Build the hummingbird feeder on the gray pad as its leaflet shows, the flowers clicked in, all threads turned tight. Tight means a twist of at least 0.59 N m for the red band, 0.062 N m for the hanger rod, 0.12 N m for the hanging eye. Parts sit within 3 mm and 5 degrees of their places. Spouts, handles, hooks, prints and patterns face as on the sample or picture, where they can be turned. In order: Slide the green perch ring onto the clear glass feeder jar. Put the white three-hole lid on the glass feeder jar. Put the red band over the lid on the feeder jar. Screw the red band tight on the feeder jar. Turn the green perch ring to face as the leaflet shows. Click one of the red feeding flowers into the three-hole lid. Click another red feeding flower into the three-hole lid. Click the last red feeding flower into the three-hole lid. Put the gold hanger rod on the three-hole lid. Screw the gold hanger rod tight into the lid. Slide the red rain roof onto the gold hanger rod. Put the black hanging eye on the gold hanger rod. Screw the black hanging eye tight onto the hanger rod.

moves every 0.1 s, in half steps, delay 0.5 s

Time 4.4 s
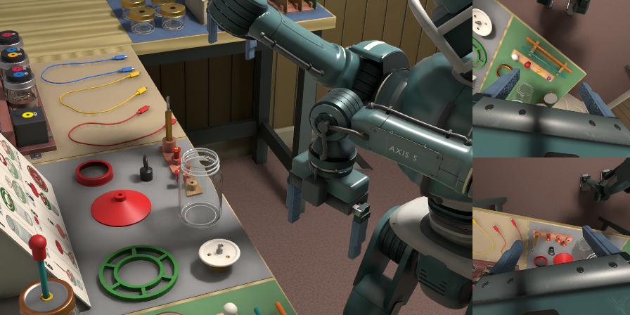C533 R502680633500600500570500429110e503624558 L538683471501600500570500429110e602637434

hold
B499498499
B495493498
B490485496
B485477494
B481471491
B479468490
B477466490
B477466490
B478467490
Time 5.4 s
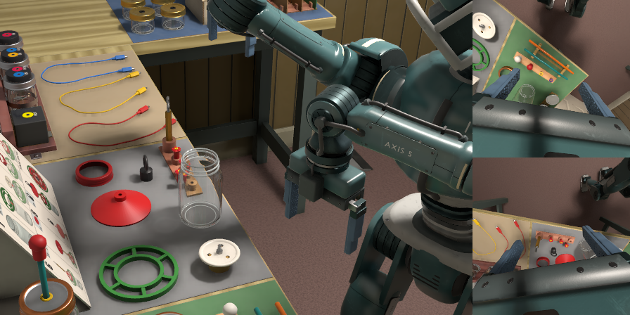C533 R501680640500600500569500428110e502624565 L536683477501600501570500428110e600637440

B481471491
B484476493
B489483495
B494490497
hold
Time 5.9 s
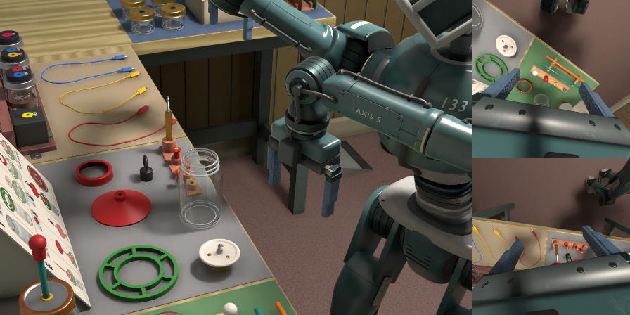C533 R501680665500600500567500426110e499624590 L530683501501600500567500426110e592637461

hold
hold
hold
hold
hold
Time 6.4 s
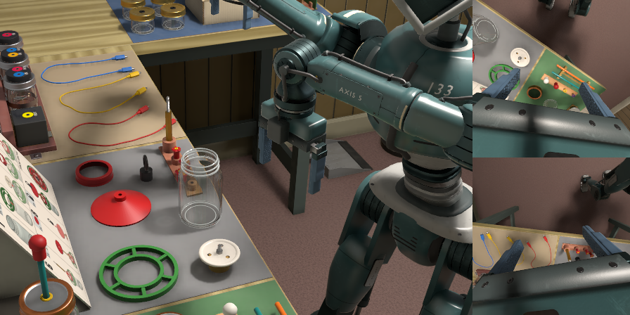C533 R501680676500600500566500425110e498624601 L527683512501600500566500425110e589637471

hold
hold
Re518476500
Re536452502
Re550440506
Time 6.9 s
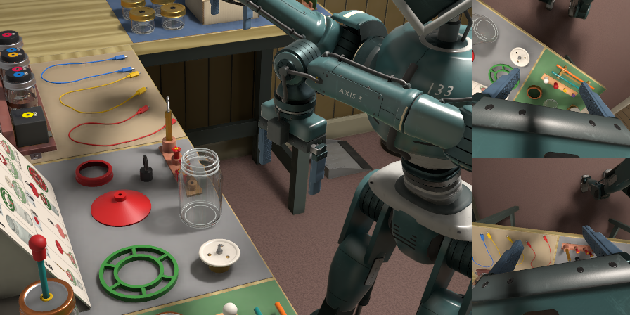C533 R501680676500600500566500425110e498624601 L527683511501600500566500425110e589637470

Re552442510
R500498502e554446514
Re554450516
Re556454520
R496502488e546466506
R490508466502496502500e526484480
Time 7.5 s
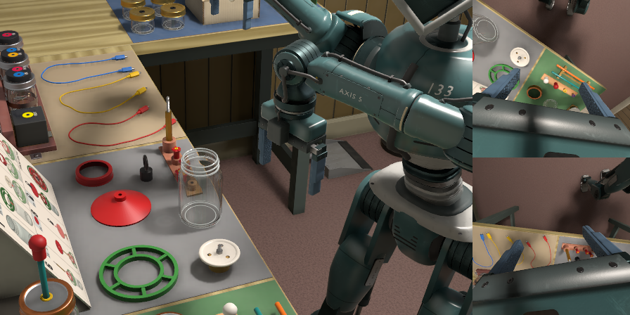C533 R501680676500600500566500425110e507613602 L527683511501600500566500425110e589637470

R482514438502492500500e512498448
R476518410500488500500
R472520394500484500500
R470518388500482500500
R470518386498482500500e528514416
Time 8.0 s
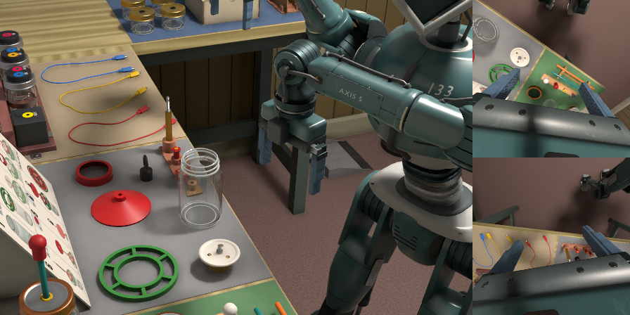C533 R501681673500600500566500425110e519603604 L527683512501600500566500425110e589637470

R470518386498480500500e534514424
R470518388498480500500e538514430
R470516388498478500500e542512438
R470516388498478500500e540514444
R470516388500478500500e536520444
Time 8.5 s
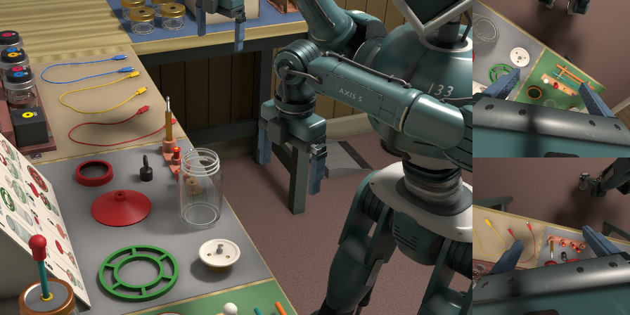C533 R493686647500600501576500435110e523606582 L527683511501600500566500425110e589637470

R470518388500476500500e532526446
R470520388498476500500e534516464
R470522388498476500500e534498488
R468522392498476502500e528482508
R468524390498474502500e516486508
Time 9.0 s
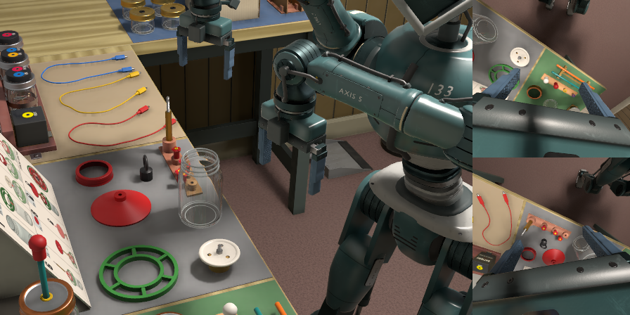C533 R486690618500600501587500451110e533611565 L527683511501600500566500425110e589637470

R470528392498474500500e502494506
R470532390498474500500e494508494
R470534392498476500500e484514490
R470538394500476502500e478518488
R470544396500476502500e474528484
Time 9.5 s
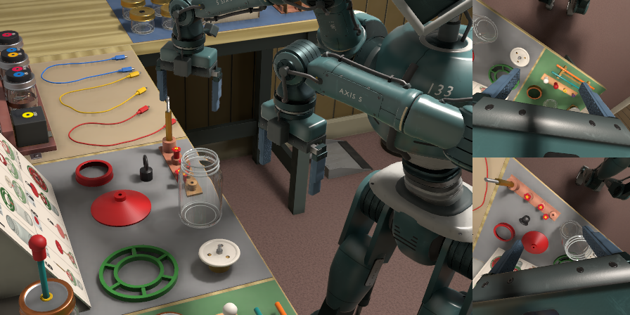C533 R478696590500600501596500471110e541611561 L527683511501600500566500425110e589637470

R470550398498476500500
R472554402498478500500
R472558404498478500500
R474564406498480500500
R474570410498480500500
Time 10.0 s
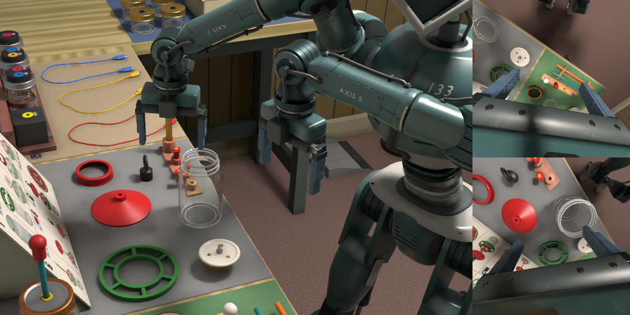C533 R470706562500600501600500494110e537615558 L527683511501600500566500425110e589637470

R474574416500480502500
R476578420500482502500
R476582424498484500500e470598476
R478578434498486500500e474600480
R484566450500490500500e484586488
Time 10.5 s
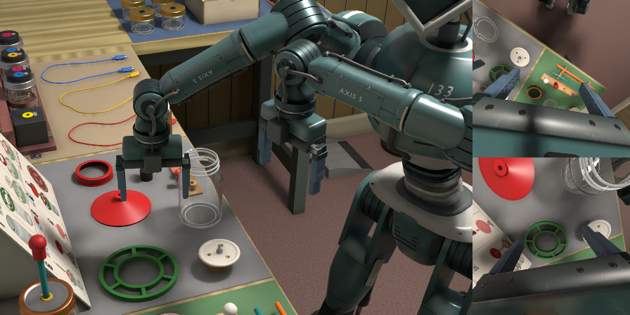C533 R463722537501600500599499513110e528631550 L527683511501600500566500425110e589637470

R490542470500494502500
R496518488
hold
R498500500
hold
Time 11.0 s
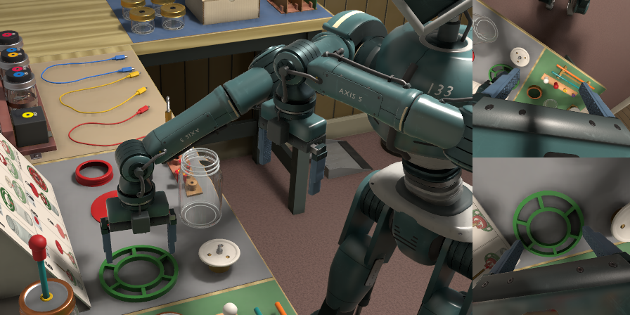C533 R458741519501600500597499526110e520654545 L527683511501600500566500425110e589637470

hold
R500514514500502500500
R500528526
R500534520500502500500
R498528508
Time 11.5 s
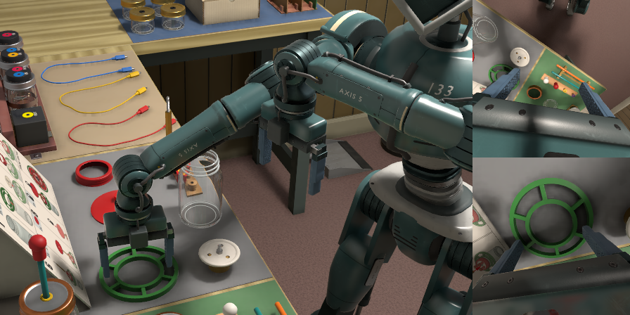C533 R457743517500600500596500527110e520657545 L527683511501600500566500425110e589637470

R500516500
hold
hold
hold
R500502498
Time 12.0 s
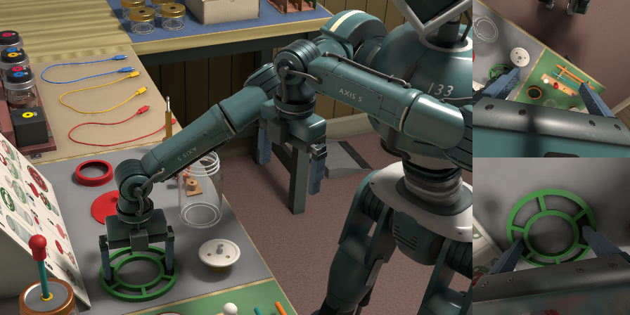C533 R457749521500600500597500526110e519659545 L527683511501600500566500425110e589637470

hold
hold
R500502498498502500483
hold
R500502498
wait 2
R500494498500500500495
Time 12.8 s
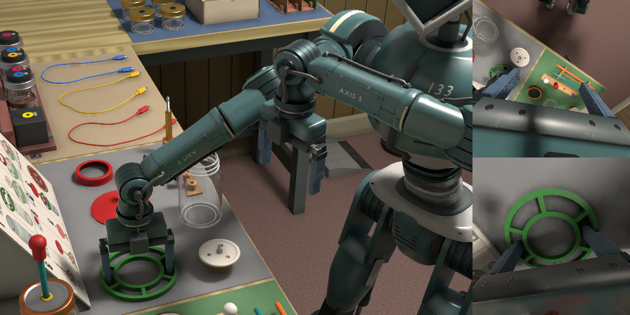C533 R457750521500600500597500526104e519660545 L527683511501600500566500425110e589637470

R500484498
R498462502
R496444506
R494428512
R494426516
R494440516
R496460512
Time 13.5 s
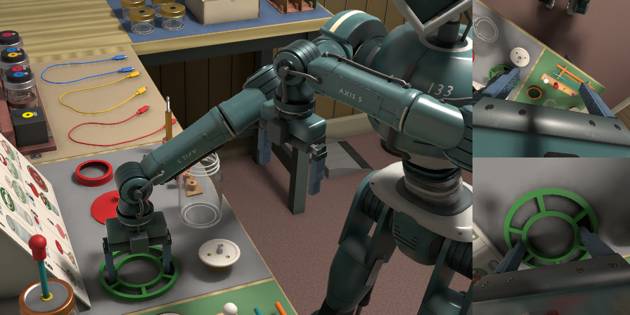C533 R457748520500600500597500526097e520658545 L527683511501600500566500425110e589637470

R498482508
hold
hold
hold
R484488510512492502500
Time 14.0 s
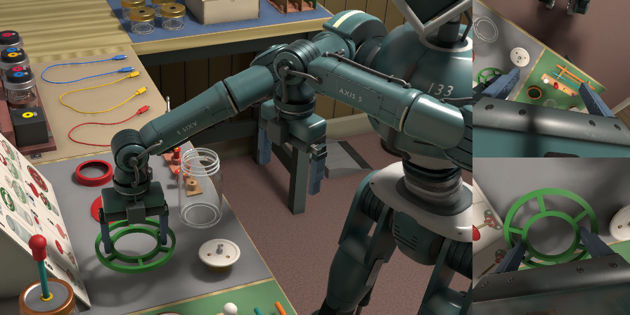C533 R456732523500600500597500526097e522648545 L527683511501600500566500425110e589637470

R464472522526482504500
R440454546542478510500
R424440568554480516500
R418426586560486522500
R422416594562490528500
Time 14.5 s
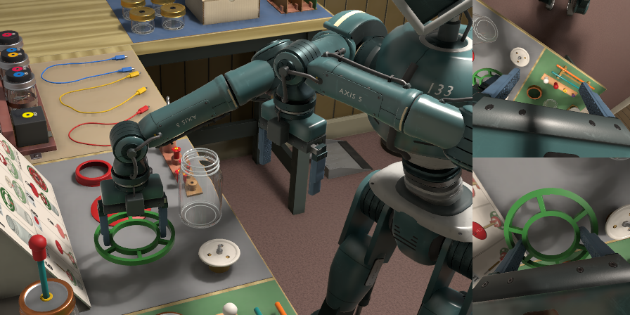C533 R454728525499600505596499529097e522648546 L527683511501600500566500425110e589637470

R430406598564494530500
R440398596564498532500
R448388592566502532500e486514510
R456382586568504534500e486514508
R466374580570506534500
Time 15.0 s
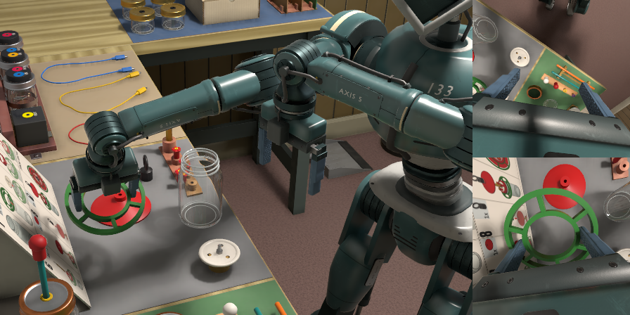C533 R436713543483587546591496541097e513657549 L527683511501600500566500425110e589637470

R478370572570508532500
R490364560568512532500
R500364554568516532500
R510362544568518532500
R520360536568520530500
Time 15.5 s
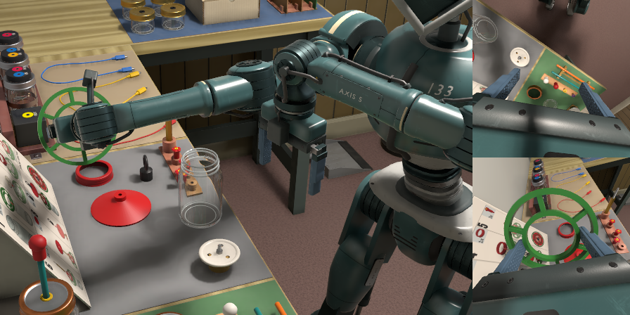C533 R423683566465538586593499538097e510661551 L527683511501600500566500425110e589637470

R532358524566524530500e486510514 Le500500500
R542358516564528532500e482506520
R554366506560530532500e484506520
R566372496560534534500e482506520
R578384484556538536500e484504520
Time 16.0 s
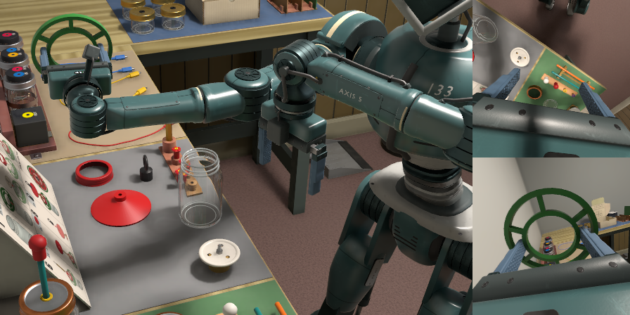C533 R424647578477473594597505526097e507666554 L527683511501600500566500425110e589637470

R586396478554540538500e484502518
R592418470552542538500e488504512
R594438466548544538500e490510514
R596464464544544540500
R594486466542546544500
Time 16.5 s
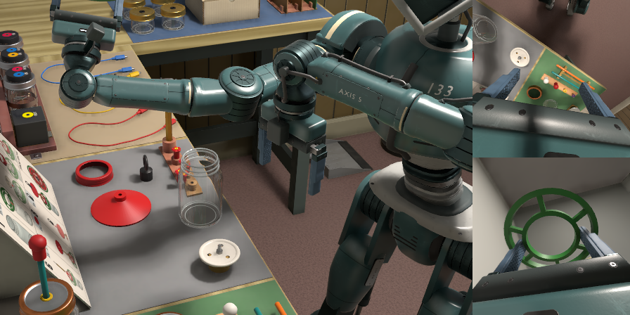C533 R442610578520424562596529503097e503667558 L527683511501600500566500425110e589637470

R590510470540546548500
R586532474538544550500e474544542
R580552476538542552500e470558558
R576568478536538554500e466564576
R568586480536532556500e466558586
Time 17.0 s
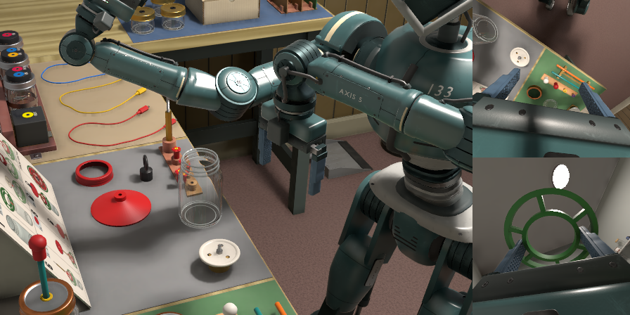C533 R464599569560422517580559488097e500671562 L527683511501600500566500425110e589638470

R560598480538528558500e470550594
R552612482540524560500e474542602
R544622484542522562500e479534618
R532630488542518560500e483520636
R524638494544514560500e489504642
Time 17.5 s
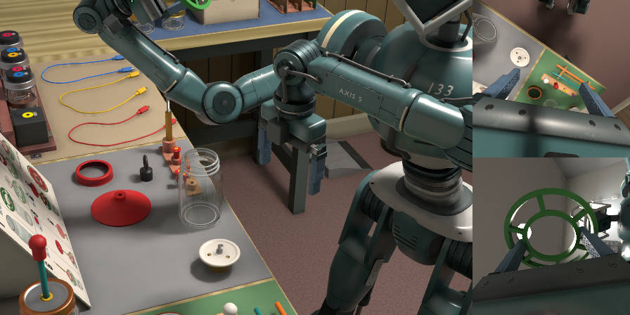C533 R485613562587461469539592492097e493685577 L527683511501600500566500425110e589637470

R514642502544510560500e495482636
R506644506546508562500e503470624
R496640514544506562500e506456608
R488638520544502562500e510450594
R480630524542500562500e510450570
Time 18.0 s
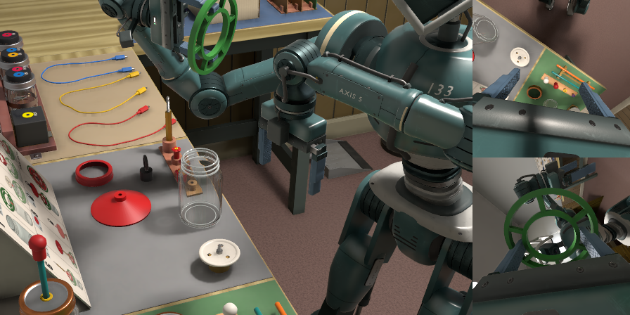C533 R496649558582531451483594530097e488692608 L527683511501600500566500425110e589637470

R476624526542498562500e508456548
R472608526538494560500e506458534
R470592526532490556500e504464522
R472572520524490550500e504482514
R478556514520490540500
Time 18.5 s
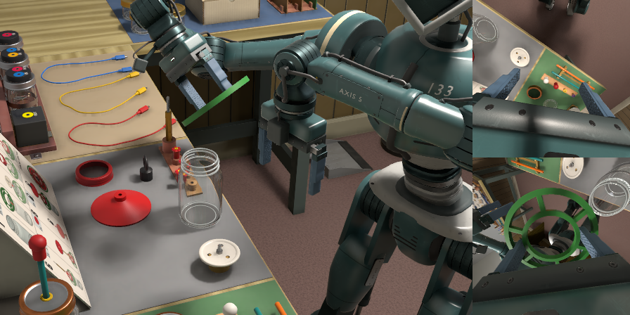C533 R494681561552580469445559559097e489681634 L527683511501600500566500425110e589637470

R484540508514492530500
R488530504510494520500
R492516502504498512500
hold
hold
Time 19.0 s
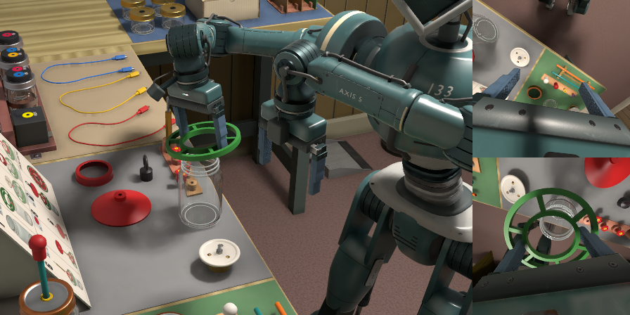C533 R487704567510599496423510563097e490675639 L527683512501600500566500425110e589637470

hold
Re500490504
Re500476506
Re502468512
R500498500e502466510
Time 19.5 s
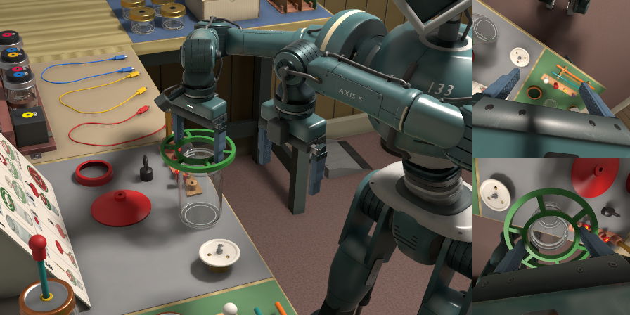C533 R485708568499600500421500561097e490676639 L527683511501600500566500425110e589637470

Re502464508 Le500498502
Re502466506 Le502502502
Re504468506
Re504468504
Re504468502
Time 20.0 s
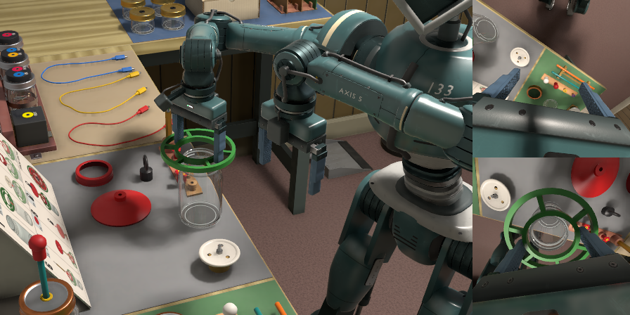C533 R485708568500600500421500562097e490670641 L527683511501600500566500425110e589637470

R498498500e504470502
Re506464504
Re506464502
Re506468502
Re506468500
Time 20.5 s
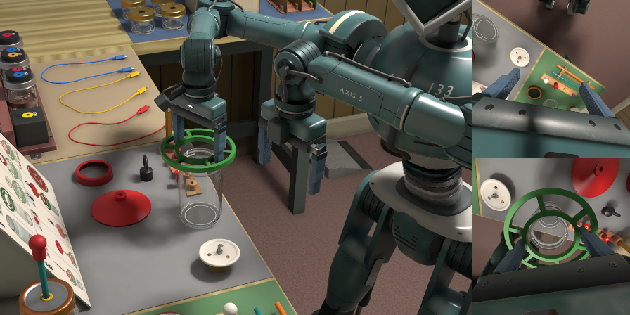C533 R485708568500600500421500562097e491662642 L527683511501600500566500425110e589637470

Re506472500
hold
hold
R500504500
R506520496
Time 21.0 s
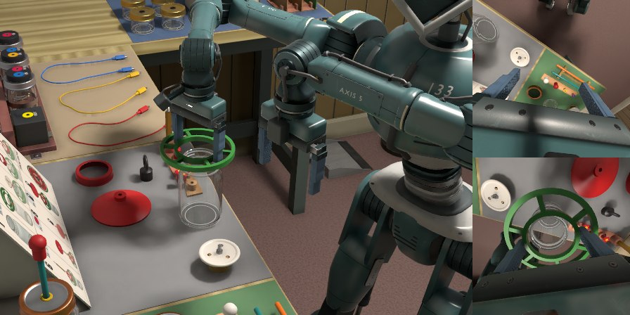C533 R485708568500600500421500562097e493653643 L527683511501600500566500425110e589637470

R510538494
R508550494
R504550498
R500538500
R500524500
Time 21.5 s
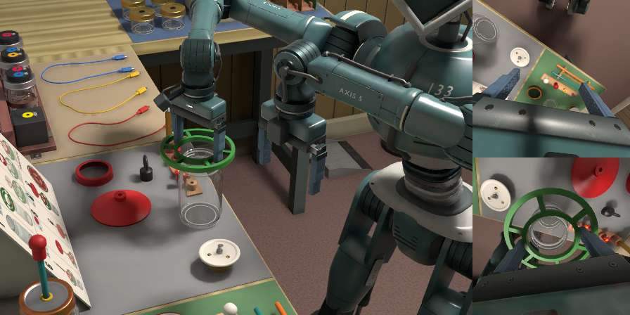C533 R486709568500600500421500562097e493652642 L527683511501600500566500425110e589637470

R500512500
hold
hold
R500504500500500500511
hold
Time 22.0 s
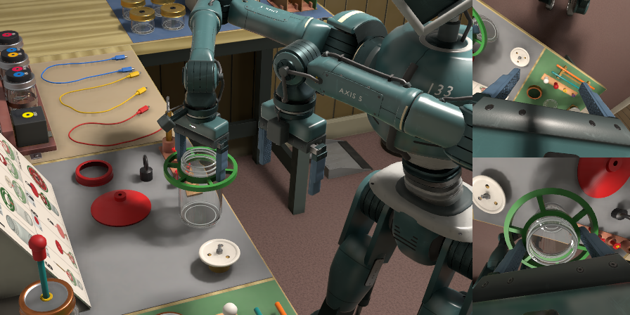C533 R487720567500600500421500562098e492655641 L527683511501600500566500425110e589637470

hold
hold
R500496500
R500482500
R498464498
R492440486e500474488
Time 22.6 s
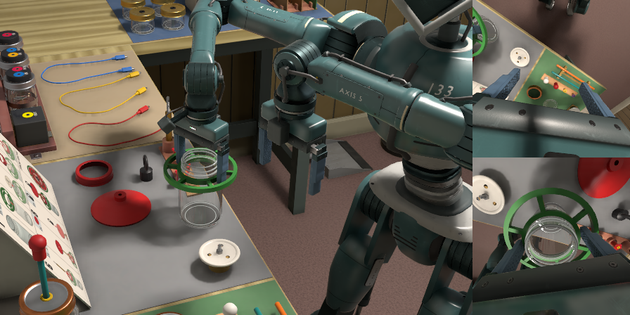C533 R487720567500600500421500562108e492655641 L527683511501600500566500425110e589637470

R482428470e496462472
R474438446
R470462424500502500500
R478492406
R492520402500502500500
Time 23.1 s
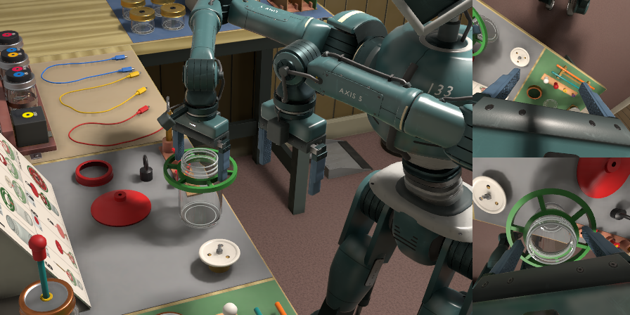C533 R487715567500600500421500562108e492653641 L527683511501600500566500425110e589637470

R512544410500502500500
R528558420500504500500e492504416
R542568434
R550574444498502502500
R556580456
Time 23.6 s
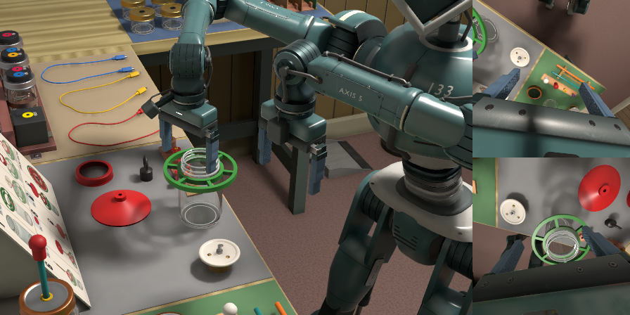C533 R481705549500600500422500562108e488645621 L527683511501600500566500425110e589637470

R554580468
R544568482
R532550490
R518526496
hold
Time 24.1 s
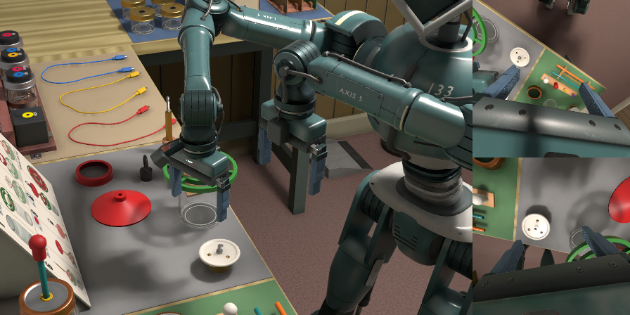C533 R490722531500600501423500564108e486649602 L527683511501600500566500425110e589637471

hold
hold
hold
hold
R498498500
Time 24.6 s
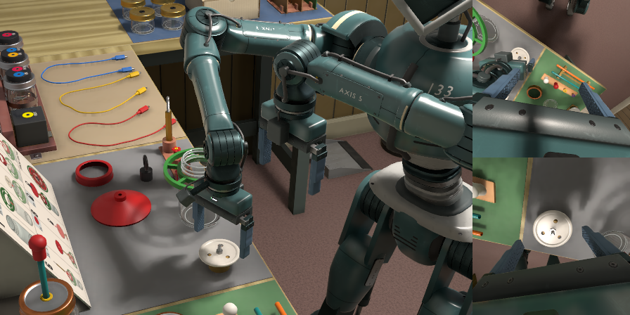C533 R499735527500600500423500564108e486653596 L527683511501600500566500425110e589637471

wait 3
R496520502
R492540502
R494544502
R498532500e500510490
R500516498
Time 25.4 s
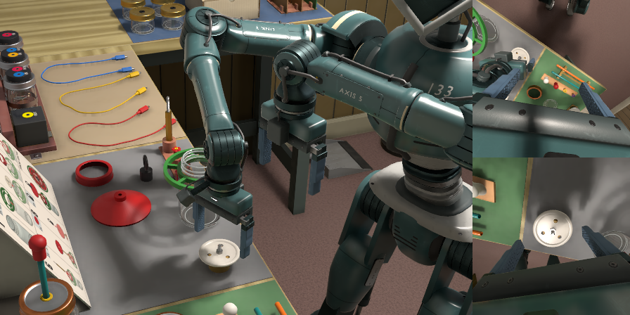C533 R498734527500600500423500564108e486653597 L527683511501600500566500425110e589637470

R500506500
hold
hold
R500500500500500500469
hold
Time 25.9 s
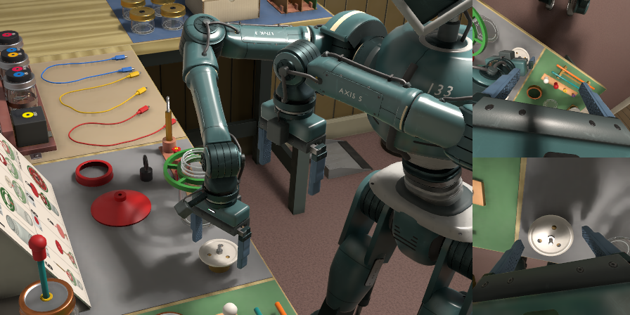C533 R497742528500600500423500564108e486657595 L527683511501600500566500425110e589637470

hold
hold
hold
hold
R500496500
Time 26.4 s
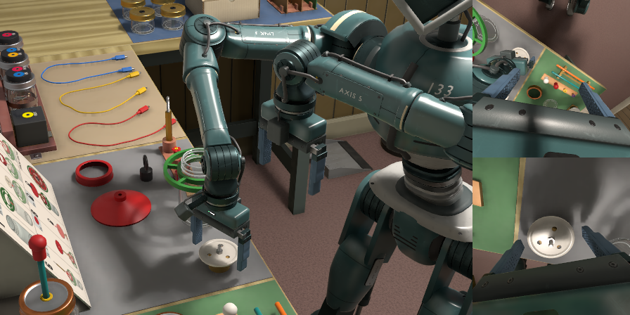C533 R497743528500600500423500564100e486657595 L527683511501600500566500425110e589637470

R500486500500500500494
R498470500
R488450502
R476430506500498500500
R468412516
R468402528500496500500
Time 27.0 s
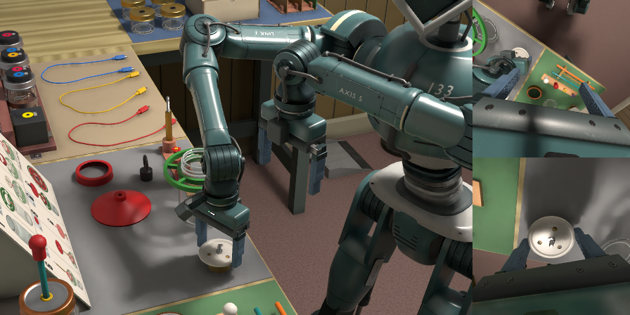C533 R497742528500600500423500564082e486656595 L527683511501600500566500425110e589637470

R474400544500496500500
R480408562502496498500e510462572
R488428582502496498500
R494450598502494500500
R496478610
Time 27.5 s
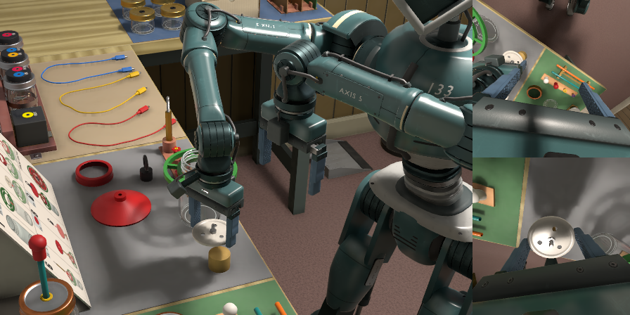C533 R491723531500600499422500563082e486649603 L527683511501600500566500425110e589637470

R494498610502496500500
R490512594
R490514568500498500500
R494510536
R498504512
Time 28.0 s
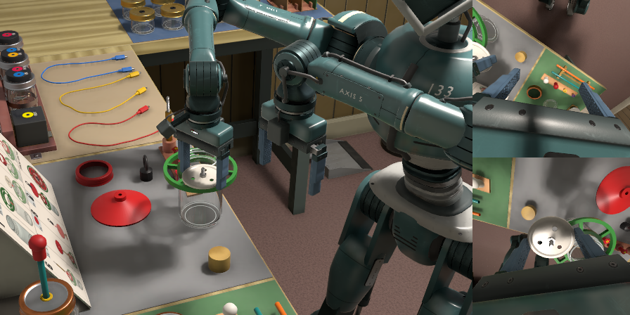C533 R489706549500600500420500560082e489645627 L527683511501600500566500425110e589637470

R500502500502500500500
hold
R500502500
R500510500
R498518498
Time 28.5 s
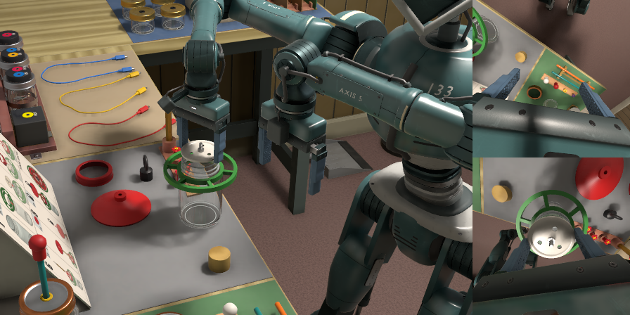C533 R487708567500600499419500558082e493652642 L527683511501600500566500425110e589637470

R498520498
R500516498
R502510500
hold
hold
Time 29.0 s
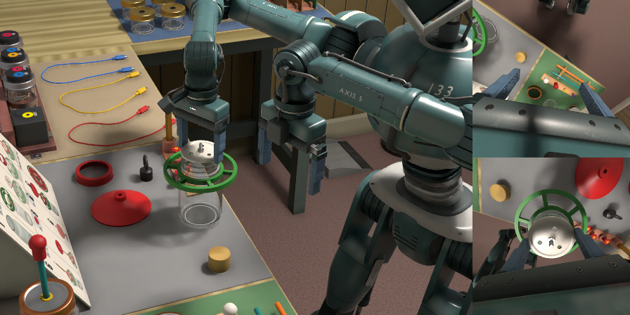C533 R487710567500600500419500558082e492652641 L527683511501600500566500425110e589637471

R498500500500500500526 L496512510506496502500
R498496500 L492524522514492504500
R500480500 L486540536526488506500
R500464500 L482550548534484508500
R498460502e504486502 L482556556540478508500
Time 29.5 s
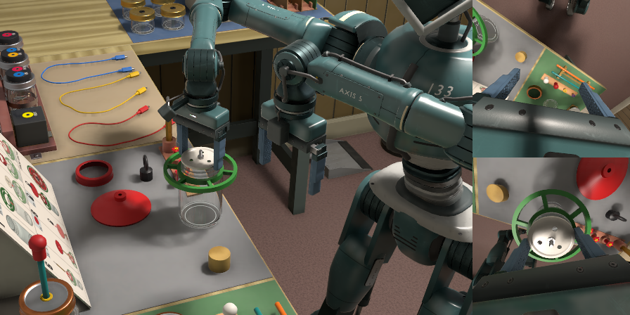C533 R487713567500600500419500558082e492653641 L527683511501600500566500425110e589637471

R488464506500498500500e506484506 L482554560542476506500
R462470520500492500500 L482548560544474504500
R434474536500486500500 L484542558544472504500
R412486548500480500500 L484536554542470502500
R402500552500476500500 L484532550540470500500
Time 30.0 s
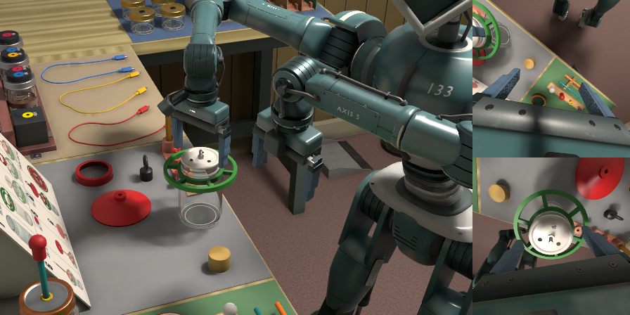C533 R486708567500600500419500558108e493651642 L524692520495598520573517433110e589647466

R400518552502472500500 L484528546540470498500
R402532550502470500500 L482526542540468496500
R404544548502470500500 L482524536540468494500
R408554548500470502500e494508492 L482522532538468494500
R414564546500468502500 L482522528538466494500e512542496
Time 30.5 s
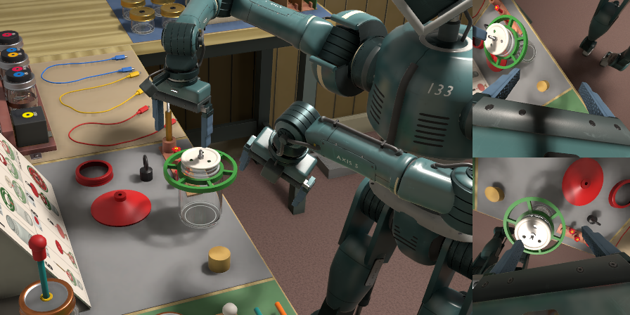C533 R472702574500600499413500549108e495653646 L520703535483584552585539465110e590663462

R420568544500468502500 L480522524536466492500
R424578546500470502500 L480524520536466490500
R428580546500472502500 L478524516536466490500
R434584548500474502500 L476528512534464490500
R440582544500476502500 L474530510532464490500
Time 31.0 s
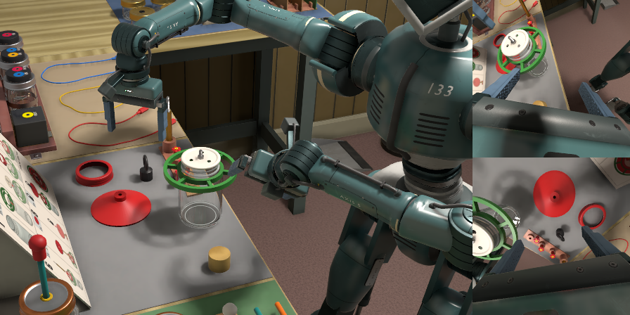C533 R447712587501600500403501524108e493656645 L515709545469563571591540505110e593677460

R454570538500482502500 L472536510532464488500
R468552530500488502500 L472540512530466488500e470462512
R482528518500494500500 L474538516526474492500e446422524
R494510506 L474532514518480494500e442430534
L472532514514482494500e454468536
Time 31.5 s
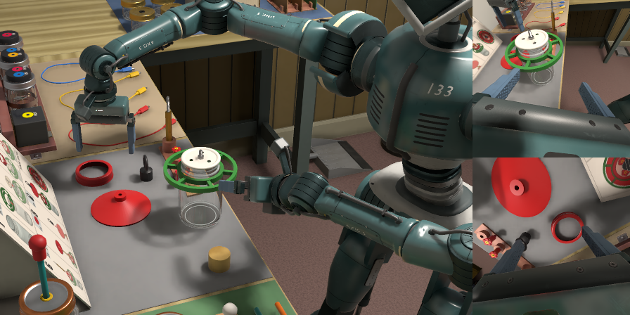C533 R429732599500600500400500499108e489662638 L509716549450543575586524544110e595685461

L474532514510484496500e466500532
L478528520506490498500e474514528
L484520518e484518520
Le492506510
L498500502
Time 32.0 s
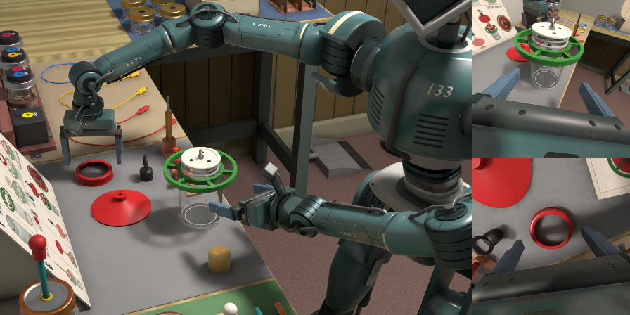C533 R423741605501600500400501492108e488666635 L502726553435532569574504568110e584675467

hold
hold
R498520496
R496538492
R496542494
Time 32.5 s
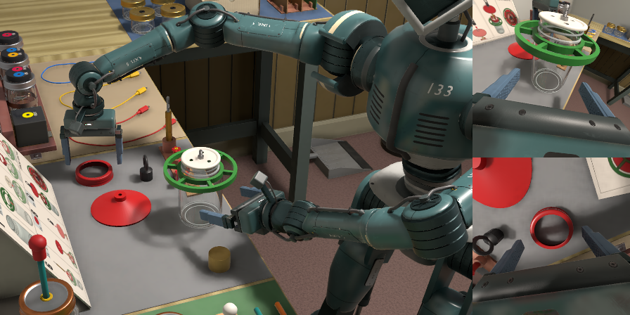C533 R423741605500600500400500492108e488665635 L498731556431531566569501572110e580677471

R498530496
R500516500
R500506500500498502500
hold
R500500500500500500500
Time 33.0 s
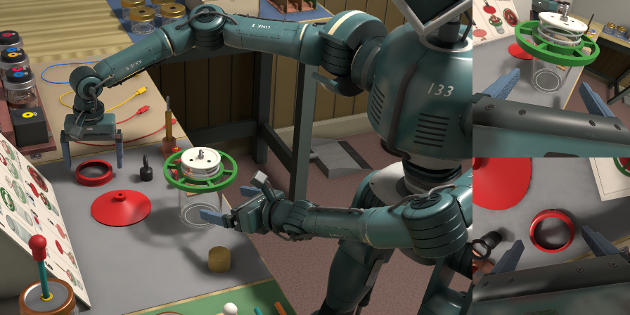C533 R422746604501600500400501492108e487668632 L498731556431531566569501572110e580677471

hold
hold
R500500500500500500475
hold
hold
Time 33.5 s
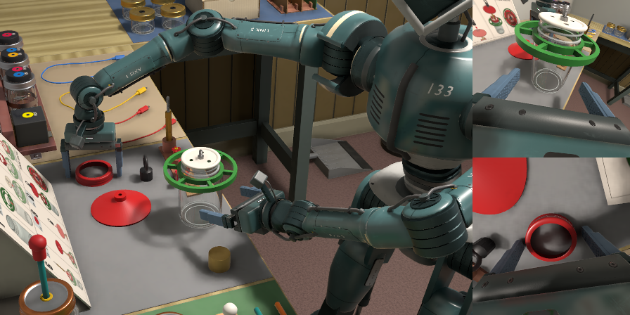C533 R422749603500600500400500491108e487669632 L498731556431531566569501572110e580677471

hold
hold
hold
R502498500500500500494
R502488498500498500500
R506474496500492500500
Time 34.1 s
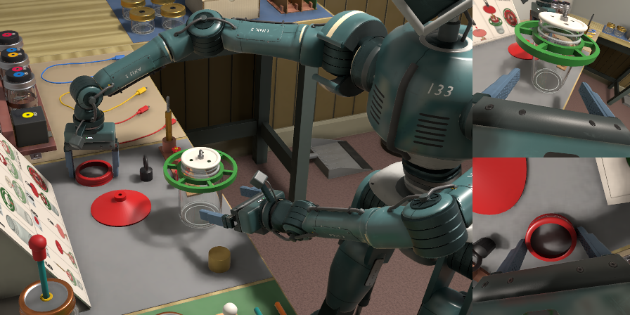C533 R422749603500600500400500491088e487669632 L498731556431531566569501572110e580677471

R518454488500474500500
R532436478500452500500
R542426468500436500500e514466534
R546426466500428500500e514466530
R548432468502424498500e514478526
R546436470502422498500e512488522
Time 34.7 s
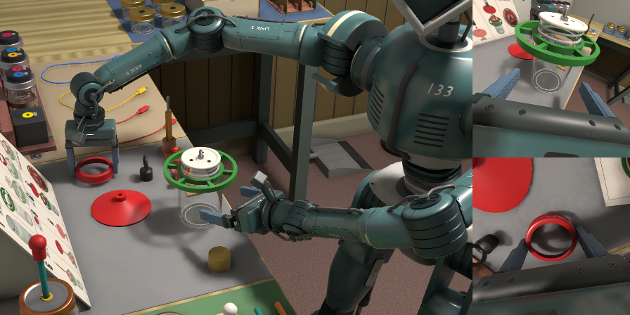C533 R424744602500600500401500483087e488666635 L498731556431531566569501572110e580677471

R546442468500422498500e510484516 L500500500
R546446470500424498500e508484512
R546448470500422500500
R546450470500422500500
R548454470500424500500
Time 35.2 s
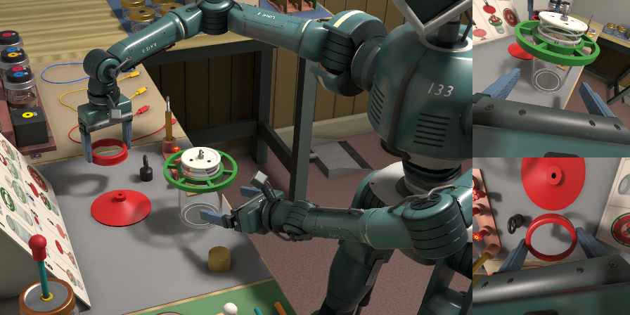C533 R435726594500600500431500428087e492660643 L498731556431531566569501572110e580677471

R550458470502424498500
R552458468500422498500
R554462466500422500500
R560466466500424500500
R564470466500422500500e500482494
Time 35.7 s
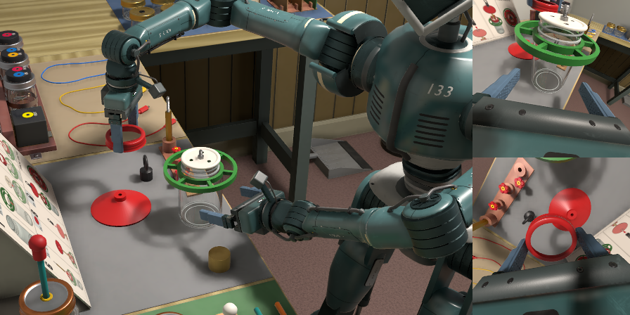C533 R448712586499600500494500400087e494657646 L498731556431531566569501572110e580677471

R568476464500422498500
R574484462500422500500
R582498460500422500500
R586508460500426500500
R574514466502442498500
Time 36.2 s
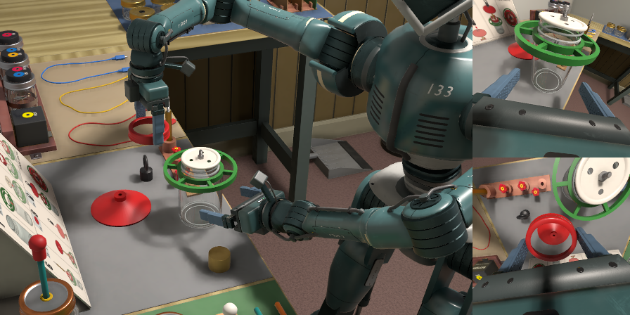C533 R462703578499600500559500419087e494655646 L498731556431531566569501572110e580677471

R558516474500458498500
R532510484500478498500
hold
R500500500
hold
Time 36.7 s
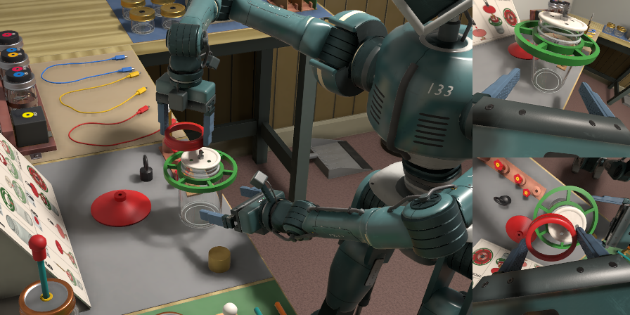C533 R483702569499600500596501472087e493653643 L498731556431531566569501572110e580677471

R498504500 L498502502
R498518500 L486508514
R500534500 L472516528
R500538502 L462520538
R500532502 L460522540
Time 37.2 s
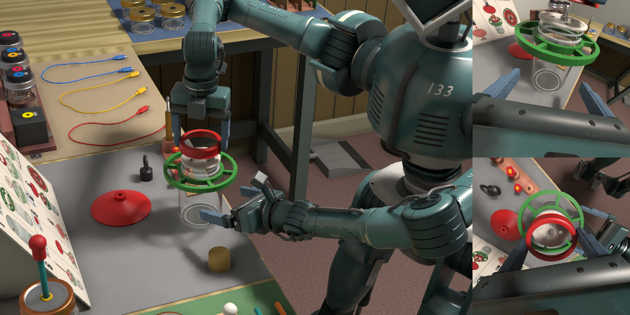C533 R487704567500600500598500482087e492653641 L498731556431531566569501572110e580677471

R500524500e500502502 L460522538
R500522500e500500500 L462520534
Re500498500 L470516526500498498500
R500504500500500502500 L480512518
L488508508
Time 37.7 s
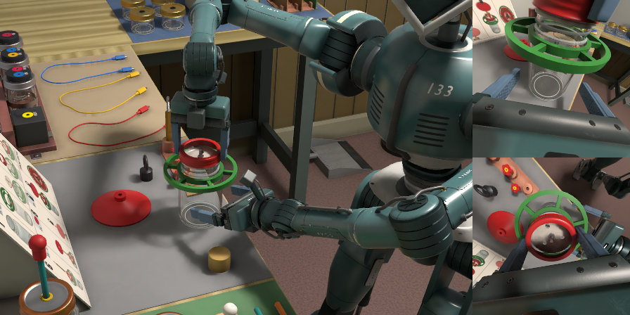C533 R487710567501600500598499481087e492655642 L491734563432531566570501572110e576684479

hold
hold
hold
R498504500 L500500500500500500473
hold
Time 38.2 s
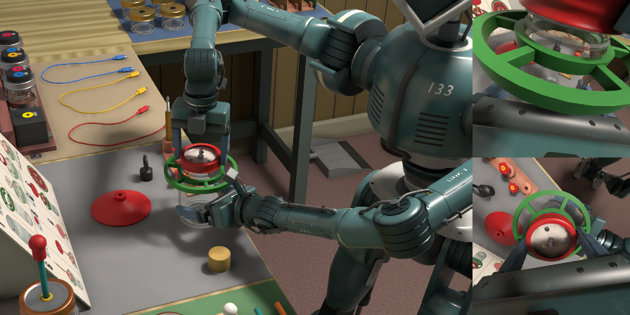C533 R487712567500600500598500481087e492655642 L484738570431531566569500572110e573691487

hold
hold
hold
hold
R498504500500524500500
R498506498500566500500
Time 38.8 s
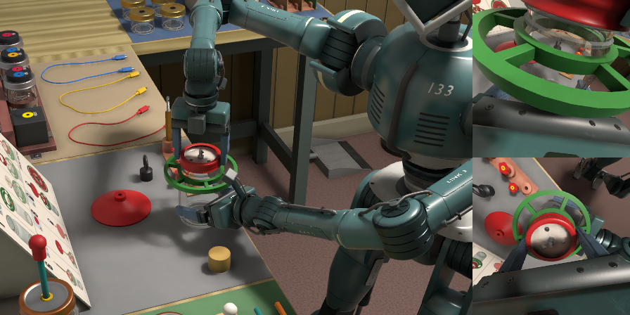C533 R487712567500600500598500481087e492655642 L484738569431531566569500572097e573691487

R498506498500598500500
R498506498500610500500e500494498
R498506500500612500500
R498506500500612500500
R498506500500614500500
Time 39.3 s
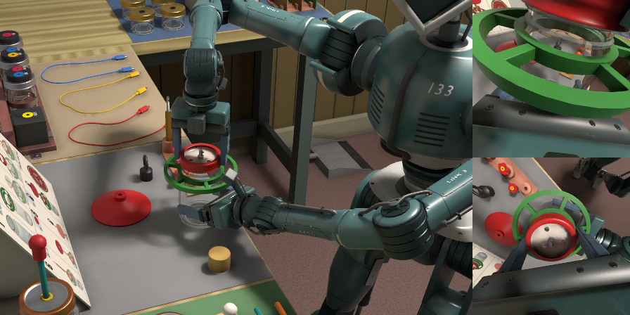C533 R487712567500600500595499470087e492655642 L484738569431532565569500572094e573691487

R496506500500614500500e500496498
R496506500500612500500
R496506500498612500500
R498506500498614500500e502496500
R498506500498614500500 Le506514496
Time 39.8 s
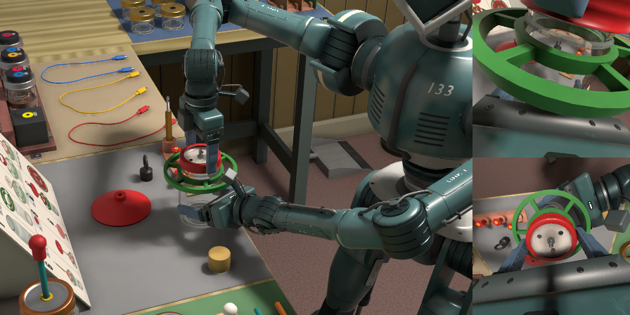C533 R487713567500600500520500402087e492654642 L484738569431532565569500572094e573691487

R498506500498614500500
R496506500498612500500
R496506500498612500500
R498506502498614500500e502496502
R498506502500612502500
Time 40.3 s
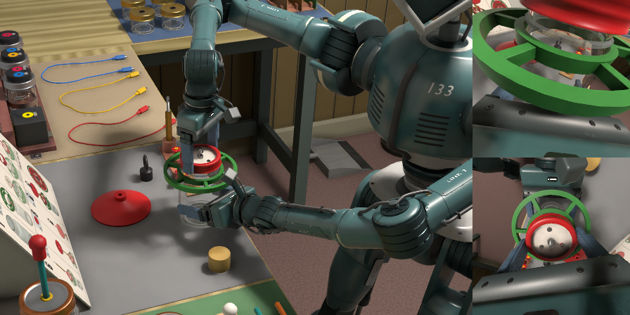C533 R487713567500600500436500423087e492653641 L484738569431532565569500572094e573692487

R498506502500614500500
R498506500500612500500
R498506500500612500500e500496500
R500506500500612500500
R500506500500612500500
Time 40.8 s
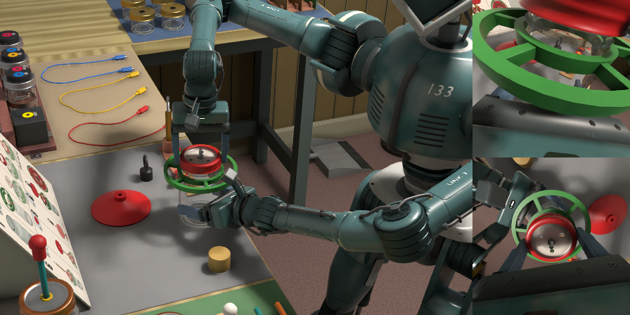C533 R487713567500600500402500521087e492652641 L484738569431531566569500572094e573693486

R500506500500614500500e502494502
R500506500498614500500
R500506500498612500500
R500506500498612500500
R500506498498612500500e500496500
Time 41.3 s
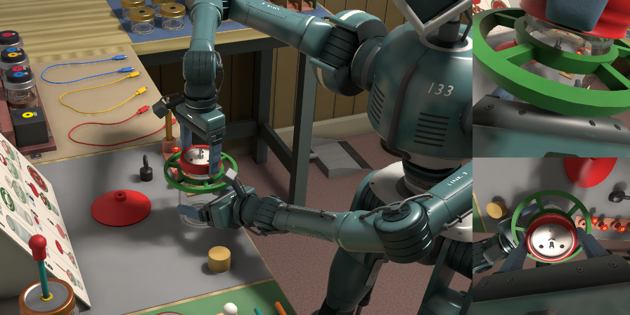C533 R487714567500600500454500589087e492652641 L484738569431531566569500572094e574693486

R500506498498614500500 Le500500500
R500506498498614500500
R498506498498612500500
R498504498498590502500e502492502
R498504498498546502500
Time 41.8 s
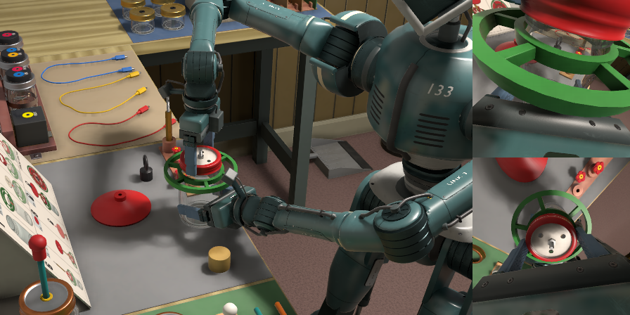C533 R487714567500600501558499582087e492651641 L484738569431531566569500572094e574693486

hold
hold
R498502498498502502510
R498500498498494502508
R500498498500458502500
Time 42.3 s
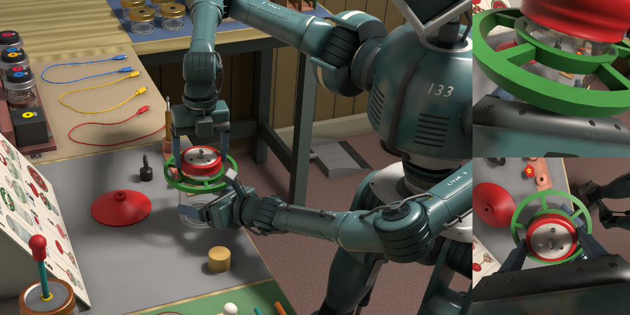C533 R487714567501600501599499517087e493649641 L484738569431531566569500572094e574693486

R500498500500416500500
R500500500500392500500
R500500500500388500500
R500498500500390500500e500500500
R500500500500396500500
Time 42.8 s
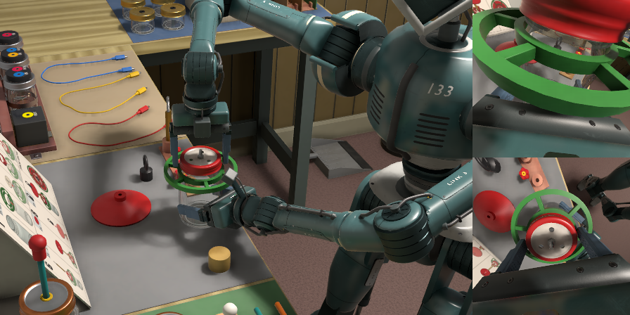C533 R487714567500600500598500520095e493650641 L484738569431531566569500572094e573692486

R500500500500432502500
hold
R500500500500496500500
hold
hold
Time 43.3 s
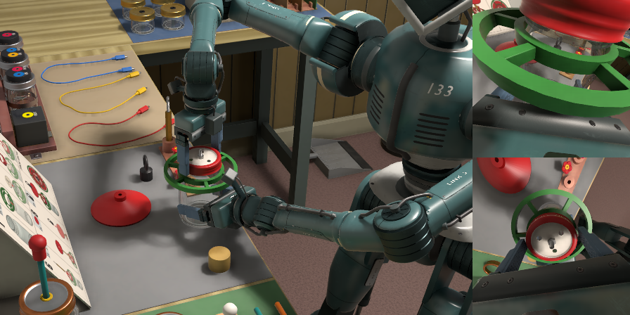C533 R487714567500600500542500591095e493651641 L484738569431531566569500572094e573693486

R500500500500500500486
hold
hold
hold
hold
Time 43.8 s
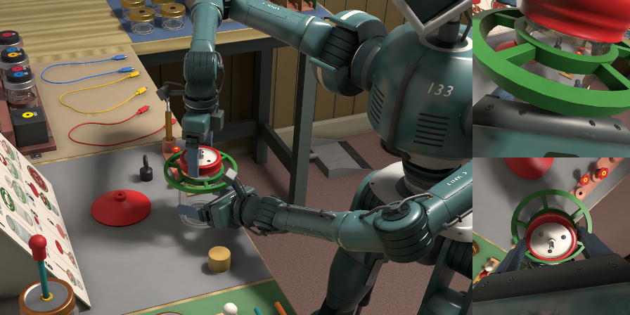C533 R487714567500600500522500598095e492651641 L484738569431531566569500572094e573693486

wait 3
R500500500500508500492
R500502500500540500500
R500502500500574500500
R500504500500594500500e500494496
R500504500500590500500
R500504500500558500500
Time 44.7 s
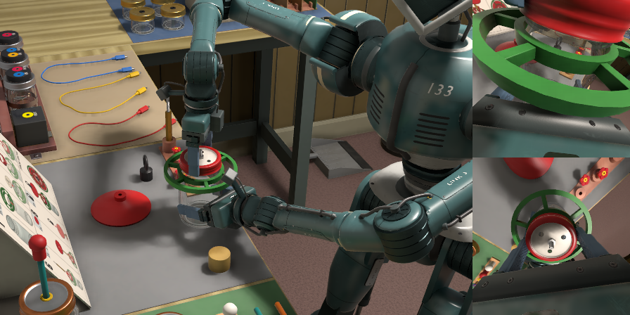C533 R487714567500600500524500597087e493651641 L484738569431531566569500572094e574693486

R498504500500524500500
hold
hold
R500504500500516500500
R500504500500532500500
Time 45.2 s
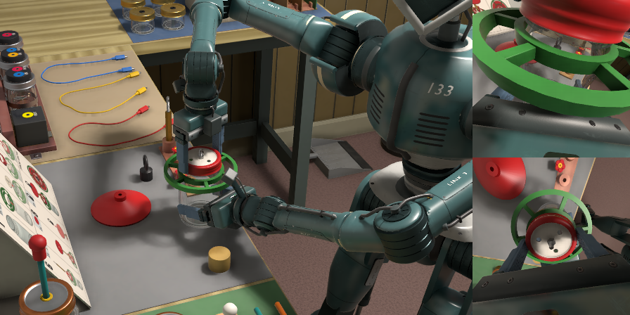C533 R487714567500600500577500564087e493651641 L484738569431531566569500572094e574693486

R500504500500526500500
hold
hold
R498504500498518500500
R498504500498532500500e502494500
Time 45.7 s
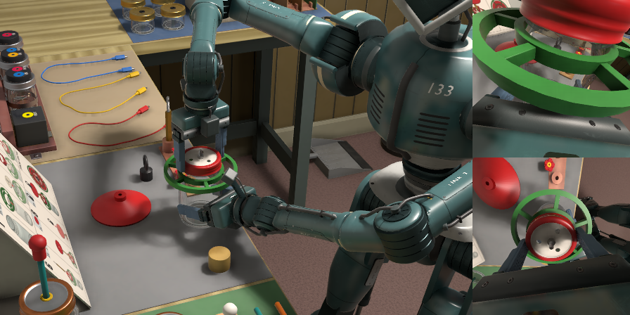C533 R487714567500600500584500554087e492651641 L484738569431531566569500572094e574693486

R498504498500530500500
hold
hold
hold
R496504500498516502500
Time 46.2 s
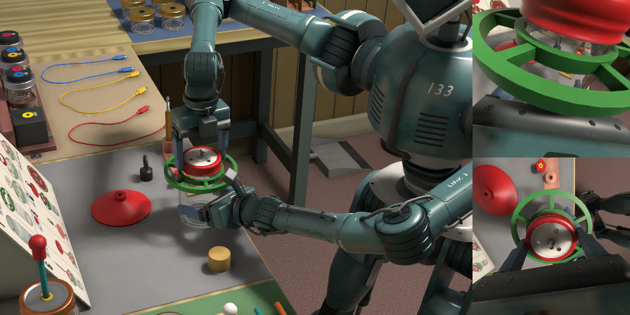C533 R487714567500600500590500543087e493650641 L485738570433532567570500571094e575695486

R496504500498524502500
hold
hold
R496502498500508500500
hold
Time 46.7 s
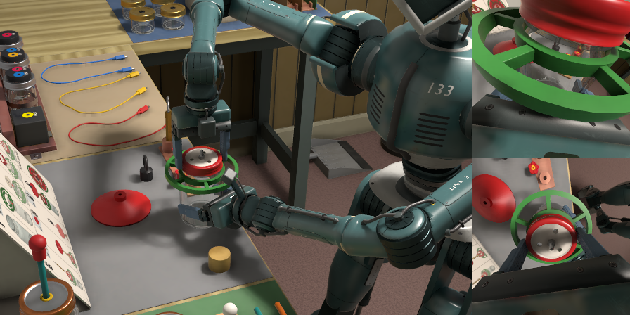C533 R487714567501600501593499536087e493650641 L485738569433532567571499571094e575695486

hold
R496502500498506502521
hold
hold
hold
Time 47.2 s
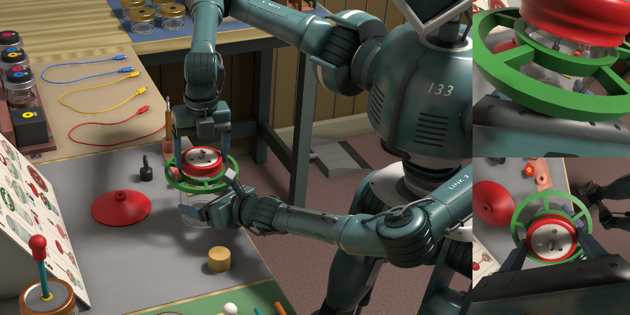C533 R487714567501600501596499528087e493650641 L485738570433532567571499571094e575695486

hold
hold
hold
R500496500
R500494500500494500500
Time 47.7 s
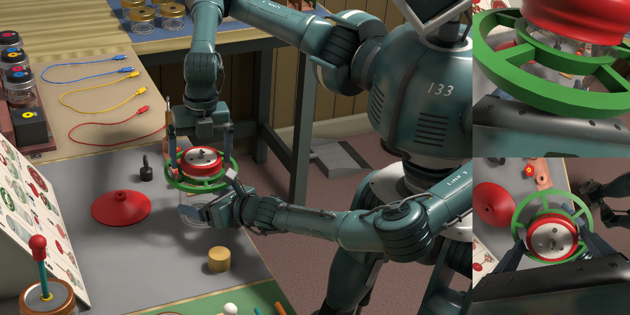C533 R487715567500600500597500526108e493650641 L484738570431531566569500572094e573693486

R500496500500464500500
R500498500502430500500
R500500500502410500500
R500500498500408500500
R500500498500408500500e500500500
R500500500500414500500
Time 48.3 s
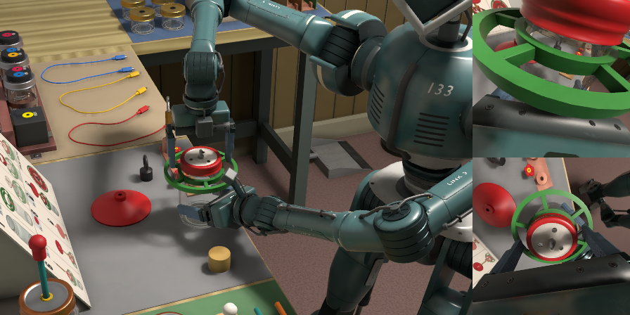C533 R487714567500600500596500529108e493650641 L484738569431531566569500572094e574693486

R500500500500444500500
R500500500500476500500
R500500500
hold
R500502500
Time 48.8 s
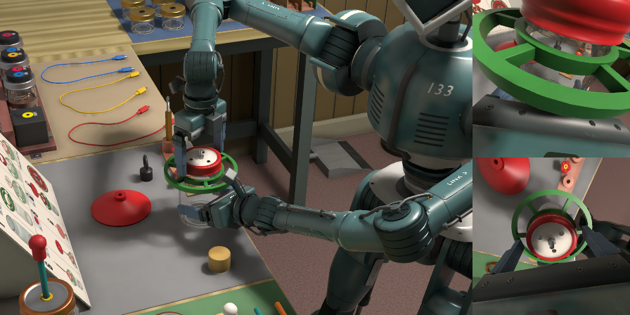C533 R487714567500600500547500588108e493651641 L484738569431531566569500572094e574693486

R500514500500498500500
R500526500500494500500
R500528500
R502522502
R500512500
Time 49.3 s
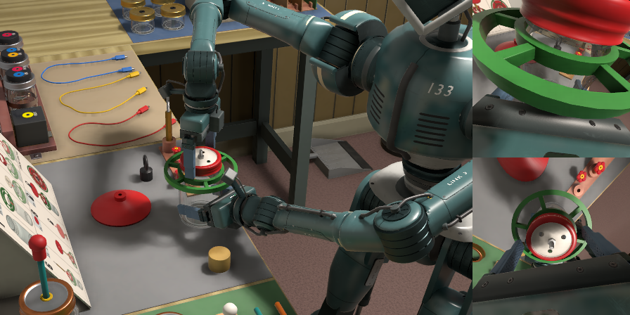C533 R487714567500600500531500595108e492651641 L484738569431531566569500572094e574693486

R500504500
hold
hold
R500500500500500500485
hold
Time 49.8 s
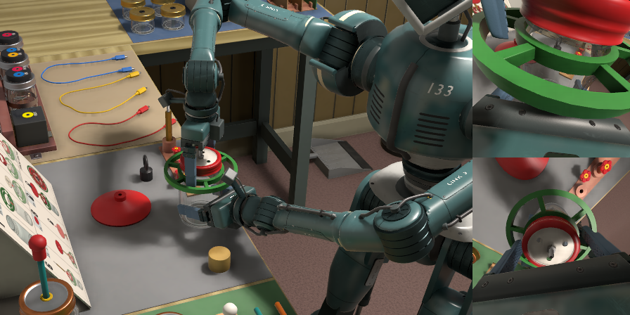C533 R487719567500600500528500596108e492653641 L484738569431531566569500572094e574693486

hold
hold
hold
R500500500500498500495
hold
R500498500
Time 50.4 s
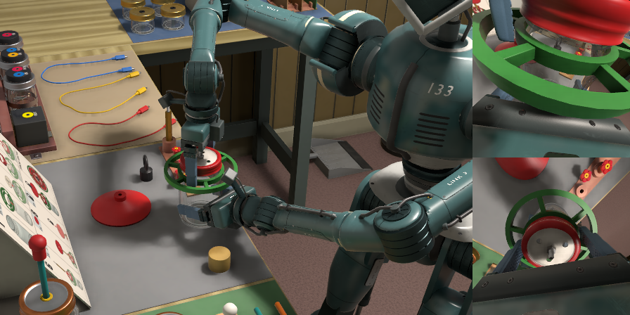C533 R487719567500600500528500596098e492653641 L484738569431531566569500572094e574693486

R500498500502478500500
R500498500502436500500e500496498
R500500500500404500500
R500502500500392500500
R500500500500390500500e500500500
R500502500502390500500
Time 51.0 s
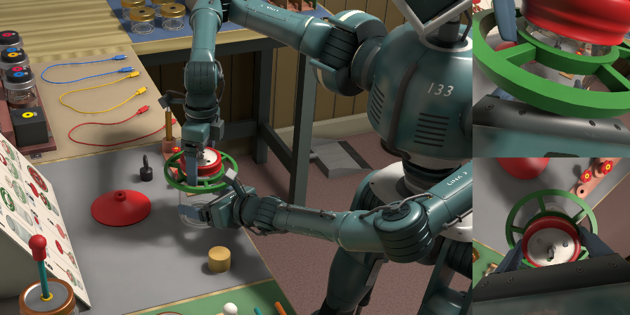C533 R487719567500600500517500599097e492653641 L484738569431531566569500572094e574693486

R500500500500414500500
R500504502500454500500
hold
R500502500
hold
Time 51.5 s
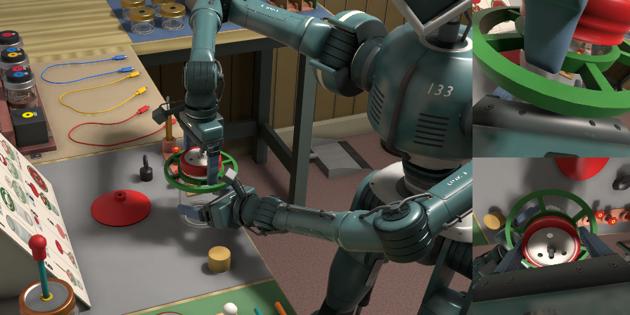C533 R487719567500600500436500577097e492653641 L484738569431531566569500572094e573693486

hold
hold
hold
R500500500500500500511
hold
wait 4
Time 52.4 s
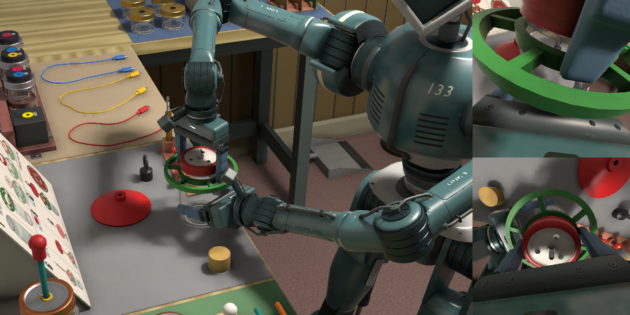C533 R487719567500600500422500562097e492654641 L484738569431531566569500572094e573693486

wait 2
R500490500
R500474500
R500458500
R500448502
R502450510500496500500
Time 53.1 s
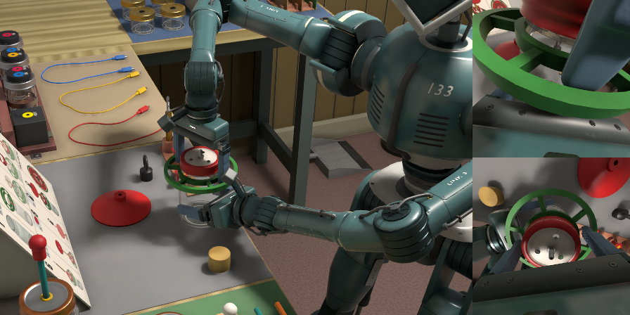C533 R487719567500600500422500562108e492654641 L484738569431531566569500572094e573693486

R504460526502490500500
R504474552502478500500
R500486582500464500500
R494508596500454500500
R484536592502448500500
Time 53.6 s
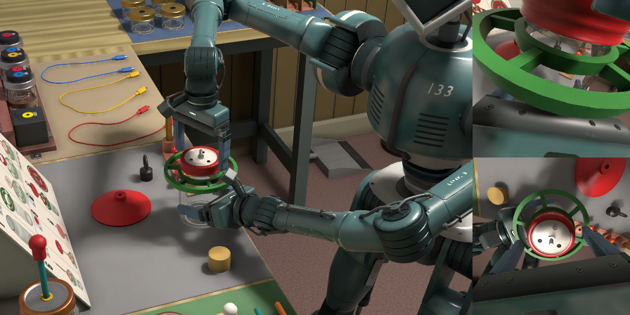C533 R487709568500600500421500561108e493652643 L484738569431531566569500572094e573693486

R474564576502446500500
R464582558502450500500
R458592540502458500500
R456596520502470500500
R458586506500482500500
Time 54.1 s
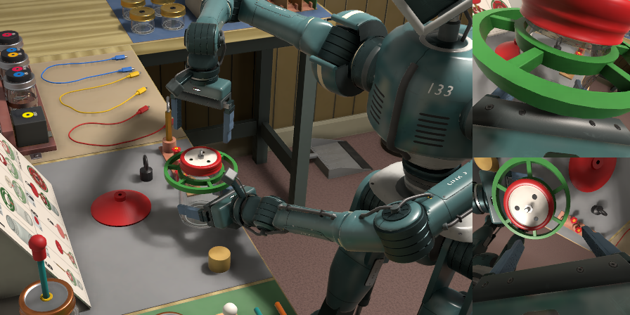C533 R486709587500600500405500533108e502662660 L484738569431531566569500572094e574693486

R466568498
R478540496
R490518498
hold
hold
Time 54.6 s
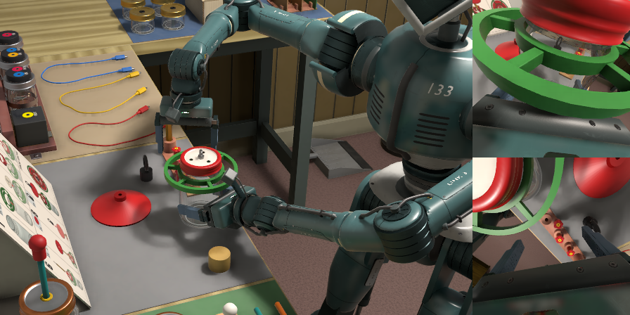C533 R476731596501600500400501501108e506668664 L484738569431531566569500572094e574693486

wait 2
R500500500500500500460
R500502500500500500460
R500504500500500500460
R500504500500500500460
R500504500500500500460
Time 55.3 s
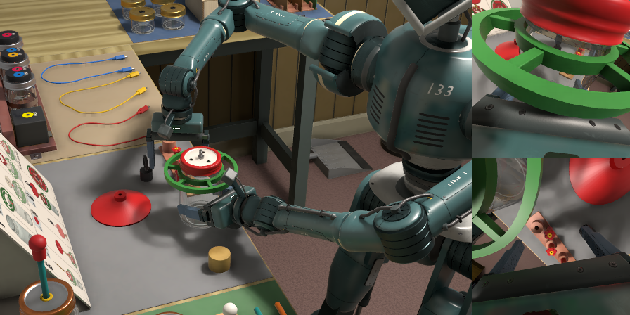C533 R473736595500600500400500500108e504667662 L484738569431531566569500572094e574693486

R500504500500500500460
R502512500500500500463
R504520498
R504522498
R502520500
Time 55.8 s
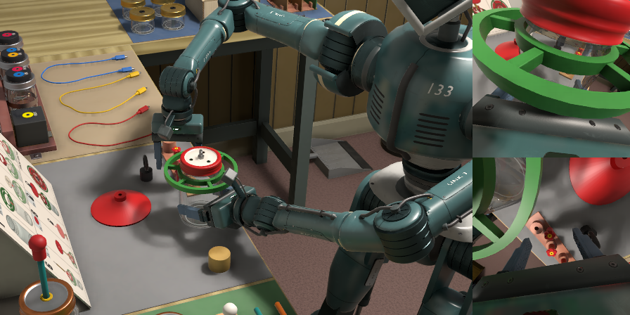C533 R473737595500600500400500500068e504667662 L484738569431531566569500572094e574693486

hold
R500504500
hold
hold
R500500500500500500481
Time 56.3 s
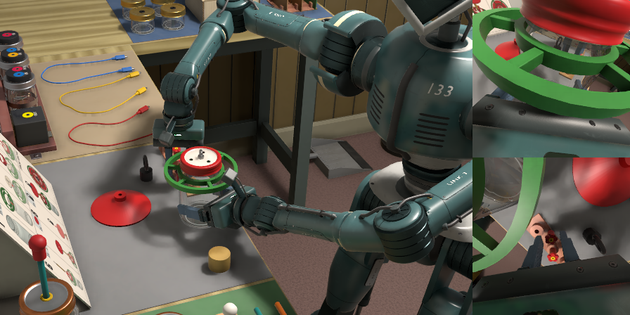C533 R474741595500600500400500500031e504668661 L484738569431531566569500572094e574693486

hold
R502500500
hold
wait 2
R500492500
R500476500
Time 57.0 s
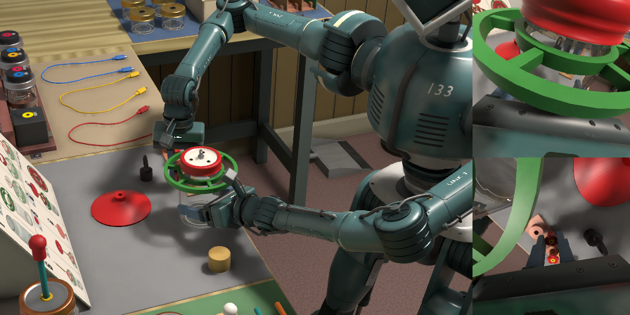C533 R474742595500600500400500500021e503668661 L484738569431531566569500572094e574693486

R498450498500506500500
R496422498500518500500
R494404494500532500500
R496398488500544500500
R498400476500552500500
R502404462500556498500
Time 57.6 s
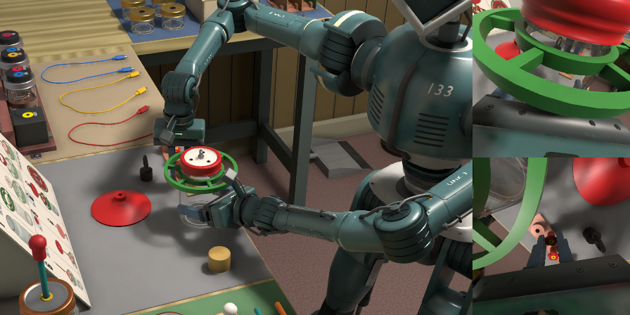C533 R474737595500600500400500502021e504668662 L484738569431531566569500572094e574693486

R508414446500558498500
R516428432500558500500
R526446420500556500500e466450440
R532466410500552500500
R534484416500542500500
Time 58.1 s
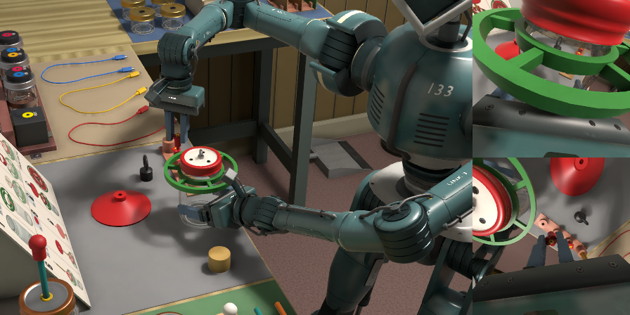C533 R473709589500600500410500545021e502664659 L484738569431531566569500572094e574693486

R528498434500530500500
R518504460498518500500
R508504482
hold
hold
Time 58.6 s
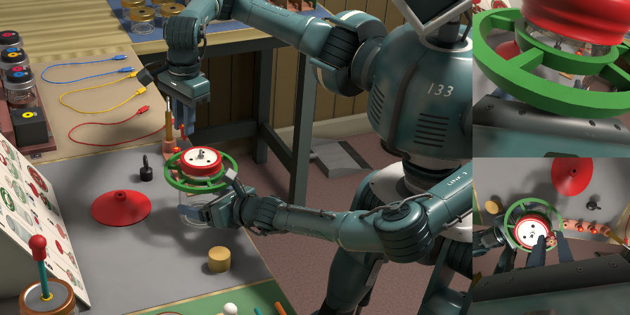C533 R480699570500600501436499577021e493652643 L484738569431531566569500572094e573693486

hold
R498506502500506500500
R498516502500512500500
R498526500500510500500
R498532500500506500500
R498528500
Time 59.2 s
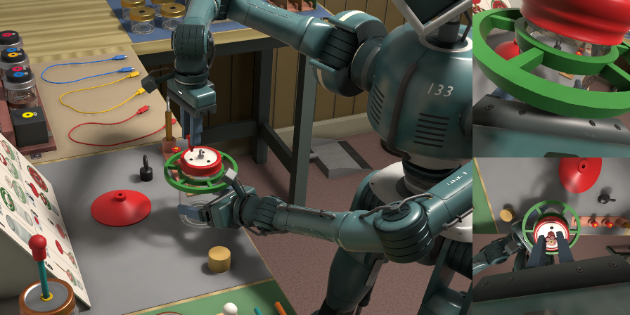C533 R482700565500600500442500582021e492651639 L484738569431531566569500572094e573693486

R500520500
R500512500
hold
R500500500
hold
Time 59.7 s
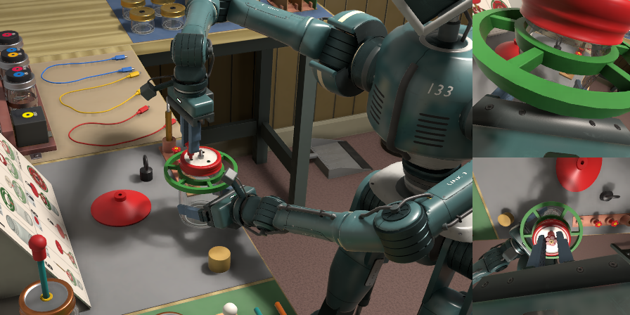C533 R482706565500600500448500585021e491653639 L484738569431531566569500572094e573693486

hold
R500502500
R500508500
R500510500
R500514500
R500516500
R500520500
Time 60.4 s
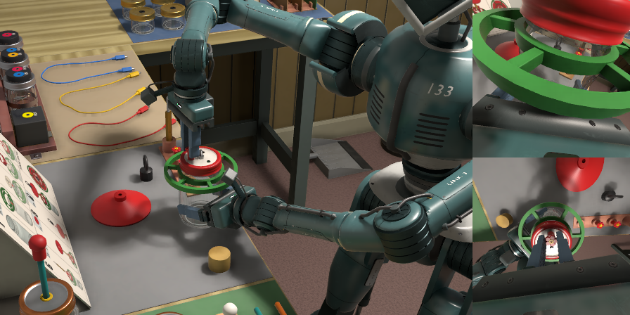C533 R482707565500600500448500585021e491653640 L484738569431531566569500572094e573693486

hold
hold
R500510500
R500502502
R500498500
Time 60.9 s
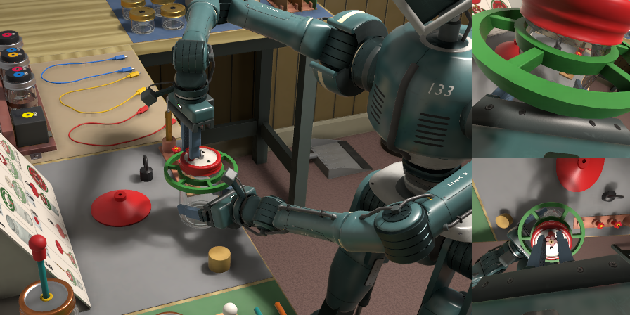C533 R482708565499600499448500585021e491654640 L484738569431531566569500572094e574693486

R500494500
hold
hold
hold
R500496500500500500511
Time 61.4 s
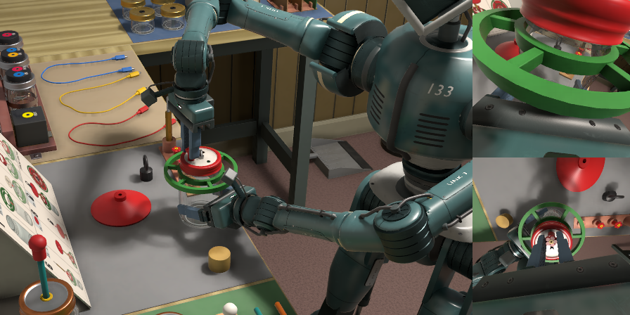C533 R482708565500600499448500585020e491654640 L484738569431531566569500572094e573693486

hold
hold
hold
R500492500e502488498
R500476500
R498468510500498500500
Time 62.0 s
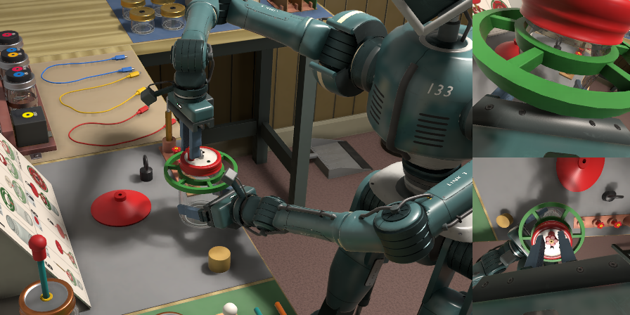C533 R482707565500600500448500585031e491654640 L484738569431531566569500572094e574693486

R498472526500492500500
R494484554500482500500
R492496584502468500500
R486518602502456500500
R484546600500450500500
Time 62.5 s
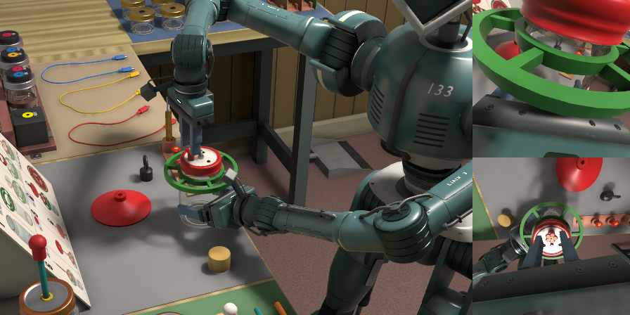C533 R481702566500600500447500585031e492651640 L484738569431531566569500572094e574693486

R484572588500446500500
R484588574502444500500
R486598562502446500500
R486602554502450500500
R488594546500456500500
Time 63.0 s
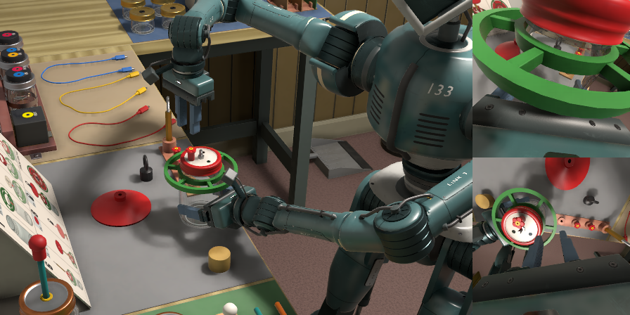C533 R478707588500600499421500562031e500661657 L484738569431531566569500572094e574693486

R490574536500468500500
R494548524500482502500
R498520510
hold
hold
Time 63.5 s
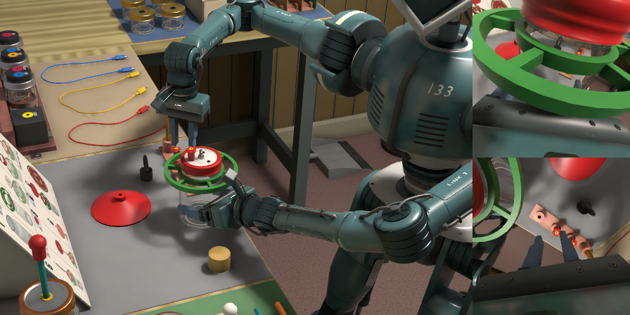C533 R475729602500600500403500525031e510670668 L484738569431531566569500572094e574693486

hold
R502514500
R504526498
R504530500
R502522500
R500514500
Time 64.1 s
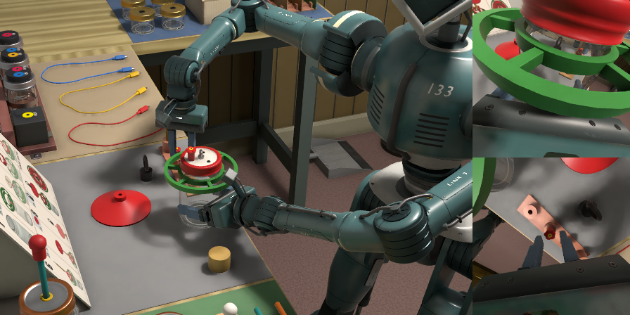C533 R475735605500600500402500518031e512671669 L484738569431531566569500572094e574693486

hold
hold
hold
R500500500500500500481
hold
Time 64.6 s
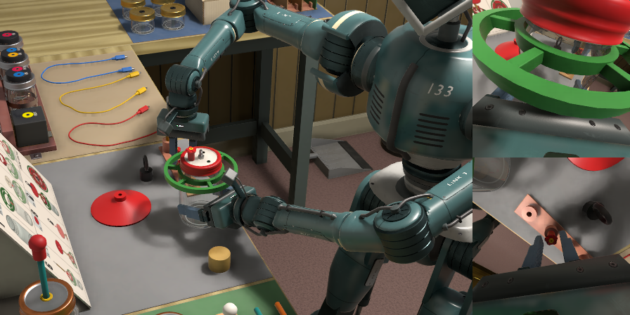C533 R475741605500600500402500518031e511671669 L484738569431531566569500572094e574693486

hold
hold
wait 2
R502490500
R502474500500500500490
R502460498
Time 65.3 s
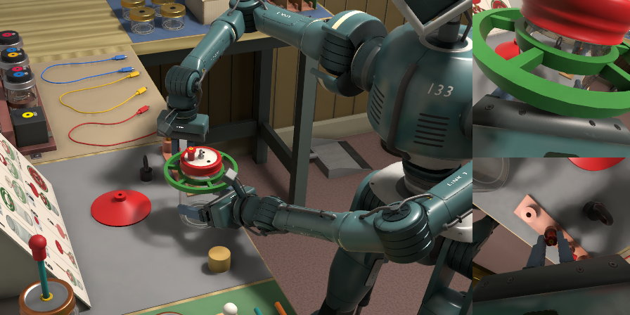C533 R475741605500600500402500518020e511671669 L484738569431531566569500572094e574693486

R502458494
R508448484
R514428468500502498500
R520410456
R522406450500502500500
R524406446500502500500
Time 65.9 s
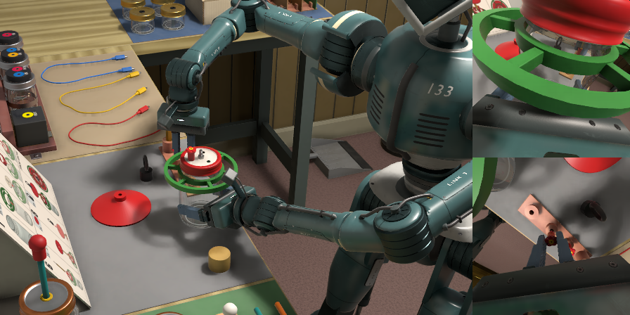C533 R476735604500600500402500518020e512671669 L484738569431531566569500572094e574693486

R526410442e460462458 Le500502500
R526420430500502500500
R526438418500504500500
R526464416
R520486428
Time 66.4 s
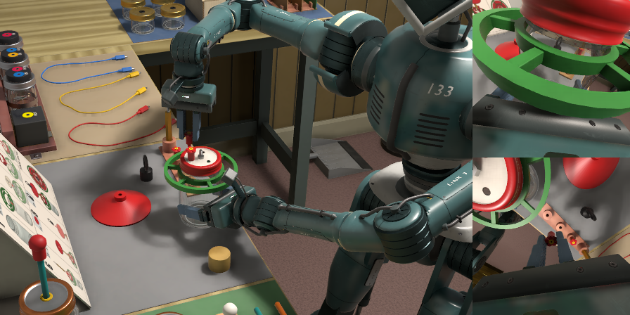C533 R481710592500600500402500519020e506667664 L484738569431531566569500572094e574693486

R512498454
R504502480
hold
hold
R500500500
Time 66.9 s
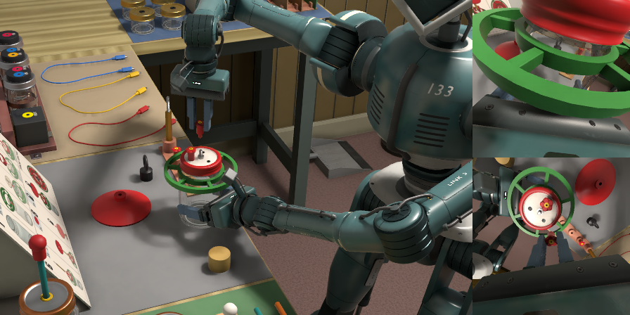C533 R487699575500600501402500521020e495655648 L484738569431531566569500572094e574693486

R500508500
R502520502
R502528502
R500528500
R500522500
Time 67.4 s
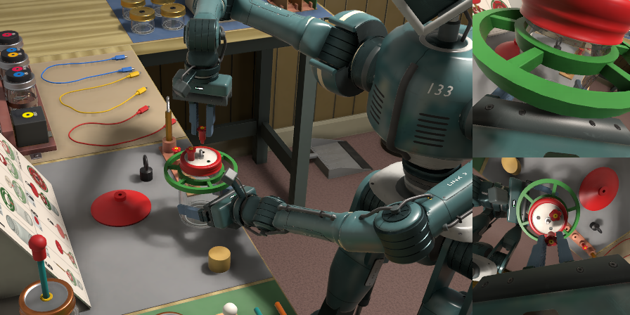C533 R487700572500600500402500521020e494654646 L484738569431531566569500572094e574693486

R500518500
R500512500
hold
hold
hold
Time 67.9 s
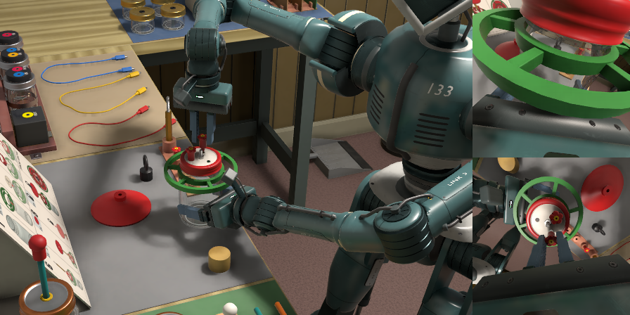C533 R488705572500600500402500521020e494656647 L484738569431531566569500572094e574693486

R500504500
R498508500
R500510500
R500512500
R500516500
R498518500e500498498
Le498496500
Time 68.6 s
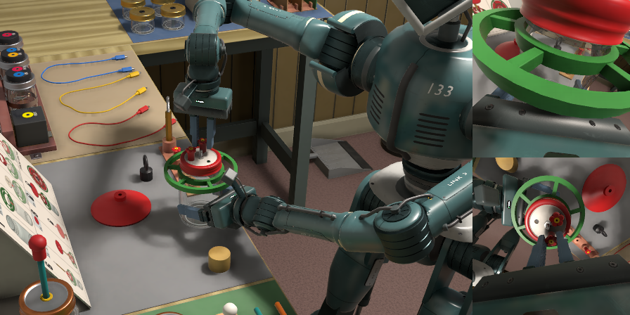C533 R488707572500600500402500521020e494657647 L484738569431531566569500572094e574693486

hold
hold
hold
R500510500
R500502500
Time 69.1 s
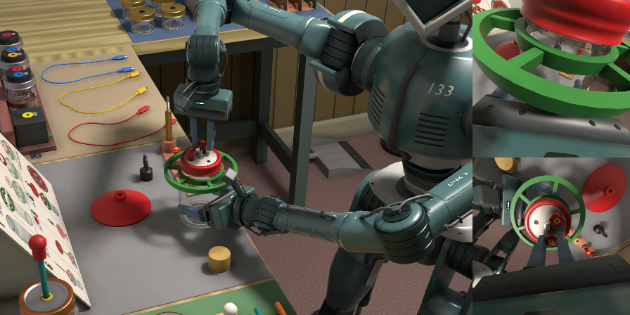C533 R488708572500600500402500521020e494656647 L484738569431531566569500572094e574693487

R500498500
R500494500
hold
hold
hold
R500496500500500500511
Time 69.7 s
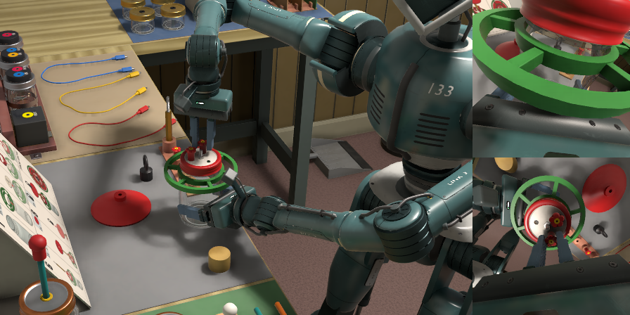C533 R488708572500600500402500521020e494656647 L484738569431531566569500572094e573692486

hold
hold
hold
R500492500
R500480500
R500472506
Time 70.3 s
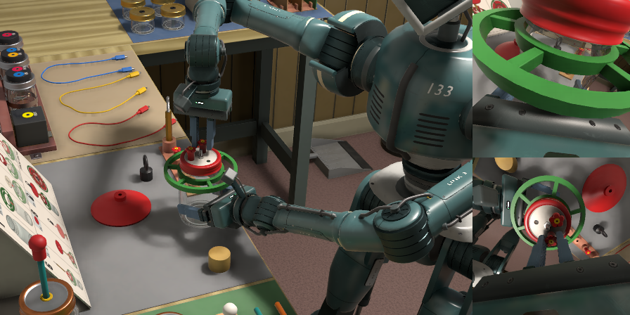C533 R488708572500600500402500521025e494656647 L484738569431531566569500572094e574693486

R498476516
R492486538500502500500
R482496566500504500500
R474516584500506500500
R470542586500508500500
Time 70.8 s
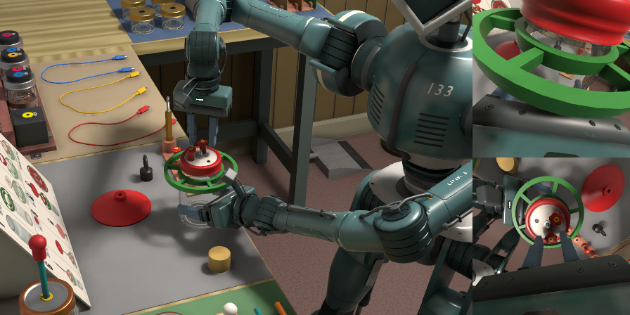C533 R488704572500600500402500521031e495655647 L484738569431531566569500572094e573693486

R468564578502508498500
R468574570502508500500
R468576566502508500500
R468578568500508500500
R468574568500506500500e542530532
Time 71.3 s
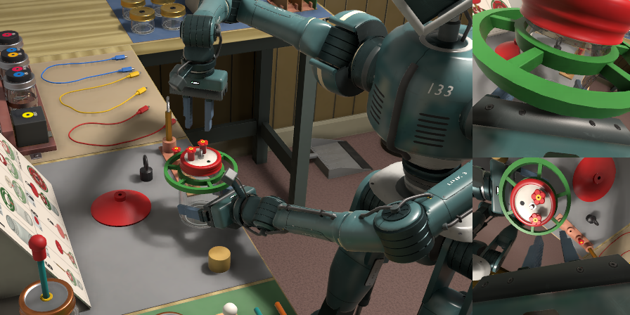C533 R483704586500600499403500524031e503663660 L484738569431531566569500572094e574693486

R470572572500506502500
R472560564500506502500
R480546552
R488528532
R494512516
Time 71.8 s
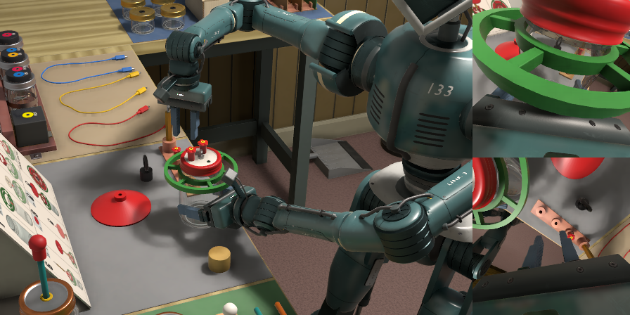C533 R475723605501600500405501531031e513672670 L484738569431531566569500572094e574693486

hold
hold
hold
R500500498
R500502498
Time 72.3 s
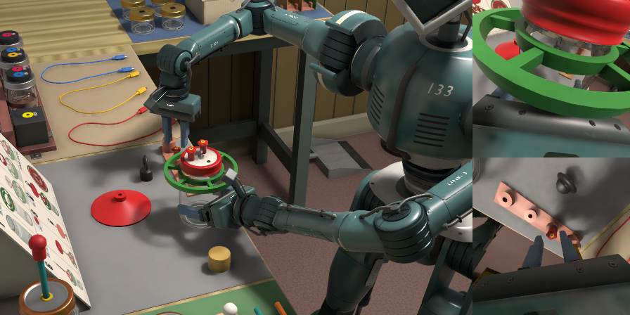C533 R470735618500600500406500534031e519675674 L484738569431531566569500572094e574693486

R502514498
R504526498
R502528498
R500524500
R500512500
hold
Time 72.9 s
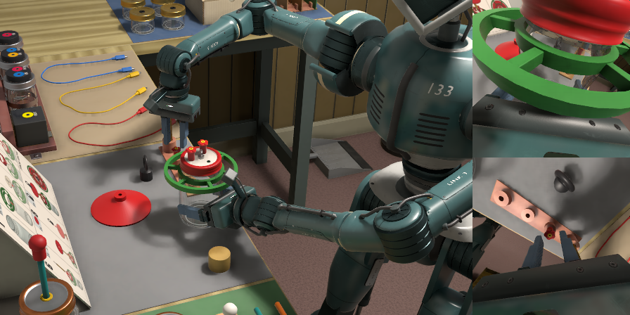C533 R470736617500600500406500534031e519675674 L484738569431531566569500572094e574693486

R500500500
hold
R500500500500500500481
hold
hold
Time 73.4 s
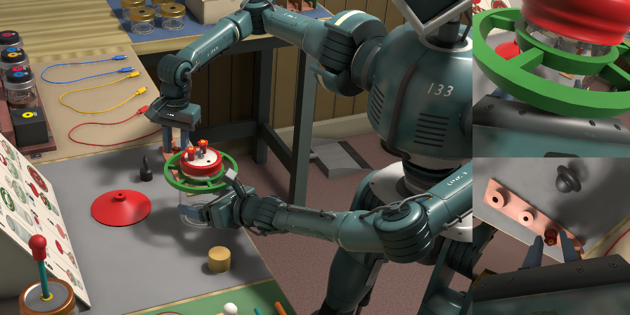C533 R470741617500600500406500534031e518674674 L484738569431531566569500572094e574693486

hold
R500498500
R500484500
R500466498
R504460496500498500500
R512462490500492500500
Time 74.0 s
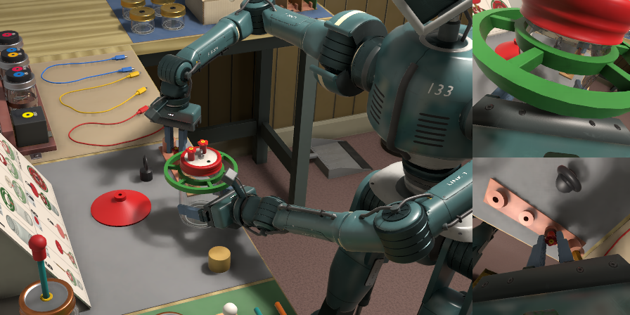C533 R470741617500600500406500534020e518674674 L484738569431531566569500572094e574693486

R528450474500480500500e500504500
R544434458500468500500e492506492
R554428446500456498500
R558428440500448498500
R558432434500444498500
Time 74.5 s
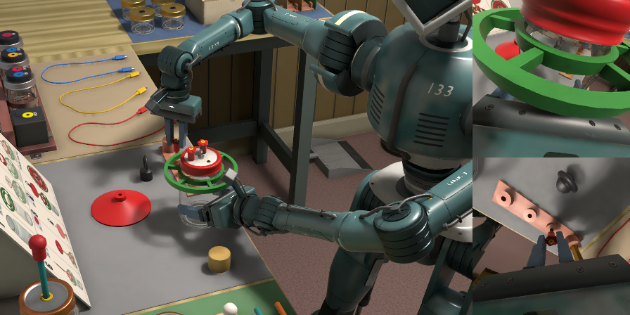C533 R471734616500600500405500532020e519674674 L484738569431531566569500572094e574693486

R558432428500440500500
R556436422500438500500
R552442418500438498500
R542450410500440498500
R532456404500444500500
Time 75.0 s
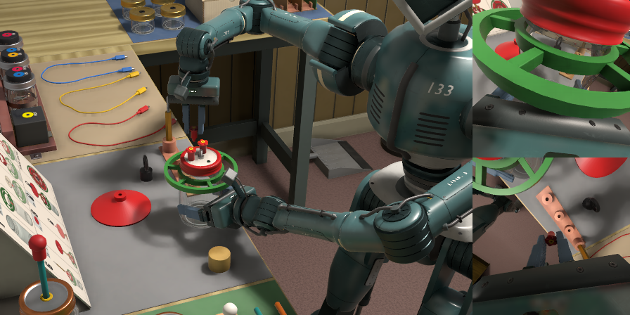C533 R484716603500600500400500493020e514672671 L484738569431531566569500572094e574693486

R510468396500448500500
R488480398498454500500e454446406
R470494420498464498500e470462428
R464502448498476500500e484478456
R474504476e492494478
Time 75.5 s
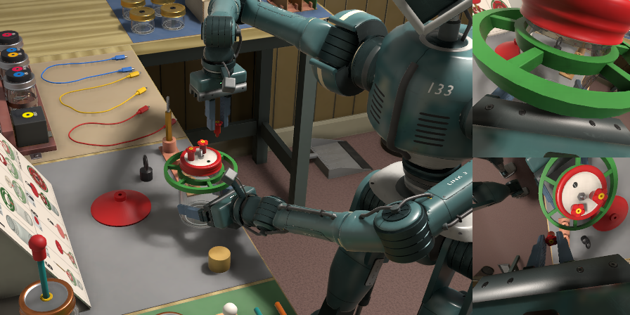C533 R497701581500600501418500443020e499659655 L484738570431531566569500572094e574693486

hold
R498500500500500500500
hold
hold
R500514500
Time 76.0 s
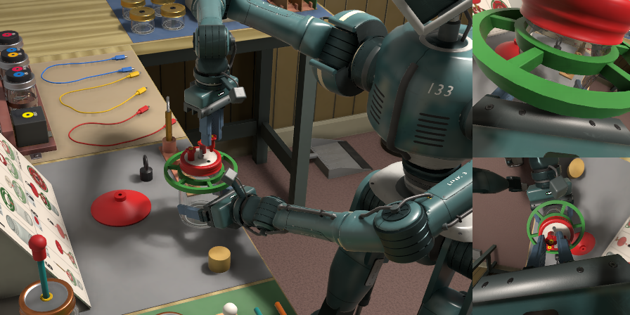C533 R491700564500600500437500422020e491650638 L484738569431531566569500572094e574693486

R498528502
R498530502
R500524500
R500520500
R500516500
hold
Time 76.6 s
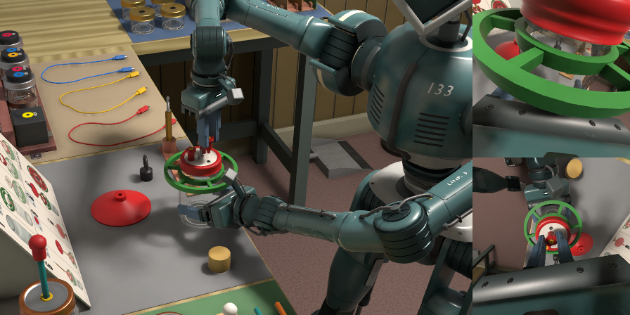C533 R491702564500600500437500422020e491652638 L484738569431531566569500572094e574693486

hold
R500500500
hold
hold
R500504500
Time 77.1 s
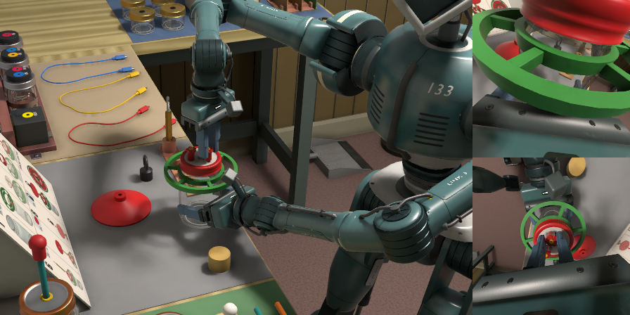C533 R491707564500600500437500422020e491653639 L484738569431531566569500572094e574693486

R500508500
R500510500
R500514500
R498516500
R498520502
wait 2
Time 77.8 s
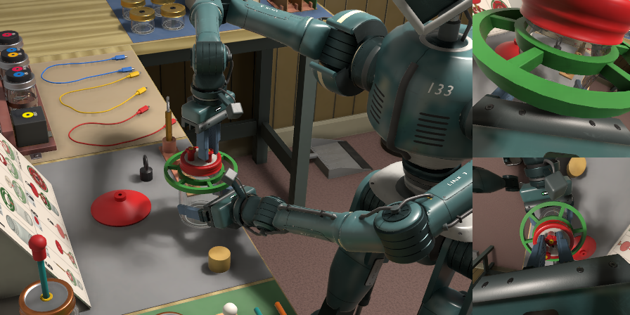C533 R491707564500600500437500422020e491653639 L484738569431531566569500572094e574693486

R498510502
R498502502
R498496500
R498494500
R500494500
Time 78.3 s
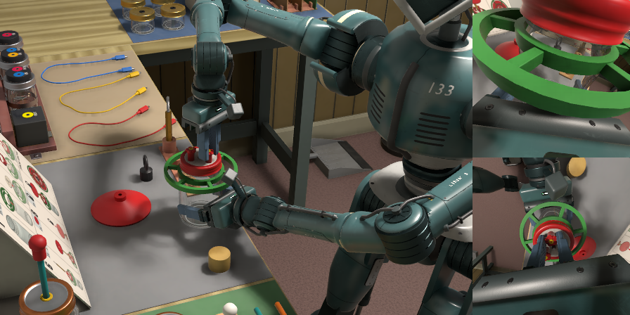C533 R491708563500600499437499422020e491654639 L484738569431531566569500572094e574694486

L502500500500500502500
hold
R500494500
R500494500500500500511
hold
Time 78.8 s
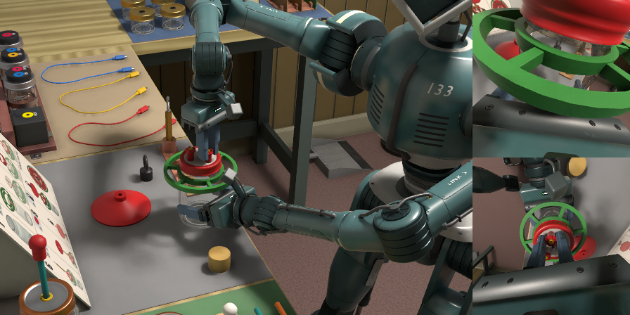C533 R491708564500600500437500422020e491654639 L484738569432532566569500572094e573692486

L500500500
hold
R500500500
R500488500
R500472502
R498466512
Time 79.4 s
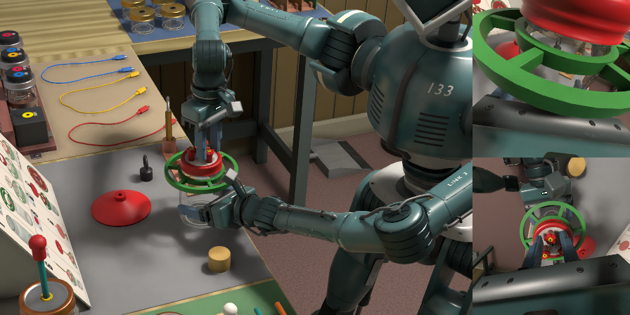C533 R491706564500600500437500422031e491653639 L484738569431531566569500572094e574693486

R494468526
R484474554
R474480580500498500500
R466494594500496500500
R462510598
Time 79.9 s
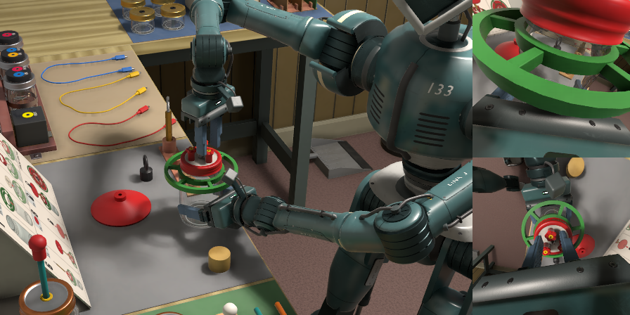C533 R491702564500600500437500422031e491652639 L484738569431531566569500572094e574693486

R460522600502498500500
R460524600502498500500
R460522598502496500500
R460522598
R460520598500496500500e548540540
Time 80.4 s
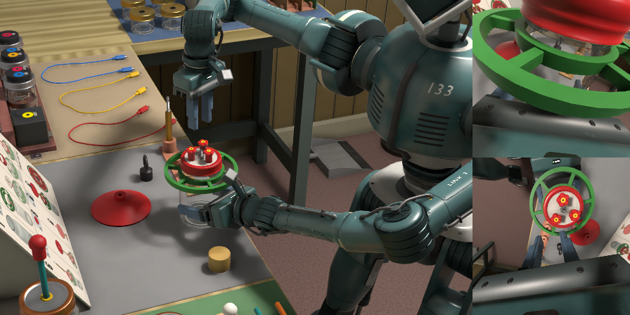C533 R484699584500600499439500421031e499660656 L484738569431531566569500572094e574693486

R460518598e544540532
R460516600e538534526
R462514594502498502500e534524522
R470512580e524514514
R478506558502498500500e516500510
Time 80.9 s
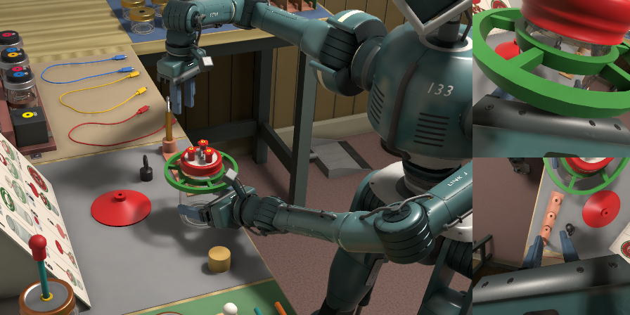C533 R473704609500600500441500419031e512670670 L484738569431531566569500572094e574693486

R488502530
hold
hold
hold
hold
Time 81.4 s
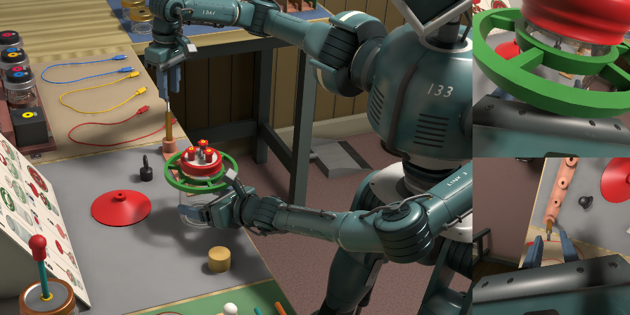C533 R465708631500600500442500418031e520676675 L484738569431531566569500572094e574693486

R502520498500500500497
R502540496500500500497
R502556498
R502562500
R502558500
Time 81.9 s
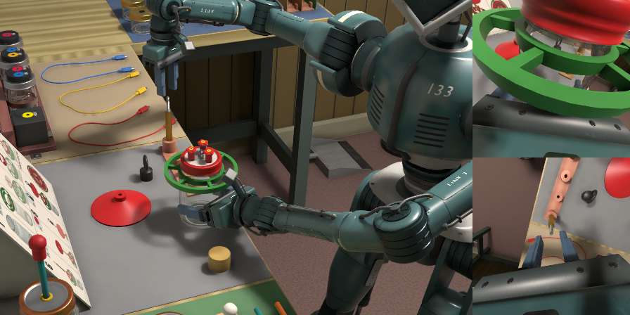C533 R464708632500600500442500418031e521676675 L484738569431531566569500572094e574693486

R500550500
R500538500e506510502
R500526502e506510502
R498512500
hold
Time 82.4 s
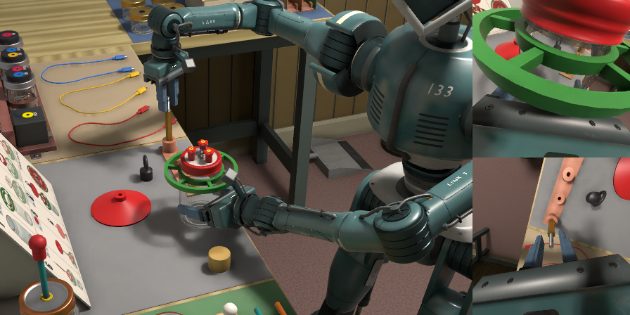C533 R465721631500600500442501418028e523676677 L484738569431531566569500572094e574693486

hold
R500500500
R500500500500500502480
R502500500
R502500500500500500500
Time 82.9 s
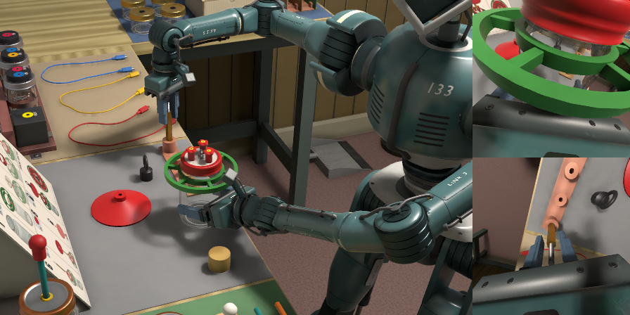C533 R464727632500600500442500418028e524677677 L484738569431531566569500572094e574693486

hold
hold
hold
R500496498500500500495
R500480498
R502460498
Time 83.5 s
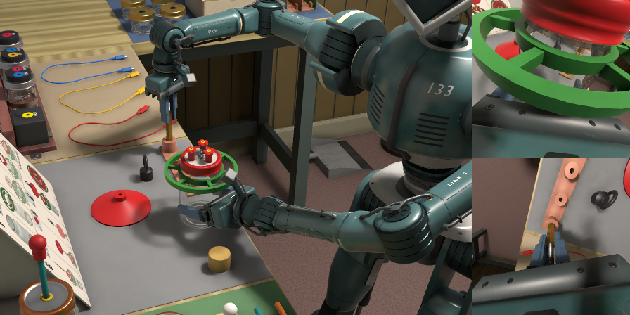C533 R465727632500600500442500418013e524677677 L484738569431531566569500572094e574693486

R502454498500498500500
R504456492500494500500
R510452470500478498500
R518444446500460498500
R524436428500442500500
R528432420500430500500
R528432420498422500500
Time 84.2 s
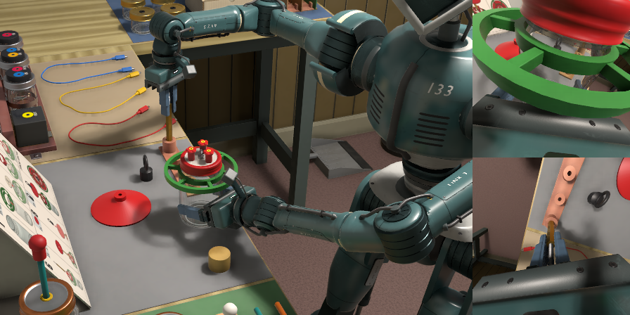C533 R465719631499600501443500418013e523676676 L484738569431531566569500572094e574693486

R526436422500420500500
R524440426500422500500
R524440426500420498500
R524442426500420498500
R524444426500422500500
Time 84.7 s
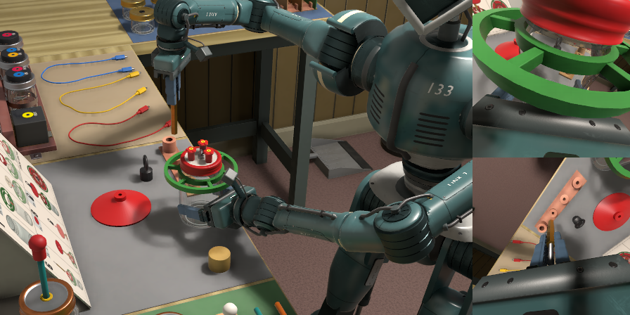C533 R470704615500600500486500401013e514671671 L484738569431531566569500572094e574693486

R526446420498420500500e462452446
R528450416500422500500e464446440
R530464406500424500500e464448430
R532484400500428500500e466458426
R528502414498444500500
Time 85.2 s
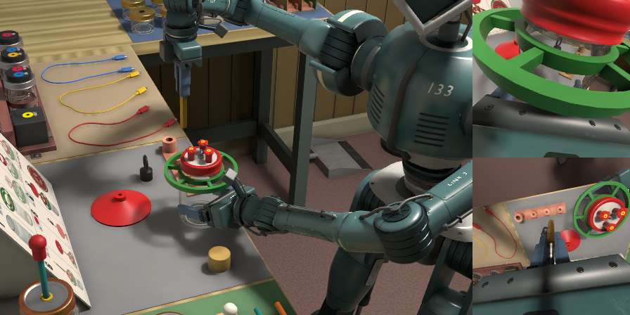C533 R477688596500600501555500416013e502661659 L484738569431531566569500572094e574693486

R522510436498462500500
R512510466498482500500
R504504488500494500500
hold
hold
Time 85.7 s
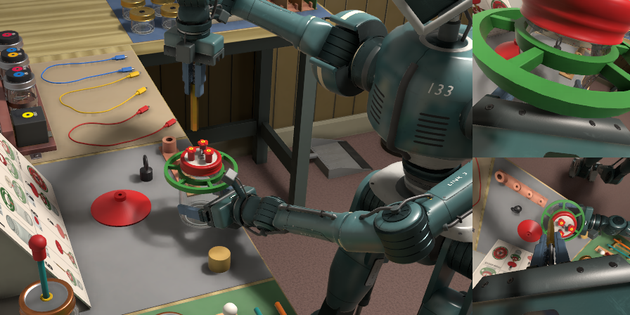C533 R485680571500600501596500472013e493650641 L484738569431531566569500572094e573693486

R498518500
R498534500
R500536500
R500526500
R500514500
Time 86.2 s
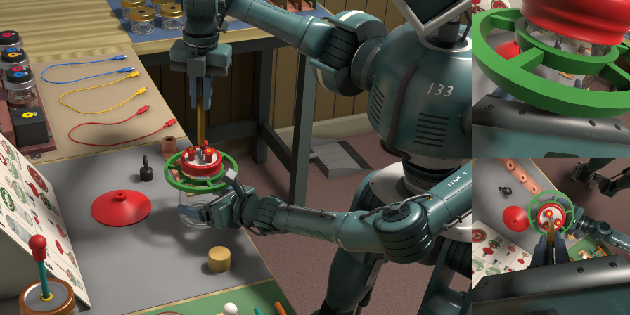C533 R487681567500600500598500481013e492649638 L484738569431531566569500572094e574693486

hold
hold
R500502500500544500500
R500502500500588500500e502494502
R500504500500610500500
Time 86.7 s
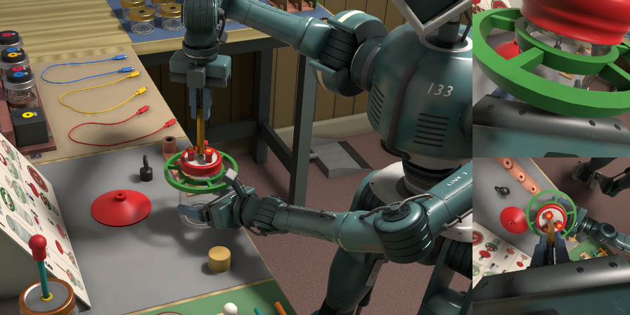C533 R487688567500600500598500481013e491652639 L484738569431531566569500572094e574693486

R500504500500610500500
R500504500500610500500e504490504
R500504500498612500500
R500504500498612500500
R500504500498612498500
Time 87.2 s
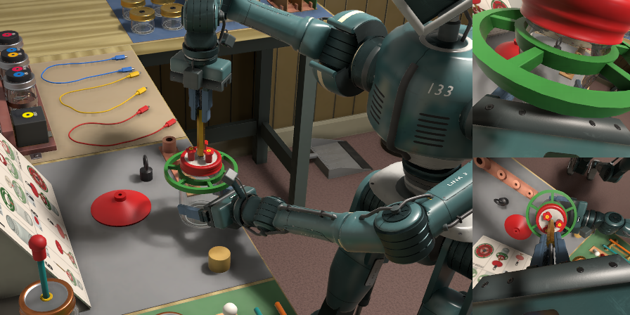C533 R487688567500600500583500444013e492651639 L484738569431531566569500572094e574693486

R500504500498610498500
R500504498498612500500e504490502
R500504498500612500500
R500504498498612500500
R500504498498612500500
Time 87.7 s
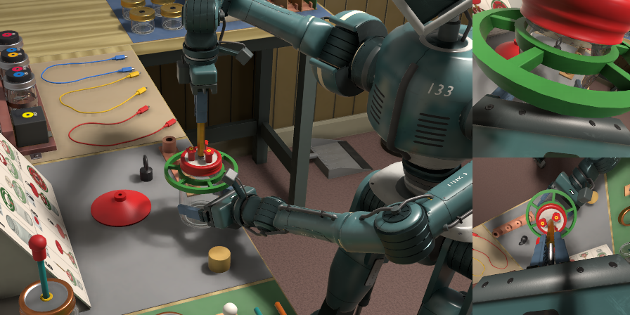C533 R487688567500600500500500400013e492649640 L484738569431531566569500572094e574693486

R500504498498612500500e504492504
R500504498498610500500
R498504498498610500500
R498504498498612500500
R498504498498612500500
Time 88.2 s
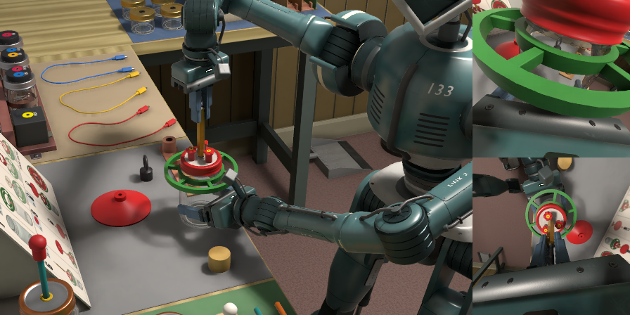C533 R487688567500600501411500455013e493648640 L484738569431531566569500572094e574693486

R498504498498612502500e504492502
R498504498498612502500
R498504498498612502500
R498504498498610500500e504490502
R498504498500610500500
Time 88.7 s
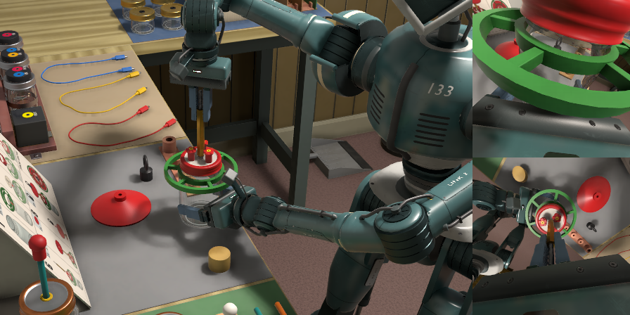C533 R487688567501600501408500540013e493646640 L484738569431531566569500572094e574693486

R498504498500610500500
R498504500500610500500
R498504500498612500500e506490502
R498504500498612500500
R498504500500612500500
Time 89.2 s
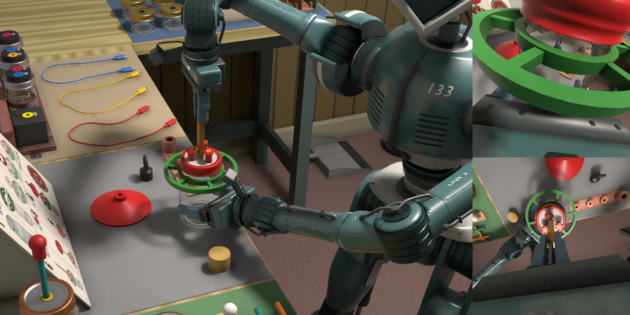C533 R487688567500600500493500600013e494644641 L484738569431531566569500572094e574693486

R498504500500612500500
R498502500500604500500
R498502500500568500500
hold
hold
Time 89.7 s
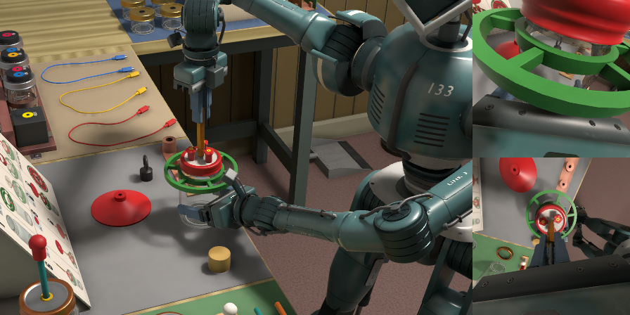C533 R487688567500600500580500560013e495642641 L484738569431531566569500572094e574693486

hold
R498500500500500502510
R498498502500494502500
R500498502500456500500e502498504
R500498500500414500500
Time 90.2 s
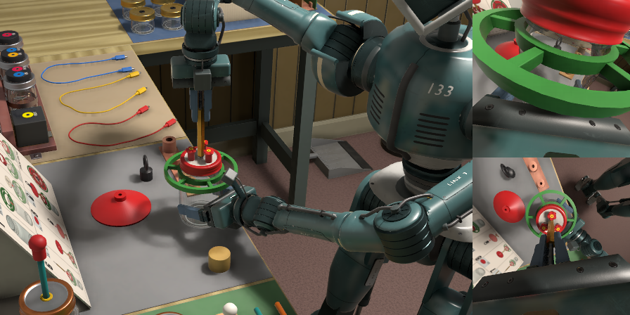C533 R487688567500600500599500515013e495641641 L484738569431531566569500572094e574693486

R500500500500394500500
R500502500500390500500
R500500500500390500500e498506500
R500500500500388500500
R500500500500390500500
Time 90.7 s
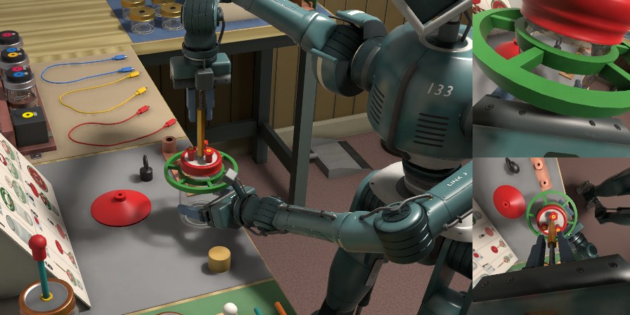C533 R487688567500600500590500543023e495641641 L484738569431531566569500572094e574693486

R500502500500390500500
R500500500500390502500e498506500
R502500500500390502500
R502500500500388500500
R500500500500390500500e498506500
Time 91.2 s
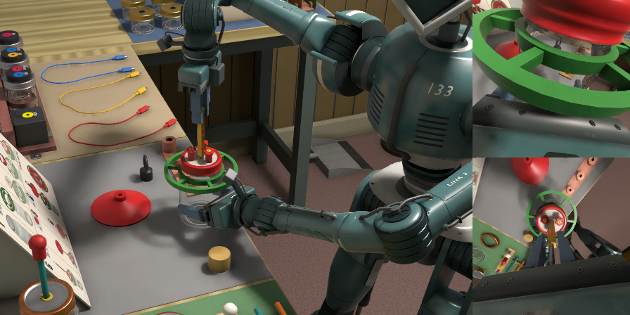C533 R486688567500600500514500599023e494644641 L484738569431531566569500572094e574693486

R498500500500390500500
R500500500500390500500
R500500500502390500500e498504498
R500500500500388502500
R500500500500388502500
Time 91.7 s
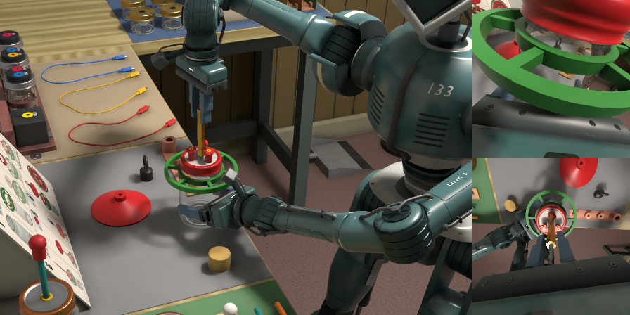C533 R487688567500600500425500566023e494646641 L484738569431531566569500572094e574693486

R500500500500390500500
R500500500500390500500e498504498
R500500500500390500500
R500500500500388500500
R500500500502390500500e498502498
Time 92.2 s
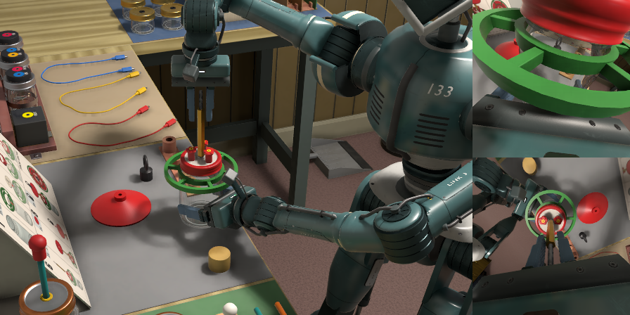C533 R487688567500600500403500474023e493648640 L484738569431531566569500572094e574693486

R500500500500390500500
R500500500500390500500
R500502502500388500500
R500500500500390502500e500502500
R500500500500390502500
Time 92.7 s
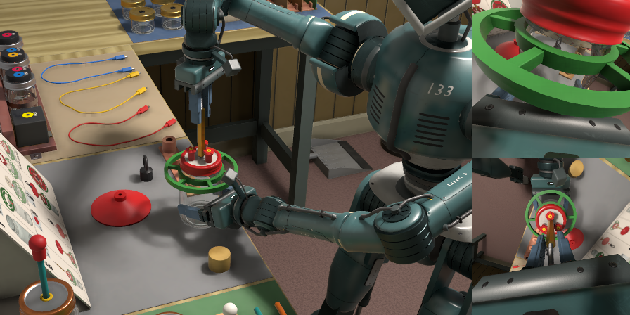C533 R486688567500600500469500405023e492649640 L484738569431531566569500572094e574693486

R502500500502388500500
R500500500502390500500
R500500500500398500500e500500500
R500500500500434500500
R500500500500472500500
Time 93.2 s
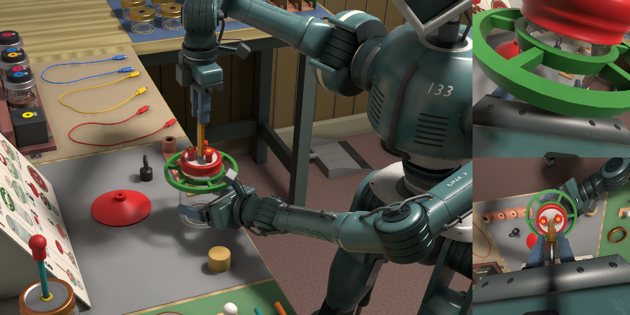C533 R487688567500600500562500421023e492650640 L484738569431531566569500572094e574693486

hold
hold
R500498500500502500486
R500498500500508500500
R500500500500544500500
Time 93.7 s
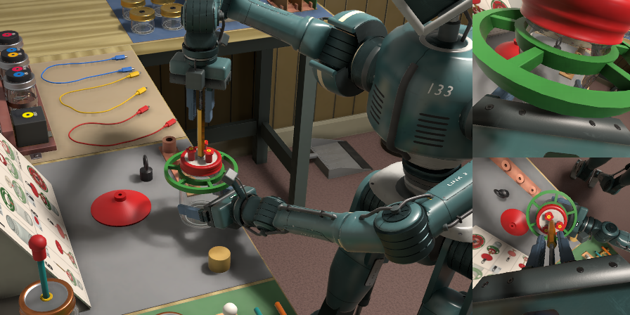C533 R487688567500600500598500479023e492651640 L484738569431531566569500572094e574693486

R500500500500584500500
R500502500500606500500
R500504500500610500500
R500504500500612500500e504490504
R500504500500612500500
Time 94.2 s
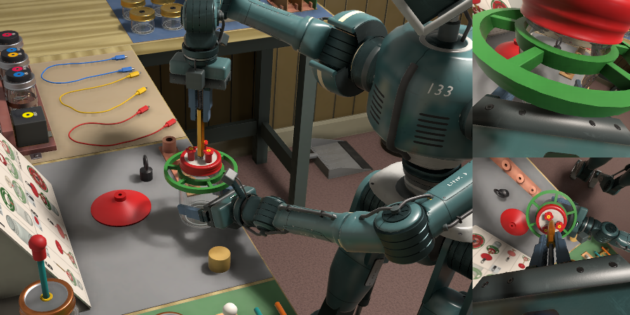C533 R487688567500600500595500468015e492651640 L484738569431531566569500572094e574693486

R500504500500610500500
R498504500500610500500
R498504500498610500500
R500504500498612500500e504492504
R500504500500612500500
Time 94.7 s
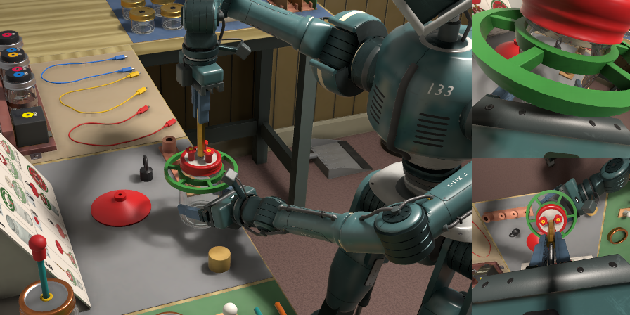C533 R487688567500600500527500404015e492649640 L484738569431531566569500572094e574693486

R500504500500612500500
R498504500500610500500
R498504500498610500500e504494504
R498504500500610500500
R500504500500612500500
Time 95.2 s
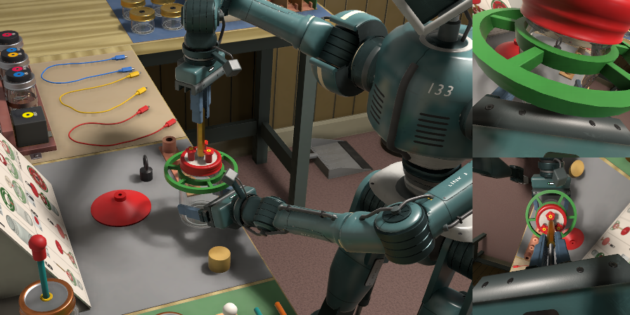C533 R487688567500600500434500425015e493648640 L484738569431531566569500572094e574694486

R500504500500612500500
R500504500500612500500e504490502
R498504500500612500500
R498504500500610500500
R498502500500610500500
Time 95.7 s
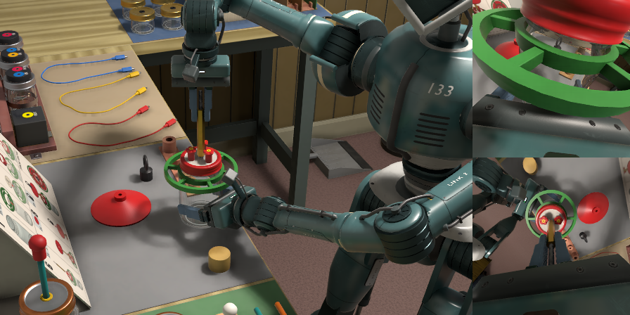C533 R487688567500600500401500513015e493647640 L484738569431531566569500572094e574693486

R498502500500612500500e504490502
R500502500500610500500
R500502500500612502500
R500502500500612500500
R498502500498612500500e506490502
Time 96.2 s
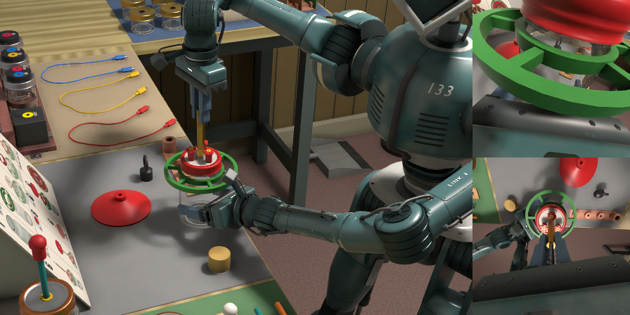C533 R487688567500600500457500590015e494645641 L484738569431531566569500572094e574693486

R498502500498610500500
R498502500500610500500
R498502500500610500500
R500502500500604500500e504490502
R500502500500568502500
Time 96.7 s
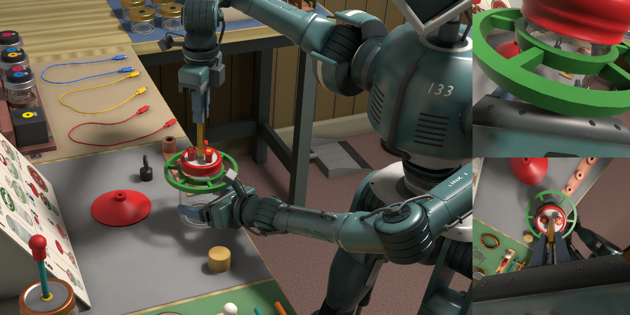C533 R487688567500600500552500586015e495643641 L484738569431531566569500572094e574693486

hold
R498502500500504500500
hold
R498502500500500500510
R500500500500498502508
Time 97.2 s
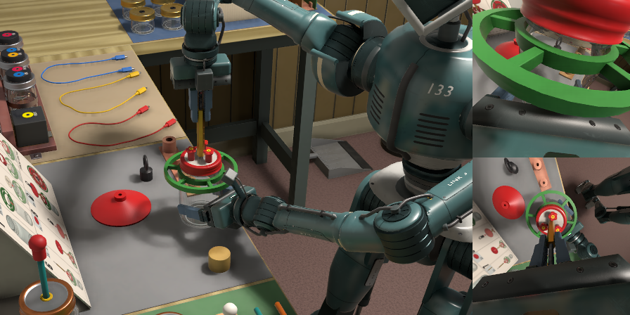C533 R487688567500600500599500515015e496641641 L484738569431531566569500572094e574693486

R500498500500492502500
R502496500500456500500
R500498500500416500500
R500500500500394500500e498506500
R500500500500390500500
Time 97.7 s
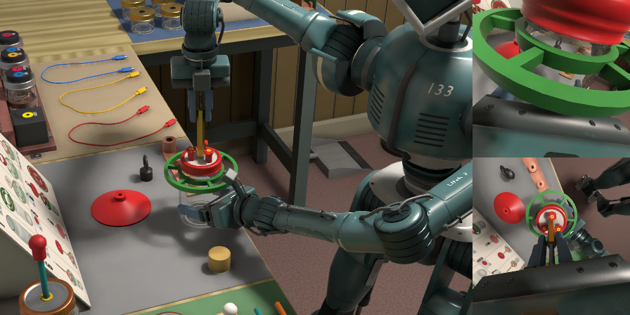C533 R486689567500600501599500514023e496641641 L484738569431531566569500572094e574693486

R500500500500388500500
R500502500500388500500
R500502500500390500500e498506500
R500500500500390500500
R500498500500388502500
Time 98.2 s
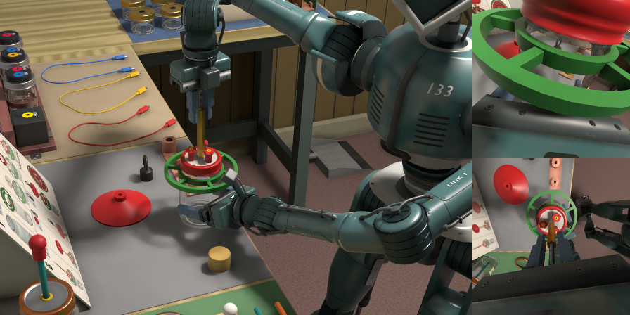C533 R487688567500600500568500574023e495642641 L484738569431531566569500572094e574693486

R500500500500388502500
R502500500500390500500e498504500
R500500500502390500500
R500500500500390500500
R500502500500390500500
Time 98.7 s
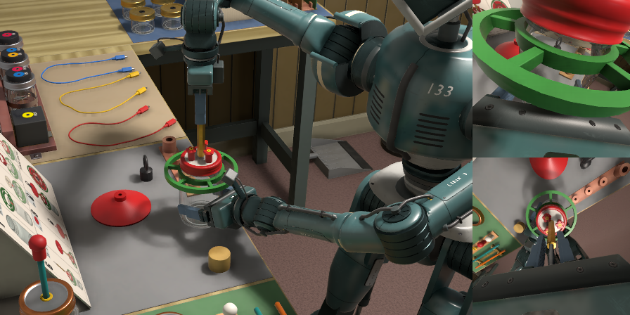C533 R487688567500600500475500597023e494645641 L484738569431531566569500572094e574693486

R500500500500390500500e500502500
R500500500500388500500
R500500500500388500500
R500500500500390500500
R500500500500390502500
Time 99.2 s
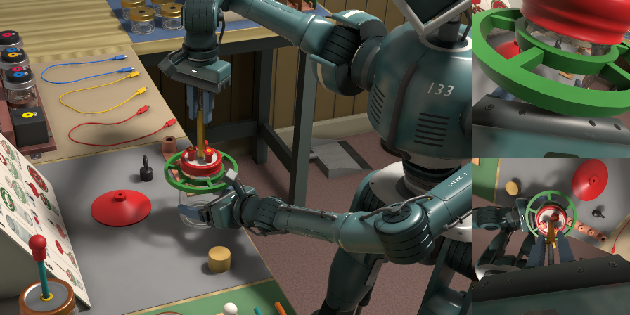C533 R487688567500600500406500533023e493647640 L484738569431531566569500572094e574693486

R500500500500388502500e500502500
R500500500500388500500
R500500500500390500500
R500500500502390500500
R500500500502390500500e498502498
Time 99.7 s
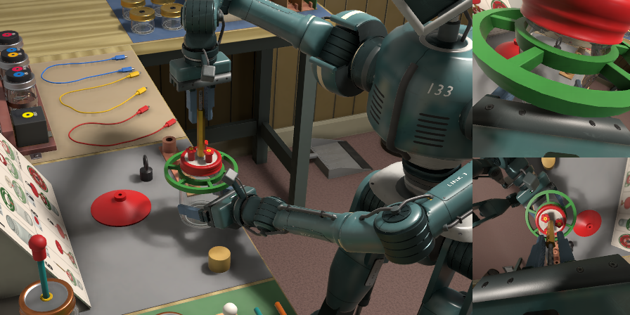C533 R487688567500600500421500439023e493649640 L484738569431531566569500572094e574693486

R500500500500388500500
R502500500500388500500
R500500502500388500500
R500500500500390500500e500500502
R500500500500390500500
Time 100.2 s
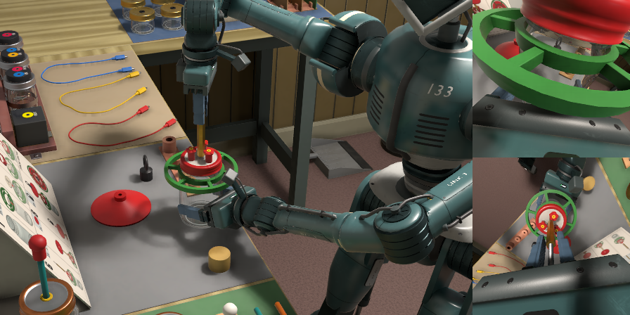C533 R487688567500600500507500400023e492650640 L484738569431531566569500572094e574693486

R502500500500398502500
R500502500500432500500
hold
R500500500500496500500
hold
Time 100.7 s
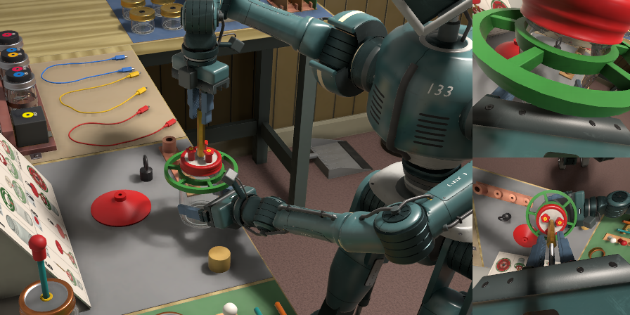C533 R487688567500600500587500451023e492651640 L484738569431531566569500572094e574693486

R500498500500500500486
hold
R500498500500508500500
R500500500500544500500
R500500500500584500500
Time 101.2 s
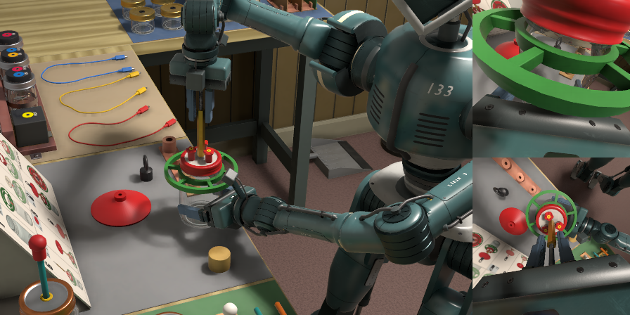C533 R487688567500600500598500479023e492652640 L484738569431531566569500572094e574693486

R500502500500606500500e502494500
R500504500500610500500
R500504500500610500500
R500504500500610500500e502494502
R500504500500610500500
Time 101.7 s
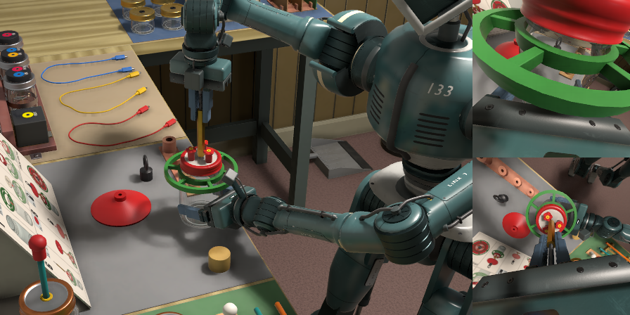C533 R487688567500600500587500452015e492652640 L484738569431531566569500572094e574693486

R500504500500610500500
R500504500498610500500e504492504
R500504500498610500500
R500504500498612500500
R498504500500610500500
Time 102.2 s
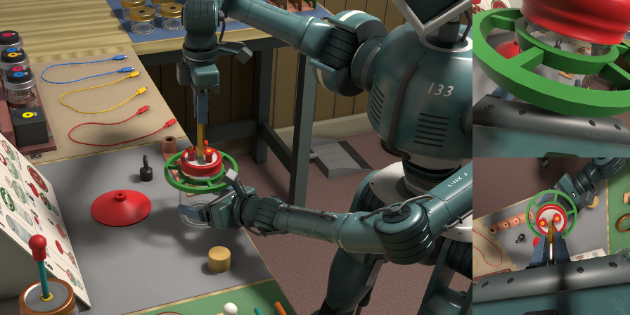C533 R487688567500600500508500400015e492650640 L484738569431531566569500572094e574694486

R498504500498610500500e504492502
R500504500498610500500
R500504500498610500500
R498504498500610500500
R498504500500612500500e504490502
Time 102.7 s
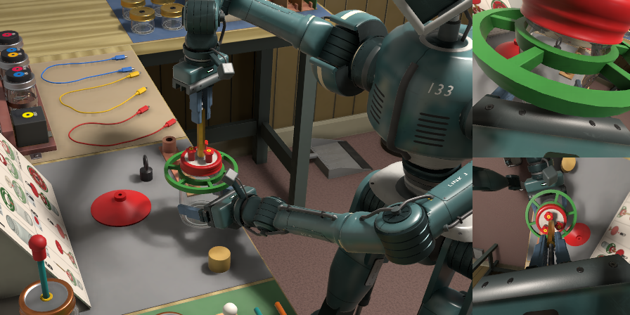C533 R487688567500600501421500439015e493649640 L484738569431531566569500572094e574693486

R500504500498612500500
R500504500498612500500
R498504500500610500500
R498502500500612500500
R500502500500610500500e504490502
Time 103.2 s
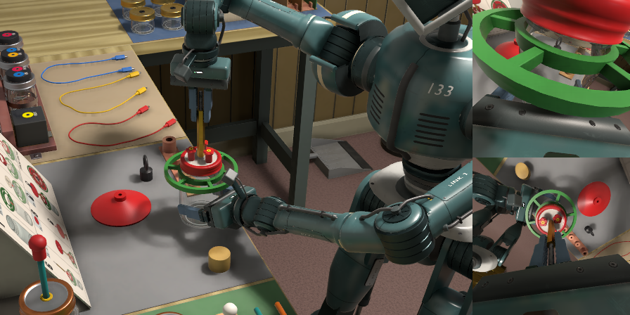C533 R487688567500600500405500532015e493647640 L484738569431531566569500572094e574693486

R500502500500610500500
R500502500500610500500
R498502500500612500500e504492502
R498502500498612500500
R500502500498610500500
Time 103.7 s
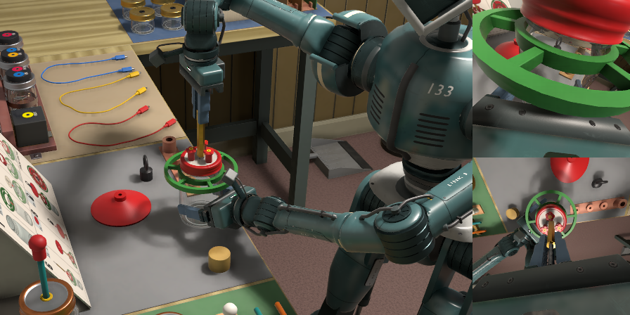C533 R487688567500600500484500599014e494645641 L484738569431531566569500572094e574693486

R500502500498610500500e504490502
R500502498498610500500
R498502498498604500500
R498502500500568500500
hold
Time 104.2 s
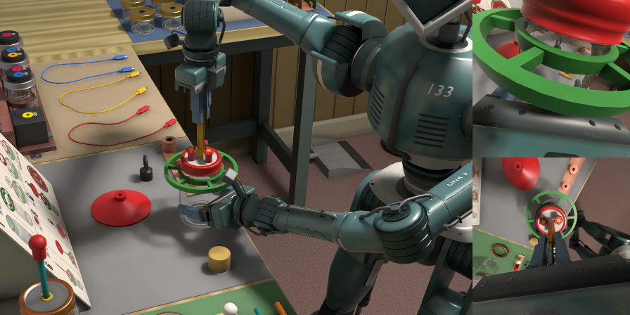C533 R487689567500600500567500574014e495643641 L484738569431531566569500572094e574693486

hold
hold
R500500500500500500510
R500500500500492500508
R500498500500456500500
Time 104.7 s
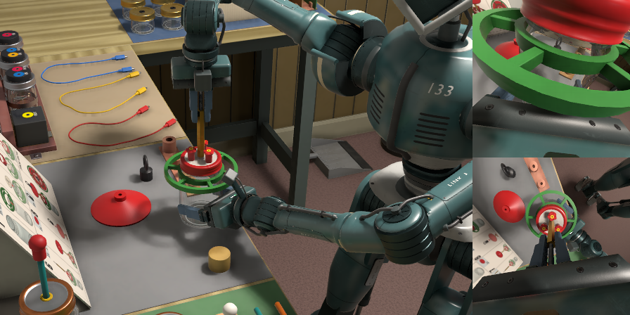C533 R487689567500600500599500514014e495641641 L484738569431531566569500572094e574693486

R500498500500416500500e500502502
R500500500500394500500
R500500500500390502500
R500500500500390500500
R500500500500388500500e498506500
R500500500500388500500
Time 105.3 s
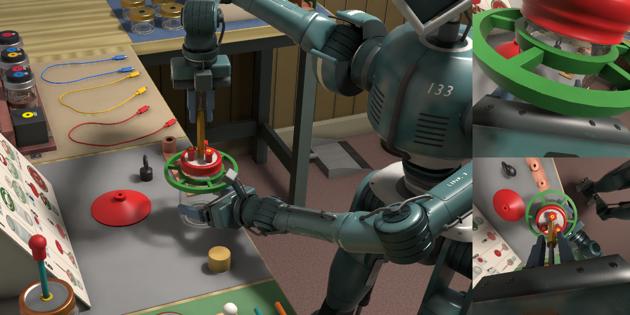C533 R487688567500600500594500534022e495642641 L484738569431531566569500572094e574693486

R500500500500390500500
R500500500500388500500
R500500500500390500500e498504500
R500500500500390502500
R500500500500388502500
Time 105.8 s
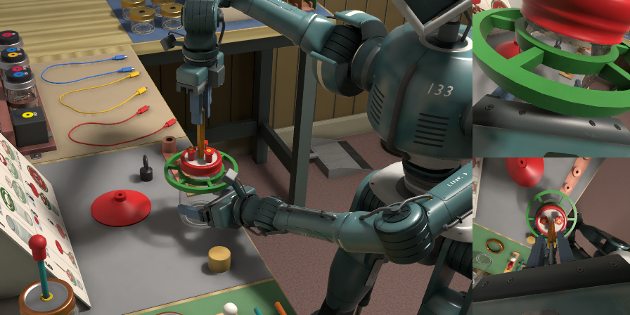C533 R487688567500600500514500599022e494644641 L484738569431531566569500572094e574693486

R500500500500390500500
R500500500500388500500e500502500
R500500500500390500500
R502500500500388500500
R500500500502390500500
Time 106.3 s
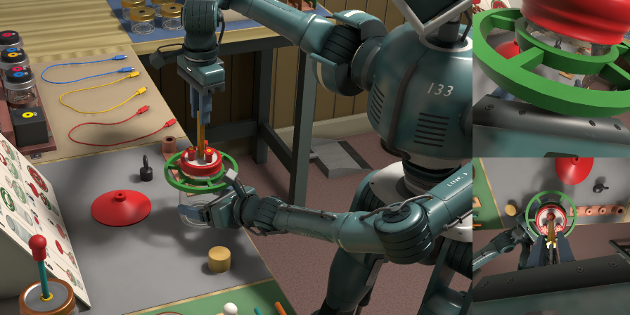C533 R487688567500600500432500574022e494646641 L484738569431531566569500572094e574693486

R500500500500390500500
R500500500500390500500e500502502
R500500502500390500500
R500500500500388502500
R500500500500390500500
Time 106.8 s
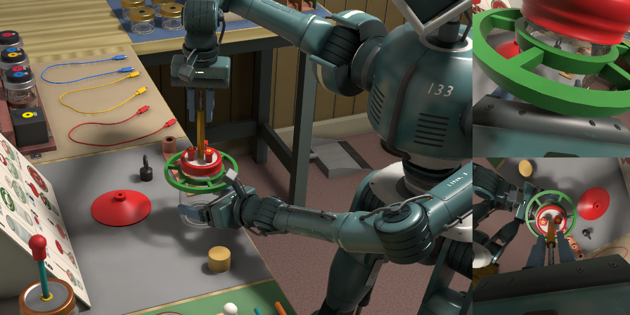C533 R487688567500600500401500483022e493648640 L484738569431531566569500572094e574693486

R500500500500388500500
R500500500500388500500e498504498
R500502500500390502500
R500500500500390502500
R500500500502390500500e498504498
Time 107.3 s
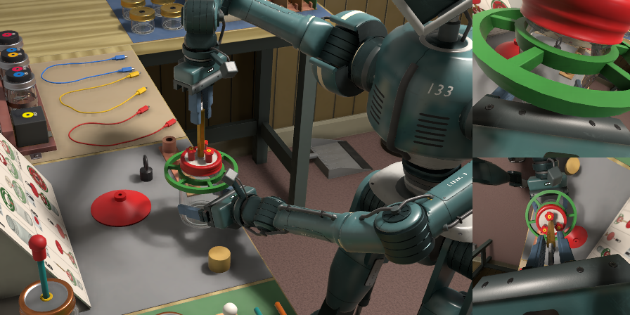C533 R487688567500600500459500409022e492650640 L484738569431531566569500572094e574693486

R500500500502388500500
R500500500500390500500
R500500500500396500500e500500500
R500500500500434500500
R502498500500474500500
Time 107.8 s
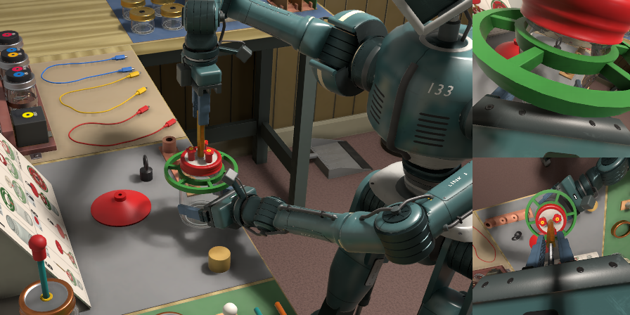C533 R487688567500600500562500422022e492651640 L484738569431531566569500572094e574693486

R502500500500496500500
hold
hold
hold
R500500500500500500486
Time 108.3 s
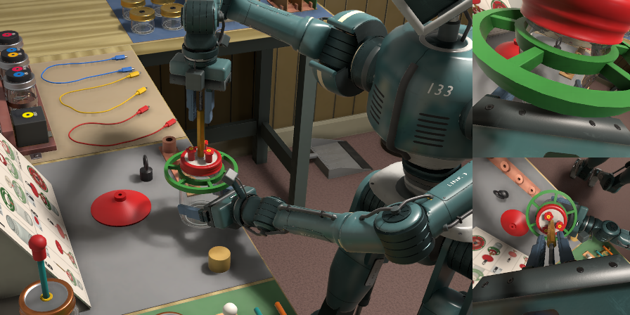C533 R487688567500600500598500479022e492651640 L484738569431531566569500572094e574693486

R500498500500508500500
R500500500500544500500
R500502500500586500500
R500502500500608500500
R500504500500612500495e502494502
R500504500500614500500
R500504500500616500500
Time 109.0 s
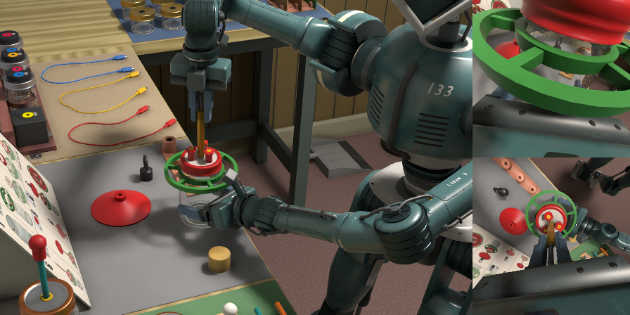C533 R487688567500600500597500475013e492651640 L484738569431531566569500572094e574693486

R500504500500616500500e502496502
R500504500498616500500
R500502500498614498500
R500502500498614498500e504492504
R500502498500614500500
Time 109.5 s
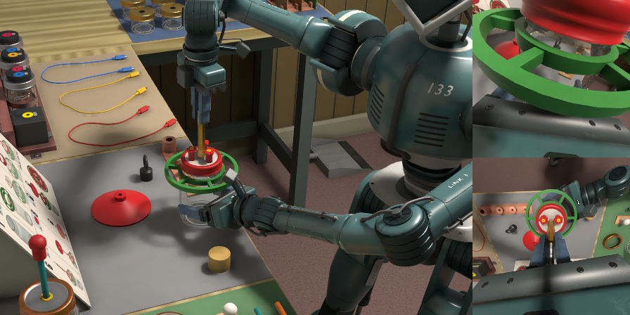C533 R487688567500600500536500407015e492650640 L485738570432531566570500572094e574694486

R500502498500614500500
R498502500498616500500
R498502500498616500500e504492504
R500502500500612500500
R500502498500614500500
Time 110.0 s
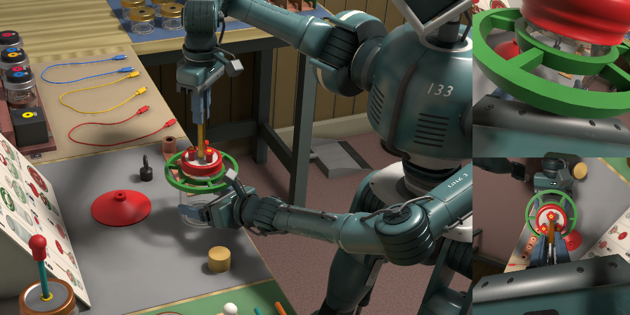C533 R487689567500600500440500420015e493649640 L485738570432531566570500572094e574694486

R498502500500616500500
R498502502500616500500e504490502
R500502500500614500500
R500502498500612500500
R498502498500614500500
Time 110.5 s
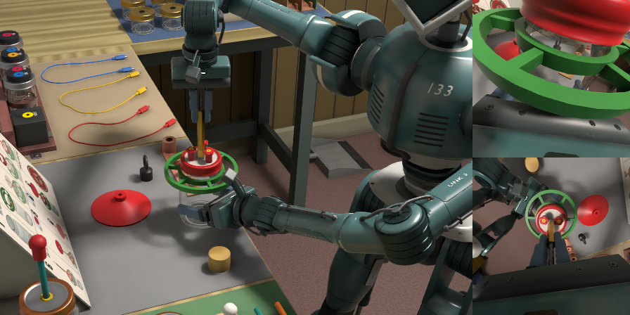C533 R487689567500600500400500508015e493647640 L484738569432531566570500572094e574694486

R500502500500616500500e504490502
R500502500500616500500
R502502500498616500500
R500502500498614500500
R500502500498614500500e506490502
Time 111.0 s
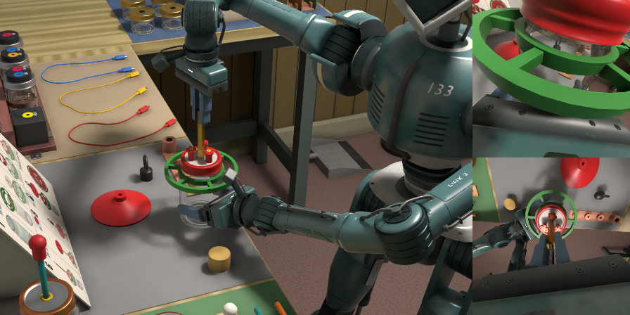C533 R487689567500600500453500588015e494646640 L485738570432531566570500572094e574694486

R500504498498616498500
R500504498498608500500
R500504498498570500500
R500504498500528500500
hold
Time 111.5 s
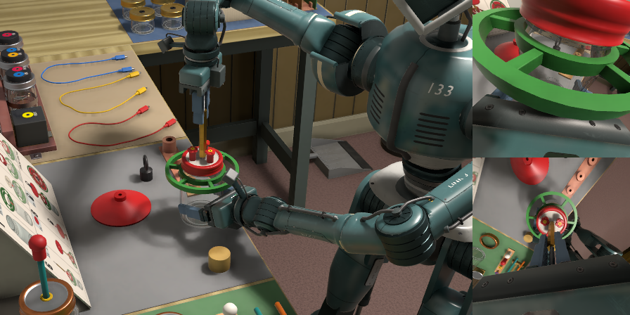C533 R487689567500600501550500586015e495643641 L485738569432531566570500572094e574694486

R498504500500500500500
hold
R498504500500498500510
R500500500
R502498502500492500500
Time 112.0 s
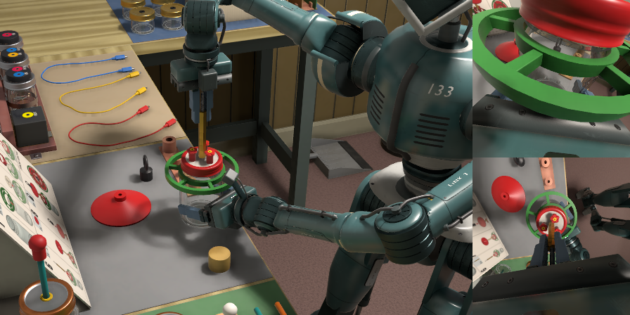C533 R487689567500600500591500541013e495642641 L485738569431531566569499573094e574693486

R502496502500458500500
R500498502500422500500e500500502
R498500500500402500500
R500500500500398502500
R500500500500398502500
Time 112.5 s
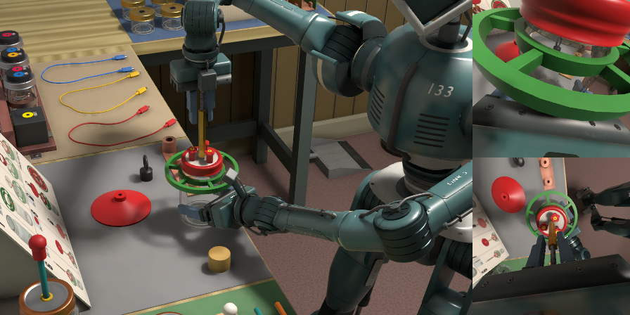C533 R487689567500600500591500541023e495643641 L484738570432532566569500572094e573693486

R500500500500396500500
R500500500500398500500e498506500
R500500500500398500500
R500500500500398500500
R500500500500398500500e498504498
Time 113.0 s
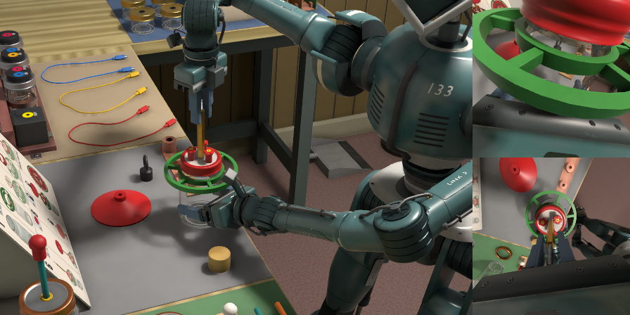C533 R487688567500600500540500591023e495644641 L484738569431531566569500572094e573693486

R500500500500398502500
R500500500500404502500
R500502500502438500500
hold
R500500500500496500500
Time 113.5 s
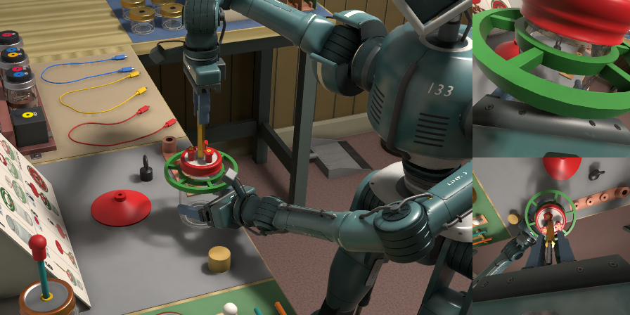C533 R487688567500600500453500588023e494646641 L484738569431531566569500572094e573693486

hold
hold
R500498500500500500485
R500498500500504500500
R500500500500524500500
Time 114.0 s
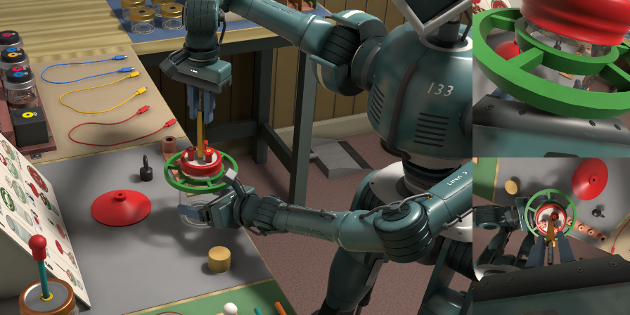C533 R487688568500600500413500550023e493647641 L484738569431531566569500572094e574693486

R500502500500544500500
R500504500500556500500e504492502
R498504500500556500500
R498504500500538500494
hold
hold
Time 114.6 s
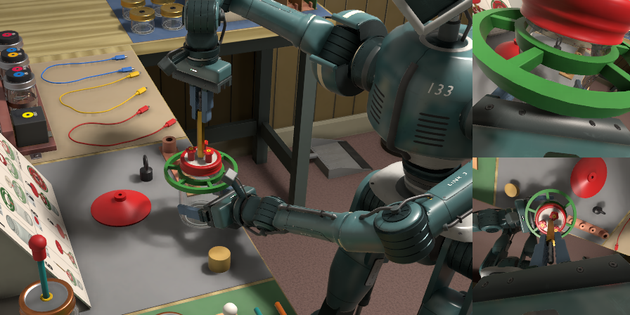C533 R487688567500600500422500563013e493647641 L484738569431531566569500572094e574693486

hold
hold
hold
R498504502500502500523
hold
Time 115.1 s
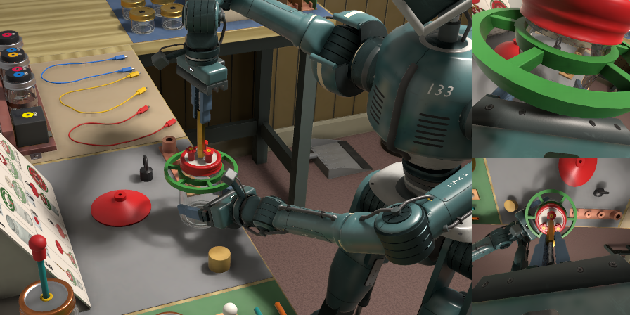C533 R487688567500600500441500581014e494646641 L484738569432531566569500572094e574694486

hold
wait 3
R500488500
R502470500
R502446498
R502424498
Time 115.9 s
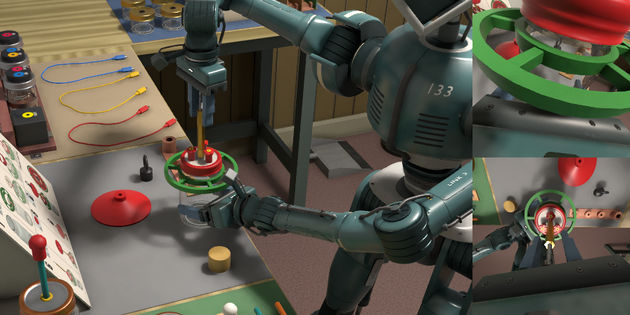C533 R487689568500600500441500581037e494646641 L484738569431531566569500572094e574693486

R498424500
R498442498
R482466492500498500500
R458486482e496484476
R438518480500496500500e492496476
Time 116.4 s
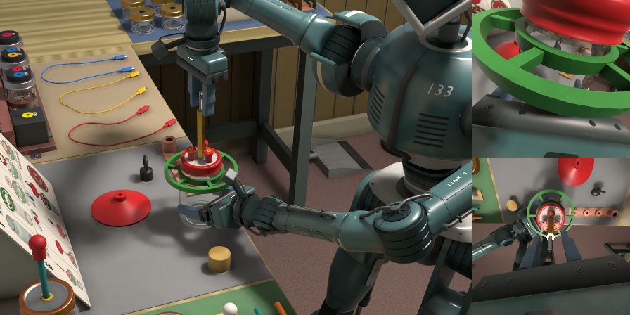C533 R487679567500600500441500581037e494643640 L484738569431531566569500572094e574693486

R428552488500496500500e488516486
R426580500500496500500e486532496
R432590510500494500500e488538506
R440596514500492502500e490536508
R444600516500492502500e492536508
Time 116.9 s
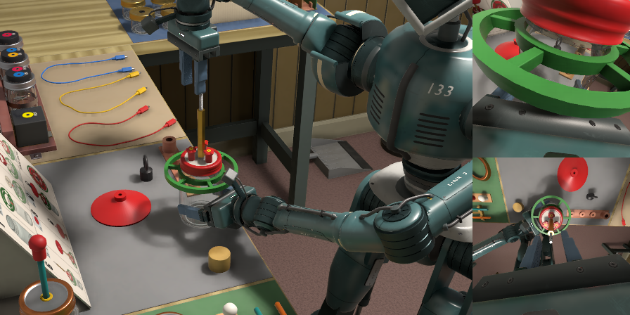C533 R480671564500600500440500580037e494639635 L484738569431531566569500572094e574693486

R446602516500494502500e492534504
R448602516500494500500
R450600516500494500500
R452600518500494502500
R450602518500494502500
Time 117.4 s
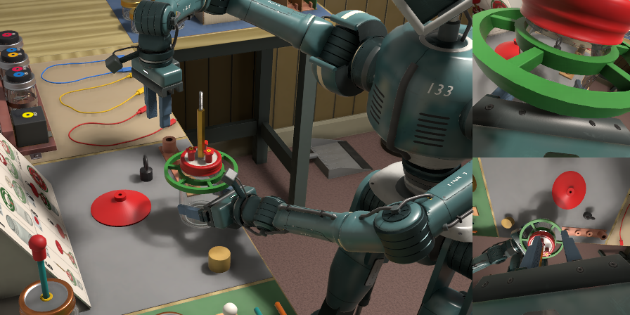C533 R461697567500600500435500576037e491647635 L484738569431531566569500572094e574693486

R452602516500494502500
R456592514
R466572510498496500500
R478544506e494508484
R490520502e498498492
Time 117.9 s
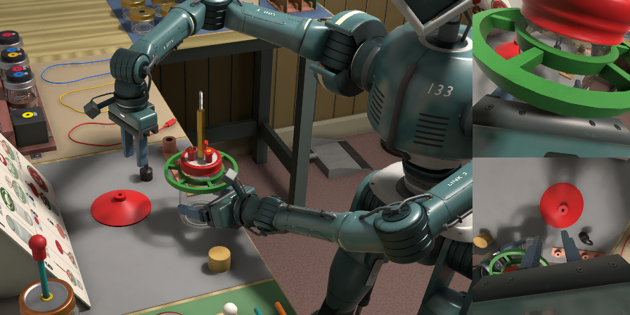C533 R450721571500600501431500573037e488656634 L484738569431531566569500572094e574693486

R498502500500500502500e498498496
hold
hold
hold
R500512502
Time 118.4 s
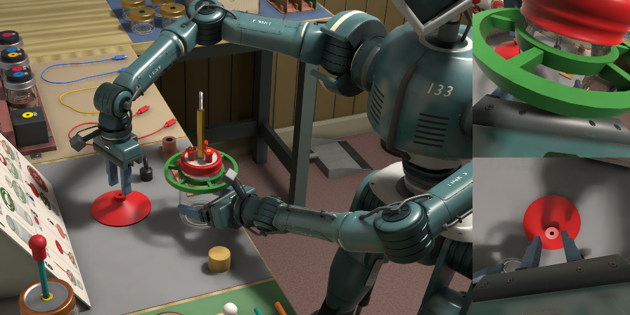C533 R442737573501600500429500571037e487661630 L484738569431531566569500572094e574693486

R500526502
R500530502
R500524500
hold
R500504500
hold
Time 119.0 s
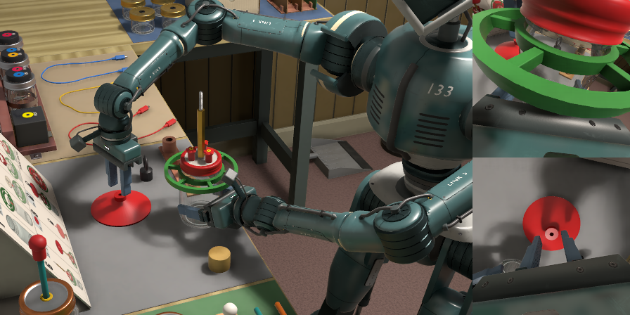C533 R442738573500600500429500571037e487662630 L484738569431531566569500572094e574693486

hold
R502500500500500500482
hold
hold
hold
hold
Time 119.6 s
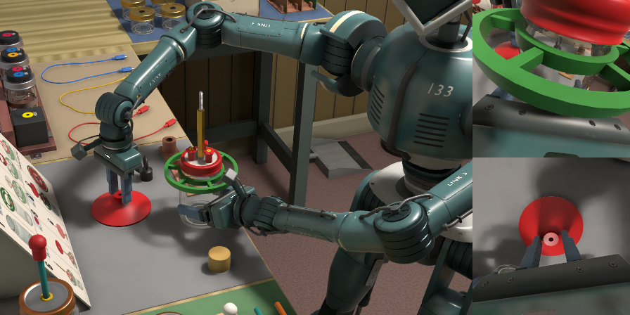C533 R442742573500600500429500571037e486663629 L484738569431531566569500572094e574693486

hold
R502492500500498500490
R502476500500494500500
R506450504500482500500
R510422508500466500500
R514404514500452500500
R516394518500440500500
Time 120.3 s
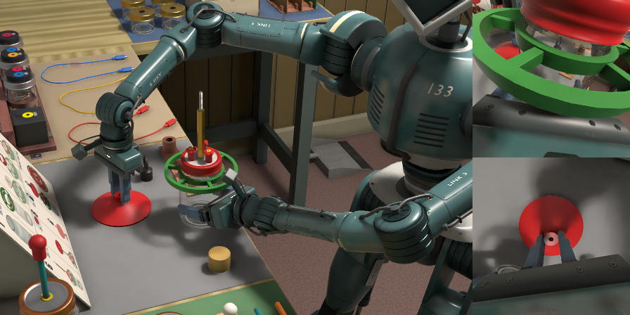C533 R443742573500600500429500571025e486663629 L484738569431531566569500572094e574693486

R518392520502432498500
R524396520502428498500
R532400516502424500500e516474526
R538404514500424500500
R544406510500424498500
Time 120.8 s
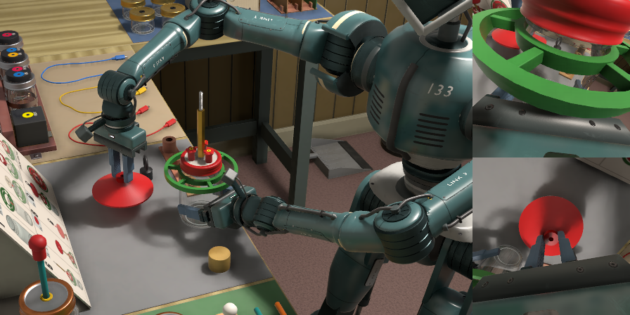C533 R445722576499600499410500543025e489658636 L484738569431531566569500572094e574693486

R550408506500424498500
R554410502500426500500
R556408500502428500500
R558406498502430500500
R560406496500436500500e508464494
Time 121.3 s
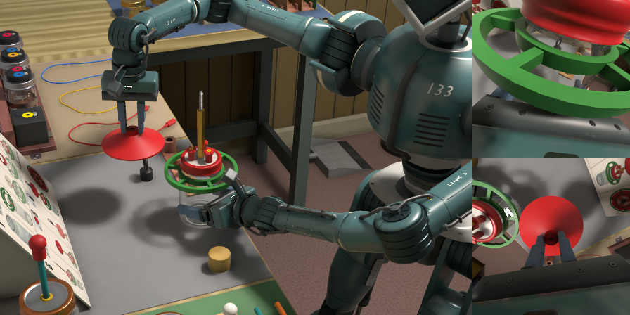C533 R452698580499600500401499485025e493652643 L484738569431531566569500572094e574693486

R554418496500448498500
R542436498500462498500e508468494
R526460498500478498500e508472496
R512482500500492500500
hold
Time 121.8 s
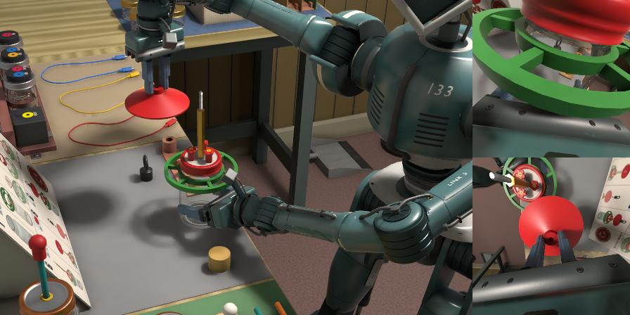C533 R467674580499600500431500428025e495646644 L484738569431531566569500572094e574693486

hold
hold
hold
R518504480e504484494
R536508460e504476486
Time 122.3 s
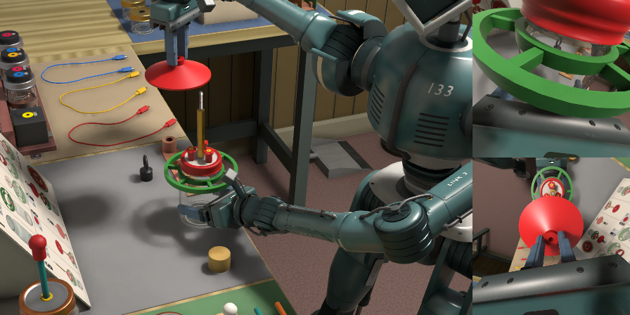C533 R475662580500600500450500413025e497641643 L484738569431531566569500572094e574693486

R550510446e500476476
R550514446e496482474
R540520458
R524524474
R510526488
R504524496
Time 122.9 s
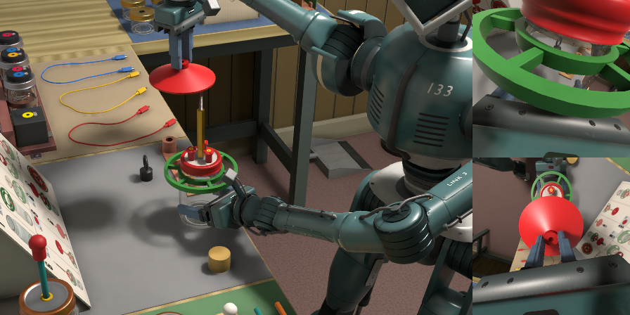C533 R479664574500600500450500414025e497637640 L484738569431531566569500572094e574693486

R500516500
hold
hold
hold
R500516500
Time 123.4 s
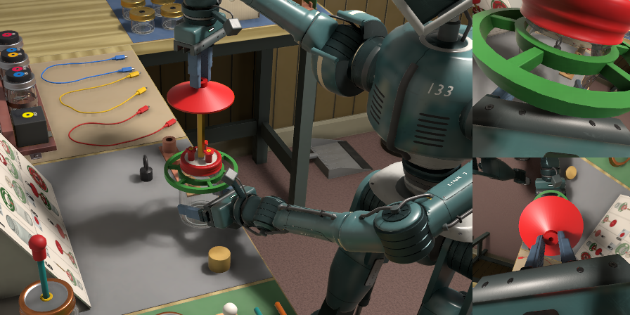C533 R487669567500600500450500414025e496637638 L484738569431531566569500572094e574693486

R500532500
R500538500
R500532500
R500524500
R500518500
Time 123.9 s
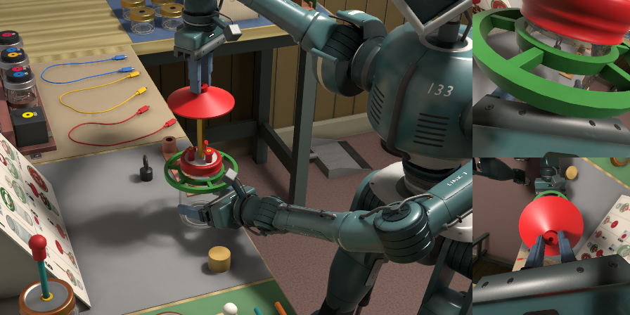C533 R486671567500600500450500414025e496638638 L484738569431531566569500572094e574693486

R500510500
hold
hold
R500502500500500500524
hold
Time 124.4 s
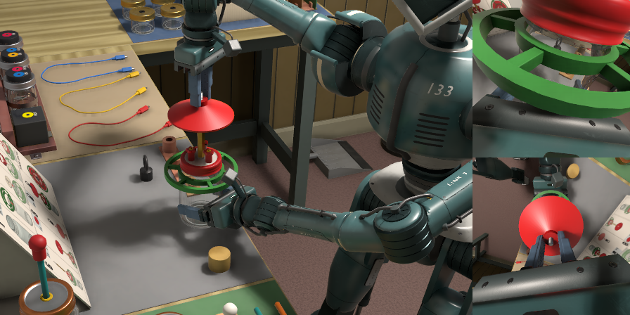C533 R487679567500600500450500414025e495641640 L484738569431531566569500572094e574693486

hold
hold
hold
hold
R500494500
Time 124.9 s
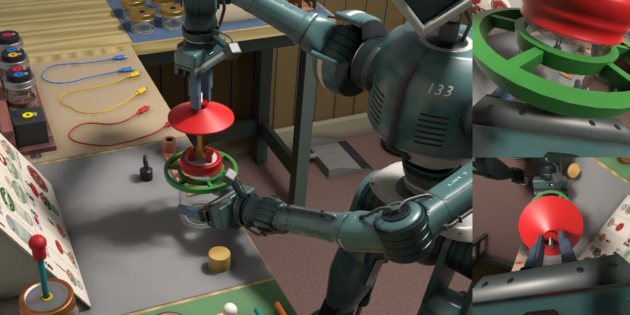C533 R487680567500600500450500414039e495641640 L484738569431531566569500572094e574693486

R500482500
R490474506
R472474518e506492506
R450486536500502500500
R430506554500504500500
R422532564500506500500
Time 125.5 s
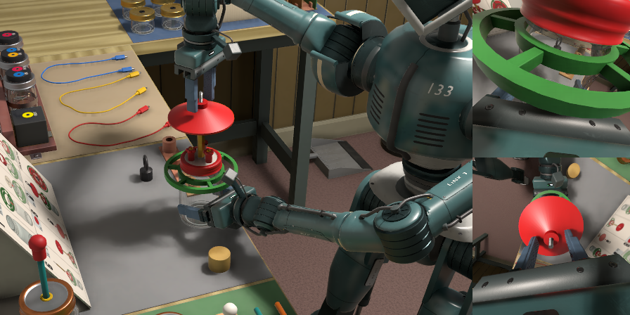C533 R487679567500600500450500414049e495641639 L484738569431531566569500572094e574693486

R426554566502508500500
R436570562502510500500
R446580558500510502500
R454588554500510502500
R460594552502510500500
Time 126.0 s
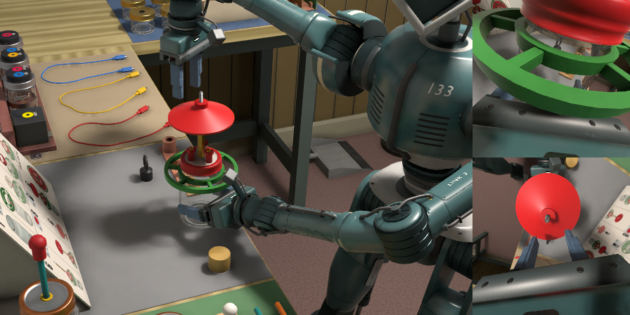C533 R475676575500600499448500415049e496645645 L484738569431531566569500572094e574693486

R466596548502508500500
R470600544500508502500
R476602540500508502500
R480604536
R486594528500504500500
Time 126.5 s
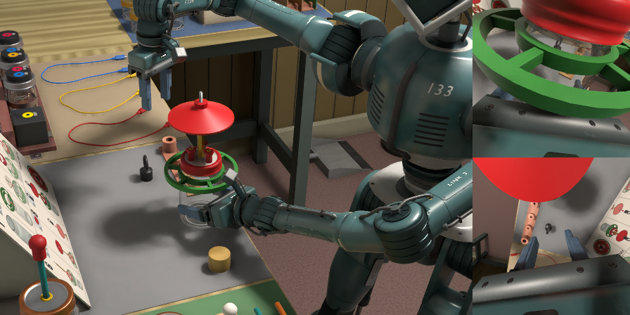C533 R460696590500600500441500419049e499657654 L484738569431531566569500572094e574693486

R494576520
R498550510
R500522504
hold
hold
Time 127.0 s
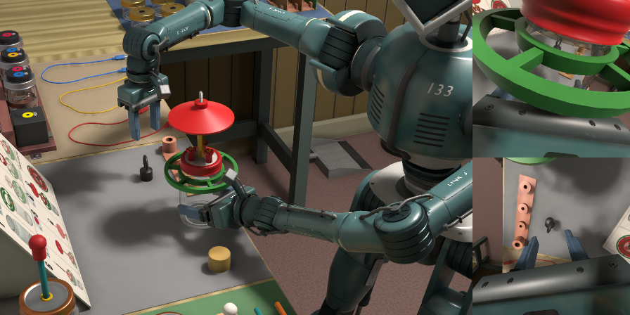C533 R454722601500600500436500423049e501664659 L484738569431531566569500572094e574693486

R500526498
R502552498
R502570500
R502568500
R500556500
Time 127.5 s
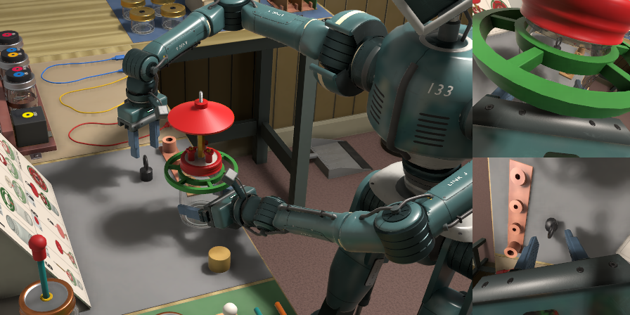C533 R453731603500600500435500424049e502665659 L484738569431531566569500572094e574693486

R500538500
R500518500
hold
R500500500
hold
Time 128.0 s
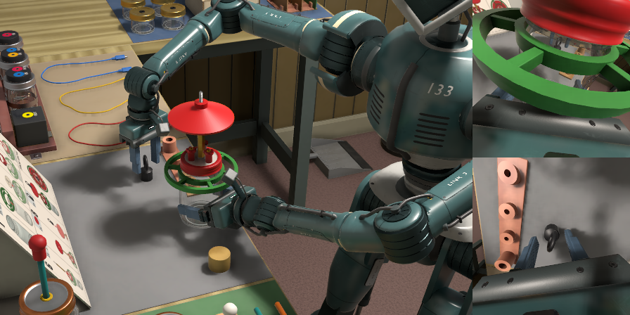C533 R454745602501600500435500424049e499667656 L484738569431531566569500572094e574693486

R500500500500500500471
hold
hold
hold
hold
hold
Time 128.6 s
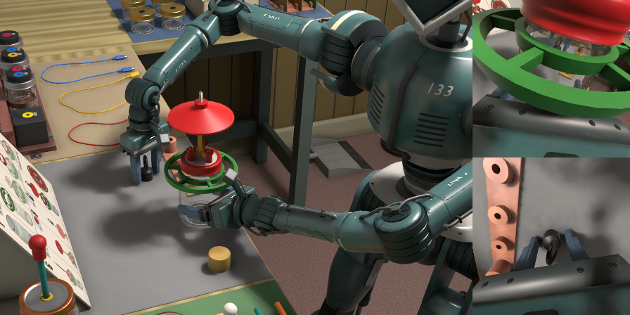C533 R454748602500600500435500424044e499667656 L484738569431531566569500572094e574693486

R500496500500498500500
R502480500500494500500
R504458498500488500500
R508428496500472500500
R514404492500458500500
R518390490500446500500
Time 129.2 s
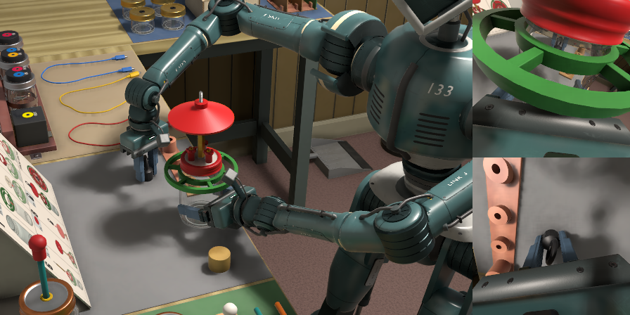C533 R454748602500600500436500423029e499667656 L484738569431531566569500572094e574693486

R522390488500438500500
R524392484500432498500
R524394480502430498500
R526394476502426500500
R528396474500424500500
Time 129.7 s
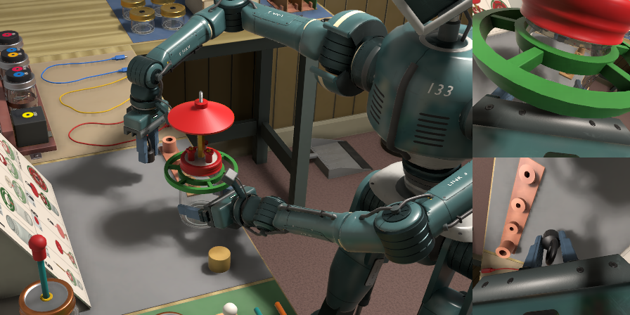C533 R456729601500600500460500408029e502666660 L484738569431531566569500572094e574693486

R532398470500424500500e488468480
R534400466500424498500e484458472
R536402462502424500500
R540408456500426500500
R546414446500428500500
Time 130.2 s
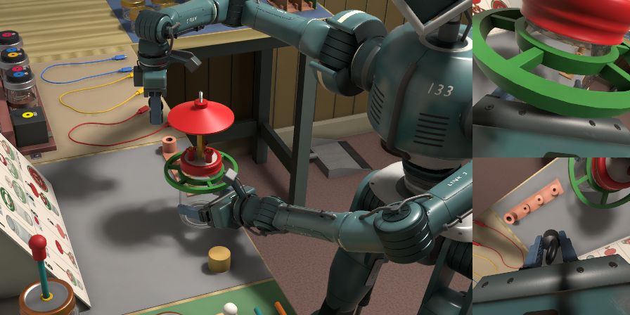C533 R463701596499600500523500403029e501662658 L484738569431531566569500572094e574693486

R552424438500432498500
R556442426500438500500
R558462422500446500500e486454444
R550484430500458500500e490464452
R538500448500472500500e494478466
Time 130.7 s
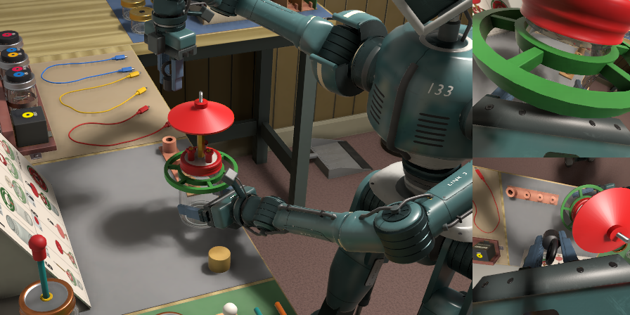C533 R473676585500600500579500439029e497651650 L484738569431531566569500572094e574693486

R520506472498486498500
R506504490
hold
hold
R500514500
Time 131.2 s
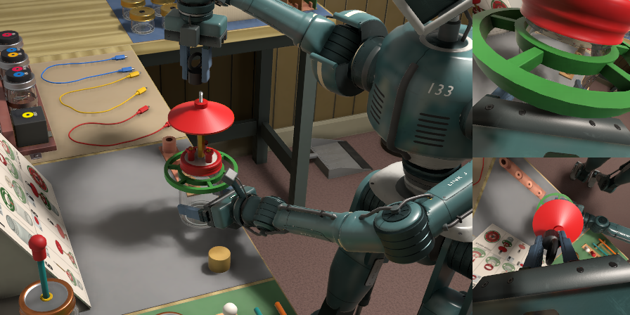C533 R486668568499600501597501477029e494641637 L484738569431531566569500572094e573693486

R500526498
R500530498
R500524500
R500520500
R500514500
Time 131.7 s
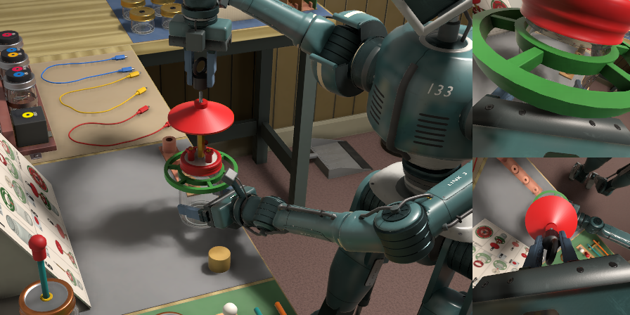C533 R487669567500600500598500479029e493642636 L484738569431531566569500572094e574693486

R500508500
hold
hold
R500500500500544500500
R500502498500588500500e504490502
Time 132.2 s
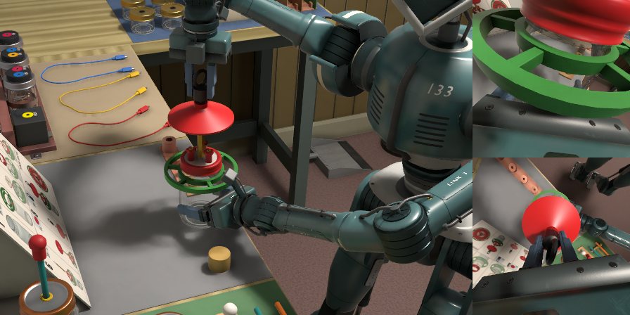C533 R487675567500600500598500479029e493644638 L484738569431531566569500572094e574693486

R500502498500610500500
R500504498500610500500
R500504500500612500500
R500504500500610500500e506490504
R498504500498610498500
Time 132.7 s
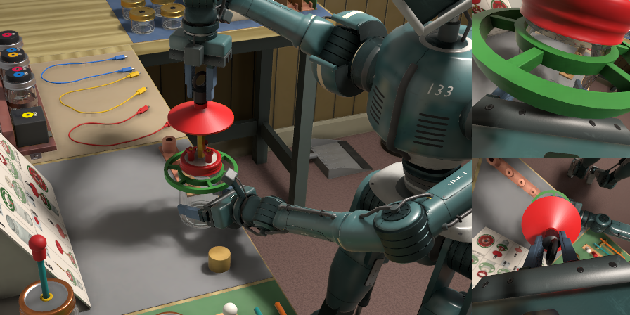C533 R487676567500600500582500443029e493644638 L484738569431531566569500572094e574693486

R498504500498610498500
R500504500500612498500e504490502
R500504498500612500500
R500504498498612500500
R500504500498612498500e506492504
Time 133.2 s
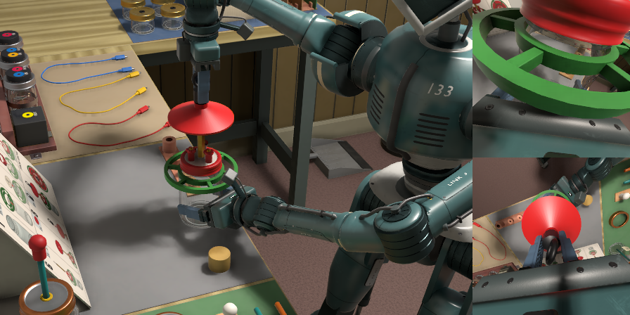C533 R487676567500600500508500400029e494642638 L484738569431531566569500572094e574693486

R500504500498610498500
R500502498498610500500
R500502498498610500500e506490504
R500502498498610500500
R500502500498612500500
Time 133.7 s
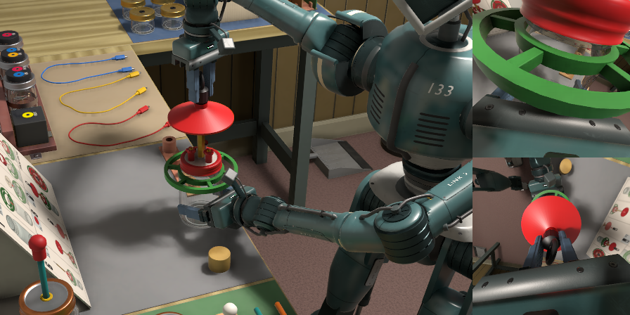C533 R487676567500600501415500447029e495639639 L484738569431531566569500572094e574693486

R498502500498612500500e508490504
R498502500498610500500
R500502498498612500500
R500502498498610500500e508486504
R500502498498610500500
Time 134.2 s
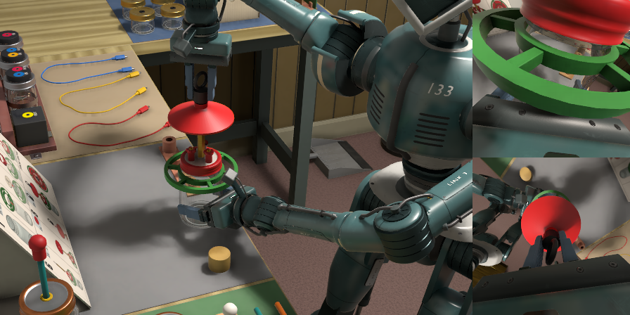C533 R487676567500600501409500542029e497636639 L484738569431531566569500572094e574693486

R500502498498612500500
R500502498498612500500e500502502
R498502500498610500500
R498502500498610500500
R500502498498612500500e500502502
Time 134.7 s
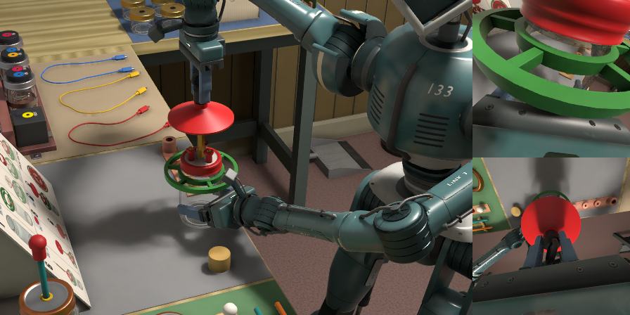C533 R487676567500600501486499599029e499633640 L484738569431531566569500572094e574693486

R500502498498612502500
R500502498498610500500
R498502500498604500500
R498502498498568500500
hold
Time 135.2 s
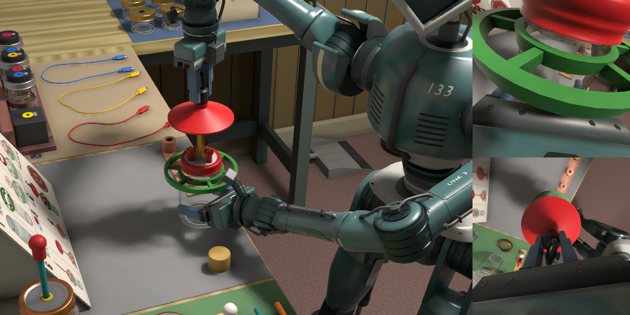C533 R487676567501600501568499573029e499632640 L484738569431531566569500572094e574693486

R500502498500504502500
hold
hold
R498500500498498500520
R498498502
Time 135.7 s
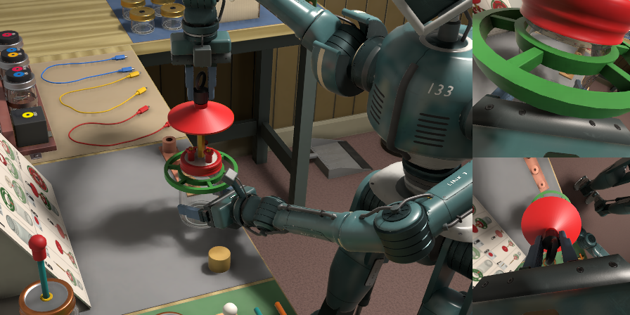C533 R487676567501600500599499512029e500631640 L484738569431531566569500572094e574693486

hold
R500498500500492502500
R502500500500456502500
R502500500500418500500
R500500500502396500500e494508498
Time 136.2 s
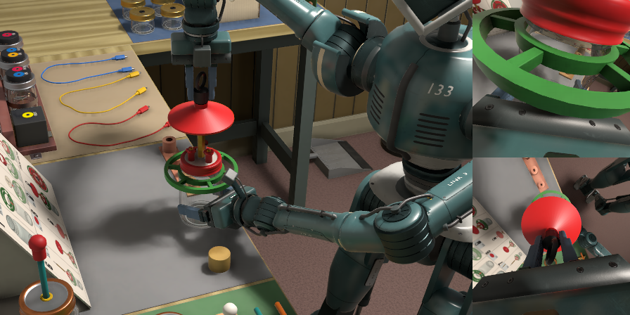C533 R487676567501600500599499513039e500631640 L484738569431531566569500572094e574693486

R498500500502390502500
R500500500500390502500
R500502502500390500500
R500500500500390500500e494510498
R500500500500390500500
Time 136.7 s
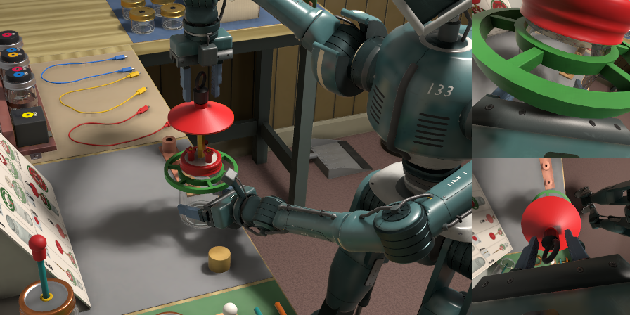C533 R487676567500600500582500558049e499633640 L484738569431531566569500572094e574693486

R500500500500390500500
R500502500502390500500
R500500500500390500500e496506498
R500500500500390500500
R500500500500392502500
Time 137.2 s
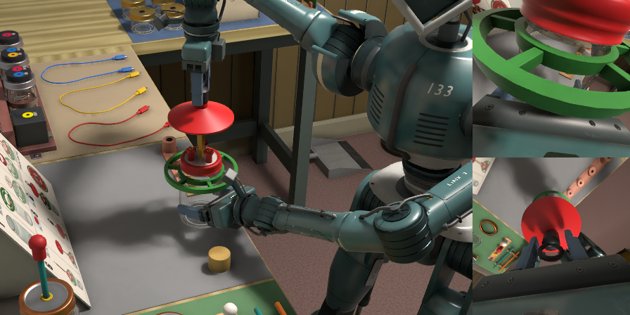C533 R487676567500600500497500600049e497636640 L484738569431531566569500572094e574693486

R500500500500390502500
R500500500500390500500e498506500
R500500500500390500500
R500500500500390500500
R500500500500390500500
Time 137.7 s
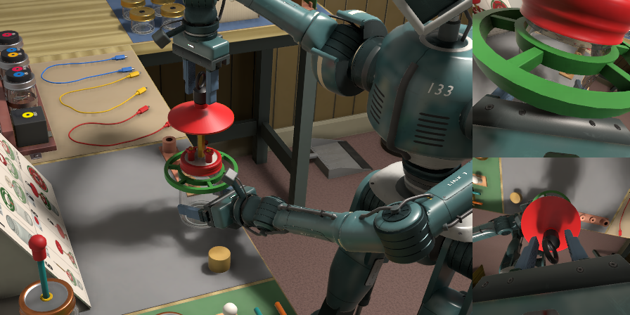C533 R487676567500600500415500553049e495639639 L484738569431531566569500572094e574693486

R500500500500390500500e496508498
R500500500500390500500
R500500500500390502500
R500500500500390502500e498504498
R500500500502390500500
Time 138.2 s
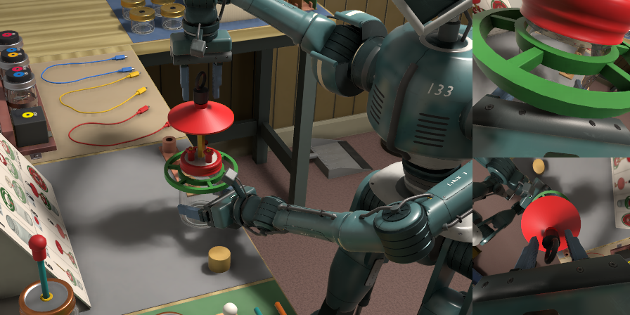C533 R487676567500600500408500460049e494642639 L484738569431531566569500572094e574693486

R502500500502390500500
R500502500500390500500
R500500500500390500500e496510500
R500500500500390500500
R500500500500388500500e498504498
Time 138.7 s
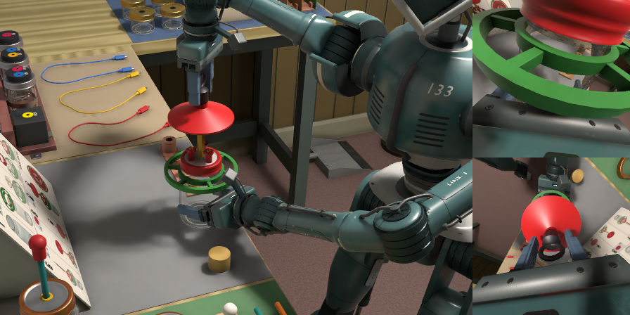C533 R487676567500600500482500402049e493643638 L484738569431531566569500572094e574693486

R500502500500388500500
R500500500500396502500
R500500500500434502500
hold
hold
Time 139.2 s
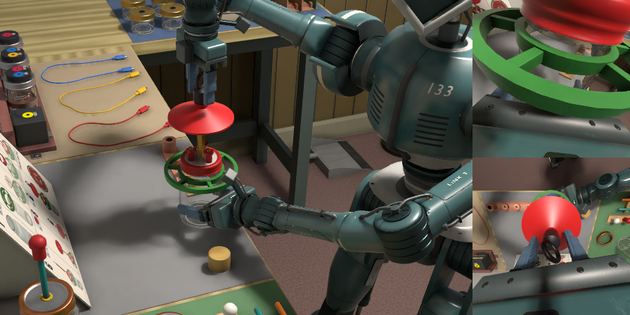C533 R487676567500600500572500431049e492646637 L484738569431531566569500572094e574693486

hold
R500498500500500500476
R500498500500508500500
R500500500500544500500
R500502500500582498500e504490502
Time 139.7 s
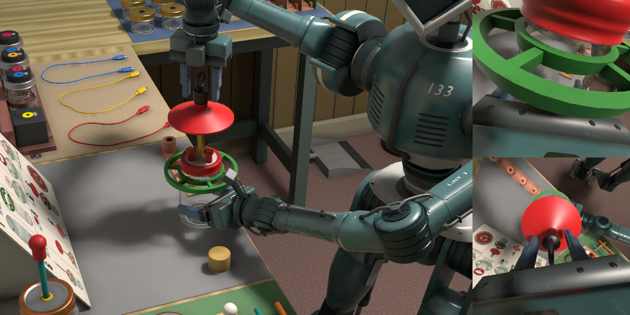C533 R487676567500600500596500473049e492647637 L484738569431531566569500572094e574693486

R500504500500604498500
R500504500500610500500
R500504500500610500494e504492504
R500504500500610498500
R500504500500610498500
R500504500500610500500
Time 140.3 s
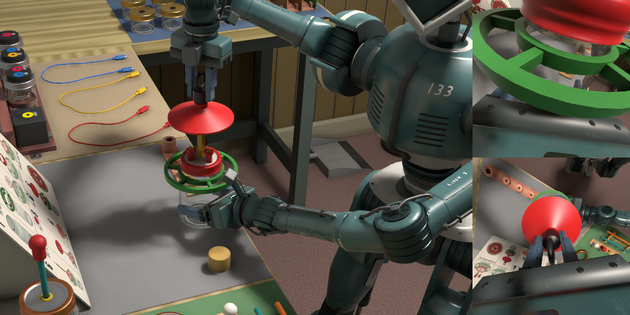C533 R487676567500600500579500439030e492646637 L484738569431531566569500572094e574693486

R500504500498610500500e506490504
R500504500498610500500
R498504500498608500500
R498504500498610500500
R498504500498610500500e506490504
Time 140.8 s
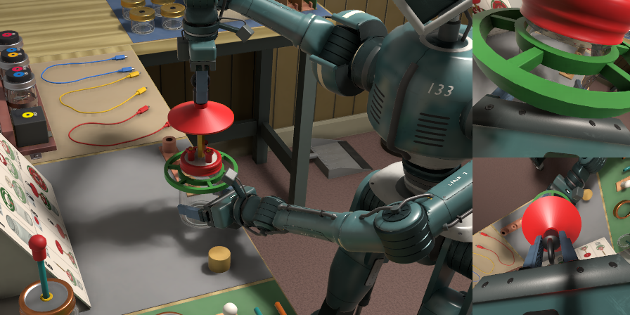C533 R487676567500600500494500400029e493644638 L484738569431531566569500572094e574693486

R500504500498608500500
R500504500498608500500
R498504500500610500500
R498504500500610500500e506488504
R500504500500610500500
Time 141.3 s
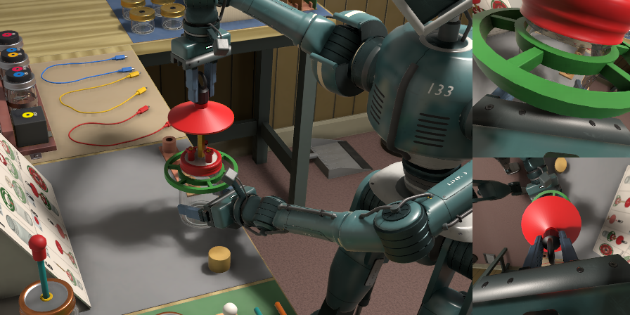C533 R487676567500600500413500450029e494642638 L484738569431531566569500572094e573693486

R500504500500610500500
R500504500498610500500
R500504500498608500500e508488504
R500504500498610500500
R500504500500610500500
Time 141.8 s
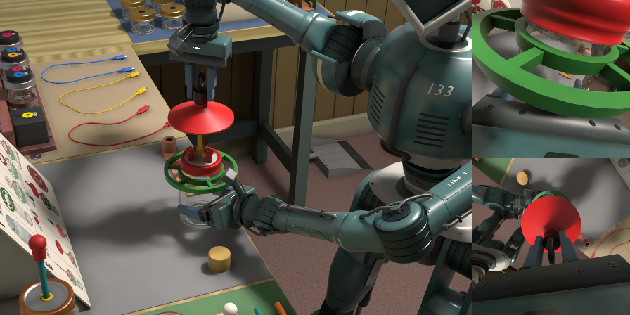C533 R487676567500600500410500543029e495639639 L484738569431531566569500572094e574693486

R500504500500610498500
R500504500498610500500e508488504
R500504500498610500500
R500504500498608500500
R498504498498610500500e508488502
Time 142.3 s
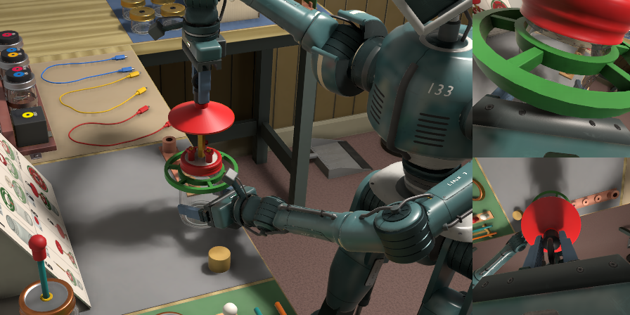C533 R487676567500600500486500599029e497637639 L484738569431531566569500572094e574693486

R500504498498610500500
R500504498498604500500
R500504500498566500500
R498504500498526500500
hold
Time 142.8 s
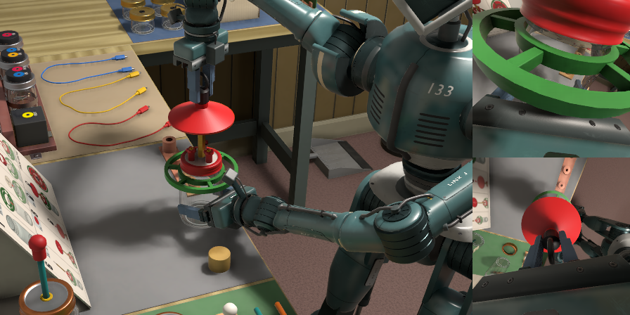C533 R487676567500600500574500567029e499633640 L484738569431531566569500572094e574693486

R500504498500500500500
hold
hold
R500500500500498500520
hold
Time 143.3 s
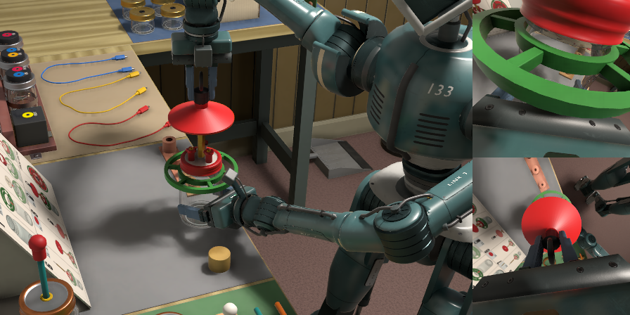C533 R487676567500600500599500514029e500632640 L484738569431531566569500572094e574693486

R500498500
R500498500498492500500
R500498502500456500500e500502502
R500500502500416500500
R500500500500396500500
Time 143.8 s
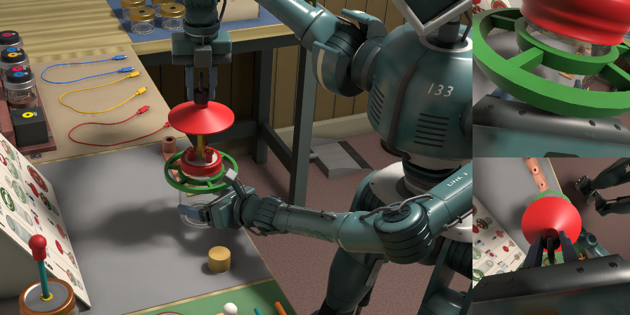C533 R487676567500600501599500514039e500632640 L484738569431531566569500572094e574693486

R500502500500392500500
R500502500500390502500e494508498
R500500500500390502500
R500498500500390500500
R500500500502390500500
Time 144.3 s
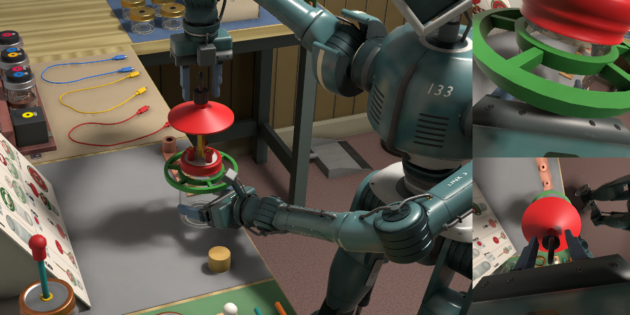C533 R487676567500600500586500551049e499634640 L484738569431531566569500572094e573693486

R500500500500390500500e496508498
R500500500500390500500
R500500500500390500500
R500502500500392502500
R500500500500392500500e496508500
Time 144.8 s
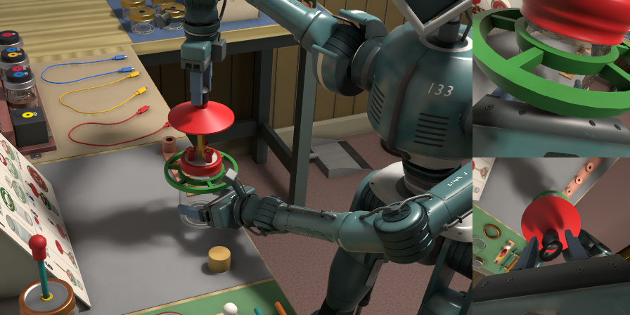C533 R487676567500600500496500600049e497637640 L484738569431531566569500572094e574693486

R500500500500392500500
R500500500500390500500
R500502500500390500500
R500500500500390500500e496508498
R500500500500390502500
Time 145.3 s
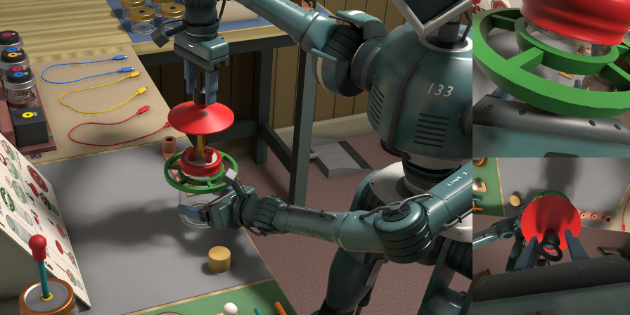C533 R487676567500600500420500560049e495640639 L484738569431531566569500572094e574693486

R500500500500392502500
R500500500500390500500e498504498
R500500500500390500500
R500500500500390500500
R500502500502390500500
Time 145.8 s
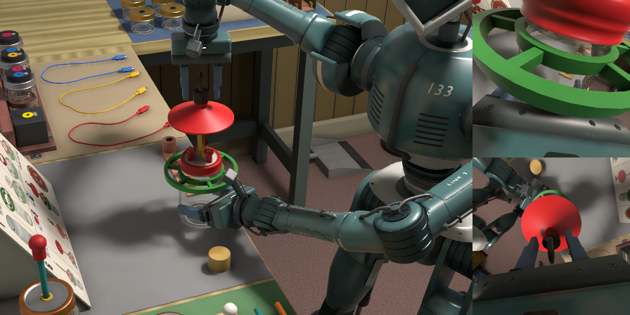C533 R487676567500600500406500467049e494642639 L484738569431531566569500572094e574693486

R500500500502390500500e496504496
R500500500500390500500
R500500500500392500500
R500500500500392500500
R500500500500390502500e498506498
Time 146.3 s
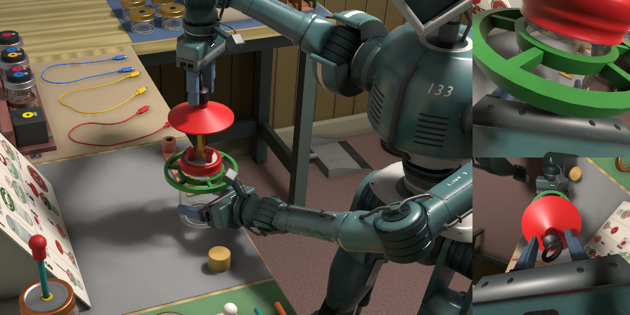C533 R487676567500600500484500401049e493644638 L484738569431531566569500572094e574693486

R500500500500388502500
R500500500500398500500
R500500500500434500500
R500500500500474500500
hold
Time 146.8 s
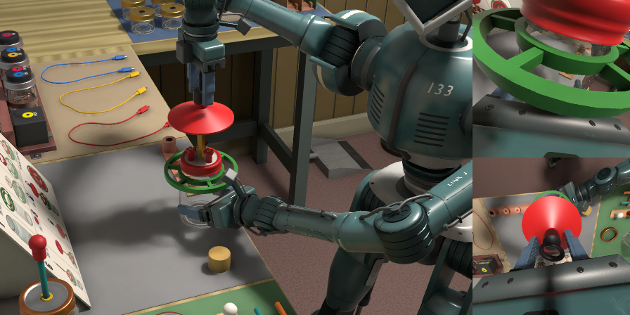C533 R487676567500600500566500425049e492646637 L484738569431531566569500572094e574693486

hold
R500498500500500500475
R500498500500508500500
R500500500500544500500e504490502
R500502500500584500500
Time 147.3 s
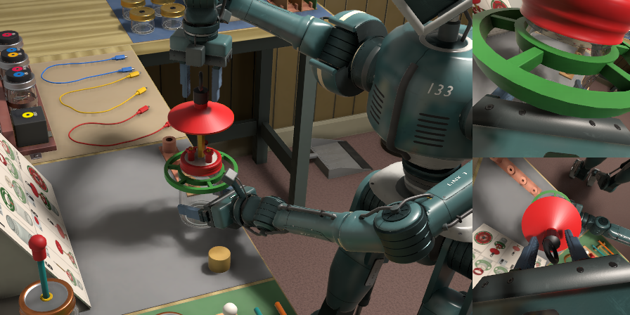C533 R487676567500600500597500475049e492648637 L484738569431531566569500572094e574693486

R500502500500604500500
R500504500500610500500
R500504500500610500500e504492504
R500504500500610500494
R500504500500610500500
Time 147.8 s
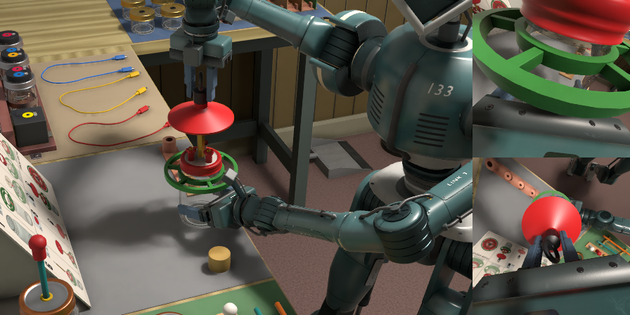C533 R487676567500600500585500447030e492646637 L484738569431531566569500572094e574693486

R498504500498610500500e504494504
R498504500498610500500
R500504500498610500500e506490506
R500504500500610500500
R500504500498610500500
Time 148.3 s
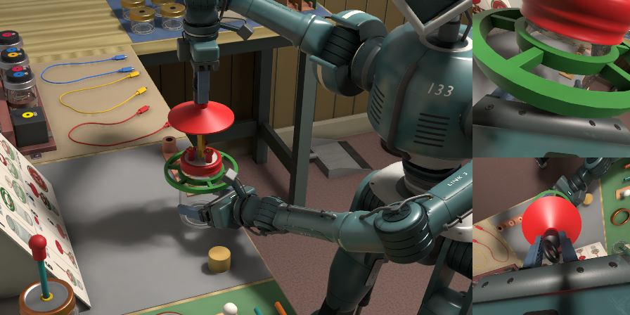C533 R487676567500600500504500400029e493645638 L484738569431531566569500572094e574693486

R498504500498610500500e506492506
R498504502498610500500
R498504500498610500500
R500504500500610500500
R500504500500610500500e506488504
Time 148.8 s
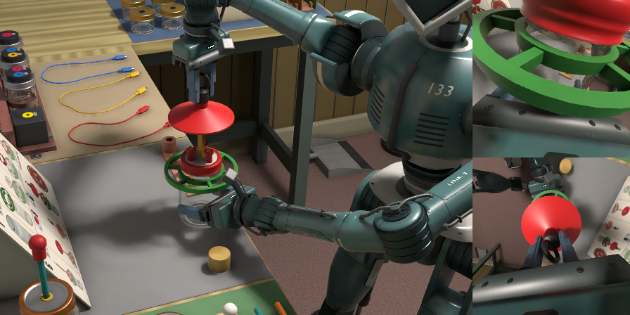C533 R487676567500600500419500441029e494643638 L484738569431531566569500572094e574693486

R500504502500610500500
R500504502498610500500
R500504500500610500500
R500504500500610500500e506488502
R500504500500610500500
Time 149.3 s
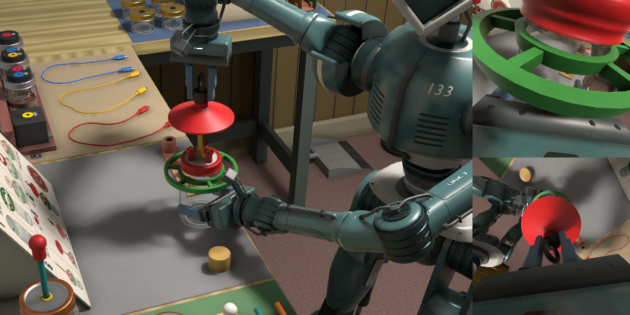C533 R487676567500600500406500534029e495640639 L484738569431531566569500572094e574693486

R500502500498610500500
R500504500498610500500e508488504
R500504500498610500500
R500502500498610500500
R498502500498610498500
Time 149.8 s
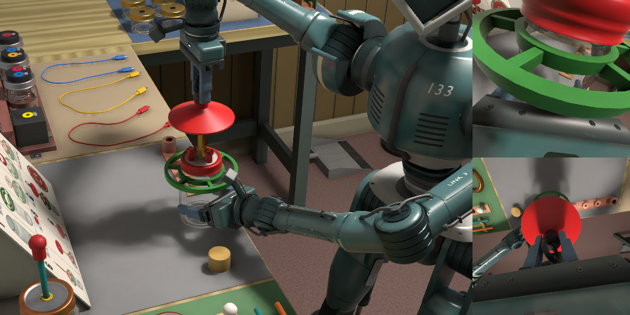C533 R487676567500600500476500597029e496637639 L484738569431531566569500572094e574693486

R498502500498610498500e508488502
R500502498500610500500
R500502498500602500500
R500502500498566500500
R500502500498528500500
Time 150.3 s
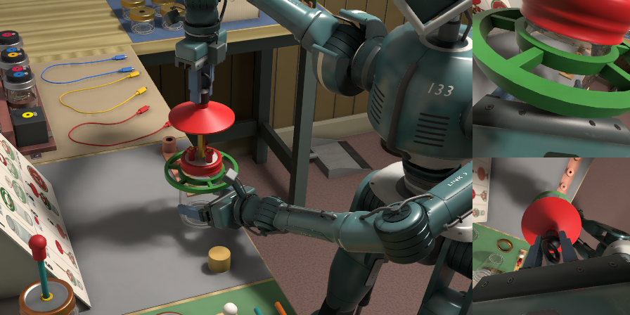C533 R487676567500600500574500567029e498635640 L484738569431531566569500572094e574693486

R500502500
hold
R500502500500498500520
R500500500
hold
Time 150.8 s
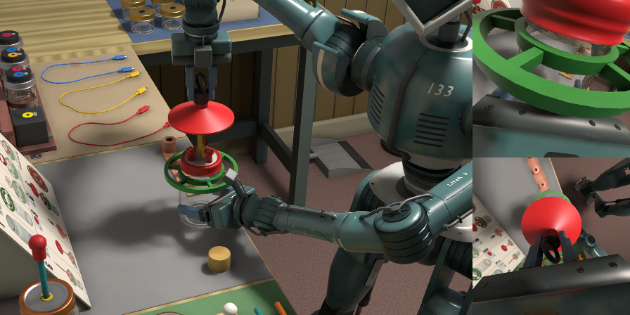C533 R487676567500600500599500514029e499632640 L484738569431531566569500572094e574693486

R500498500
R500498500500492500500
R500498500500456500500e500500502
R500500500500418500500
R500500500500396500500
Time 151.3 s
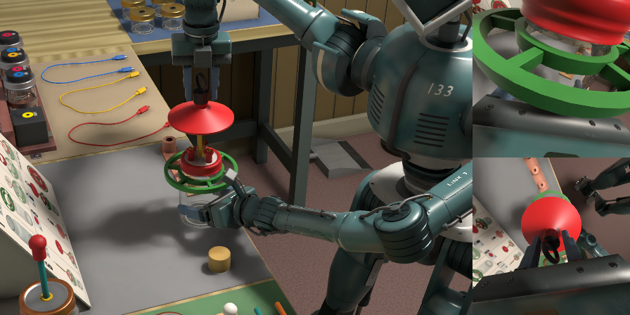C533 R487676567500600500599500514048e499632640 L484738569431531566569500572094e574693486

R498502500500392500500
R498500500500390502500e496510500
R500500500500390502500
R502500500500390500500
R500500500500390500500
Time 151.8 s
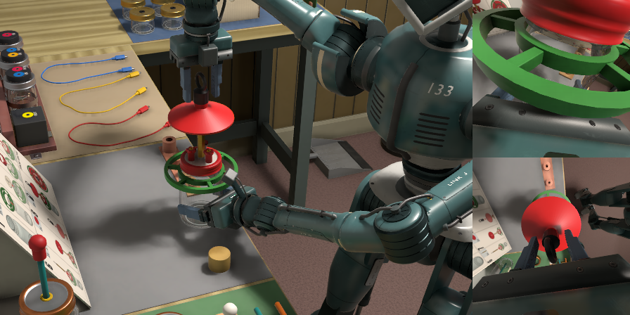C533 R487676567500600500574500567049e498634640 L484738569431531566569500572094e574693486

R500500500500390500500e496508500
R500500500500390500500
R500500500500390500500
R500500500500390502500
R500500500500390502500e496506498
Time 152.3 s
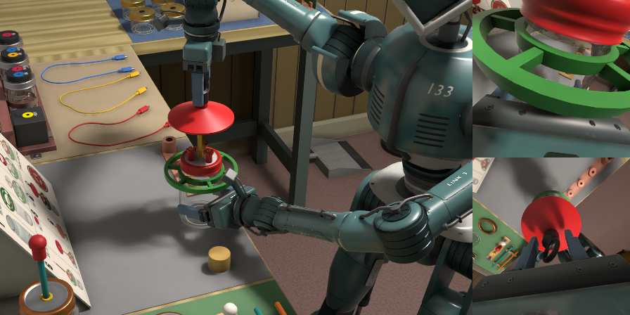C533 R487676567500600500496500600049e497637640 L484738569431531566569500572094e574693486

R500500500500390500500
R500500500500390500500
R500502500500390500500
R500500502500392502500e498506498
R500500502500390502500
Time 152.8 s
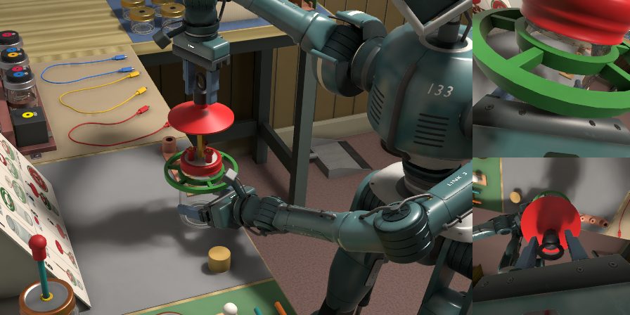C533 R487676567500600500415500552049e495640639 L484738569431531566569500572094e574693486

R500500500500390500500
R500500500502390500500
R500500500502390500500e496504496
R502500500500390500500
R502500500500390500500
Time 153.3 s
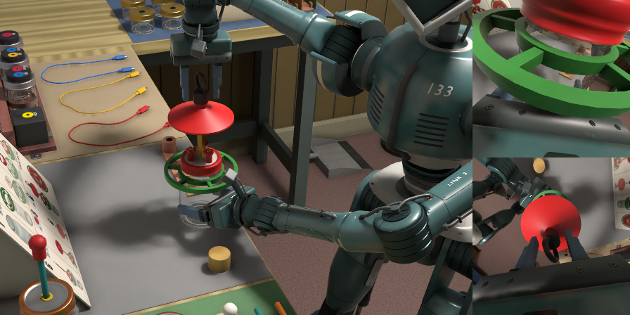C533 R487676567500600500409499458049e494642639 L484738569431531566569500572094e574693486

R500502500500390500500e498506498
R500500500500390500500
R500500500500390500500
R500500500500390502500
R500500500500390502500e498504498
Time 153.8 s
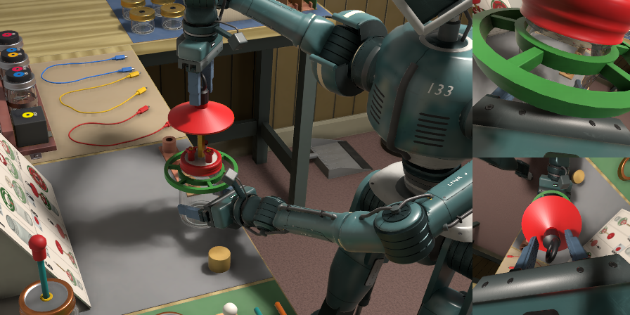C533 R487676567500600500484500401049e493645638 L484738569431531566569500572094e574693486

R500500500500390500500
R500500500500396500500
R500500500500434500500
R500500500500474500500
hold
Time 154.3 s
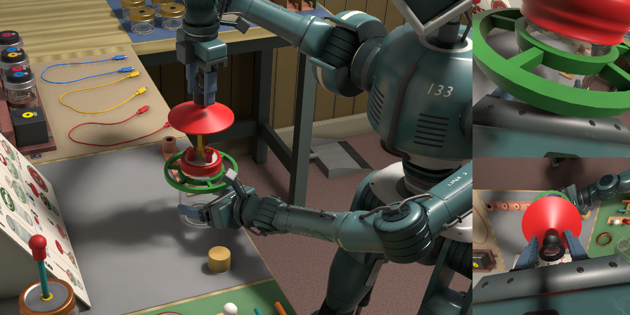C533 R487676567500600500573500432049e492647638 L484738569431531566569500572094e574693486

hold
R500500500500500500475
R500498500500508500500
R500500500500544500500e504490504
R500502500500584500500
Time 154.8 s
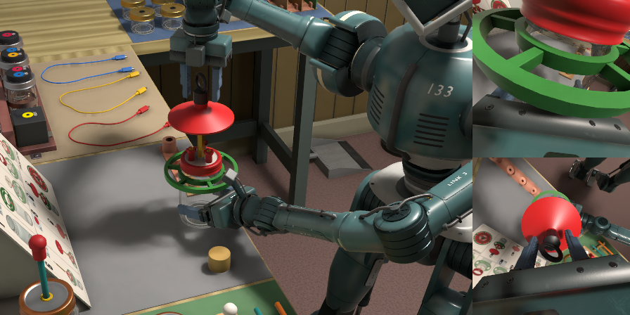C533 R487676567500600500597500475049e492648637 L484738569431531566569500572094e574693486

R500502500500606500500
R500504500500612500500
R500504500500612500500e504492502
R498504500500612500494
R498504500500612498500
R498504500500612498500e504492502
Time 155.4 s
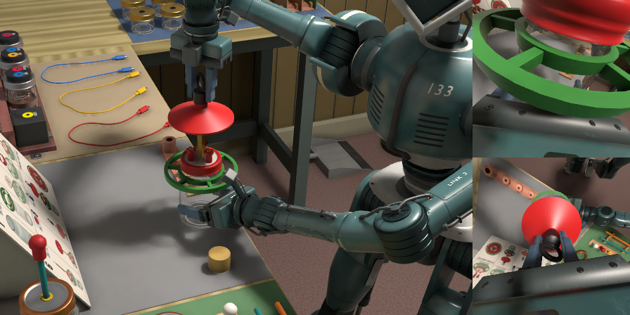C533 R487676567500600500579500439030e492646638 L484738569431531566569500572094e574693486

R500504500500616500500
R500504500500616500500
R498504502500616500500e504492504
R498504502500616498500
R498504504500618498500
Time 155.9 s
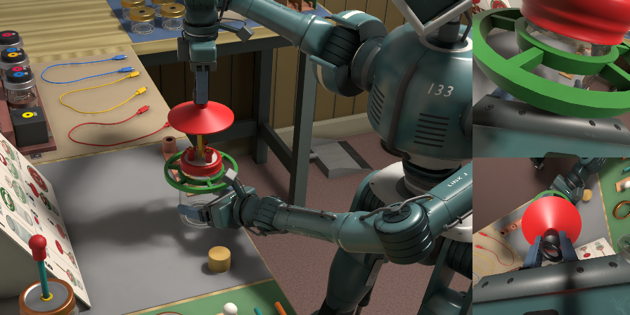C533 R487676567500600500493500400030e493644638 L484738570432531566570500572094e574694486

R500504504502616496500e504490500
R498506502502614498500
R498506500500614498500
R500504502500608498500e506490504
R500502502500568498500
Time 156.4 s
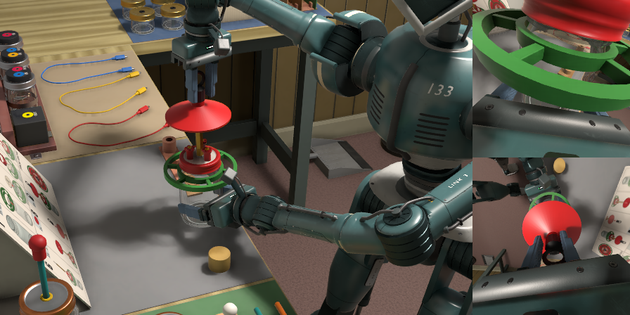C533 R487676567499600499413499451029e494642639 L485738570432531566570500572094e573693487

hold
hold
R498500500500500500500 L500500500500500500500
hold
hold
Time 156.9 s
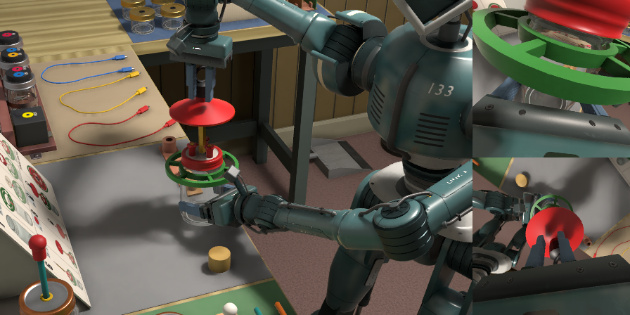C533 R487676567500600500410500544024e495640639 L485738571431530566570505571094e573692487

hold
R502500500
hold
R498500494
R496500486
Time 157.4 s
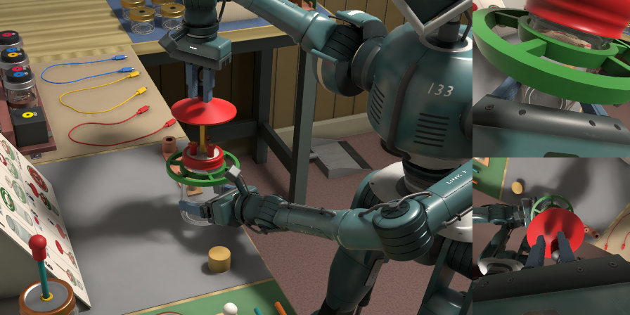C533 R486676567500600500412500548024e495640639 L485738571431530566570505571094e573692487

R496500480
R496500478
R494498480
R494498482
R496500488
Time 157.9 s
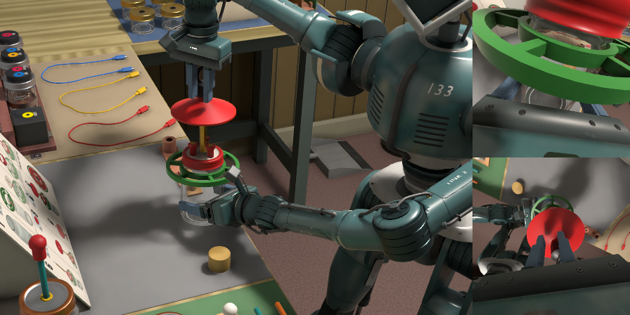C533 R486676566500600500412500548024e495639638 L485738571431530566570505571094e573692487

hold
R500500498
hold
R500500500500500500526
L498500500500500500500
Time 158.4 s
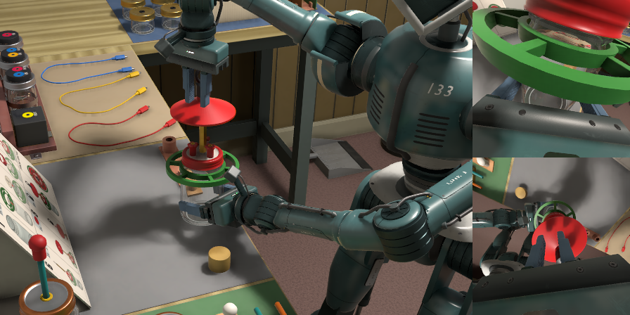C533 R485676561500600500412500548024e494637633 L485738571431530566570504571094e573692487

L498502498
R502500502 L500502498504500500500
R502500506 L500504498504500500500
R504500510 L500504498506500500500
R506500516 L500504498504500498500
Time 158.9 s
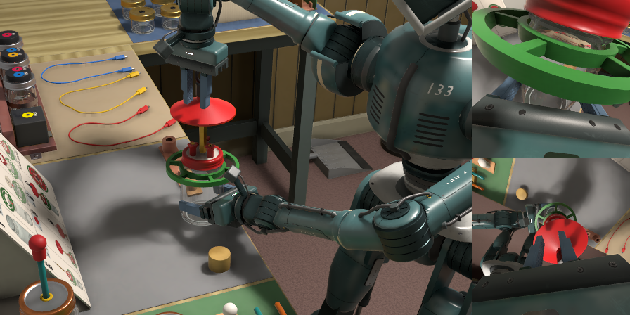C533 R485676560500600500412500548042e494637633 L485738571431530566570504571094e573693487

R508500520 L500506496504500498500
R508500522 L500506498504500500500
R506498522 L500506496
R506498518 L500506498502500498500
R504500510 L500506498
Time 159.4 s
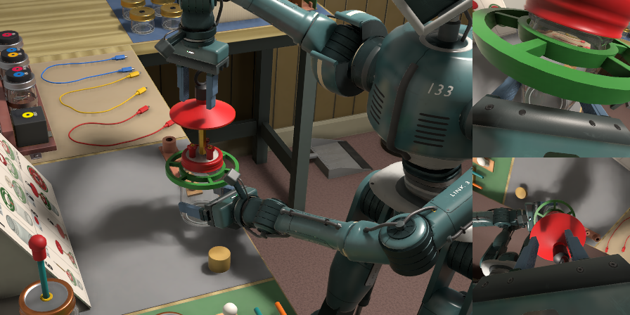C533 R486676562500600500412500548050e494638635 L485738570431527568570501571094e578702487

hold
hold
R498500500500500500475
hold
R500500500
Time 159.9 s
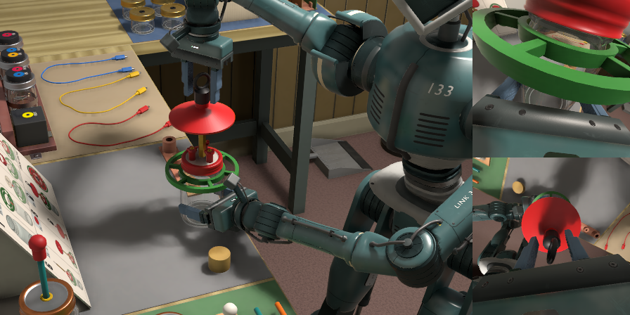C533 R487676567500600500412500548050e495640639 L485738570432525569570498571094e581708488

hold
hold
hold
R500500500500500500494
hold
R500500500500502500500
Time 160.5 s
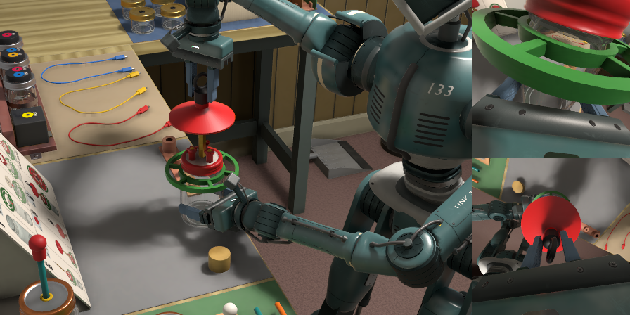C533 R487676567499600500412500548030e495640639 L485738570432525569571498571094e581708488

R500500500500524500500
R500500500500552500500
R500500500500570500500e506488502
R500502500500572500500
R500502500500550500500
R500502500500526500500
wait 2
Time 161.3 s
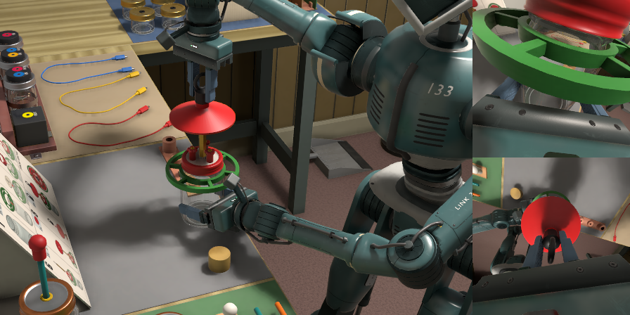C533 R487676567499600500430500571030e496639639 L485738570432525569571498570094e581709488

R498500500500500500524 L498506498500496500517
hold
hold
hold
hold
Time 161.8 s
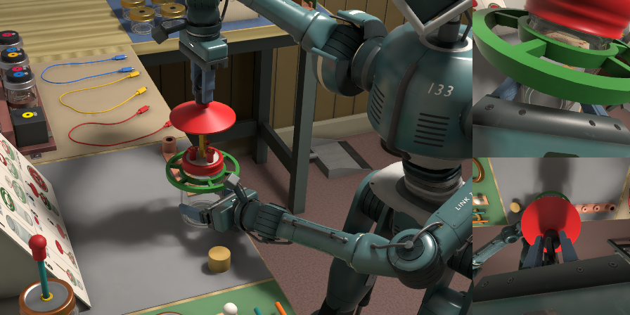C533 R487676567499600500447500585030e496638640 L485738570432525569571498570094e581709488

hold
hold
R502480500 L510492488
R502454500 L526484474
R502432498 L538476460
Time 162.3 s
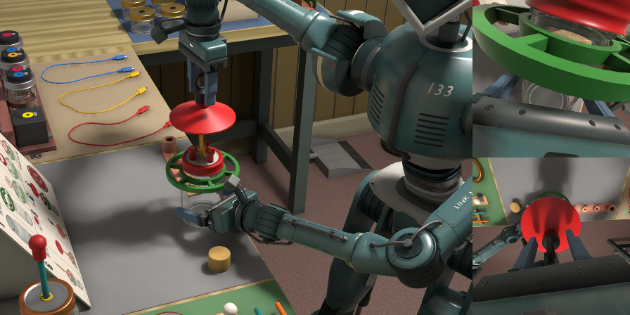C533 R487676567499600500447500585054e496638640 L485739570431525568570498571110e581708488

R502428500 L544476456
R500430500 L546474454500502500500
R500438502e512468486 L548474456
R500458500 L544476458
R500482500 L538478464
L524488478
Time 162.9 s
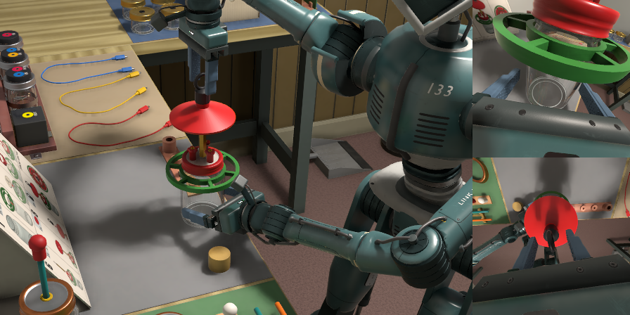C533 R487666567499600500448500585054e497634637 L490735564431525568570498572110e582698477

hold
hold
hold
hold
L500498500
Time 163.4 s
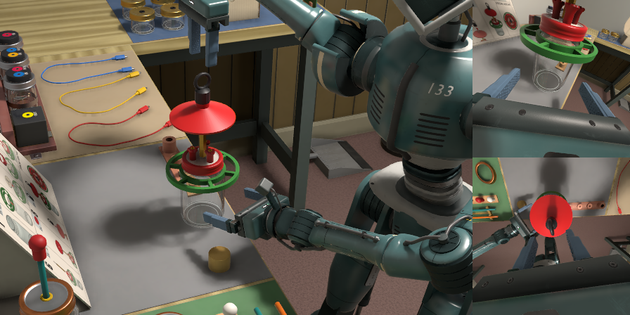C533 R487655567499600500447500585054e499630635 L502729553431525568570499571110e590690466

hold
hold
hold
hold
hold
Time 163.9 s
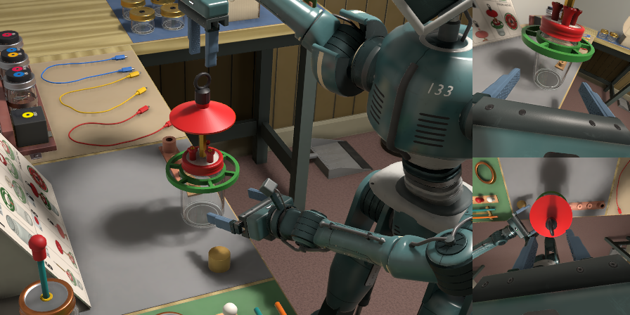C533 R487655567499600500448499585054e499630635 L502729553432525568570499571110e591691466

hold
hold
hold
hold
hold
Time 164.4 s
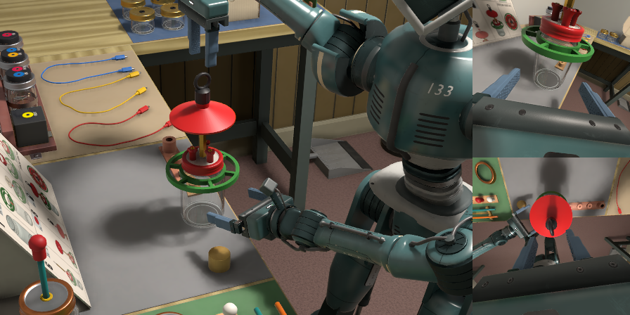C533 R487655567499600500448499585054e499630635 L502729553432525568570499571110e591691466

hold
hold
hold
hold
hold
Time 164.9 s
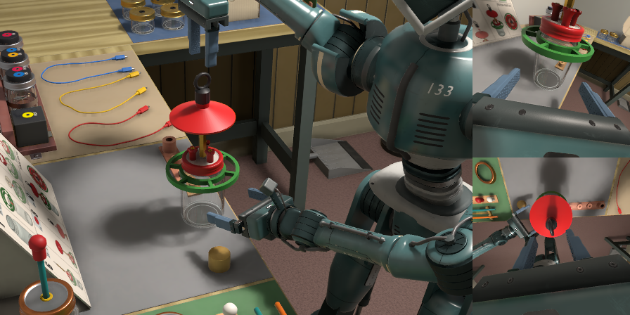C533 R487655567499600500448499585054e499630635 L502729553432525568570499571110e591691466

done
